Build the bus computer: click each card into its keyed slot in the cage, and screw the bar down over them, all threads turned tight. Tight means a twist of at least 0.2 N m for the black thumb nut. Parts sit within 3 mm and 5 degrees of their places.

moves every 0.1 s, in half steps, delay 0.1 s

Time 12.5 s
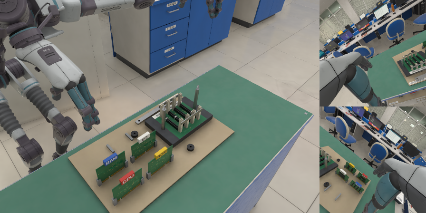C542 R450601366500600500577500436119t521486652i530630654m506630655e339580319 L539585492500600501422500563119t522514652i530370654m506370654e481605585

hold
B500502501
B501507503
B503514505
B505521508
B506527510
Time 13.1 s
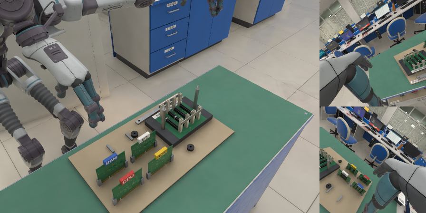C542 R453601370501600501578500437119t521486652i530630654m506630655e342581321 L542584496501600501422500562119t522514652i530370654m506370654e483605589

B506531512
B506533512
B507534513
B507533512
B506530511
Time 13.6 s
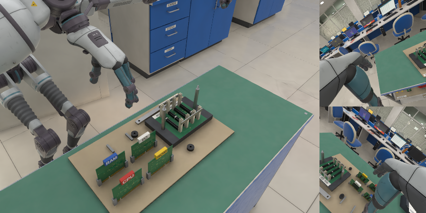C542 R473601388500600500581500441119t521486652i530630654m506630655e363580333 L555585518500600501419500559119t522514652i530370654m506370654e491605606

B505526510
B504521509
B503515506
B502508503
hold
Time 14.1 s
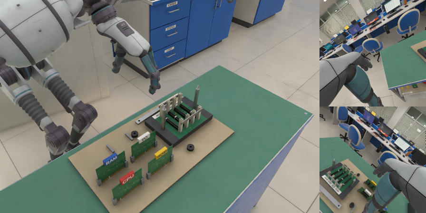C542 R486601400500600500583500443119t521486652i530630654m506630655e379580343 L564585533500600500417500556119t521514652i530370654m506370654e498605620

hold
hold
hold
hold
hold
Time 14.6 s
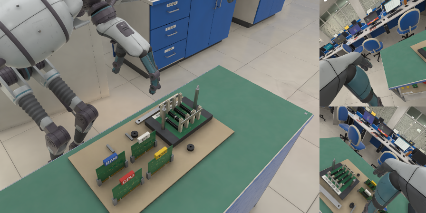C542 R485601400500600500583500444119t521486652i530630654m506630655e379580343 L564585533500600501417500556119t522514652i530370654m506370654e498605621

hold
hold
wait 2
Ri502500500m501500500
Ri503500500m502500500
Ri503500500m503500500
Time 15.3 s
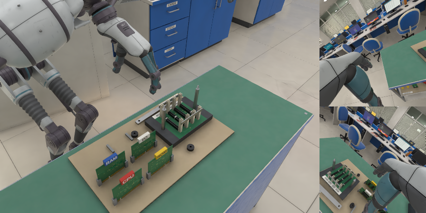C542 R486601400500600500583500444119t521486652i530629654m506630655e379580343 L564585533500600501417500556119t522514652i530370654m506370654e498605621

hold
hold
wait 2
R505506494500502500500t500501500i500496501m500498500
R508514486t500505501i500492501m500495500
R509516484500502500500t500508501i501489501m500492500
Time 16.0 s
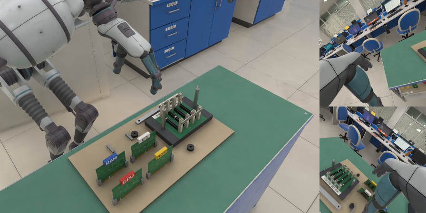C542 R486602399500600500582500443119t521487652i533627654m509629654e379581343 L564585533500600501417500556119t522514652i530370654m506370654e498605621

R510516483500504500500t500510501i501489500m500490500
R512522479500506500500t500511501i500490500m500489500
R516526474500506500500t500511500i500490500m500489500
R517530470500506500500t500511500i500490500m500489500
R518530468500506500500t500511500i500489500m500489500
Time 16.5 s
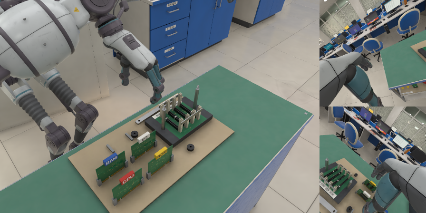C542 R490607393500600501580500440089t522503653i534610655m509614654e379584343 L564585533500600501417500556119t522514652i530370654m506370654e498605621

R518530468498506499500t500511500i500489500m500488500
R519530470498506499500t500511500i500489500m500488500e497510498
R518530471500506500500t500510500i500489500m500489500
R518530468500506500500t500509500i500489500m500489500
R518530468498506499500t500509500i500489500m500489500
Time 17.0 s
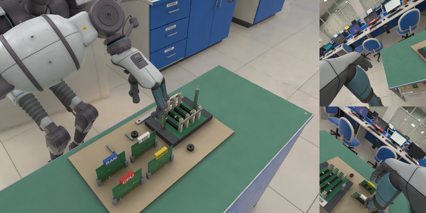C542 R495616385500600500576501435056t522519653i534593655m509596655e379588342 L564585533500600501417500556119t522514652i530370654m506370654e498604621

R518532468498506499500t500509500m500489500
R519530470500506500500t500510500i500494500m500489500
R519530470500506500500t500510500i500495500m500495500
R519530470498506499500t500500499i500498500m500499500
R517530470498506499500t500508498i499494498m500496498e500506500
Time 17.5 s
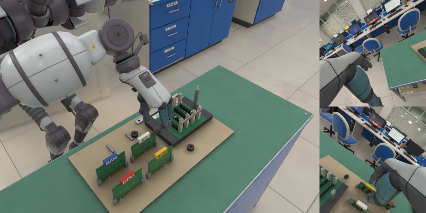C542 R500624376500600500572500431029t522532654i534581655m509582655e380593342 L564585533500600501417500556119t522514652i530370654m506370654e498604621

R515530472500506500500t500501500i500499500m500498500
R517528473500506500500t500503500
R516530474500504500500i501500500
R515528476498504499500t501512497i499494498m500494498
R510522483498504499500t500499500i500500499m501500500
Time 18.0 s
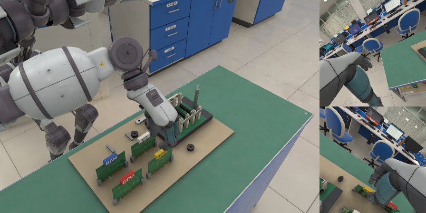C542 R504632369499600500569501427024t522535653i534579654m509580655e381596342 L564585533500600501417500556119t522514652i530370654m506370654e498604621

R506518492t500499501i500502501m500501500
R504516495t499495502
R504516495500502500500i500502501
R502510497
hold
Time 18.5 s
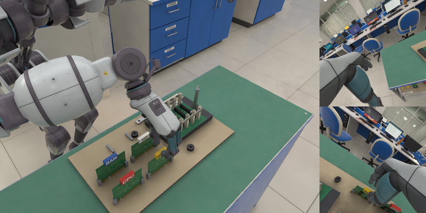C542 R506637366500600500567500426024t521535653i534580655m509580654e382598342 L564585533500600501417500556119t522514652i530370654m506370654e498604621

R500500500
hold
R500502500
R498514499
R498528499t500503500i500498500m500499500
R497534500t500505500i500496500m500496500e492510497
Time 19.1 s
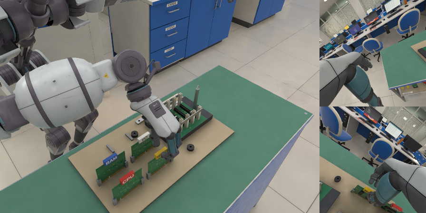C542 R506639366500600500567500426024t521535653i533580655m509580654e382599342 L564585533500600501417500556119t522514652i530370654m506370654e498604621

R497530500t501509498i500496499m500497499
R498516499t500502500i500498500m500499500
R500506500501502498500i500499500
Rt500508498i499495499m500496499
R500500500500500500500t499500500i500499500m500499500
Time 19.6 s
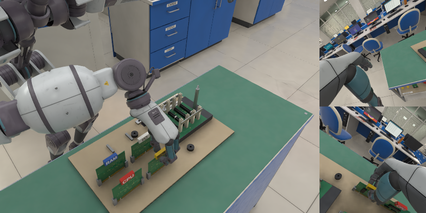C542 R505644366500600500566500425016t522540653i533576655m509578654e381601342 L564585533500600501417500556119t522514652i530370654m506370654e498604621

Rt500503500i500496500m500497500
Rt500496501i501501500m500497501
hold
Ri500502500m500496500
Rm500495500
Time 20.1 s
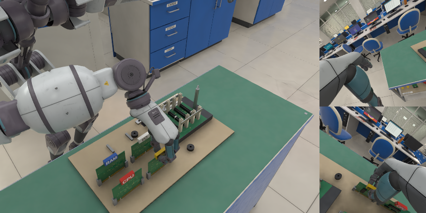C542 R505644366500600500566500425012t522541653i534574654m509573654e381601342 L564585533500600501417500556119t522514652i530370654m506370654e498604621

Rm500495500
Rt500505499i500498500m500498499
Rt501517495i499492498m500494496
Rt503529489i498487495m499489493
Rt503530488i498487495m499485492
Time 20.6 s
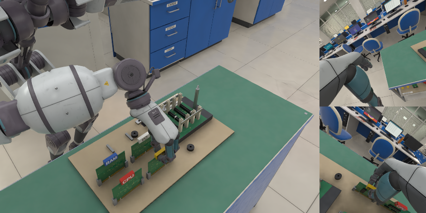C542 R505644366500600500567500425007t522544652i533572654m509571654e381601342 L564585533500600501417500556119t522514652i530370654m506370654e498604621

Ri498488495m498483492
hold
Rm498484492
hold
R500498500
R500488500
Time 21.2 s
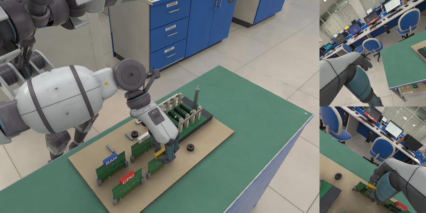C542 R505644366500600500567500425005t521545652i533571653m508571654e381602342 L564585533500600501417500556119t522514652i530370654m506370654e498604621

R500474500
R500448500
R500428503500496500500e500464500
R501428508500484500500
R504440518500470500500
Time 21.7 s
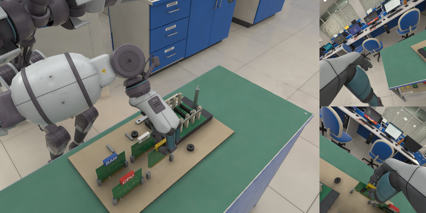C542 R506632366500600500569500427005t521546652i533571653m508570654e381597342 L564585533500600501417500556119t522514652i530370654m506370654e498604621

R507454532500464500500
R508462543500464500500
R513466551500464500500
R512464555500464500500e514488505
R512464555500464500500e515482506
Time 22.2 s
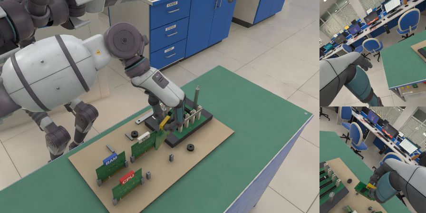C542 R508621377500600499589500454005t521546652i533571653m508570654e381593342 L564585533500600501417500556119t522514652i530370654m506370654e498604621

R512464555502464501500
R513466554503464500500
R513468554503464500500
R513468554500464500500
R512466555500464500500
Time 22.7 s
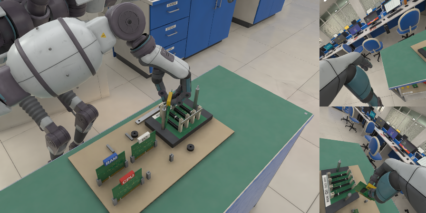C542 R511611392500600500599500487005t521546652i533571653m508570654e387590344 L564585533500600501417500556119t522514652i530370654m506370654e498605621

R512466555502464501500e526486512
R511466553502464501500
R510476547500464500500
R510490541501464498500
R508506530503464500500
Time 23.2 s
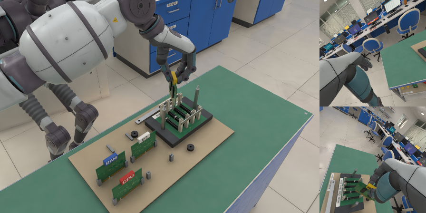C542 R514603406500600499598500521005t521546652i533571653m508570654e395588348 L564585533500600501417500556119t522514652i530370654m506370654e498605621

R505520521502464501500
R502538511502464501500
R502548504500464500500e503536500
R500554500500464500500e504536501
R500552500500466500500e508538503
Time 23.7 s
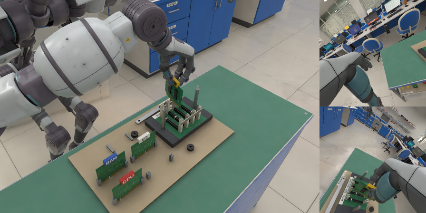C542 R515612410500600499585500553005t521546652i533571653m508570654e399595349 L564585533500600501417500556119t522514652i530370654m506370654e498605621

R500544500502474501500e503532502
R500532500502484501500
R500518500500492500500
hold
hold
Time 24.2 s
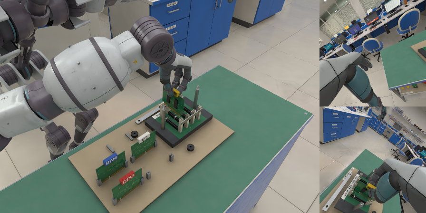C542 R515621410500600500574500567005t521546652i533571653m508570654e400602350 L564585533500600501417500556119t522514652i530370654m506370654e498604621

hold
R497506498500498500500
R497512498501496498500
R497514498501496498500
R498512499
R500510500
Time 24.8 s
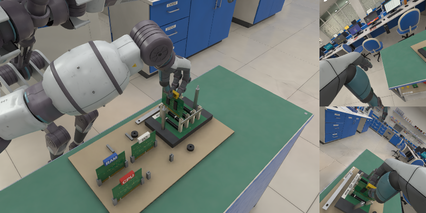C542 R515623410501600500573499569005t521546652i533571653m508570654e399604349 L564585533500600501417500556119t522514652i530370654m506370654e498604621

R500510503
R499510502
R500510500
R500512500
R500516500
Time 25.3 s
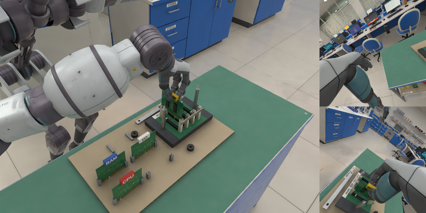C542 R515626410501600500573499569005t521546652i533571653m508570654e399606349 L564585533500600501417500556119t522514652i530370654m506370654e498604621

R500518500
R500516500t502521492i498490496m500488494
R500512500t501507498i499497499m500496498
R500508500t500499500i500501500m499500500
R500506500m499501500
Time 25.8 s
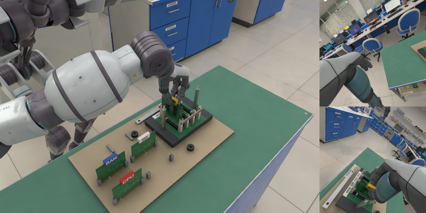C542 R515630410501600500573499569006t522545652i533571653m509571654e398608349 L564585533500600501417500556119t522514652i530370654m506370654e498604621

R500502500i500501500
R500486500t500500499i500501500m500501500
R502468501t500498500i500503500m500503500
R512464511500502500500t500496500i500504500m500504500e514476505
R520474520499504502500i500503500e525474510
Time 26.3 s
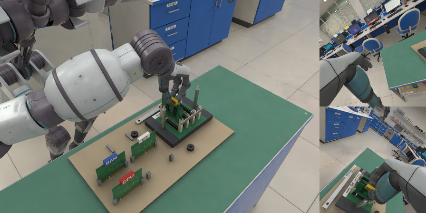C542 R515627410501600500573499569010t521543652i533574654m508573655e399607349 L564585533500600501417500556119t522514652i530370654m506370654e498604621

R522496521499504502500m500503500
R518516516499504502500t500498501i501501501m501502500
R510526507
R503526500
R501532498
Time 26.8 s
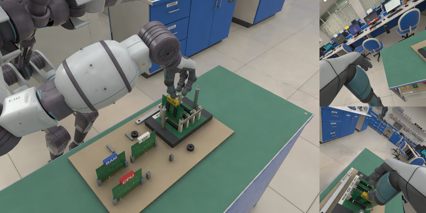C542 R519626414500600499575501567019t521538653i534578654m509578655e404604352 L564585533500600501417500556119t522514652i530370654m506370654e498605621

R501532498t500499500
R500534500
R500534500
R500534497
R500536497t500501500
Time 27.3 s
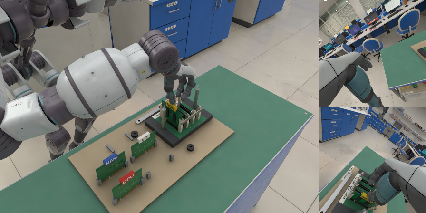C542 R519632414500600499575501566020t521537653i534578655m509578655e403608352 L564585533500600501417500556119t522514652i530370654m506370654e498605621

R501536498
Rt501500501
Rt502499501
Rt503499501
R504532498
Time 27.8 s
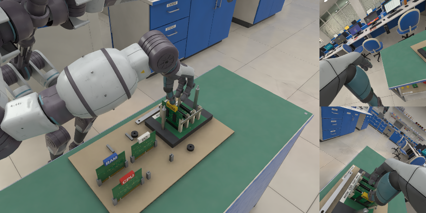C542 R519632414499600498575502566019t520538652i534578655m509578655e404608352 L563584533501600500417500556119t522514652i530370654m506370654e498605621

R504514498e491504496
R502494497504502498500t503497502i500502500m500502500e494490495
R501472498504514498500
R498456499502526497500t501498500i500502500m500502500
R495454496500532497500t499500499
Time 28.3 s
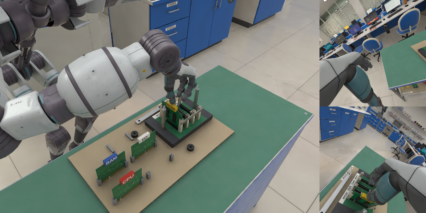C542 R520630414499600500577501563023t523536654i534579655m509579655e403605351 L564585533500600501417500556119t522514652i530370654m506370654e498605621

R494464495501536498500
R491478489501536498500
R487488481500536500500t499500500
R482500474500538500500
R477508471498538499500e464486484
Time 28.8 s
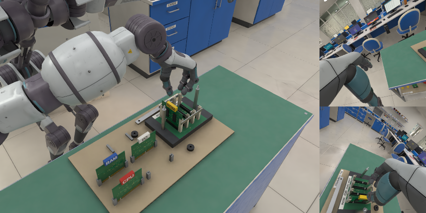C542 R517621411500600500595500531024t522536653i534580655m509580655e397599348 L564585533500600501417500556119t522514652i530370654m506370654e498605621

R472512467498536499500
R472512467500536500500
R473518466499536502500
R475516467499536502500
R475514467500538500500
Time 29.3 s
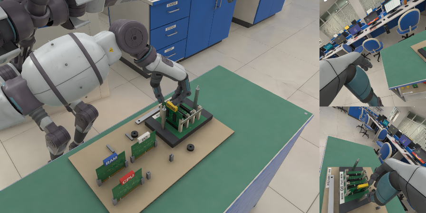C542 R510625403500600500600500500024t521536653i534580655m509580655e389598345 L564585533500600500417500556119t522514652i530370654m506370654e498605621

R472514467500538500500e474494491
R472514467500536500500e476492492
R473514469497536500500
R475516467499536502500
R475516467499536502500
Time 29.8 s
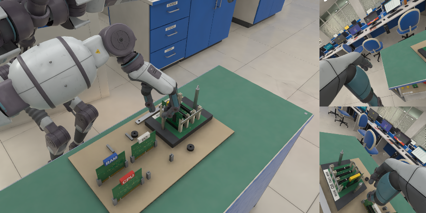C542 R503628394500600500594500465024t521536653i534580655m509580655e382597342 L564585533500600501417500556119t522514652i530370654m506370654e498604621

R473516466499536502500
R473516466499538502500
R473516466499538502500e492496497
R475516470497534500500
R482520480498524499500
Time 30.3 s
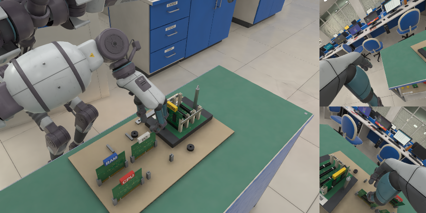C542 R496633385500600500576500435024t521536653i534580655m509580655e378598341 L564585533500600501417500556119t522514652i530370654m506370654e498605621

R491524489500514500500
R495520494
R500506497499502502500
hold
hold
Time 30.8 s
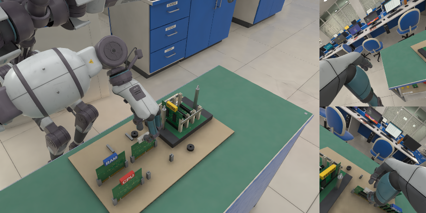C542 R493637381500600500567500426024t521536653i534580655m509580655e377600341 L564585533500600501417500556119t522514652i530370654m506370654e498605621

R499514502
R496528499t500502500i500498500m500498500
R497534498500502500500t500501500i500499500m500499500
R497530498t501509498i499496499m500496499e497508500
R498518499t500501500i500498500m500499500
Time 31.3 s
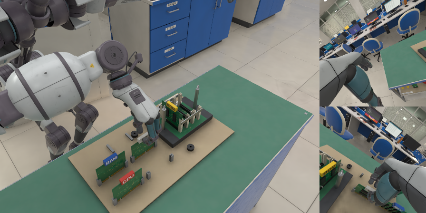C542 R492643381500600500566500425022t522537653i534579655m509579655e377602341 L564585533500600501417500556119t522514652i530370654m506370654e498605621

Rt500503500m500499500
Rt501511497i499494499m500494498
Rt499499500i500499500m500499500
Rt499501500i500497500m500496500
Rt499499500m500500501
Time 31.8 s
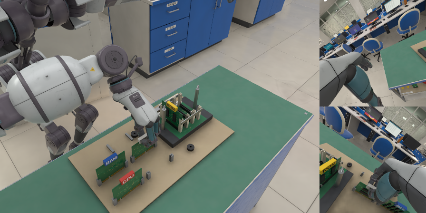C542 R492644381500600500566500425009t522545652i533574654m509574653e376602341 L564585533500600501417500556119t522514652i530370654m506370654e498605621

Rt501514496i499493498m499494498
Rt503526490i498487495m499488494
Rt500497501i500501500m500501500
Rt501507498i499495498m500495498
Rt502518493i498489496m499490496
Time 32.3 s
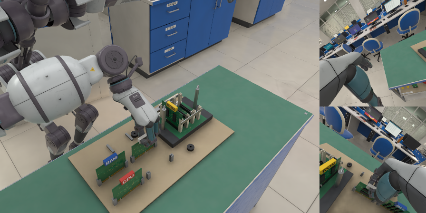C542 R492644381500600500566500425008t521545652i533573654m509573654e376602341 L564585533500600501417500556119t522514652i530370654m506370654e498605621

Rt503528489i498485495m499486494
hold
hold
Rm499487494
Ri497486494
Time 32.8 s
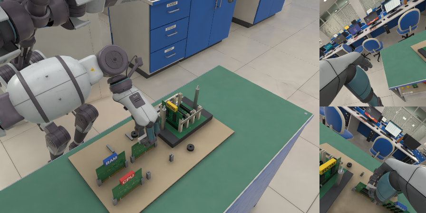C542 R492644381500600500566500425005t522546652i534571654m509572653e376602341 L564585533500600501417500556119t522514652i530370654m506370654e498605621

R499498502
R500490500
R500474500
R500448500
R500428500500496500500e500464500
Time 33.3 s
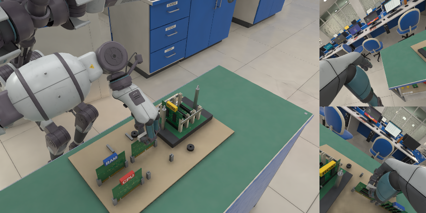C542 R492640381500600500566500425005t521546652i533571654m509572653e376601341 L564585533500600501417500556119t522514652i530370654m506370654e498605621

R500420500500482500500
R500424500500470500500
R500428500502466501500
R501432498502464501500
R505436504500464500500e487478498
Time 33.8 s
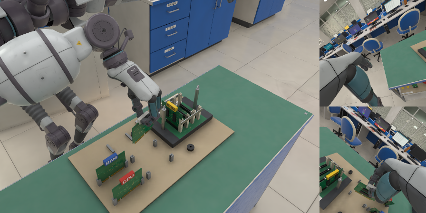C542 R492618381499600500583500444005t521546652i533571654m509572653e373592340 L564585533500600501417500556119t522514652i530370654m506370654e498605621

R509444511501464498500e493480500
R515454521501464498500e502488501
R523466526501464498500e518494506
R532480538502464501500e531498508
R540492546502464501500e537498510
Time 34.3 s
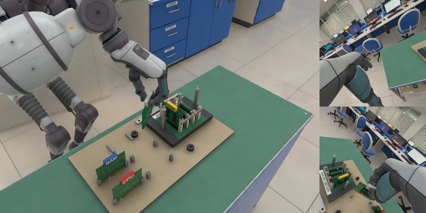C542 R496607386500600500596500472005t521546652i533571654m509572653e374589341 L564585533500600501417500556119t522514652i530370654m506370654e498604621

R544494552500464500500e545500513
R543496553501464498500
R543498553501464498500
R544496552501464498500
R543498553500464500500
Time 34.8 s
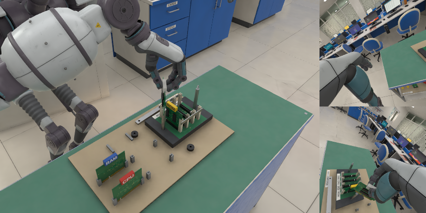C542 R508606400500600500600500507005t521546652i533571654m509572653e387590344 L564585533500600501417500556119t522514652i530370654m506370654e498605621

R543498553500464500500e551504522
R541500549501464498500e548502522
R536506546501464498500e548512522
R529522535502464501500e540522519
R521532525502464501500e533530516
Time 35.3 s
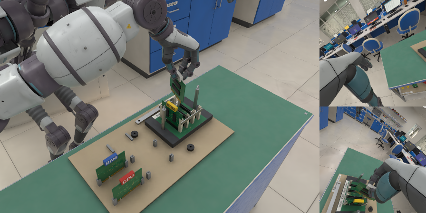C542 R519607413500600500591500540005t521546652i533571654m509572653e401592351 L564585533500600501417500556119t522514652i530370654m506370654e498604621

R512546514500464500500e522540511
R504558505500466500500e511544505
R502552501501474498500e503536502
R500538500501484498500
R499520502502492501500
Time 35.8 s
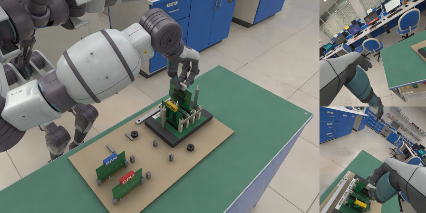C542 R521619416500600500576500565005t521546652i533571654m509572653e407601353 L564585533500600501417500556119t522514652i530370654m506370654e498604621

hold
hold
hold
R497504498500502497500
R495510496501502496500
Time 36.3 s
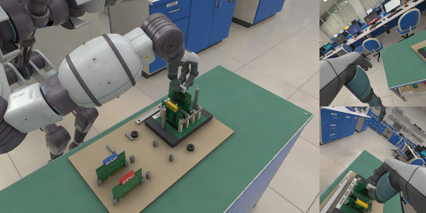C542 R521621416500600500575500567005t521546652i533571654m509572653e407603354 L564585533500600501417500556119t522514652i530370654m506370654e498604621

R497512498
R498510499
R500510500
R502510501
R500510500
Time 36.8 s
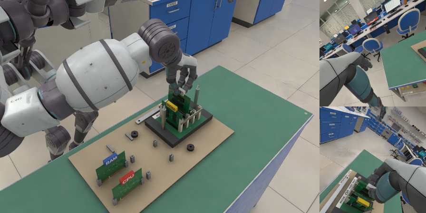C542 R521624416502600501575498566005t521546652i533571654m509572653e405605352 L564585533500600501417500556119t522514652i530370654m506370654e498604621

R500512500
R500514500
R500514500
R500516500
R500516500t502521492i498490496m499491496
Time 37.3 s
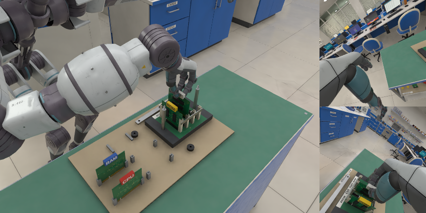C542 R521628416502600501575498566005t521546652i533571654m509572653e404607352 L564585533500600501417500556119t522514652i530370654m506370654e498604621

R500514500t501507498i499496499m500497499
R500510500t500499500i500501500m500501500
hold
R500502500t500499500i500501500
R500486500m500501500
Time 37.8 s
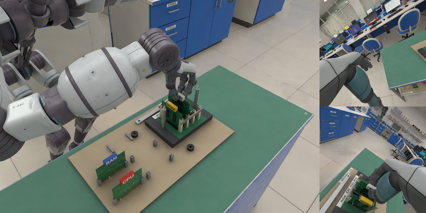C542 R521630416502600501575498566009t521544652i533573654m509573654e404609352 L564585533500600501417500556119t522514652i530370654m506370654e498604621

R502470501t500497500i500503500m500503500
R510466510i500503500m500504500e517474507
R520476520499500502500t500497500m500502500
R523496519t500497500i500502500m500502500
R519516514499498502500
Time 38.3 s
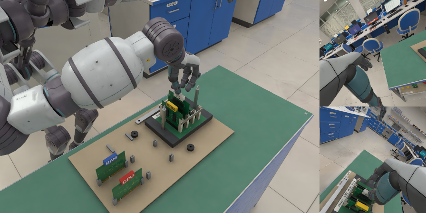C542 R523624418501600500575499566015t521541652i533576654m509577654e408605354 L564585533500600501417500556119t522514652i530370654m506370654e498604621

R510526507t500498501
R503528500t500498501i500501500
R501536498
R501534498
R501534498
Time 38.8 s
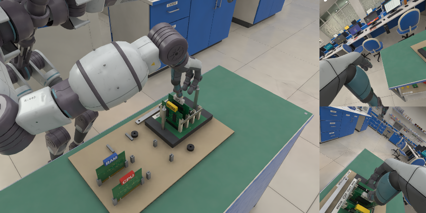C542 R525629420500600500574500567020t521537653i533578654m509578654e410607356 L564585533500600501417500556119t522514652i530370654m506370654e498604621

R501532498
R501532498
R501534498
R501536498t501501501
hold
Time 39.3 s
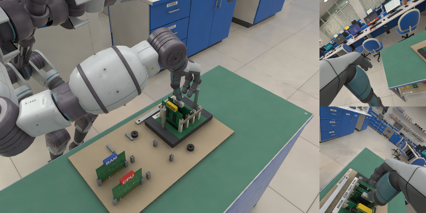C542 R525632420500600499574500567019t520538653i533578654m509578654e410609356 L563584533501600500417500556119t522514652i530370654m506370654e498604621

R504536498
Rt502500501e489514495
hold
Rt503500501
R504534498
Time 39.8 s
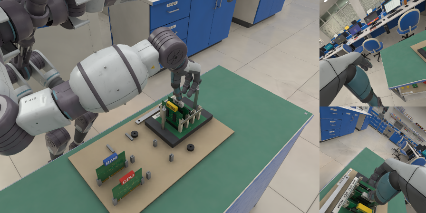C542 R525632420500600499574501567019t520538653i533578654m509578654e410608356 L563584533501600500417500556119t522514652i530370654m506370654e498604621

R504516498503502500500
R502492497503504500500t503498500i500502500m500502500
R500464497502512497500t503497500
R495442494502524497500t500497500m500502501
R485448479502532497500e470466481
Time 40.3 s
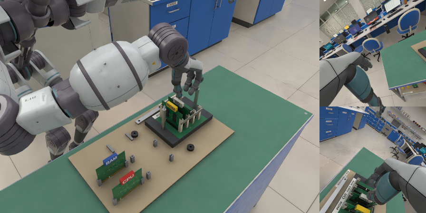C542 R525627419499600499579501562022t523537654i533579654m509579654e410606355 L564585533500600501417500556119t522514652i530370654m506370654e498605621

R478468462501536498500t498500499
R470492446500538500500
R466506438500538500500
R463512431500536500500
R460512432500536500500e437496472
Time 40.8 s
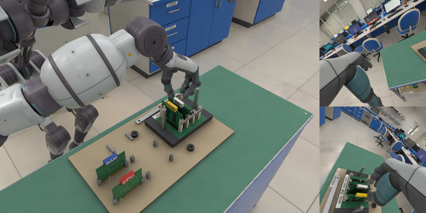C542 R518622407500600500595500531023t521536653i533580654m509580655e398601349 L564585533500600500417500556119t522514652i530370654m506370654e498604621

R459512431500536500500e435494473
R460512432498536499500e438496477
R461514430499538502500
R461514430499538502500
R460514432500536500500
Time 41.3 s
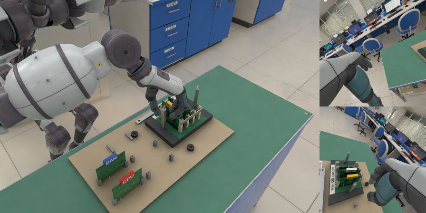C542 R507626388500600500600500496023t521536653i533580654m509580655e381600342 L564585533500600500417500556119t522514652i530370654m506370654e498604621

R460514432500536500500e448498487
R461514430500538500500e449496488
R461512430499538502500e457498491
R462512433499536502500e459500492
R462514433497536500500e460500494
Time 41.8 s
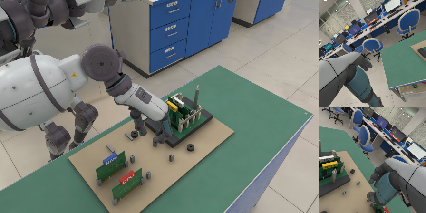C542 R496629369500600500593500462023t521536653i533580654m509580655e367601339 L564585533500600500417500556119t522514652i530370654m506370654e498605621

R460514432497536500500e462502495
R461514430499538502500e466502495
R463514431500538500500e468500497
R464516437500534500500
R472520453499524502500
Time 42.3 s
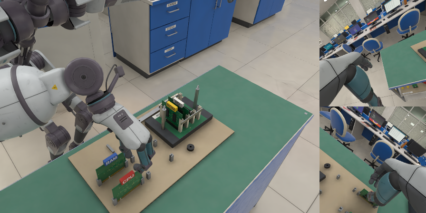C542 R486633350501600500574500433023t521536653i533580654m509580655e357601337 L564585533500600500417500556119t522514652i530370654m506370654e498605621

R484526474499514502500
R494518488
hold
hold
hold
R500516500500502500500
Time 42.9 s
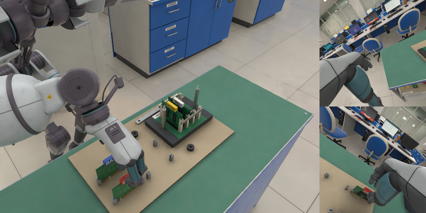C542 R482637345500600500567500426023t521536653i533580654m509580655e353603337 L564585533500600501417500556119t522514652i530370654m506370654e498605621

R500530500m500498500
R499536502500502500500t500504501i500497501m500496500
R497530500
R497518500t500501500i500499500m500499499
Rt501507498i500496498m500496498
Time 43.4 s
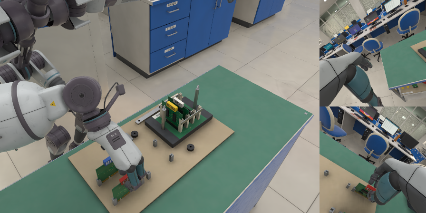C542 R482644345500600500566500425019t521538654i533578655m509577655e353606337 L564585533500600501417500556119t522514652i530370654m506370654e498605621

Rt500501500i500498500m500499500
hold
Rt499502501i500497501m500497501
Rt500504500i500495500m500496500
Rt500506500i500494500m500495500
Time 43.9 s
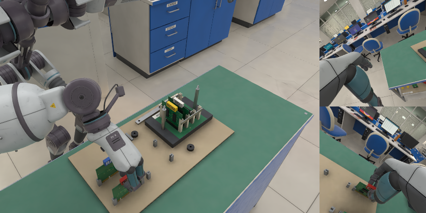C542 R482644345500600500566500425014t522541653i533575655m509575655e353606337 L564585533500600501417500556119t522514652i530370654m506370654e498605621

Rt500501500i500494500m500499500
Rt500507498i500497499m500497499
Rt502519493i498492496m500492496
Rt503531487i497487493m499487493
Rt504532486i497484493m499486492
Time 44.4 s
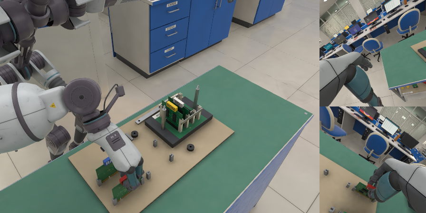C542 R482644345500600500566500425007t521544653i534571655m509571655e353606337 L564585533500600501417500556119t522514652i530370654m506370654e498605621

Rm498485493
Rt504530487
hold
hold
R500488500
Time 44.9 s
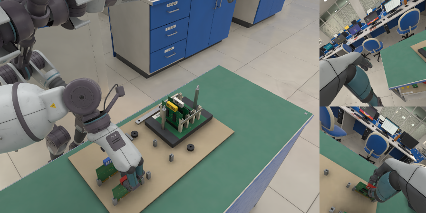C542 R482644345500600500566500425005t521546653i534571654m508571654e353606337 L564585533500600501417500556119t522514652i530370654m506370654e498605621

R500474500e503484500
R500448500e506474499
R502428504500496500500e510470500
R513424519500484500500e514472501
R525432540499472502500
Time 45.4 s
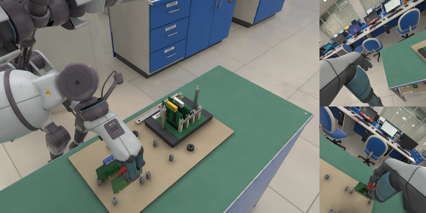C542 R482632346501600500568499427005t521546653i534571654m508571654e353601337 L564585533500600501417500556119t522514652i530370654m506370654e498605621

R536446560500466500500
R545460574502464501500
R549466579502462501500e550486506
R549464582500462500500e553482509
R548464584500464500500e555488510
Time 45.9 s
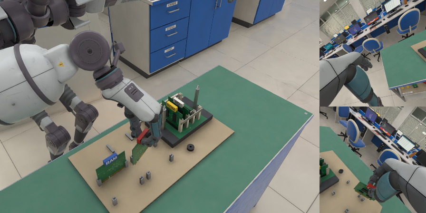C542 R493619364500600500588500453005t521546653i534571654m508571654e364597338 L564585533500600501417500556119t522514652i530370654m506370654e498605621

R549464582501464498500e559486513
R548466581501464498500
R548466581500464500500
R549466582502464501500
R549464582503464500500e568486525
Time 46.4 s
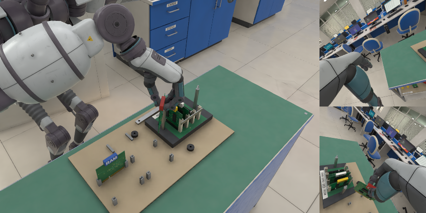C542 R507610386500600499599500486005t521546653i534571654m508571654e381593342 L564585533500600501417500556119t522514652i530370654m506370654e498605621

R549466582501464498500e569486527
R548464581501464498500e571486531
R548466581500464500500e573488535
R546470580500464500500e569488537
R540486571500464500500e561500534
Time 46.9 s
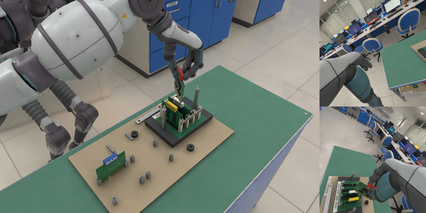C542 R520600409500600499598501520005t521546653i534571654m508571654e401589351 L564585533500600501417500556119t522514652i530370654m506370654e498605621

R535502557501464498500e551510529
R525532540503464500500e533528519
R517550524503464500500
R506574512500464500500
R500584503500466500500
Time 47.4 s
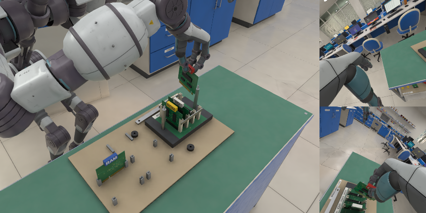C542 R527607421500600500585500552005t521546653i534571654m508571654e413593358 L564585533500600501417500556119t522514652i530370654m506370654e498604621

R500572500502474501500
R500550500502484501500e500530500
R500524500500492500500e498508499
hold
R500498500
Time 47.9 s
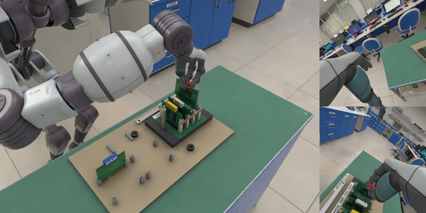C542 R527621421500600500575500567005t521546653i534571654m508571654e414604358 L564585533500600501417500556119t522514652i530370654m506370654e498605621

Ri496483493m500484492
R500502500
R497506498501500496500
R494512498502500494500
R496512499501500496500
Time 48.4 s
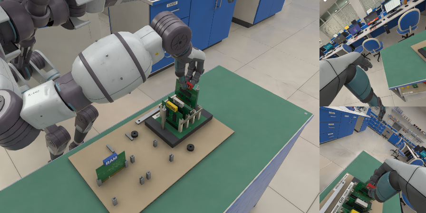C542 R527622421502600500575499566005t522546653i533571654m510571654e413604357 L564585533500600501417500556119t522514652i530370654m506370654e498605621

R499510502
R502510501
R500512500
R500510500
R500510500
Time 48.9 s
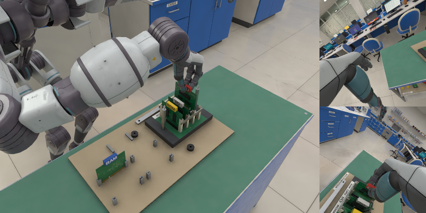C542 R527625421503600500575498566005t522546653i533571654m510571654e412607357 L564585533500600501417500556119t522514652i530370654m506370654e498605621

R500512500
R500514500
R500516500
R500516500t503523491i499487495m498488494
R500514500t501508498i500496499m499496499
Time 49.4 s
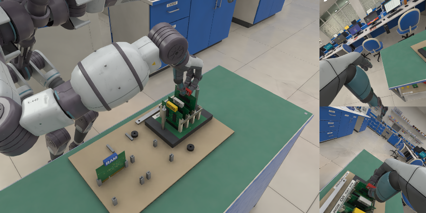C542 R527629421503600500575498566005t522546653i533571654m510571654e411609356 L564585533500600501417500556119t522514652i530370654m506370654e498605621

R500510500t500499500i499500500m500501500
R500506500i499501500
R500502500i499501500
R500486500t500500499i500501500m500501500
R498470499t500498500i500503500m500503500
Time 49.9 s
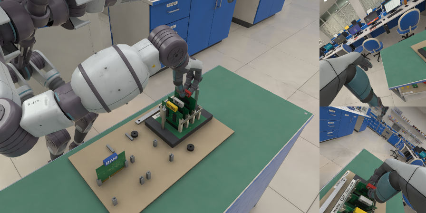C542 R527630421503600500575498566009t521544653i533573655m510573655e411610356 L564585533500600501417500556119t522514652i530370654m506370654e498605621

R494462495496500505500t500494500i500506500m500506500
R487470491493500510500i501505500
R487492488495500511500i501503500m499503500e504472501
R488514489496500509500i501500500
R493524493496500505500
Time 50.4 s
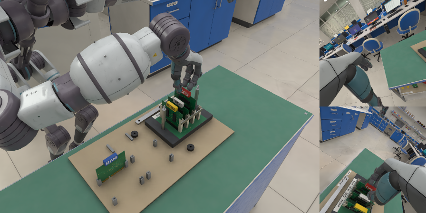C542 R524624419496600497575505566020t521538653i533579655m510579655e412604357 L564585533500600501417500556119t522514652i530370654m506370654e498605621

R498528499
R498536499
R500544497i500501500
R499544494
R498544496m500501502
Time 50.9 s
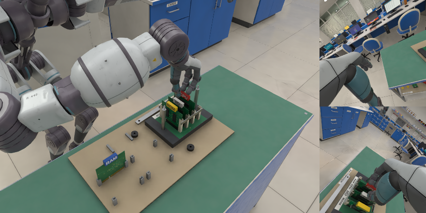C542 R524629419496600496575506566020t521538653i534578655m509578653e411606356 L564585533500600500417500556119t522514652i530370654m506370654e498605621

R498540496m500501502
R498536496
R498532496i500499500
hold
hold
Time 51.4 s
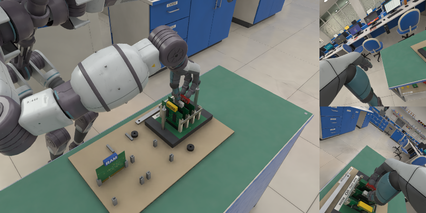C542 R524632419498600496575505566019t521538653i533578654m509577653e411609356 L563585533501600500417500556119t522514652i530370654m506370654e498605621

Rm501503503
R497528493
R497510493i501500501m501504503
R497486493498504506500t500498500i501503501m501506504
R496462495499514504500m501506503e500466497
R494442495499524502500m500503500e495454494
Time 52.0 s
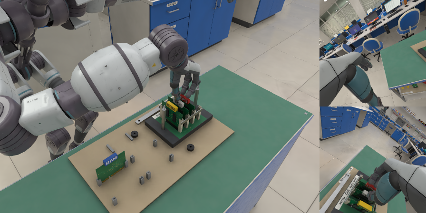C542 R524630418495600496576506564023t521537653i534580655m510581657e411606356 L564585533500600501417500556119t522514652i530370654m506370654e498605621

R485448487500532500500i499500499m499499498e481464486
R474468474500536497500e460478476
R463490459500536497500m500498499e443488469
R455504450501536498500e436496466
R450514447501538498500e433502466
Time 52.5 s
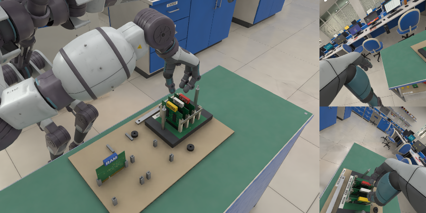C542 R518621413496600497591506541024t521536653i533580654m509581655e403600351 L564585533500600500417500556119t522514652i530370654m506370654e498604621

R451514445500538500500e435502470
R451512445498536499500e431500473
R450514447498536499500e436502476
R450514447501536498500e435502478
R450516447501536498500
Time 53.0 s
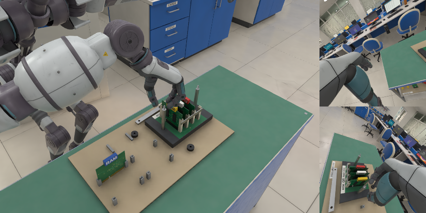C542 R505624398496600498600504507024t521536653i533580654m510581655e384601343 L564585533500600500417500556119t522514652i530370654m506370654e498604621

R450514447498536499500
R450514447498538499500
R450512447500538500500
R448514445500536500500e441496490
R449516444498536499500
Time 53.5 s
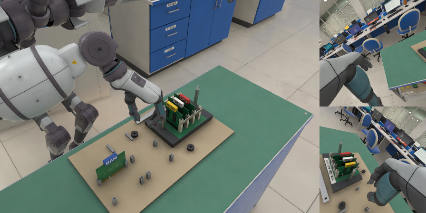C542 R491628383498600500596502472024t521536653i533580654m510581655e368602339 L564585533500600500417500556119t522514652i530370654m506370654e498605621

R451514445498536499500
R450516447500536500500
R450514447500538500500
R451516448498538499500e455498497
R455518450498534499500
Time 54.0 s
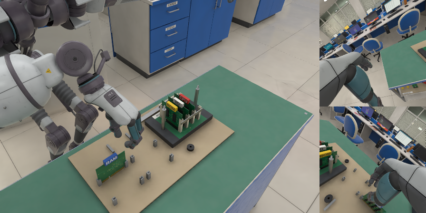C542 R477632369500600501580501441024t521536653i533580654m510581655e353603337 L564585533500600500417500556119t522514652i530370654m506370654e498605621

R465522463499524502500
R481524479499514502500
R491516491
R497506498500502500500
hold
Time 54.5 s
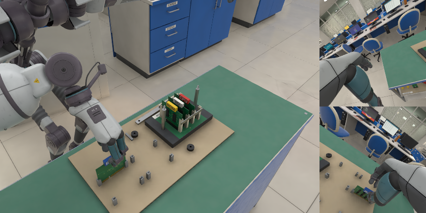C542 R469637360500600500567500426024t521536653i533580654m510581655e345604337 L564585533500600501417500556119t522514652i530370654m506370654e498605621

hold
R500514500
R500528500499502502500t500501500m500497499
R500534500t500504500i500496500m500495499
R499530502
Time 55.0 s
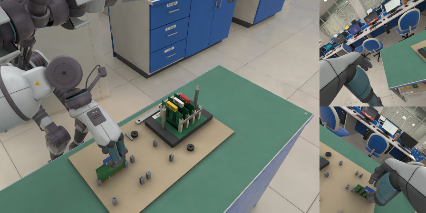C542 R469640360500600500566500425024t521536653i533580654m510580655e345605337 L564585533500600501417500556119t522514652i530370654m506370654e498605621

R497518500
Rt500502500i500499500m499499500
Rt501510498i499496499m499495499
Rt500501500i500498500m500498500
Rt500503501i500497501m500496501
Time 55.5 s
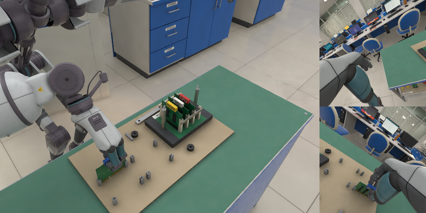C542 R469644360500600500566500425014t522541653i533576654m509575654e345607337 L564585533500600501417500556119t522514652i530370654m506370654e498605621

Rt499496501i501498501m500502501
Ri500496500
Ri500494500
Ri500494500
Rt501507499i500497499m500496499
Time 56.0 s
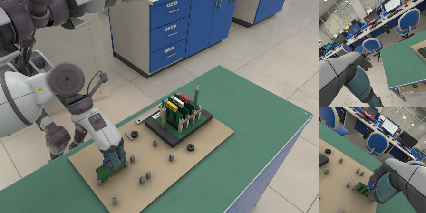C542 R469644360500600500566500425012t521540653i534571655m509575655e345607337 L564585533500600501417500556119t522514652i530370654m506370654e498605621

Rt502520494i498492496m500491496
Rt504530488i497487493m499486493
Rt504530488i497484493m499487494
Ri497483493
hold
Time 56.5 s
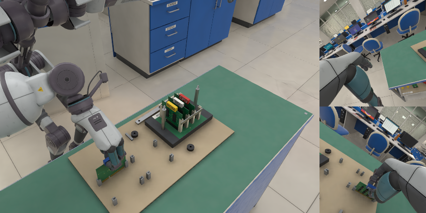C542 R469644360500600500566500425005t521546652i534571654m509571653e345607337 L564585533500600501417500556119t522514652i530370654m506370654e498605621

Rt503528488
hold
hold
R500488500
R500474500e503484500
R500448500e506474499
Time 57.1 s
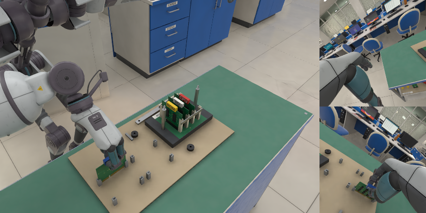C542 R469643360500600500566500425005t521546652i535571654m509571653e345606337 L564585533500600501417500556119t522514652i530370654m506370654e498605621

R502424501500496500500e508470499
R505410504500484500500e506468499
R509410509500472500500e503472500
R522422524500466500500e517476500
R538442540502464501500e534480500
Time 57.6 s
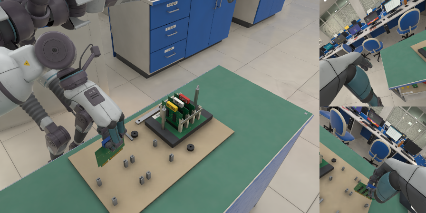C542 R470622362500600499576500435005t521546652i535570654m509571654e346599337 L564585533500600501417500556119t522514652i530370654m506370654e498605621

R556462555502464501500e559486503
R565472567500464500500e568490505
R571480573500462500500e576494508
R571480573501464498500m499486493e576494511
R571480573501464498500e583496515
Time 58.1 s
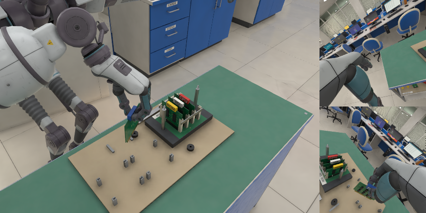C542 R487613378499600499594501466005t521546652i535570654m509571654e362595338 L564585533500600501417500556119t522514652i530370654m506370654e498605621

R571480573501464498500e579496517
R572480574501464498500e581494521
R571480576501464498500e583494525
R571482576501464498500e587498530
R572480574501464498500e584496534
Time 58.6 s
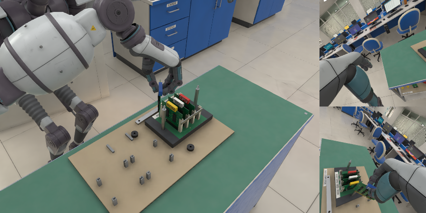C542 R506607399499600500600501499005t521546652i535570654m510571653e385593344 L564585533500600501417500556119t522514652i530370654m506370654e498605621

R571482573500464500500e584494538
R571482573500464500500e583492542
R569484572501462498500
R565492567501462498500
R555510557501464498500
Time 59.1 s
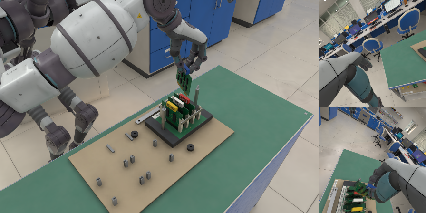C542 R525603418499600500594501534005t521546652i535570654m510571653e409591355 L564585533500600501417500556119t522514652i530370654m506370654e498605621

R542530545501466498500
R524560525501466498500e524542518
R510578510500466500500e510548507
R502572501500474500500
R500552500501484498500
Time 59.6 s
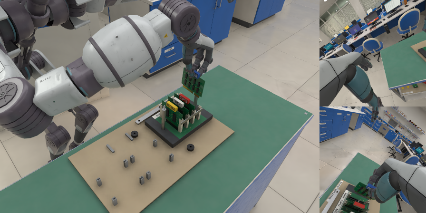C542 R533616427499600500578501562005t521546652i535570654m510571653e420599363 L564585533500600501417500556119t522514652i530370654m506370654e498604621

R500524500501492498500
hold
hold
hold
R498504499498504499500
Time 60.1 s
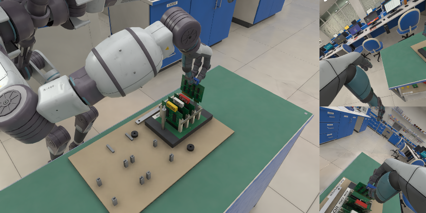C542 R533621427500600500575500566005t521546652i535570654m510571653e420605363 L564585533500600501417500556119t522514652i530370654m506370654e498605621

R497508498498506499500
R496508499500504497500
R498508499500504497500
R498508499
R500510500
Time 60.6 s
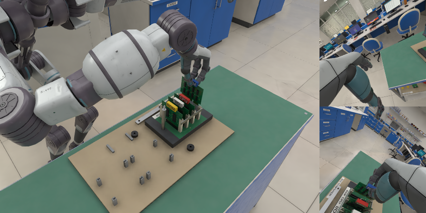C542 R533623426502600499577499563005t521546652i535570654m510571653e418606361 L564585533500600501417500556119t522514652i530370654m506370654e498605621

R500510500
R499510502
R499510502t504528489i496484494
R500512500
R501512498
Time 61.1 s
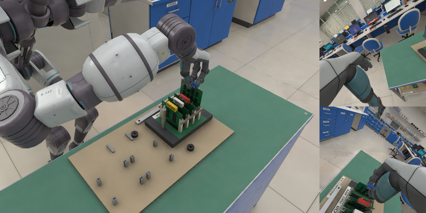C542 R533626426502600499577499563005t521546652i534570655m510571653e418608361 L564585533500600501417500556119t522514652i530370654m506370654e498605621

R500514500
R500516500
R500518500t503522492i497488495m498489495
R500514500t501507498i499496499m499496499
R500510500t500499500i500501500m501500500
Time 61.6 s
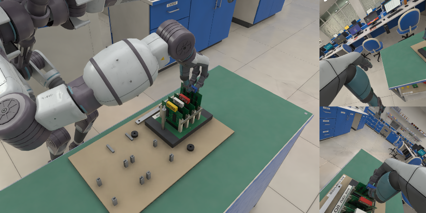C542 R533630426502600499577499563005t521545652i533570655m509571654e417610361 L564585533500600501417500556119t522514652i530370654m506370654e498605621

Rm501501500
R500502500i500501500
R500486500t500500499i500501500m500501500e503482500
R500470500t500498500i500503500m500503500
R494462495498498503500t500495500i500507500m500506500
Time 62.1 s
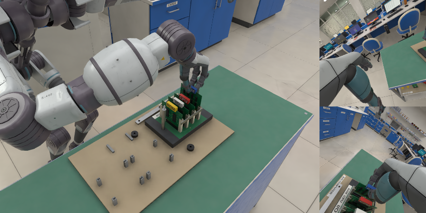C542 R533628426502600499577499563010t521543652i534572655m510573654e417609361 L564585533500600501417500556119t522514652i530370654m506370654e498605621

R487470491496496509500t500495501i500506500
R485492487495494511500m499503501
R488512489496496509500i500501500
R493524493498498506500
R498528496
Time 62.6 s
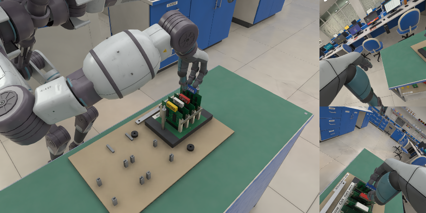C542 R529625424495600496575506566021t521537653i534578655m509579655e418604361 L564585533500600501417500556119t522514652i530370654m506370654e498605621

R500532497
R500536497
R500538497
R500540497i500499500
R500536497
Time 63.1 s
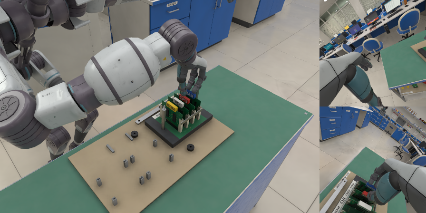C542 R529631424495600496575506566021t521537653i534579655m509578655e418609361 L564585533500600501417500556119t522514652i530370654m506370654e498605621

R500534497m501500500
R498536496
Re497502498
hold
hold
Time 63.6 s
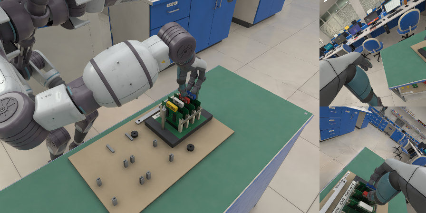C542 R530632424497600497575504566019t521537653i533577654m509577654e417609361 L563585533500600500417500556119t522514652i530370654m506370654e498605621

R498514496i500501501m500502501
R498494496
R497464500495506504500i501501500
R493444513496512502500
R482470546497516500500
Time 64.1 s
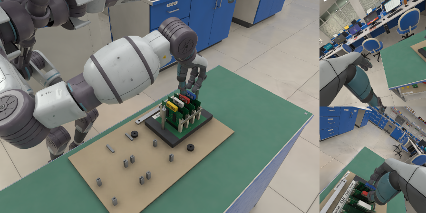C542 R529627424495600496577507564021t521537653i534578655m509579655e418606361 L564585532500600501417500556119t522514652i530370654m506370654e498605621

R470516572499518502500i499500500e500494500
R467548580499518502500i499499500
R469556577500516500500
R469562574502514501500
R470564569502516501500
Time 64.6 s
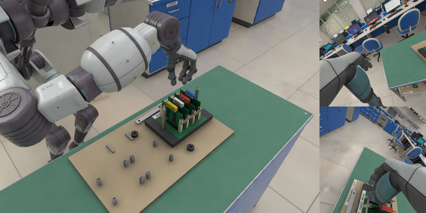C542 R521634443493600496586508551021t521537653i533578655m509579655e418606361 L564585533500600501417500556119t522514652i530370654m506370654e498605621

R477574552500516500500e504528505
R485580534499514502500
R492568514499510502500
R498548503500506500500
R500524500
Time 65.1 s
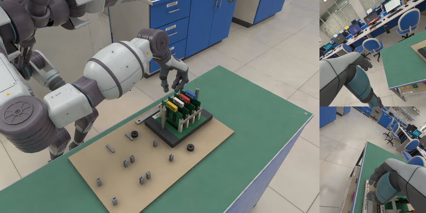C542 R517653453491600496591510539020t521537653i533578654m509579655e420614363 L564585533500600501417500556119t522514652i530370654m506370654e498605621

hold
hold
R500500500
R500504500
R500516500
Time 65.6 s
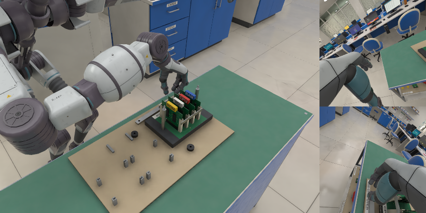C542 R517655453492600496592509539020t521537653i533578654m509579655e419616363 L564585533500600501417500556119t522514652i530370654m506370654e498605621

R500530497
R496532495
R491524491501500498500
R483512486
R476504478e474498481
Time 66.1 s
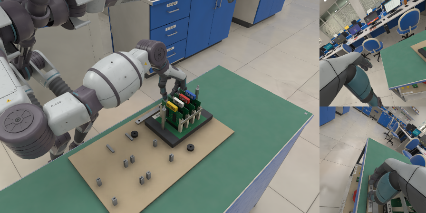C542 R516661452492600497592509539020t521537653i533578654m509579655e417620362 L564585533500600501417500556119t522514652i530370654m506370654e498605621

R469500471e466494475
R463500466m499499499e458498472
R460500464m499498499e454500472
R458500462e452496471
R458500462e451498472
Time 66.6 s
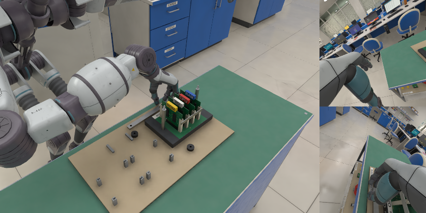C542 R507661443493600497592508539021t521537653i533578654m509579655e407620356 L564585533500600500417500556119t522514652i530370654m506370654e498604621

R460500464
R465500467
R470502473m500498500
R483500486
R497494498
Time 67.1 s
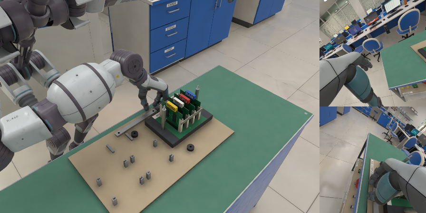C542 R497661435493600497592508539020t521537653i533578654m509578655e395620349 L564585533500600500417500556119t522514652i530370654m506370654e498604621

R502482504
R500470507m501500500
R491466509m500501500
R487468511
R491480506m500501500
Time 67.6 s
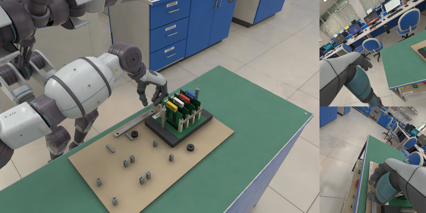C542 R496655436492600497592508539020t521537653i533578654m509577654e395617349 L564585533500600501417500556119t522514652i530370654m506370654e498604621

hold
hold
hold
Ri500501500
Rt500495501i500508502m499496497
Rt500480503i497525504m498483482
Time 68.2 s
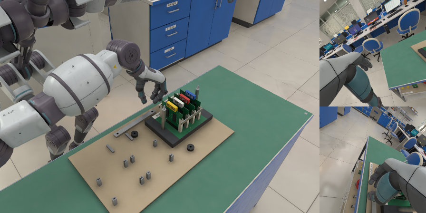C542 R495653437492600497592508539020t521537653i533578654m509578655e395616349 L564585533500600501417500556119t522514652i530370654m506370654e498604621

Rt500464502i495536502m498475460
Rt501459499i492539497m500481447
Rt501467496i493529495m501495461
Rt501481496i493516496m501501479
Rm501501492
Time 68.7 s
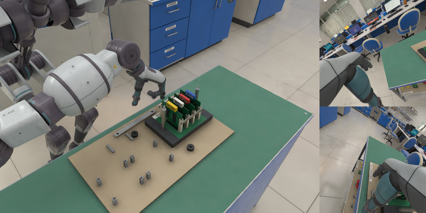C542 R495653437492600497592508539073t521495654i526623655m508553601e395616349 L564585533500600501417500556119t522514652i530370654m506370654e498604621

hold
R500498500t500502500i499499500
R500490500500506500500t500506501i500497501
R500478500500512500500t500509501i500495501e504480498
R500468500500518500500t500510501i500493501
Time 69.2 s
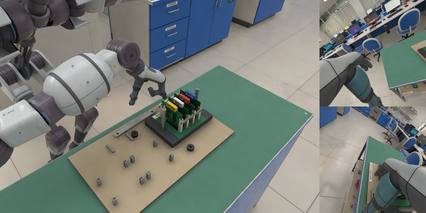C542 R495652437492600497592509537080t522490653i522625654m509554593e395616349 L564585533500600501417500556119t522514652i530370654m506370654e498604621

R500462497498522499500t500511500i500491500
R496462495500526497500t499511500i499490500
R494462491500528497500t499511500i499490500
R491464486500528497500t500510499i500490500
R490468480498528499500t500510494i500490496
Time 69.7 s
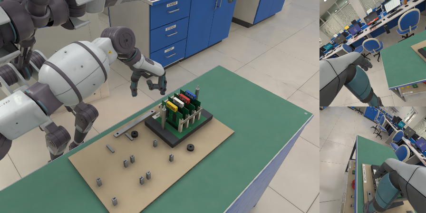C542 R494643436493600498598507517057t521506653i521612655m509554593e396610348 L564585533500600501417500556119t522514652i530370654m506370654e498605621

R486476475498528499500t502511487i501491492
R482482470498528499500t502510483i502492487e481480492
R477488464498528499500i503492484e474482488
R475490460500528497500t501506492i502491488e471488489
R476494461498528499500t501507496i502491493e472494487
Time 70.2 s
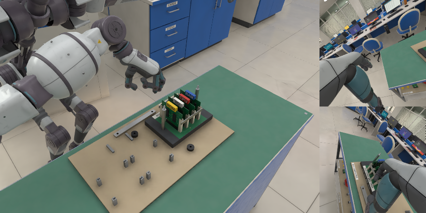C542 R490636428495600499599505490032t524522637i523595642m509554593e392605346 L564585533500600500417500556119t522514652i530370654m506370654e498604621

R478496462498528499500t500510498i501490498e477492491
R479502468498528499500t500508499i501495500
R481508472498528499500i501495500
R486514475498528499500t500501500i500496500
R488522482498528499500i500496500
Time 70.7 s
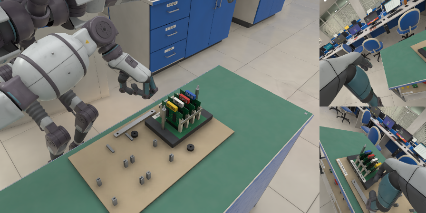C542 R484636419497600500593503464016t524533633i526584635m509554593e385604344 L564585533500600501417500556119t522514652i530370654m506370654e498605621

R494532488498528499500t500501500
R496540495498528499500t500503500
R497544498498528499500t500501499i500498499e517516507
R498544499498526499500t501505498i501494498m500500497e519516508
R498544499498524499500t500502500i500500501m499500500e519520508
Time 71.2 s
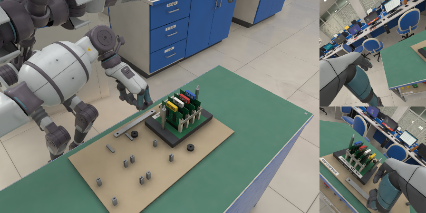C542 R482645416498600501580502440012t524535633i526580635m509554593e387608344 L564585533500600501417500556119t522514652i530370654m506370654e498605621

R499544502498522499500t500503500i500498500m500500499
R502538501498516499500t500499501i500503501m500500502
R500532500498508499500i500502500
R500520500500504500500
hold
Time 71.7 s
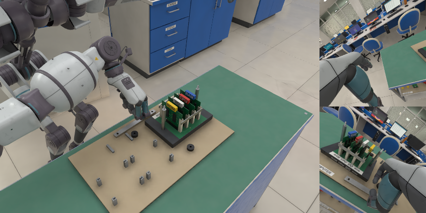C542 R482656416500600500569500428009t524537633i526579635m509554593e391614346 L564585533500600501417500556119t522514652i530370654m506370654e498605621

R500500500
hold
R500502500
R497512498
R496524495
R496536495
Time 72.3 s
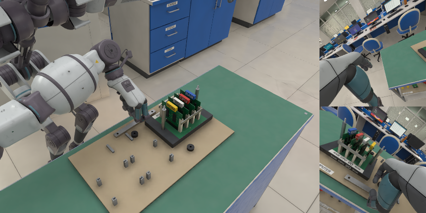C542 R482659415499600500568501427010t524536633i526580635m509554593e390616347 L564585533500600501417500556119t522514652i530370654m506370654e498605621

R500540497e491514499
R500534500
R500524500
hold
R500504500
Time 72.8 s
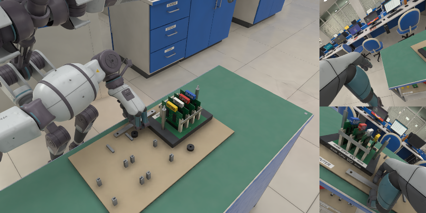C542 R482667415499600500568500427010t524536633i526580635m509554593e389619347 L564585533500600501417500556119t522514652i530370654m506370654e498604621

Rt500502500i500499500
Rt500506500i500496500
hold
Ri500496501
Rt500497500i500499501
Rt500500499i500498499m500500499
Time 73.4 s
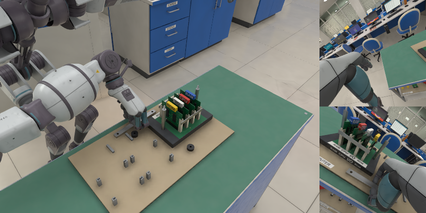C542 R482667415500600500568500427004t524541634i526577635m509554593e389620347 L564585533500600501417500556119t522514652i530370654m506370654e498604621

Rt501504497i501494497m500499496
Rt501509496i502492496
Rm500500496
Rt500508497i501492497m500500496
Rm500500496
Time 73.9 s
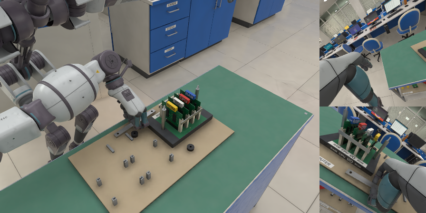C542 R482667415499600500568501427003t525541632i527575634m509554588e389620347 L564585533500600501417500556119t522514652i530370654m506370654e498604621

Rt501508497m500500496
Rm500500496
R500500500
R500492500m500500496
R500482500
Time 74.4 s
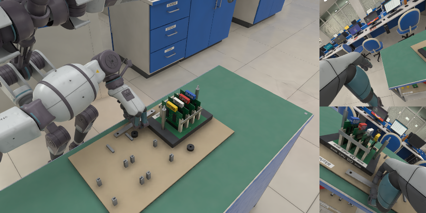C542 R482667415499600500568501427003t524541633i527575635m509554583e389620347 L564585533500600501417500556119t522514652i530370654m506370654e498604621

R500464500
R500446500t501509496i502491496m500501498e505470496
R501426498e510458497
R507412500500502500500e514432495
R530412502e531414505
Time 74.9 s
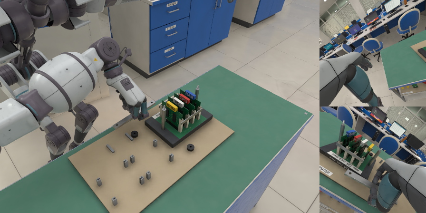C542 R482653415500600500568500427003t524541633i527574635m509555579e390614346 L564585533500600501417500556119t522514652i530370654m506370654e498605621

R555416505498504499500e546408516
R579432507499504502500e561414529
R593446508500504500500e564440534
R600454508500504500500e570464540
R600458508498504499500e570476543
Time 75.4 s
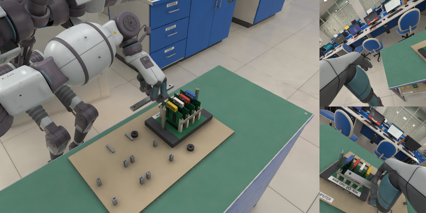C542 R500634416499600500566501425003t524541633i527574635m509555579e403592351 L564585533500600501417500556119t522514652i530370654m506370654e498605621

R600462508500504497500e568478546
R593472508500504497500
R563498506
R528526503
R507526497
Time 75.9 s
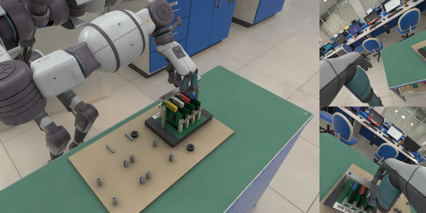C542 R522629418499600500563501423003t524541633i527574635m509555579e419588363 L564585533500600501417500556119t522514652i530370654m506370654e498604621

hold
hold
hold
R501502498501502498500
R502506494501504498500
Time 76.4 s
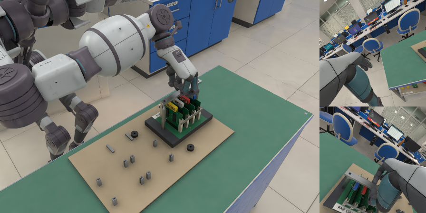C542 R523631418500600500563500423003t524541633i527574635m509555579e420590363 L564585533500600501417500556119t522514652i530370654m506370654e498604621

hold
R500502497
hold
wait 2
R500504500503500500500
R500506500
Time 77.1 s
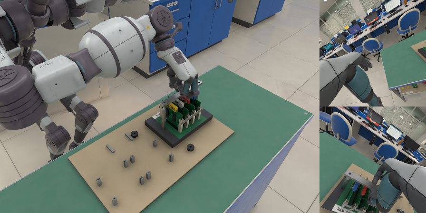C542 R523632417501600500562500422003t524541633i527574635m509555579e419591362 L564585533500600501417500556119t522514652i530370654m506370654e498604621

R501510498
R500510500501500498500
R500512500
R500510500
R500510500
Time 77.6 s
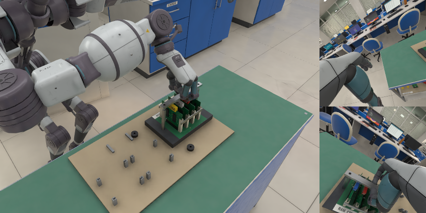C542 R523634417502600502562501422003t524541633i527574635m509555579e419593362 L564585533500600501417500556119t522514652i530370654m506370654e498604621

R500510500
R500510500t502509497m500501500e498498499
R500510500
hold
R500500500
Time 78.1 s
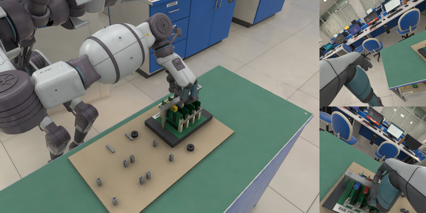C542 R523637417502600502562501422003t524541633i527574635m509556579e419593361 L564585533500600501417500556119t522514652i530370654m506370654e498604621

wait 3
R500500500
hold
Rt502507497i501493496
Rt500503499i500497499
Rt500499500i500501500
hold
R500500500t500499500i500501500
Rt500499500i500501500
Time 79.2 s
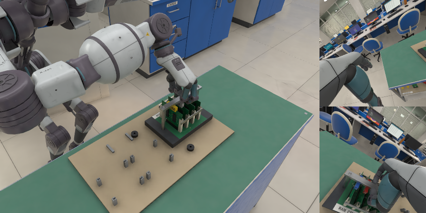C542 R523637417502600502562501422005t524540633i527576635m509556579e419593361 L564585533500600501417500556119t522514652i530370654m506370654e498604621

Rt500497500i500503500
Rt501495500i500505500
Rt500496500m500500501
Rt500498500i499502500m500499506
Rm500498509
Rm500498509
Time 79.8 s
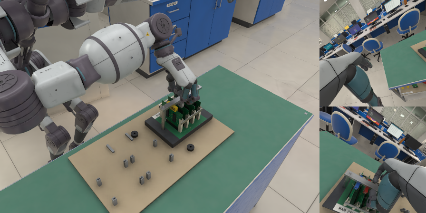C542 R523637417502600502562501422012t525536633i527581635m509555580e419593361 L564585533500600501417500556119t522514652i530370654m506370654e498604621

R500496500t500499500i500501500m500500507
R500484500t500495500i499505500m500501505
R500470500t500492502i499508500
R500464500t500493501m500500502
R500466500t500496500
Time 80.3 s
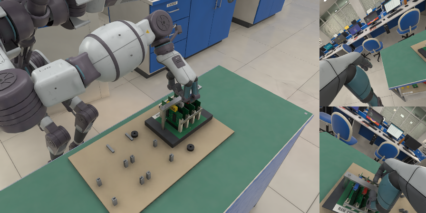C542 R523634417502600502562501422018t524532633i526585635m509555592e419592362 L564585533500600501417500556119t522514652i530370654m506370654e498604621

R500480500m500500501
hold
hold
hold
Rt500498504i500504505m500500504
Rt500488514i501516516m499505524
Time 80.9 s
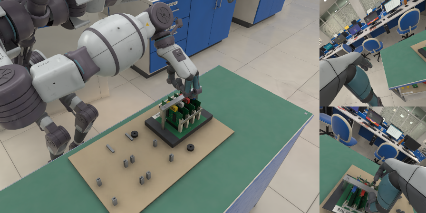C542 R523629417502600502562501422023t524528633i525589635m509555593e419590362 L564585533500600501417500556119t522514652i530370654m506370654e498604621

Rt502473520i503530519m498531551
Rt499470515i506533512m499559554
Rt499470505i507523503m500569537
Rt496483499i506510499m503543512
Ri503504499m502523501
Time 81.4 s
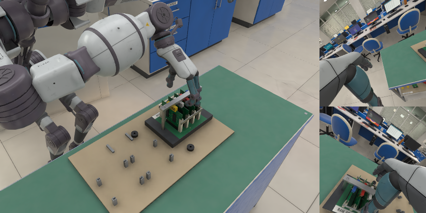C542 R523629417502600502562501422110t524492653i531628654m507616655e419590362 L564585533500600501417500556119t522514652i530370654m506370654e498604621

Rt498497499m501509499
hold
hold
hold
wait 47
R486498495500498500500t500507501i500494501m500497500
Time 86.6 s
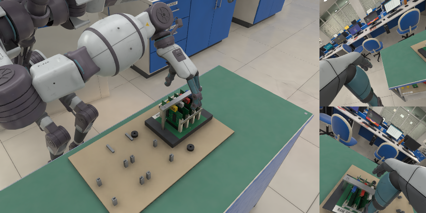C542 R523629417502600502562501422119t521487652i533630654m509630654e419590362 L564585533500600501417500556119t522514652i530370654m506370654e498604621

R471498489500496500500t500510501i500491501m500494500
R458496482500494500500t500513501i500489501m500491500e461496472
R451496479499494502500t500512500i500490500m500489500e457492471
R443494476499494502500t500511500i500490500m500489500e449494468
R437494474500492500500t500511500i501489500m500489500
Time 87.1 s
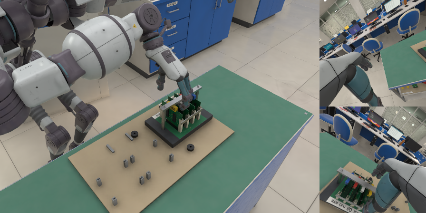C542 R513628413501600501566500424095t522502653i533616655m509619654e411589357 L564585533500600500417500556119t522514652i530370654m506370654e498605621

R433496474502492501500t500511500i501489500m500489500
R434496472500492503500t500511500i500489500m500489500
R435500473499492502500t500511500i500489500m500489500
R437506474499492502500t500510500i500489500m501489500e431500470
R440514477500492503500t500509500i500489500m501488500
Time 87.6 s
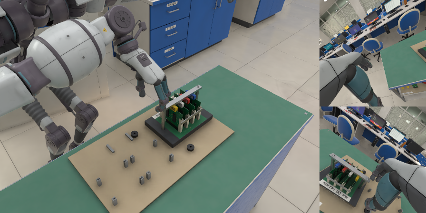C542 R495628406502600501571499430062t522518653i534599655m509602654e394591347 L564585533500600500417500556119t522514652i530370654m506370654e498604621

R446524479500492503500t500508500i500489500m500488500
R458542482500490503500t500507500i500494500m500489500
R471556486499490502500t500502500i500496500m500495500
R483564493499490502500t500502500m500497500
R491566499500492500500t500500499i500498500e479530495
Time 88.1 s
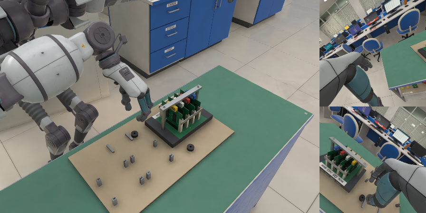C542 R483638401500600500577500436039t522528653i534587655m509588654e378596341 L564585533500600500417500556119t522514652i530370654m506370654e498604621

R497562500500494500500t500506499i500496499m500496499e488524496
R500554500500496500500t500502500i500499500m500499500e491522499
R500542500t500504500i500498500m500498500
R500530500500498500500t500499500i500502500m500501500
R500520500t500499500m500501500
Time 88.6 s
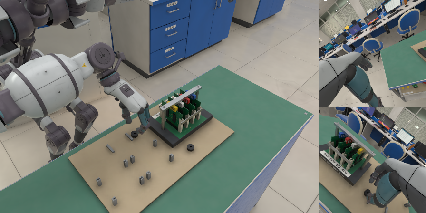C542 R483652401500600500580500440033t522531653i534584655m509585654e375602341 L564585533500600501417500556119t522514652i530370654m506370654e498604621

hold
hold
hold
R500512500
R500524500
R503528500
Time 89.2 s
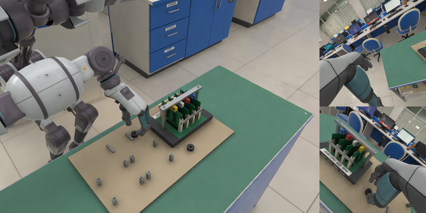C542 R483655401500600500580500440035t522530653i534586654m509586654e375605341 L564585533500600501417500556119t522514652i530370654m506370654e498604621

R503526500t500500501i500499500m500499500
R500526500i500501500m500499500
R498522499t500505500i500498500m500498500
R498512499t500502500
Rt500505499m500498500
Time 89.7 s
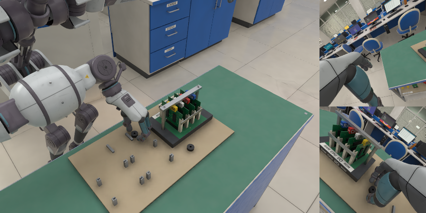C542 R483662401500600500580500440034t522531654i534586654m509585654e374609341 L564585533500600501417500556119t522514652i530370654m506370654e498604621

Rt500509498i499496499m500496499
Rt501513497i499495499m500494498
Rt501512497i499495499
Rt501509498i500496500m500496499
Ri500497500m499495499
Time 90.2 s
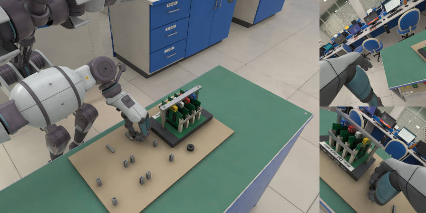C542 R483662401500600500580500440019t522541651i533580653m509581653e374609341 L564585533500600501417500556119t522514652i530370654m506370654e498604621

Rt499506499m499494499
Rt499507498i500497499m499492498
Ri500497499
Rt499508498i500497499
hold
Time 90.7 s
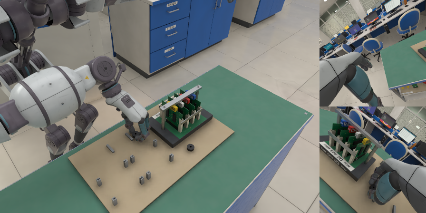C542 R483662401500600500580500440016t523542652i533577653m508580654e374609341 L564585533500600501417500556119t522514652i530370654m506370654e498604621

R500490500e501488498
R500476500
R502456501500494500500m500493498
R502440501500486500500
R500440500500476500500
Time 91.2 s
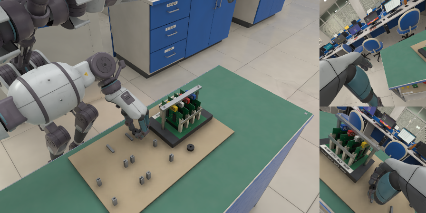C542 R483657401500600500581500442016t523542652i533577653m508580654e374606341 L564585533500600501417500556119t522514652i530370654m506370654e498604621

R498444499501468498500e469470492
R500448497503464500500e466472493
R501446498502464501500e472476495
R501446498500464500500e474478496
R502450501501464498500e474480496
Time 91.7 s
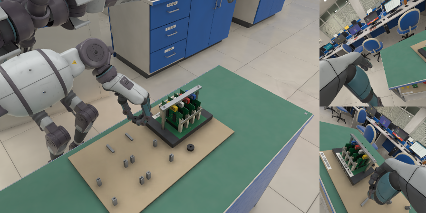C542 R483641401500600500594500467016t523542652i533577653m508580654e367598339 L564585533500600501417500556119t522514652i530370654m506370654e498605621

R509456501501464498500
R516462499502464501500
R526470502502464501500
R535474503500464500500
R543482506500466500500t498509498m501492497
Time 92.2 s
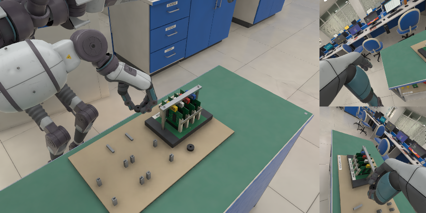C542 R487630401500600500600500501016t523542652i533577653m508580654e366595339 L564585533500600501417500556119t522514652i530370654m506370654e498604621

R550486506501466498500
R553490506501464498500e545502510
R553492506500464500500
R550490506500466500500
R547492507500468500500
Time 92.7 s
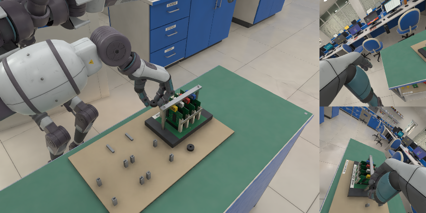C542 R500626403500600500594500534016t522542653i533576653m510580654e377595341 L564585533500600501417500556119t522514652i530370654m506370654e498604621

R536498504501474498500
R523506502501484498500
R510506500
R503500500500498500500
hold
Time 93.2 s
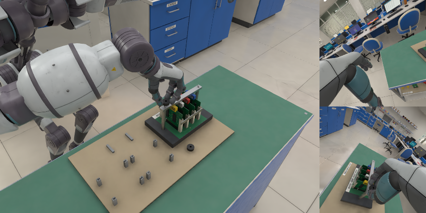C542 R508626404500600500585499552016t522542653i533576653m510580654e387598344 L564585533500600501417500556119t522514652i530370654m506370654e498604621

hold
R496502502495500496500
R493504503492500494500
R492506501493500493500
R493508503496500495500
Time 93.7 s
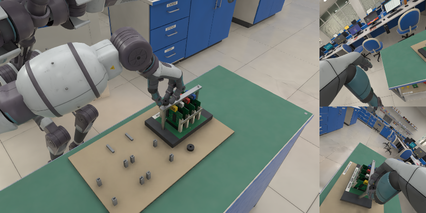C542 R507626404503600497585499553016t522542653i533576653m510580654e385598343 L564585533500600501417500556119t522514652i530370654m506370654e498604621

R497510500e494496498
R500510500500502500500
R500506500500508500500
R499504502500516500500
R500500503500526500500
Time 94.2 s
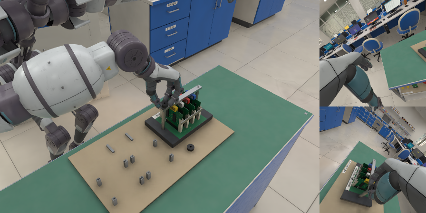C542 R507628404505600495586498550016t522542653i533576653m510580654e384597343 L564585533500600501417500556119t522514652i530370654m506370654e498604621

R500500503500532500500t500511497i500499501
R500500503500536500500
R500500503500538500500
R500500503498538499500e508482503
R502500501498536499500t502511497m499491497
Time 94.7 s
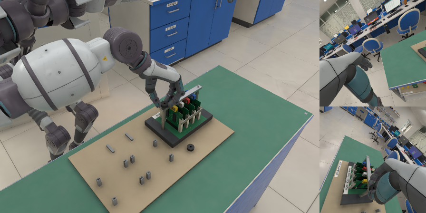C542 R507628405503600495597498523016t521542653i533576654m510580654e384595343 L564585533500600501417500556119t522514652i530370654m506370654e498604621

R500500503500536500500
R500500503500536500500
R500500503499532502500t501512497i499497499m499489497e519480508
R502500501499528502500
R502500501497516500500
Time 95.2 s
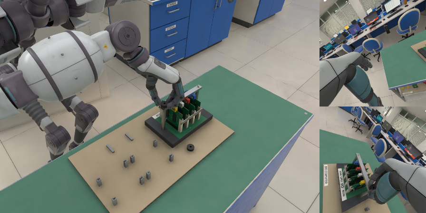C542 R507628405501600494599498490016t522542653i533576654m509580654e387591344 L564585533500600501417500556119t522514652i530370654m506370654e498605621

R499500502498506499500
hold
hold
R502500501t501509497i500498499m500492497
R504500498502500501500t500503499i500499500m500497499
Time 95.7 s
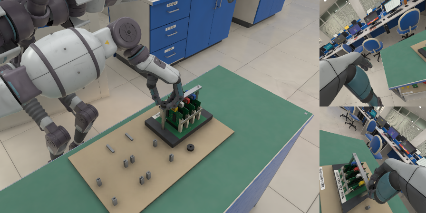C542 R507628405501600493598498482015t522542653i533576654m509580655e388590345 L564585533500600501417500556119t522514652i530370654m506370654e498604621

R508500499506500499500t500499500i500501500m500501500
R513500499507500497500
R518500503505500496500i500502500m500502500
R523502506504500498500t500503499i500502500m500502500
R529502511504500498500t501503499i500504500m500504500
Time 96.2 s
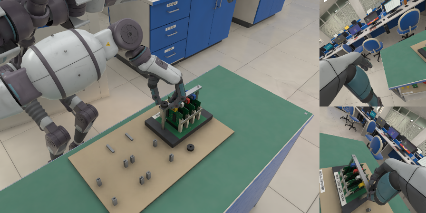C542 R509628405502600497598497482023t521535654i533577654m509580655e389591345 L563585533500600501417500556119t522514652i530370654m506370654e498604621

R536502509t500499498i500507500m500506500
R540504496t499500498
R538502485t498500498m500502500
R527500470i501502501e500496500
R511500461t496501500
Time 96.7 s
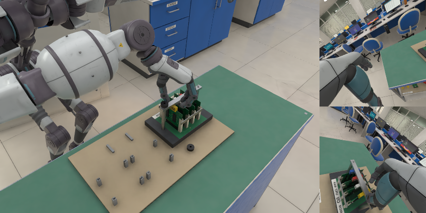C542 R518628406503600499598497482034t525531653i533584654m509586655e396592348 L564585533500600501417500556119t522514652i530370654m506370654e498604621

R490500459t495499500
R476502465t494496501
R464504481t494493501
R460504501500498500500t496491502
R466502520t499490502
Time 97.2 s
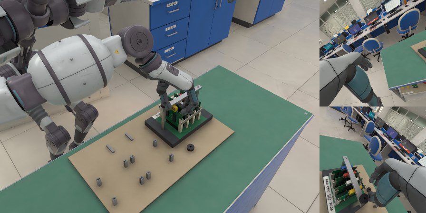C542 R516628398503600499598497481029t519537652i534585655m509586655e390592345 L564585533500600501417500556119t522514652i530370654m506370654e498604621

R479500532
R498500538t503496501
R514500535t504499501e529494511
R528500523t504501500e531490512
R537500507t504504500
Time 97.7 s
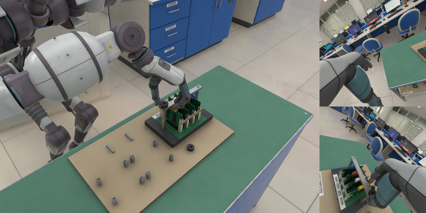C542 R512628406503600499598497482041t518524654i534585655m509586655e390592346 L564585533500600501417500556119t522514652i530370654m506370654e498604621

R537500490t503507499
R530502472t501510499
R514502461t498511498
R497502456t493510498
R479502460t490506499
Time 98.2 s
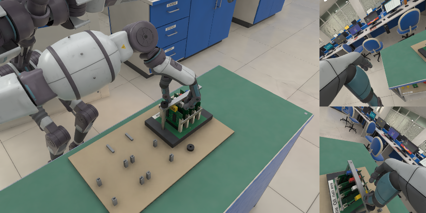C542 R519628404502600499598497482036t531529654i534585655m509586655e395592348 L564585533500600500417500556119t522514652i530370654m506370654e498604621

R465502473t489500500
R459502495t492495501e462496485
R462502515t495491502
R478500531t499490502
R495502538t502490502
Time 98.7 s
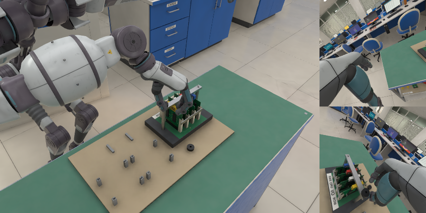C542 R512628399503600499598497482027t516538652i534585655m509586655e387592344 L564585532500600501417500556119t522514652i530370654m506370654e498604621

R512502538t505494501
R528502530t507498501
R538500512t508503500
R540500492t507507500
R531502473t504510499e508498503
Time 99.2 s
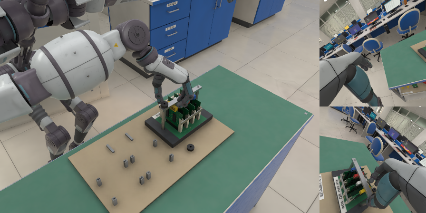C542 R515628407503600499598497482044t520522654i534585655m509586655e394592347 L564585533500600501417500556119t522514652i530370654m506370654e498604621

R518502461t500510499e491496496
R497500456t495508498
R479500460t493503499
R466502475t492498500
R460502494t493493501
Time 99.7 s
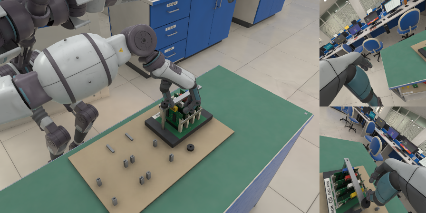C542 R518628400503600499598497482026t526539651i534585655m509586655e392592346 L564585533500600501417500556119t522514652i530370654m506370654e498604621

R465502511t496490502
R474502523t499489502
R487502525t502490502
R495502521t504493502
R499500512t505496501
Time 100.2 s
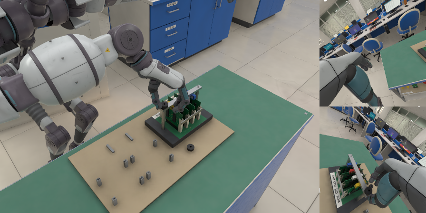C542 R510629402503600499598497482035t516530653i534585655m509586655e387593344 L564585533500600501417500556119t522514652i530370654m506370654e498604621

R500500503t504500500
R500500500t502504500
hold
Rt500504500
R502500504t500503499
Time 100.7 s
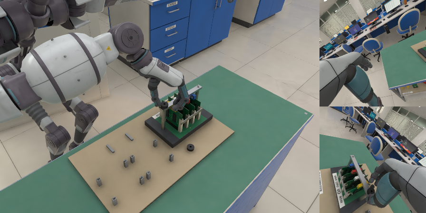C542 R510629403503600499598497482037t521528654i534585655m509586655e388593345 L564585533500600501417500556119t522514652i530370654m506370654e498604621

R505500511501500498500t500503499
R513500517t501504499e517496507
R522500518e525492510
R531500512t502506499e526494512
R539500501
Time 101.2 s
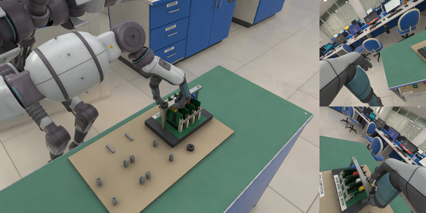C542 R512629406503600500598497482039t521527654i534585655m509586655e391592346 L564585533500600501417500556119t522514652i530370654m506370654e498604621

R536500484t500509499
R526502467t498508499
R508500459
R489500460t495501499
R474500471t497498500
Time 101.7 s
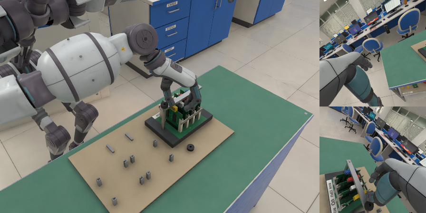C542 R519629402503600500598497482029t523536653i534585655m509586655e394593347 L564585533500600501417500556119t522514652i530370654m506370654e498604621

R466502485t497495501
R465502504t499494501e471492489
R468502521t500492502e486494495
R481500533t502492502e500496500
R498500540t505493502
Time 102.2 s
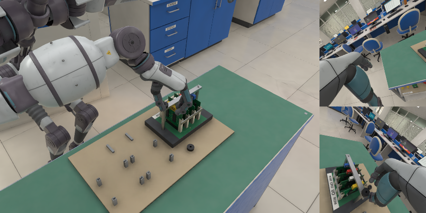C542 R511629400504600499598496482030t517535652i534585655m509586655e386593344 L564585533500600501417500556119t522514652i530370654m506370654e498604621

R516498543
R530502537t507500500
R543500516t505503499
R546500491t501503499
R533500467t499503500
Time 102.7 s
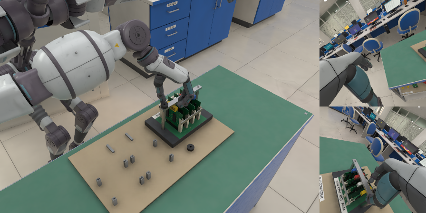C542 R516629408503600499598497482038t523528654i534585655m509586655e394593347 L564585533500600501417500556119t522514652i530370654m506370654e498604621

R517500456t498502500e491496496
R494500454
R473500459t497499500
R458500477
R451498497
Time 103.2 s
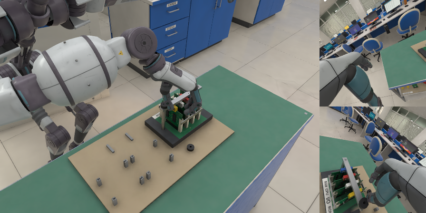C542 R517629397503600500598497482034t522532653i534585655m509586655e389593345 L564585533500600501417500556119t522514652i530370654m506370654e498604621

R458498517t500499500
R472500529
R491502530
R504502525502498501500e514492505
R501500513501482498500
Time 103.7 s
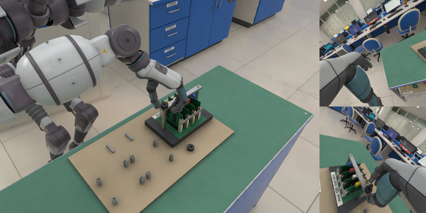C542 R509629402504600499598496482035t521530653i534585655m509586655e386594344 L564585533500600501417500556119t522514652i530370654m506370654e498604621

R492500504501464496500t501502500
R487500498504444495500t501502500
R487502498505432494500
R494504495504428495500e482528494
R500502497504426498500
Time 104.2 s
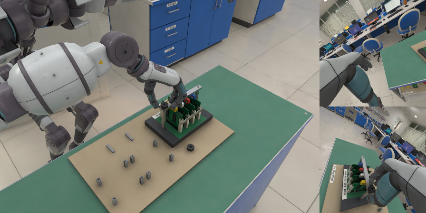C542 R508629404507600503598493520034t521531653i534585655m509586655e380598342 L564585533500600500417500556119t522514652i530370654m506370654e498605621

R502500497503426500500e535552513
R505502496502420501500
R505502496502416501500
R504500498502414501500
R504500501500412503500
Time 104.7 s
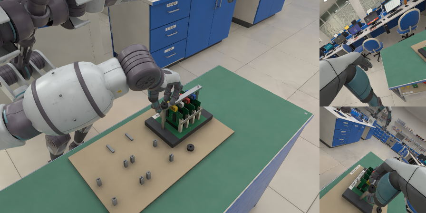C542 R508629403504600508553491584034t521531653i534585655m509586655e394610348 L564585533500600501417500556119t522514652i530370654m506370654e498604621

R504500501499412502500e597490547
R504500501499414502500e594474551
R504498501499414502500
R503498502498420503500t500503500i500496500m500497500e588470559
R503502502498436503500t500505499i499497499m500497499e560454543
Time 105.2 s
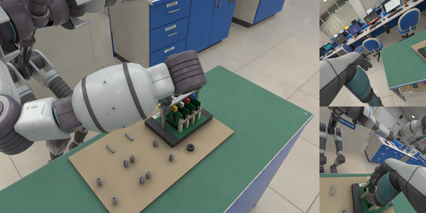C542 R508629403497600509476491597034t521531653i534585655m509586655e418606361 L564585533500600501417500556119t522514652i530370654m506370654e498604621

R502500501498456503500t500501500i500498500m500499500e536452529
R498500499499478502500t500503500i500497500m500497500
Rt500503500i500496500m500496500
Rt500504500i500495500m500495500
Rt500505500i500495500m500495500
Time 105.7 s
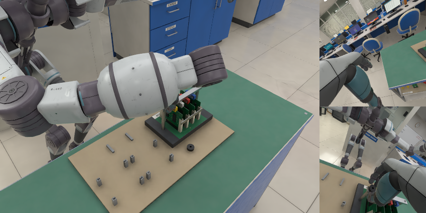C542 R508630403494600507451491587024t521536653i534579655m509581654e423600365 L564585533500600501417500556119t522514652i530370654m506370654e498604621

Rt500504500i500495500m500495500
Rt500504500i500495500m501500500
Rt500504499i499497499m500498499
R501500498t501516495i498493497m500492496
Rt503527490i498488495m499486494
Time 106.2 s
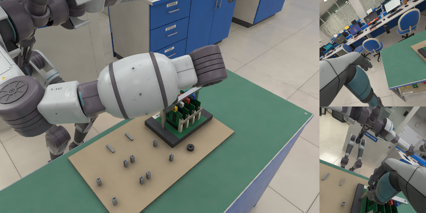C542 R508630403494600507451491587016t522540653i534575655m509578655e423600365 L564585533500600501417500556119t522514652i530370654m506370654e498604621

Rt502521492i498489496m499489495
Rt502521493i498488497m499489496
Ri498488496
Rt502522493m500488496
Rt502523492
R502498501t501514496i499493498m500493497e500492500
R503498502500502500500t500503499i499499500m500499499e498484499
R503498502498506499500t500506499i499497499m500497499e494486495
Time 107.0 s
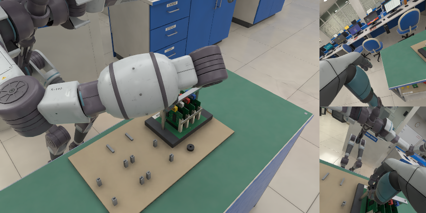C542 R508630403494600507451491587014t522541653i534574654m509576654e423599365 L564585533500600501417500556119t522514652i530370654m506370654e498604621

R502498501498508499500t501517495i498491497m500492497e490492493
R502500501500510500500t502529489i497485494m499486494e490498493
R502500501500516500500t503532487i497483494m499484493e484502488
R502498501500528500500
R500498503501542498500
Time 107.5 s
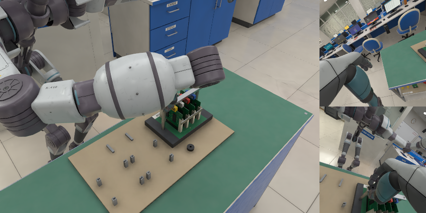C542 R508630403495600507459492591013t522542653i534575654m508576654e420597362 L564585533500600501417500556119t522514652i530370654m506370654e498604621

R499498502501552498500e446504461
R500498500501554498500
R500500500503556500500
R500500500503556500500e434498462
R499500502501556498500
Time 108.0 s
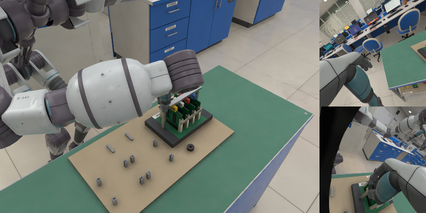C542 R508630403498600508503492600013t522542653i535574655m509575654e407599353 L564585533500600500417500556119t522514652i530370654m506370654e498604621

R499500502501556498500
R500500500501556498500
R500500500501554498500e443486476
R499500502500554497500
R499500502500556497500
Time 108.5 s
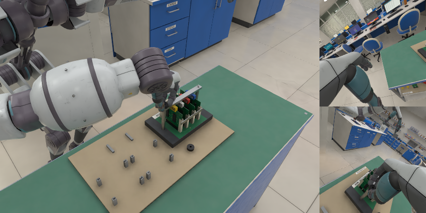C542 R508630403502600508553492585013t522542653i534574655m509575654e390596345 L564585533500600500417500556119t522514652i530370654m506370654e498604621

R500500500501556498500e452470485
R500500500501554498500
R500500500500554497500
R502500501500556497500
R500500500501556498500e483460500
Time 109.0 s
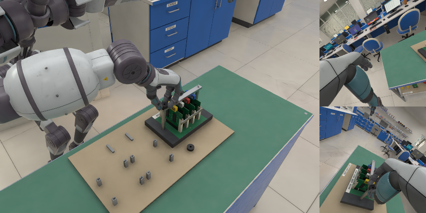C542 R507629404507600505590492543012t522542653i534574655m509575654e378586342 L564585533500600500417500556119t522514652i530370654m506370654e498605621

R500500500500554500500
R499500502499554502500
R500500503500556500500
R502500501498556499500
R500500500498556499500e534478515
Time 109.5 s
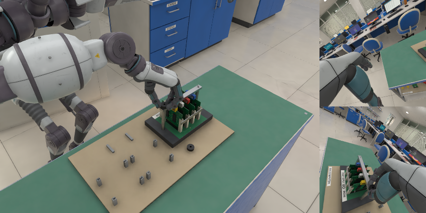C542 R507630404508600502600492498012t521542653i534574655m509575654e378580343 L564585533500600501417500556119t522514652i530370654m506370654e498605621

R500500500498556499500 Le499498502
R500500500500556500500e546476521
R500500500499556502500 Le502506497
R500500500497556500500e558474529
R500498500497556500500
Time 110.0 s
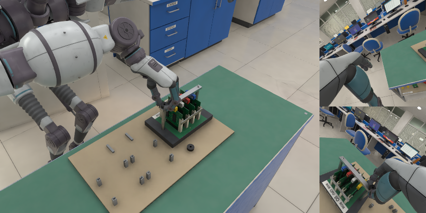C542 R507630404509600498585491448012t521542653i535574655m509576654e389575347 L564584533501600500417500556119t522514652i530370654m506370654e498604621

R501498498499556502500e560478533
R501498498499554502500
R500498500499554502500
R500500500499556502500e558480539
R501500498499556502500e555454550
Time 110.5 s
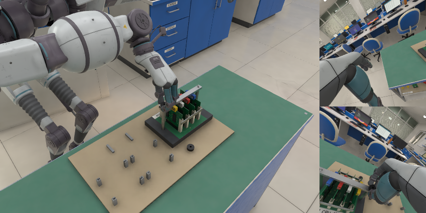C542 R508630405506600494548492413012t521542653i535574655m509576654e405571356 L564585533500600501417500556119t522514652i530370654m506370654e498605621

R498498499499556502500t506531488e550432558
R498498499499556502500e546432560
R497498498499552502500e541444556
R497498498499538502500t509531488i496485494e528460543
R497498498499522502500e516474526
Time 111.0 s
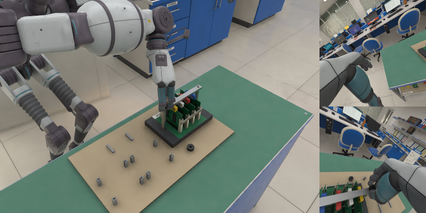C542 R508630405503600491500491400012t518542652i535573654m509576655e417557370 L564585533500600501417500556119t522514652i530370654m506370654e498605621

hold
Rt511532487
hold
hold
R498500499500500500500
Rt512532487
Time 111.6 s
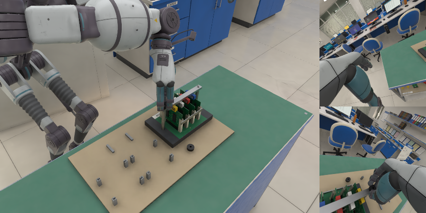C542 R509630405501600491491491401012t518542653i534572654m509576655e419554373 L564585533500600501417500556119t522514652i530370654m506370654e498605621

hold
hold
R500500500500500500500
Rt513532487
hold
hold
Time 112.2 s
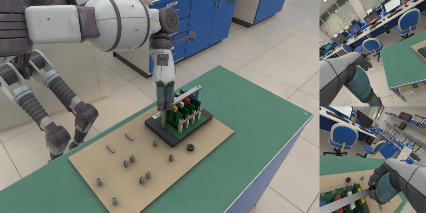C542 R509630405502599490491490401012t518542653i534572654m509576655e420554373 L564585533500600501417500556119t522514652i530370654m506370654e498605621

R500500500500500500500
Rt514532487
hold
hold
R497500498502500501500t513529489i497486495m499486494
R495498496503500502500t506514496i498494498m500493497
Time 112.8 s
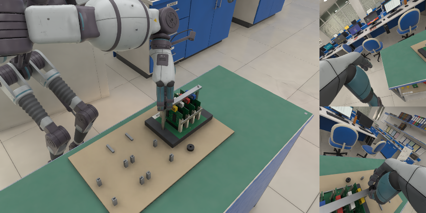C542 R509630405502599490492490401012t518542653i534573654m509576655e420554373 L564585533500600501417500556119t522514652i530370654m506370654e498605621

Rt499500500i499500500m500501500
R496498499502498501500t499500500i500501500
R496498499500484500500t500500499m500501500
R496498499500468500500i500501500m500501500
R494498498502448501500t501500500i500502500m500502500e453494466
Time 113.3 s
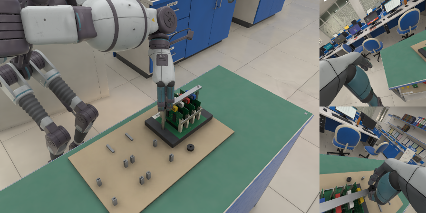C542 R508629405502600490500490400017t518538653i534575655m509578655e418554372 L564585533500600501417500556119t522514652i530370654m506370654e498605621

R494500498502432501500t501496500i500506500m500505500
R494500498503424500500t501492500i500511499m500508500e423502447
R496502499503422500500t502491500i499509500
R496502499503422500500t502495500i499505500m500503500
R497502500503422500500t501499500e415526446
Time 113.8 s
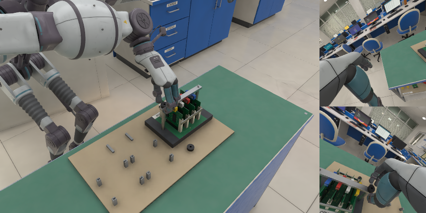C542 R508629404506600493559490420035t520530653i534585654m509586655e402554361 L564585533500600500417500556119t522514652i530370654m506370654e498605621

R498502499503422500500
R498500499503424500500t500503500i500498500m500498500
R498502499503438500500t500501500i500499500m500499499e440528467
R500502497503454500500t501507499i500497500m500496499
R500500500503474500500t500501500i500499500m500498500
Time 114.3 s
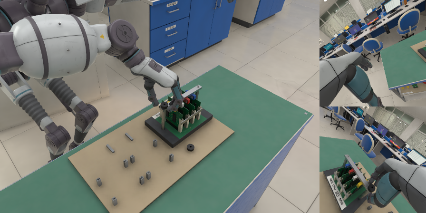C542 R507629404508600498595491470032t521531653i533584655m509584654e383561349 L564585533500600501417500556119t522514652i530370654m506370654e498605621

R500502503t500503500i500496500m500496500
Rt500502501i500495500m500496500
R500500500501500498500m500495500
Rt500504500i500495500m500496500
Rt500505500i500495500m500496500
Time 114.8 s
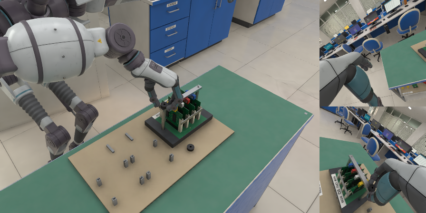C542 R508629404509600499597491477022t522536653i533579655m509578654e380563348 L564585533500600501417500556119t522514652i530370654m506370654e498605621

Rt500505500i500500499m500495500
Rt500501500i500498500m500499500
Rt501512496i499492497m500495497
Rt502522492i498487496m500491495
Ri498487496m499490496
Rt502521493i498487496m499490496
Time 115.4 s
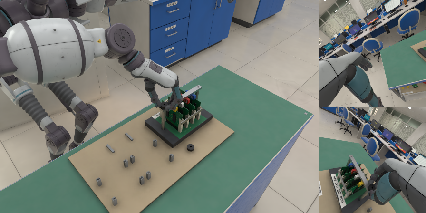C542 R507629404509600500597491477015t521540652i534577655m509575654e380563348 L564585533500600501417500556119t522514652i530370654m506370654e498605621

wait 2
R500500503500516500500
R500500503500532500500
R500500503500544500500t504522493i498486496e536476521
R500500503499550502500t506525491i497485495m500489495
R502500504497554500500t507528489i497484494m500487494
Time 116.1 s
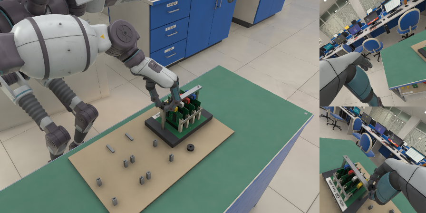C542 R507629404509600499590491457014t519541652i534576654m508575654e385561350 L564585533500600501417500556119t522514652i530370654m506370654e498605621

R502500504497556500500t508529489e560474536
R502500501497556500500t510529489m499486494
R502498501499554502500i496486495m499485493
R500498500499556502500e561484542
R500500500497554500500t515528489m499483492
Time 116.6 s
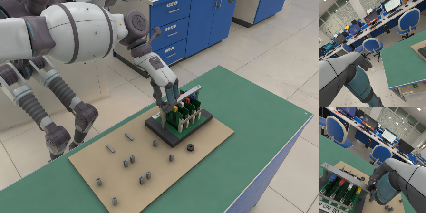C542 R508630405507600495559492420011t514542651i535572653m509576654e399556358 L564585533500600501417500556119t522514652i530370654m506370654e498605621

R498500499500486500500
hold
Rt516529489
hold
hold
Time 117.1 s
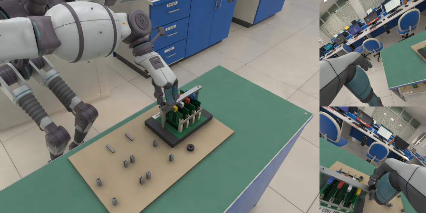C542 R508630405507600495556492417012t518542652i534574654m509576654e401556359 L563584533501600501417500556119t522514652i530370654m506370654e498605621

R500500500500510500500
R500500500500522500500e523492516
R501500498500526500500
R500500500499526502500t514529489
R498500499499528502500e526488522
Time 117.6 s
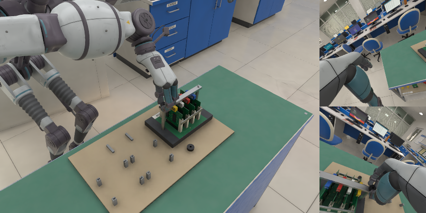C542 R508630405506600494546492411012t518542652i534573654m509576654e404555361 L564585533500600501417500556119t522514652i530370654m506370654e498605621

R500500497498528499500
R500500497497528500500t516529489
R500500497499526502500
R500500497500518500500
hold
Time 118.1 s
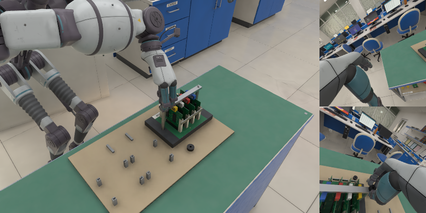C542 R508630405504600492523492403012t517542652i534572654m509576654e411554367 L564585533500600501417500556119t522514652i530370654m506370654e498605621

R497500498t518530488
hold
R500500500500500500500
hold
hold
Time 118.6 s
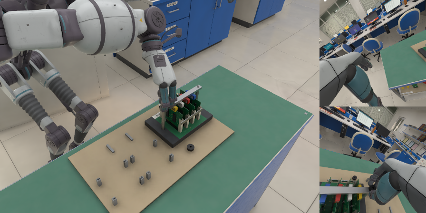C542 R508630405504600492523491403012t518542652i534572654m509577654e411554367 L564585533500600501417500556119t522514652i530370654m506370654e498605621

hold
R500500500500500500500t518530488i496486495
hold
Rm498482491
hold
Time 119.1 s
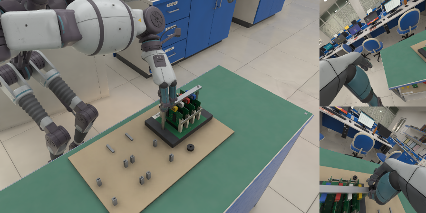C542 R508630405504600492525492403013t520541652i534573654m508576654e411554366 L564585533500600501417500556119t522514652i530370654m506370654e498605621

Rt514529489i497486494
Rt509514496i498493498m500492497
R498500499t500499500i501500500m501500500
R498500499500502500500i500501500m501501500
R497498498499500502500t501499500i500501500
R497484498499496502500i499502500m500500499
R498464499500496500500t501499500i499502500m500501500
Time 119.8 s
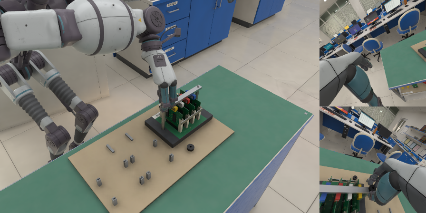C542 R508629405503600492526492404017t519539653i535574654m509578655e411554366 L564585533500600501417500556119t522514652i530370654m506370654e498605621

R502454497500488500500t501496500i499506500m500505500
R509462491500474500500t501492500i500510500m500509500e471484489
R519478484502466501500t501492500i500510500e467494481
R530494475500462503500m500504500e470510476
R537506470500460503500e476522475
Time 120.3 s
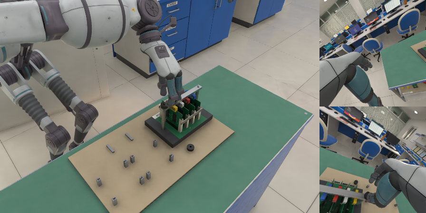C542 R511620403504600493545492411034t520531653i534585654m509586654e405551364 L564585533500600500417500556119t522514652i530370654m506370654e498605621

R540512465502462501500e477528474
R542512466504462501500t501499501e478524476
R542514466502460501500
R542514466502460501500
R542514466503462500500
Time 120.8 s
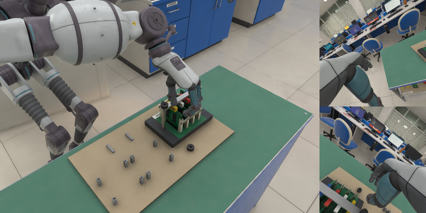C542 R522623394503600495574494433037t521529653i534586654m509586654e400557358 L564585533500600501417500556119t522514652i530370654m506370654e498605621

R538518468503462500500
R534522473502462501500e493532485
R525530479502462501500e495532486
R517536487502460501500e492536484
R510546493503460500500e490540483
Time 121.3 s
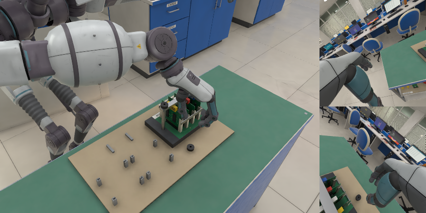C542 R531629387502600497593497463037t521529653i534586654m509586654e398566354 L564585533500600501417500556119t522514652i530370654m506370654e498605621

R505552496503462500500
R500556497502462501500
R500556500502462501500
R500554500503462502500
R500552500503462502500e500544493
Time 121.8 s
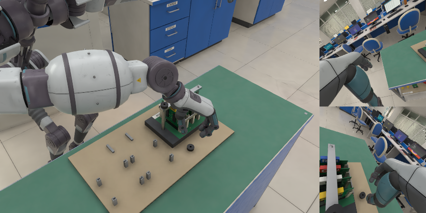C542 R532643386501600499600499499037t521529653i534586654m509586654e396577350 L564585533500600501417500556119t522514652i530370654m506370654e498604621

R501550498502470501500e507534497
R500546500500482500500
R500530500500490500500
R500512500
hold
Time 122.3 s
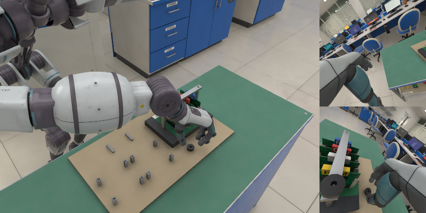C542 R532654386500600500598500520037t521529653i534586654m509586654e397586349 L564585533500600501417500556119t522514652i530370654m506370654e498605621

R499500502
hold
hold
R502512501
R500524503
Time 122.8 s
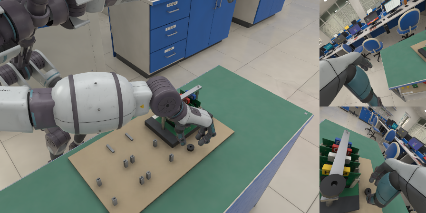C542 R532654386500600500598500520037t521529653i534586654m509586654e397587349 L564585533500600501417500556119t522514652i530370654m506370654e498605621

R499530504
R500528503t500502500i500499500m500499500
R502524501i499500500m500499500
R500520500t501507499i499498500m500498500
R500512500t500501500i500498500m500498500
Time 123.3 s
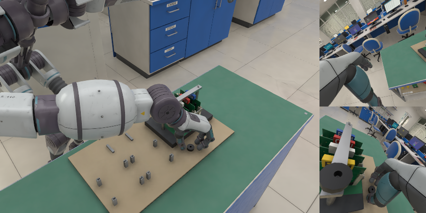C542 R532661387500600500598500519034t521531653i534586654m509586654e398590349 L564585533500600501417500556119t522514652i530370654m506370654e498605621

Rt500504499i500498500
Rt500508498i500497499m500497499
Rt501513497i499495499m500495498
Rt501513497i499494499m500495498
Rm500496499
Ri500496499m500495499
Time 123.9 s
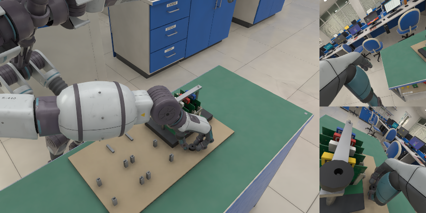C542 R532662387500600500598500520019t522542651i533581654m509581653e398591349 L564585533500600501417500556119t522514652i530370654m506370654e498605621

Ri500496499
Rt500506499i500496499m500495499
Rm500495499
hold
Rt500508498i500496500m500494499
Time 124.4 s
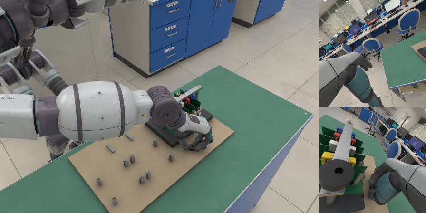C542 R532662387500600500598500519017t522542652i533579653m509580653e398591349 L564585533500600501417500556119t522514652i530370654m506370654e498605621

hold
R500496500
R500484500t500509498i499496499m499493498e502488501
R500460500502498501500e499476502
R500432500500492500500e499472502
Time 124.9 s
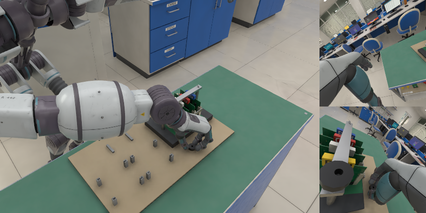C542 R532661386500600500598500519017t522542652i534578654m509580654e398590349 L564585533500600501417500556119t522514652i530370654m506370654e498605621

R503412510500482500500t500511497i499496499e502474504
R504410525500472500500e511478508
R512414548500466500500e524484515
R516432573502464501500e544486524
R517446589500464503500
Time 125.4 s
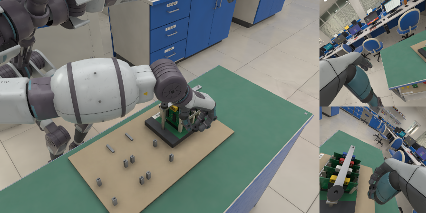C542 R533639392501600500592499538016t522542652i533578654m508579654e400584351 L564585533500600501417500556119t522514652i530370654m506370654e498605621

R519452597499466502500
R519456597500468500500t500508498e553488536
R519458597502470501500t499506498i500498499m500495498
R518462594502468501500t499507498i500497499m500494498
R518472592500466500500t499507498i500498500m500495498e559502545
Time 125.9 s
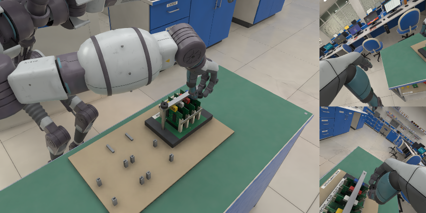C542 R538626418500600500576500565017t522542652i533578654m508579654e415580360 L564585533500600501417500556119t522514652i530370654m506370654e498605621

R514492569500472500500t500508498e541506535
R507518535500482500500t500509498i500497500m500494498e526518519
R501526506503492500500t500511497i500496499m500493498e506518502
R498518496e498510496
R500502497500500500500t500512496i499495498m500492497e498500499
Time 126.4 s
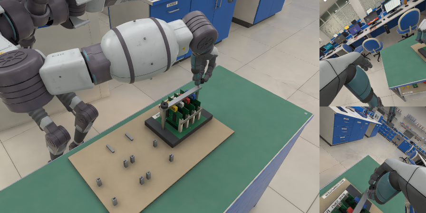C542 R540626432500600500560500580016t522542653i534578654m509579654e425583368 L564585533500600501417500556119t522514652i530370654m506370654e498605621

Ri499496499
R502498501500500500500
R498502499501500498500t500507498i500498500m500494498
R491506499504500495500
R488508499503500492500
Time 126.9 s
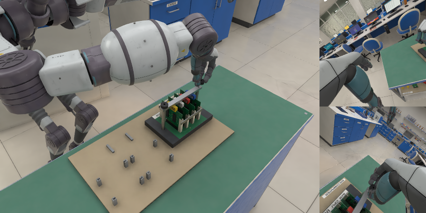C542 R540626432500600500560500580016t522542652i534578654m509579654e424584367 L564585533500600500417500556119t522514652i530370654m506370654e498605621

R491508499502500494500t500508498
R496508499502500497500
R499510502
R499510502500504500500
R500506500500512500500t500509497m500494498
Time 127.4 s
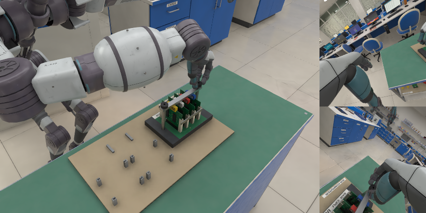C542 R539628432505600502560495580017t522541653i534577654m509579654e421586364 L564585533500600501417500556119t522514652i530370654m506370654e498605621

R502506501500520500500t500511497m500493498
R499504502500530500500t501512496i499497499m500492497e486472492
R499504502500536500500t501513496
R499506502500538500500
R500504503500538500500e487456498
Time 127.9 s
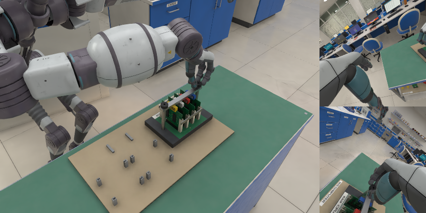C542 R539629432505600501576495565016t522542652i534577654m509579654e417581362 L564585533500600501417500556119t522514652i530370654m506370654e498605621

R500504503500536500500
R499504502500536500500
R500504500500538500500e496456509
R500504503500536500500
R499504502500532500500
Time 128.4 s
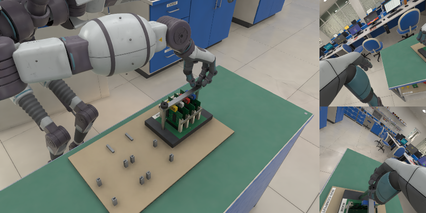C542 R539629433505600500593495535016t521542652i534577654m509579654e415570363 L564585533500600501417500556119t522514652i530370654m506370654e498605621

R500504500500522500500
R500504500499510502500
hold
hold
R502504501t502509498m499493498
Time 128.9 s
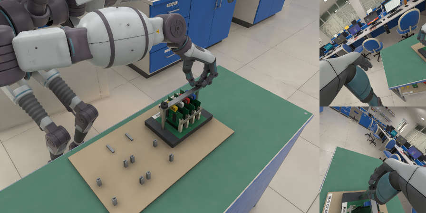C542 R539629433505600499598495519016t521542652i534577654m509580654e415565365 L564585533500600501417500556119t522514652i530370654m506370654e498605621

R504504501t501503499i500499500m500498499
R509502501t500499500i500501500m500501500
R514500505502500501500e512494511
R518500513i500502500m500502500
R520500520502500501500t500502499i500502500m500502500
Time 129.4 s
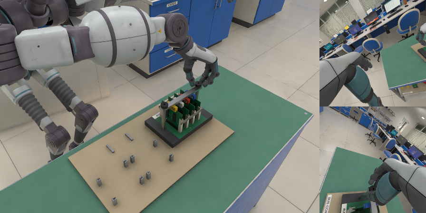C542 R540628434504600500598496519023t521536653i534577654m509580654e416565366 L564585533500600501417500556119t522514652i530370654m506370654e498605621

R524500525t501504499i500504500m500504500
R530500524t502503498i500506500m500505500
R538500512t501503498
R542500500i500504500m500501500
R536500481
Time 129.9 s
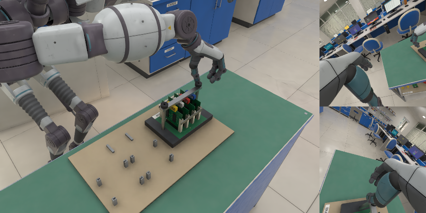C542 R547628439503600500598497519033t523532653i534584654m509586654e423566371 L564585533500600501417500556119t522514652i530370654m506370654e498605621

R525500469e505504504
R506500460t497499501
R488500462t496497501
R473502469t496494502
R464504484t497491502
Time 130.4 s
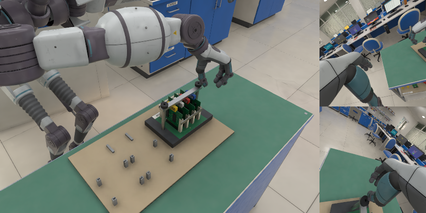C542 R550628431504600501598496519026t521538651i534585654m509585654e423567370 L564585533500600500417500556119t522514652i530370654m506370654e498605621

R462502505t499488503
R465500524t501489502
R481500536t504492501e501486506
R500500542t506497500e513484517
R519500536
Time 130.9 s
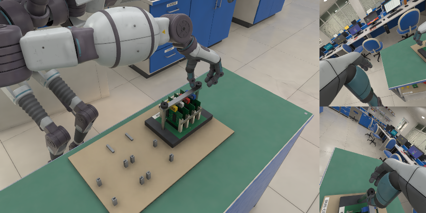C542 R542628435504600500598496519040t519524654i534585654m509585654e418566367 L564585533500600501417500556119t522514652i530370654m506370654e498605621

R532500521t504504500
R538500502t502505500
R535500486t501508500
R524502470t498508499
R510502458t495507499
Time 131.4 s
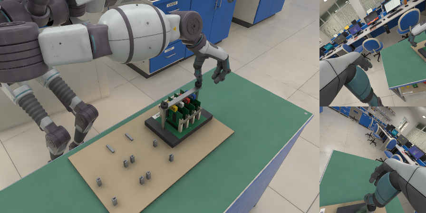C542 R550628438503600501598497519036t527529654i534585654m509585654e425567372 L564585533500600501417500556119t522514652i530370654m506370654e498605621

R492502457t493503499e480502480
R474502464t492498500e469494475
R463502483t493494501
R459504502t496491501
R468502521t500489502
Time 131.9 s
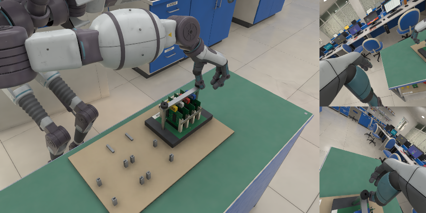C542 R546628430504600500598496519026t517538652i534585654m509585654e420567368 L564585533500600501417500556119t522514652i530370654m506370654e498605621

R478502534t504490502
R495500541t507494501
R514500539t508499501e524492522
R530502527t508503500e528496525
R537502510t506507500e530504524
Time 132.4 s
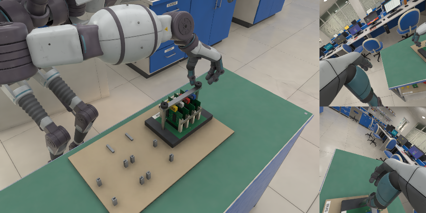C542 R545628438504600500598496519043t520521654i534585654m509585654e420565369 L564585533500600501417500556119t522514652i530370654m506370654e498605621

R537502487t503509499e518510513
R528500471t500510499
R511500461t497508499
R493500458t494504499
R476502465t493500500
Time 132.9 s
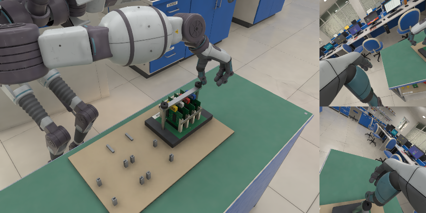C542 R551628434503600501598496519028t527536653i534585654m509585654e425567372 L564585533500600500417500556119t522514652i530370654m506370654e498605621

R464504479t493495500
R461504496t495491501e474490481
R465502511t499488502e479488488
R476502520t502488502e491490496
R485502521t505491502
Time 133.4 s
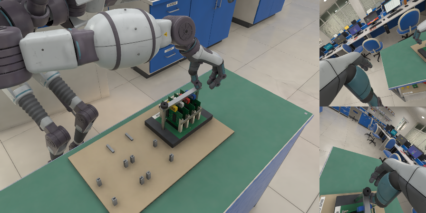C542 R543628431504600500598496519032t516533652i534585654m509585654e418566366 L564585532500600501417500556119t522514652i530370654m506370654e498605621

R494500515t506495501
Rt506499501
hold
Rt502503500
Rt500505499
hold
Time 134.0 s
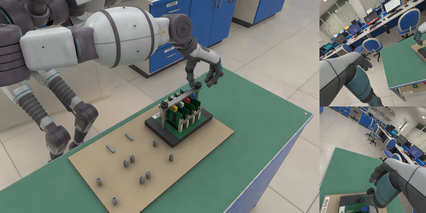C542 R542629433504600500598496519039t522526654i534585654m509585654e418566367 L564585533500600501417500556119t522514652i530370654m506370654e498604621

R499500504t499505499
R499500509502500501500t499505499
R503498517t499506500
R508500523
R518500523t502506500
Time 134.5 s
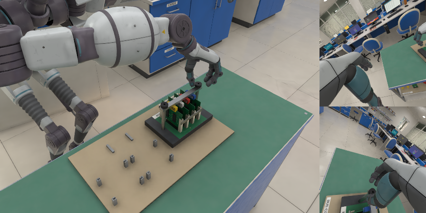C542 R542629435503600501598497519037t520528653i534585654m509585654e418566367 L564585533500600501417500556119t522514652i530370654m506370654e498604621

R530500519t502508499
R539502508
R538502488t499508498e518504516
R528502471
R512500462t499499500
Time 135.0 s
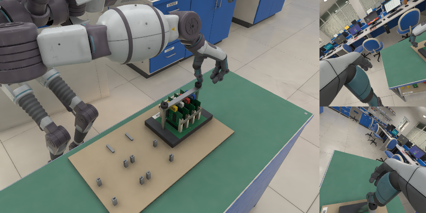C542 R549629438503600501598497519030t523535653i534585654m509585654e425567372 L564585533500600501417500556119t522514652i530370654m506370654e498605621

R494500464t499496500
R478502469t499495501
R467502484t499492501
R461502499t500490502e476490482
R463502518t501489502e483486490
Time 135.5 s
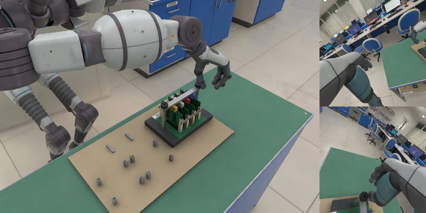C542 R548628430503600501598496519027t520538652i534585654m509585654e420568368 L564585533500600501417500556119t522514652i530370654m506370654e498605621

R473502535t504490502e496484502
R490502542t506494501
R510502541t506499501
R528502530t502502500
R537502517t500505500
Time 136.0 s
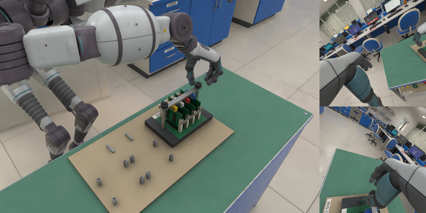C542 R543629437503600501598496519040t522525654i534585654m509585654e420566368 L564585533500600501417500556119t522514652i530370654m506370654e498605621

R538500498t499506499
R537500480t498506499
R524502463t497504499e504508501
R502502452e488504486
R480498456t498499500e472498475
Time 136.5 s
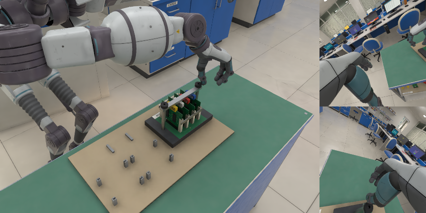C542 R552629435503600501598497519032t523532653i534585654m509585654e426568372 L564585533500600501417500556119t522514652i530370654m506370654e498605621

R461500469
R454500489t500498500
R457500508
R470500521
R488500526
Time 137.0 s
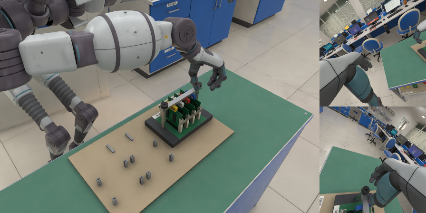C542 R543629429504600501598496519034t521531653i534585654m509585654e417567365 L564585533500600501417500556119t522514652i530370654m506370654e498605621

R498500520500502500500
R493500510502502497500
R487502501504506495500
R485502497503508492500t502502500e481492489
R488502496502508494500t501503500i500498500m500497500e486492492
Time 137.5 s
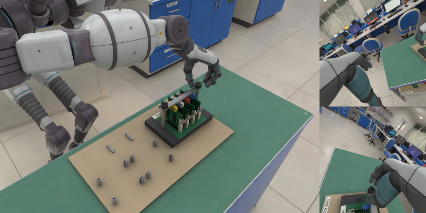C542 R540629433506600502598494517035t521530653i534585654m509585654e416567364 L564585533500600501417500556119t522514652i530370654m506370654e498605621

R494502498501508498500i500500501m500499500e492494497
R500504500t500510498i500496499m500496499e499494502
Rt499501500i500499500m500499500e502500501
Rt499503501i500495500m500496501
Rt500495501i500497501m500497501
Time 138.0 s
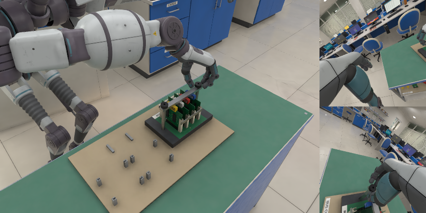C542 R539630433508600503599492512025t522537652i534582654m509582654e414565364 L564585533500600501417500556119t522514652i530370654m506370654e498605621

Ri500496500m500496500
Rt500497500i500495500m500494500
Ri500495500
Ri500495500m499500500
Rt501510498i499496499m499496498
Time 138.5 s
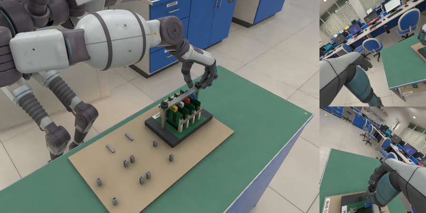C542 R539629433508600503599491512024t521532653i534577655m509577655e414565364 L564585533500600501417500556119t522514652i530370654m506370654e498605621

Rt502522494i498491496m499491495
Rt503532489i498486494m499485493
hold
Rt502527490i498485495m499485494
hold
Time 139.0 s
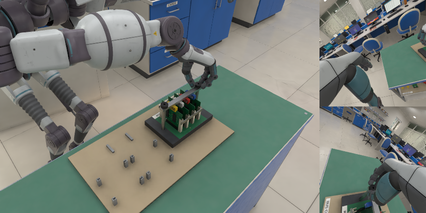C542 R539630433508600503599492512015t523540652i534575654m508576654e414565364 L564585533500600501417500556119t522514652i530370654m506370654e498605621

Ri497486495
Rt501526490m500485493
hold
R498500499500508500500
R498500499500524500500
R497500500500538500500e510474517
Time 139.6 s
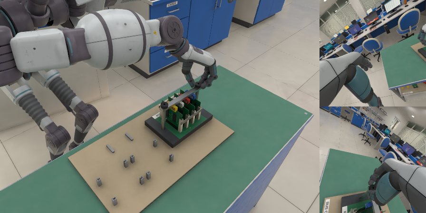C542 R539630433508600503599492507014t523540652i534575654m509575654e414565364 L564585533500600501417500556119t522514652i530370654m506370654e498605621

R497500500500548500500
R497500500498554499500e524464535
R497500500497558500500
R497498500499558502500
R498498499500556500500e539476548
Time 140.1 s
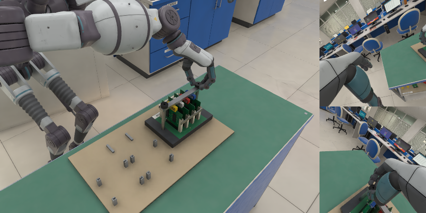C542 R539630433509600499592492461014t523540652i534575654m509576654e419558371 L564585533500600501417500556119t522514652i530370654m506370654e498605621

R497500500498556499500
R499498502497558500500e548504547
R499498502497558500500t500525491m499484493e552522545
R499498502499556502500
R499498502499556502500
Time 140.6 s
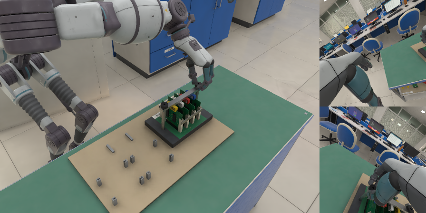C542 R539630433507600495560492421015t523540652i534575654m508575654e431557383 L564585533500600501417500556119t522514652i530370654m506370654e498605621

R499498502497556500500
R499498502497558500500e540490564
R499498502499558502500e538486567
R499498502499556502500
R499498502497556500500
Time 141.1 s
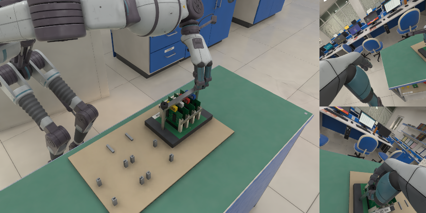C542 R540630433503600493513492401015t523540652i534575654m508575654e442557398 L564585533500600501417500556119t522514652i530370654m506370654e498604621

R499496502497556500500e541548542
R499498502499556502500e538546542
R500498500499556502500e530504561
R499498502499556502500e522472575
R499498502498556499500t499526490e518466577
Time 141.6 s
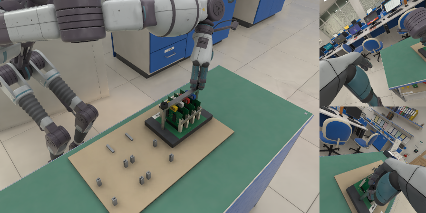C542 R540630433498600492462492408015t523540652i534574654m508575654e451564410 L564585533500600501417500556119t522514652i530370654m506370654e498605621

R500498500498556499500e520476578
R500498500499556502500e520482588
R500498500499556502500e519488593
R499498502500548500500e515494578
R499496502500532500500e511500557
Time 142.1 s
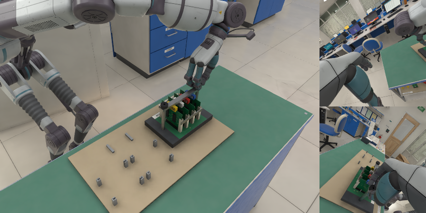C542 R540630433494600494419491442015t522540652i534574654m508575654e457558436 L564585533500600501417500556119t522514652i530370654m506370654e498605621

R500496503500518500500e504502535
R500496503
hold
hold
hold
R499500502
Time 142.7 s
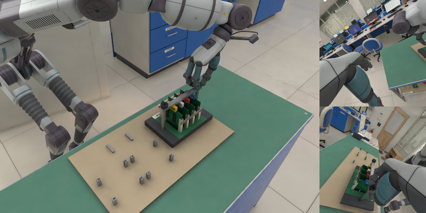C542 R540630433493600495415491449015t521540652i534574654m508575654e458558440 L564585533500600501417500556119t522514652i530370654m506370654e498605621

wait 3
R500498503500498500500t500516495i499493498m500490496
R500496503500496500500t500503499i500499499m500498499
Rt500499500i500501500m500501500
R499498502500496500500
R498496503500482500500t500499500i499500500e494488478
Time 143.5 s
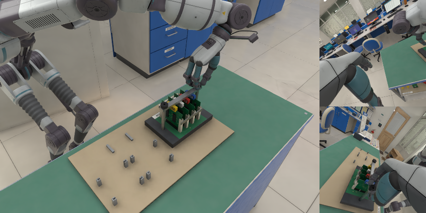C542 R540630433493600494415491447018t522538652i534576654m508577655e458558440 L564585533500600501417500556119t522514652i530370654m506370654e498605621

R498496503500466500500m500500499e486480461
R495498504500446500500t499496500i500503500m500504500e477472439
R495498504500428500500t499492500i500508499m500509499e472476419
R496498505500420500500t500492501i500509500m500508500e466490399
R498500503501420498500t500496501m501504500e468510391
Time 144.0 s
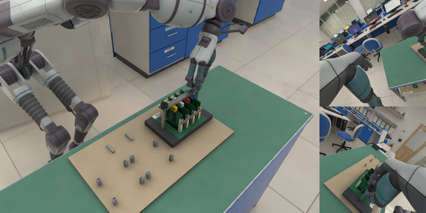C542 R540629434496600491449491415029t521532652i534582654m508583654e453553428 L564585533500600500417500556119t522514652i530370654m506370654e498605621

R497502500503422500500i500502501e465530384
R497502498503422500500t500501500
R498502496501422498500i500499500e452502409
R496500499501420498500
R494502498502420501500
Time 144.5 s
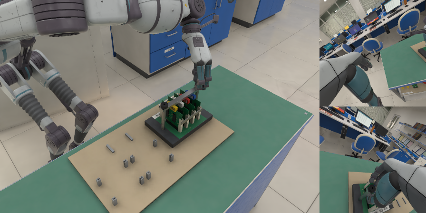C542 R539629434503600491520491403034t521530653i534585655m509585654e443555401 L564585533500600500417500556119t522514652i530370654m506370654e498605621

R496502495502422501500
R497504493503422500500e436506417
R497504493503420500500
R496502495503420500500e436522422
R498504496504422501500
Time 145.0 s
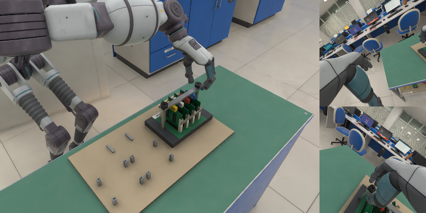C542 R539629433508600495582491443034t521530653i534585655m509585654e427556379 L564585533500600500417500556119t522514652i530370654m506370654e498605621

R499506494504422501500e445536436
R500508493504424501500i500498500m500498500
R502504494504436501500t500504500i500496500m500497500
R504506495504454501500t501506499i500497499m500497499
R502506497503476500500t500500501i500499500m500499500e489514487
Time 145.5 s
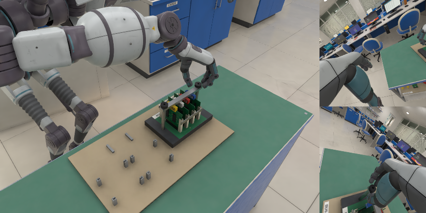C542 R539629433509600501599491505030t521532653i534583655m509583654e415565364 L564585533500600501417500556119t522514652i530370654m506370654e498605621

Rt500501500i500497500m500497500
Rt500502501m500496501
Rt500505500i500496500m500495500
Ri500496500m500495500
Rt500505500i500496500m500499500
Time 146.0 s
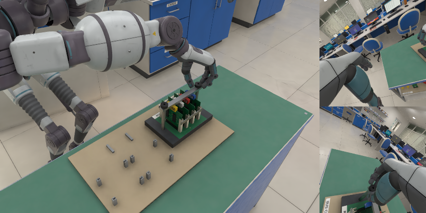C542 R539629433509600503599491512022t522536653i534579654m509579655e414567363 L564585533500600501417500556119t522514652i530370654m506370654e498605621

Rt500504500i500496500
Rt500503499i500499500m500497499
Rt501514496i499494498m499491497
Rt502525491i498488496m499485494
Rt501523492i498489496m499487495
Rt501523491
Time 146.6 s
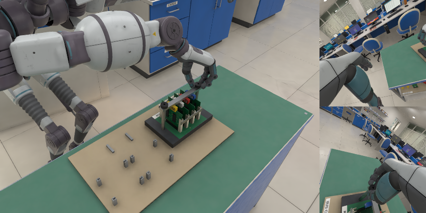C542 R539630433509600503599491511015t523540653i534575654m509576654e414567363 L564585533500600501417500556119t522514652i530370654m506370654e498605621

Rt501525490i498488496m499487494
Rt501528489i498487495m499485493
hold
Rt500528489
R500498500500502500500
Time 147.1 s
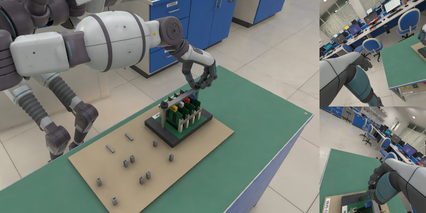C542 R539630433509600503599491511013t523541652i534574654m508575654e414567363 L564585533500600501417500556119t522514652i530370654m506370654e498605621

R500500500500514500500
R499500502500530500500
R499498502500544500500
R500498500498552499500t501524491i497489496m500487494e524466532
R500498500497554500500t501527489i497488495m500486493
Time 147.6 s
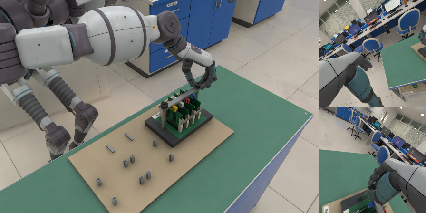C542 R539630433509600501598491481013t522541652i534574654m508576654e417562367 L564585533500600501417500556119t522514652i530370654m506370654e498605621

R499498502497556500500t501525491i497489496m500487494
R500498500497556500500t500520493i498491497m499489495e539476545
R500498500498556499500e540472551
R498498499500556500500t500519494m499489496
R498498499499554502500t500521492i498490496m500488495
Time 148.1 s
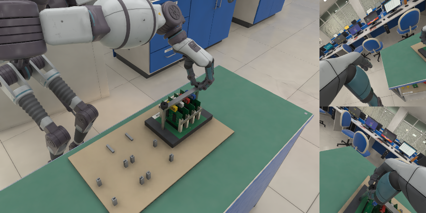C542 R539630433509600497578491438014t522541652i534575654m508576654e425557377 L564585533500600501417500556119t522514652i530370654m506370654e498605621

R500498500497554500500t500519493m500489495e545488557
R499498502497556500500t500523492i498489496m500488495
R499498502499556502500t501527490i498488496m499487494e544496559
R499496502499556502500t501528489i498487495m499486493
R499496502499554502500
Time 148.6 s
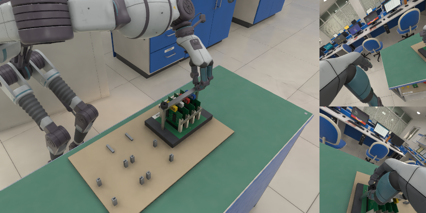C542 R539630433505600493537492408014t522541652i534575654m509576654e436555391 L564585533500600501417500556119t522514652i530370654m506370654e498604621

R500496500499554502500e539510555
R499496502497556500500
R499496502497556500500e540536546
R499496502499554502500e538550537
R500496500500554500500e534524549
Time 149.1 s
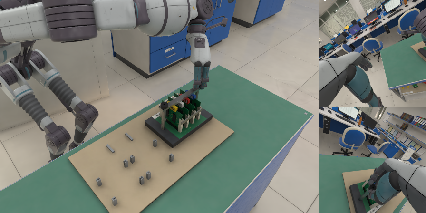C542 R540630433501600491486492401013t522542652i534574654m509576654e447561404 L564585533500600501417500556119t522514652i530370654m506370654e498605621

R500496500500556500500e525488565
R499496502499556502500e523472578
R500496500499554502500e518468582
R500496500500554500500e518474582
R498496499500554500500e518482584
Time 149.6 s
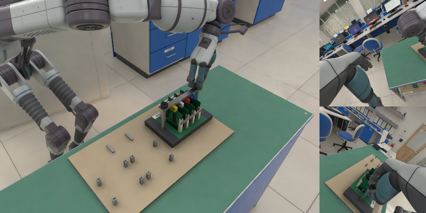C542 R540630433496600492439491421013t522541652i534574653m509576654e454560421 L564585533500600501417500556119t522514652i530370654m506370654e498605621

R498496499499552502500e515492585
R499496502499540502500e513500571
R499494502498524499500e509498549
R499494502500510500500
R497494500500502500500
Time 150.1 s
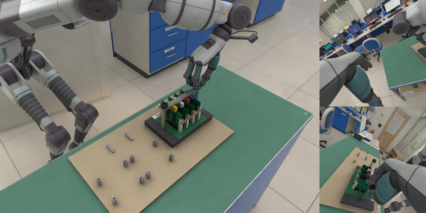C542 R540630433493600494415491448013t522541652i534574653m509576654e458558440 L564585533500600501417500556119t522514652i530370654m506370654e498605621

R499494502500500500500
hold
hold
R499498502500500500500
hold
hold
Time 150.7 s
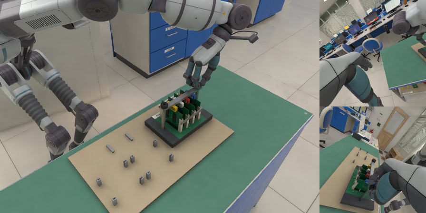C542 R540630433493600494414491449013t522542652i534574653m509576654e458558440 L564585533500600501417500556119t522514652i530370654m506370654e498605621

R499498502
R499498502500500500500
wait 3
Rt500526490i497488496m499486494
R499496502502496501500t500513496i499494498m500493497
R499494502502494501500t501500500i501500500m500499500
Rt500499500i501500500m500501500
R497496500500494500500i500501500
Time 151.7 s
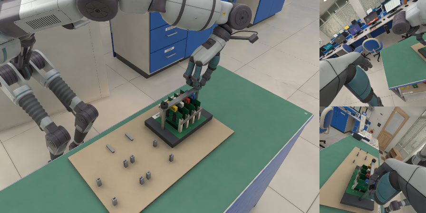C542 R540630433493600494415491448015t522541652i534575654m509577654e458558440 L564585533500600501417500556119t522514652i530370654m506370654e498605621

R497496500500482500500t499500499m500501499e492486480
R499496502500466500500t499499499i499501499m500501499e488482462
R497498500502444501500t499495500i499505500m500506500e480476439
R496500502502428501500t499491500i499510500m500509500e470478415
R496500502501422498500t500491501e468490398
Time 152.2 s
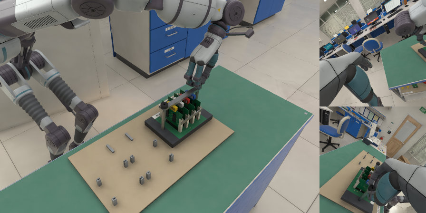C542 R540629433494600493431491428021t522537652i534578653m509579654e455554433 L564585533500600500417500556119t522514652i530370654m506370654e498605621

R496502502501420498500t500496501i500504501m500503501e468510391
R497502500501420498500e464526385
R498502499501420498500e460518398
R497502498502422501500m500499500e454504410
R494500498502422501500
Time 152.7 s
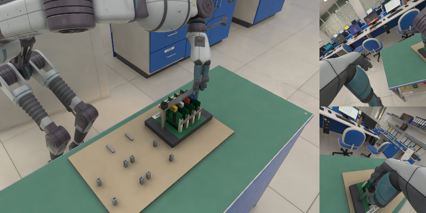C542 R540629434501600491499491400035t521530653i534585655m509586655e445556405 L564585533500600500417500556119t522514652i530370654m506370654e498605621

R494502498503422500500
R495504496503420500500
R497504493503420500500e435506416
R499504494503420500500
R498504496503422500500e436524422
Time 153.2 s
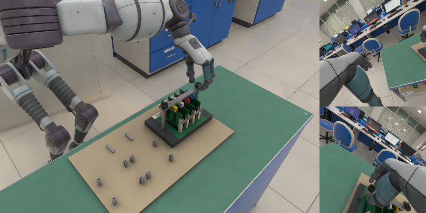C542 R539629433507600494567491426034t521531653i534585655m509585655e430556383 L564585533500600500417500556119t522514652i530370654m506370654e498605621

R498504496503422500500
R499504494503420502500e444536435
R500506493503422502500t500502500i500498500m500498500
R502506494504438501500t500503499m500498499e468534462
R502508494504456501500t501511498i499494499m500495498
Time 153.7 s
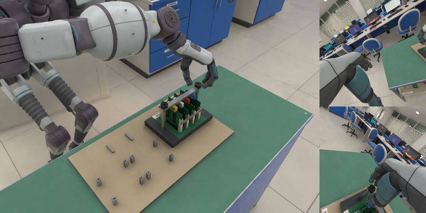C542 R539628433508600499599492491034t521531653i534585655m509585655e416563366 L564585533500600500417500556119t522514652i530370654m506370654e498605621

R502506497503476500500t500502500i500497500m500497500
Rt500502501i500495500m500496501
Rt499500501i500496500m500497501
Rt500502501i500495500m500495500
Rt500503500i500495500m500495500
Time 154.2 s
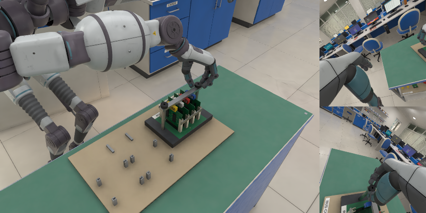C542 R539629432509600502599491512022t521537653i534579655m509580655e414567363 L564585533500600501417500556119t522514652i530370654m506370654e498605621

Rt500504500i500501500m500499500
Rt500506500i500501500
R500504500t501512497i499493498m500494497
Rt502523492i498486496m499487495
Rt503531487i497481493m499482492
Ri497483494
Rt503531488i497483494
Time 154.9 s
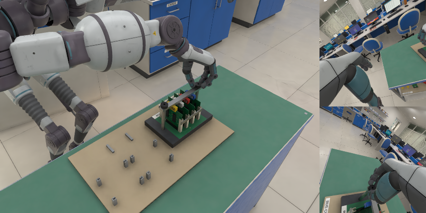C542 R539629432508600502599491512015t522541653i534576655m509577654e414567363 L564585533500600501417500556119t522514652i530370654m506370654e498605621

hold
hold
R501502498502502501500t502523492i498488496m499487495
R500504497502504501500t500505499i499498499m500498499
R498504499500506500500t502517495i498492498m500492497
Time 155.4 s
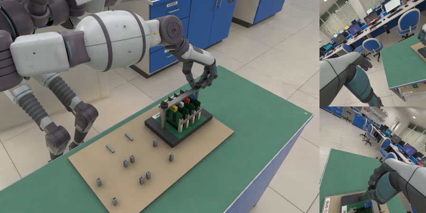C542 R539629432508600503599492511014t521541653i534575654m509576654e414567363 L564585533500600501417500556119t522514652i530370654m506370654e498605621

R498504499500510500500t503529489i497486495m499486494
R500504500500514500500t505533487i497483494m499483493
R500504500500522500500
R500502500498536499500e515474521
R500502500498550499500
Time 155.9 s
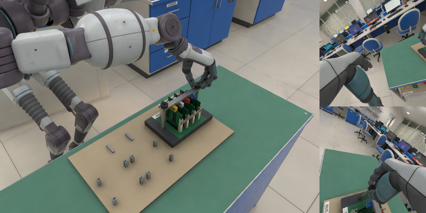C542 R539629433509600502600491499014t520542653i534575654m509577654e415566364 L564585533500600501417500556119t522514652i530370654m506370654e498605621

R500502500499556502500
R500502500499556502500e536470543
R500502500497556500500
R500502500497556500500
R500502500497556500500e543480553
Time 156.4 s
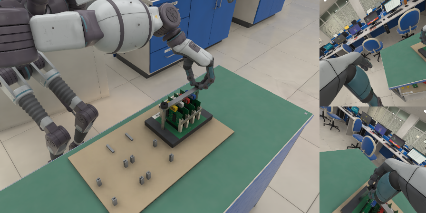C542 R539629433508600498587492452013t520542653i534575654m509577654e422558374 L564585533500600501417500556119t522514652i530370654m506370654e498605621

R500502500497556500500
R500502500499556502500
R500500500499556502500e543494556
R500500500497556500500
R500500500497556500500t508531488e542502558
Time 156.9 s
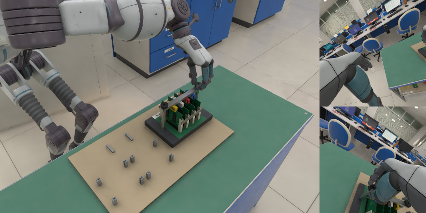C542 R539629434506600494552492415013t519542652i534575654m509577654e434556387 L564585533500600501417500556119t522514652i530370654m506370654e498605621

R498500499499556502500
R498500499499556502500e540514554
R498500499499556502500
R500500500499554502500t511531488m499484492
R498500499499540502500e531538529
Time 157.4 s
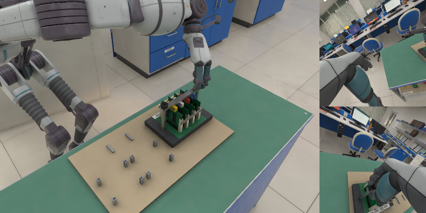C542 R540629434502600492498492400012t517543652i534573654m509577655e447560404 L564585533500600501417500556119t522514652i530370654m506370654e498605621

R497500500500526500500
R496500499500520500500
R496500499500520500500t514531488m499483492
R497500500499520502500e512506521
R497498500500494500500
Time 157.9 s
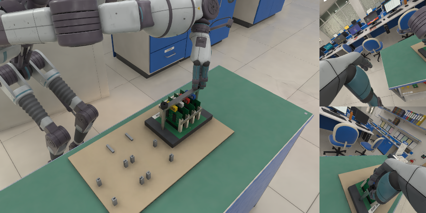C542 R540630434500600491476491403012t516543652i535573654m509577654e450565407 L564585533500600501417500556119t522514652i530370654m506370654e498605621

R497498500
Rt515531488m498482492
hold
hold
R497498500500512500500t515532487i496485494
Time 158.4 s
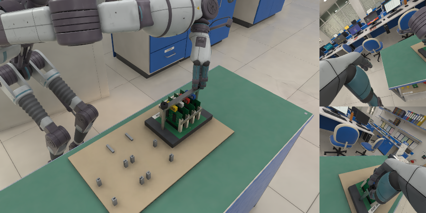C542 R540629434500600491479491403012t517543652i535573654m509577654e449564407 L564585533500600501417500556119t522514652i530370654m506370654e498605621

R498498499500524500500e511502523
R500498500502528501500e511490533
R497498500502528501500e510484534
R497498500500518500500t517532487
hold
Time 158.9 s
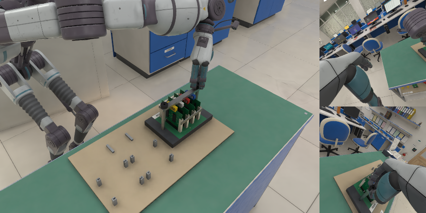C542 R540629434498600491460491409012t517543652i534573654m509577654e452563413 L564585533500600501417500556119t522514652i530370654m506370654e498605621

hold
hold
R497498500500500500500
hold
hold
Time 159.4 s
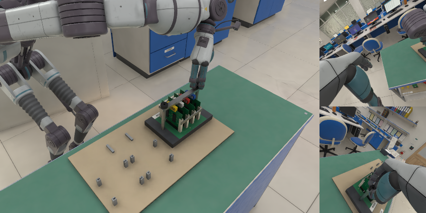C542 R540630434498600491460491409012t518543653i534573654m509577654e452563413 L564585533500600501417500556119t522514652i530370654m506370654e498605621

Rt517532487
Rt514528489i497487495m499485493
R497498500500500500500t507512497i498494498m500494498
R497498500502498501500t499500500i500501500m501500500
R496498499502498501500t500499500m500501500
R494498501502498501500i500501500
R496482502t501500500i500501500m499501500
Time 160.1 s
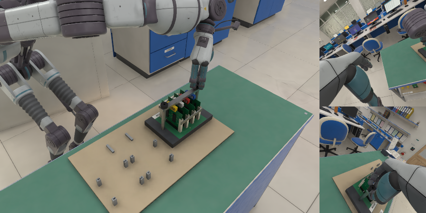C542 R540629433498600491462491408016t518540653i535575654m509578655e452562413 L564585533500600501417500556119t522514652i530370654m506370654e498605621

R497464500500498500500i499500500m500501500e493478503
R488438499t500497499i499503499m500504500e483452503
R478422496t502492500i499508500m500507500e471434499
R461418492t502489500i500511500m500510500e458422490
R447426489t502488501i500512501m501511500e452424481
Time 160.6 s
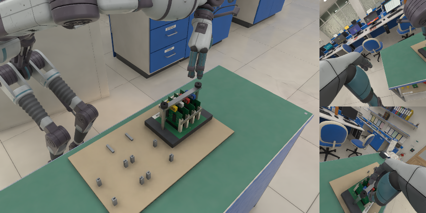C542 R535613433499600491463491408030t520533653i534582654m508585655e446549412 L564585533500600500417500556119t522514652i530370654m506370654e498605621

R441430487502500501500t502488500i500512500m501512499e450430477
R441434487t501488500i499512500m500512500e448434477
R451446489m500508500e456446486
R467462494m500503500e469464492
R484482498m500499500e485482497
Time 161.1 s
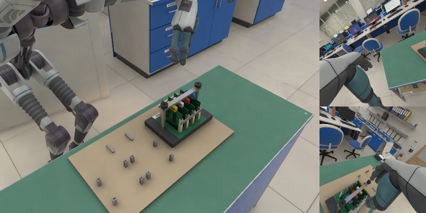C542 R522598430499600491463492407059t521519653i533597654m509599654e435534407 L564585533500600500417500556119t522514652i530370654m506370654e498605621

Rm500499500
R501500498
hold
hold
hold
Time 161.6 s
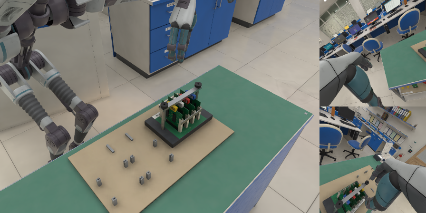C542 R520597430498600492463491408060t521518653i533598654m509598654e433532407 L564585533500600501417500556119t522514652i530370654m506370654e498604621

hold
hold
hold
hold
hold
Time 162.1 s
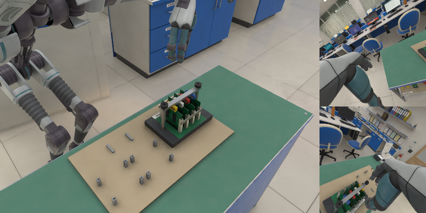C542 R520597430498600492463491407060t521518653i533598654m509598654e433532407 L564585533500600501417500556119t522514652i530370654m506370654e498604621

hold
hold
hold
hold
hold
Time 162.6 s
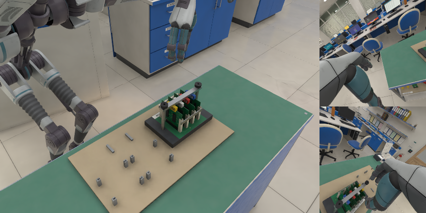C542 R520597430498600492463491407060t521518653i533598654m509598654e433532407 L564585533500600501417500556119t522514652i530370654m506370654e498604621

done
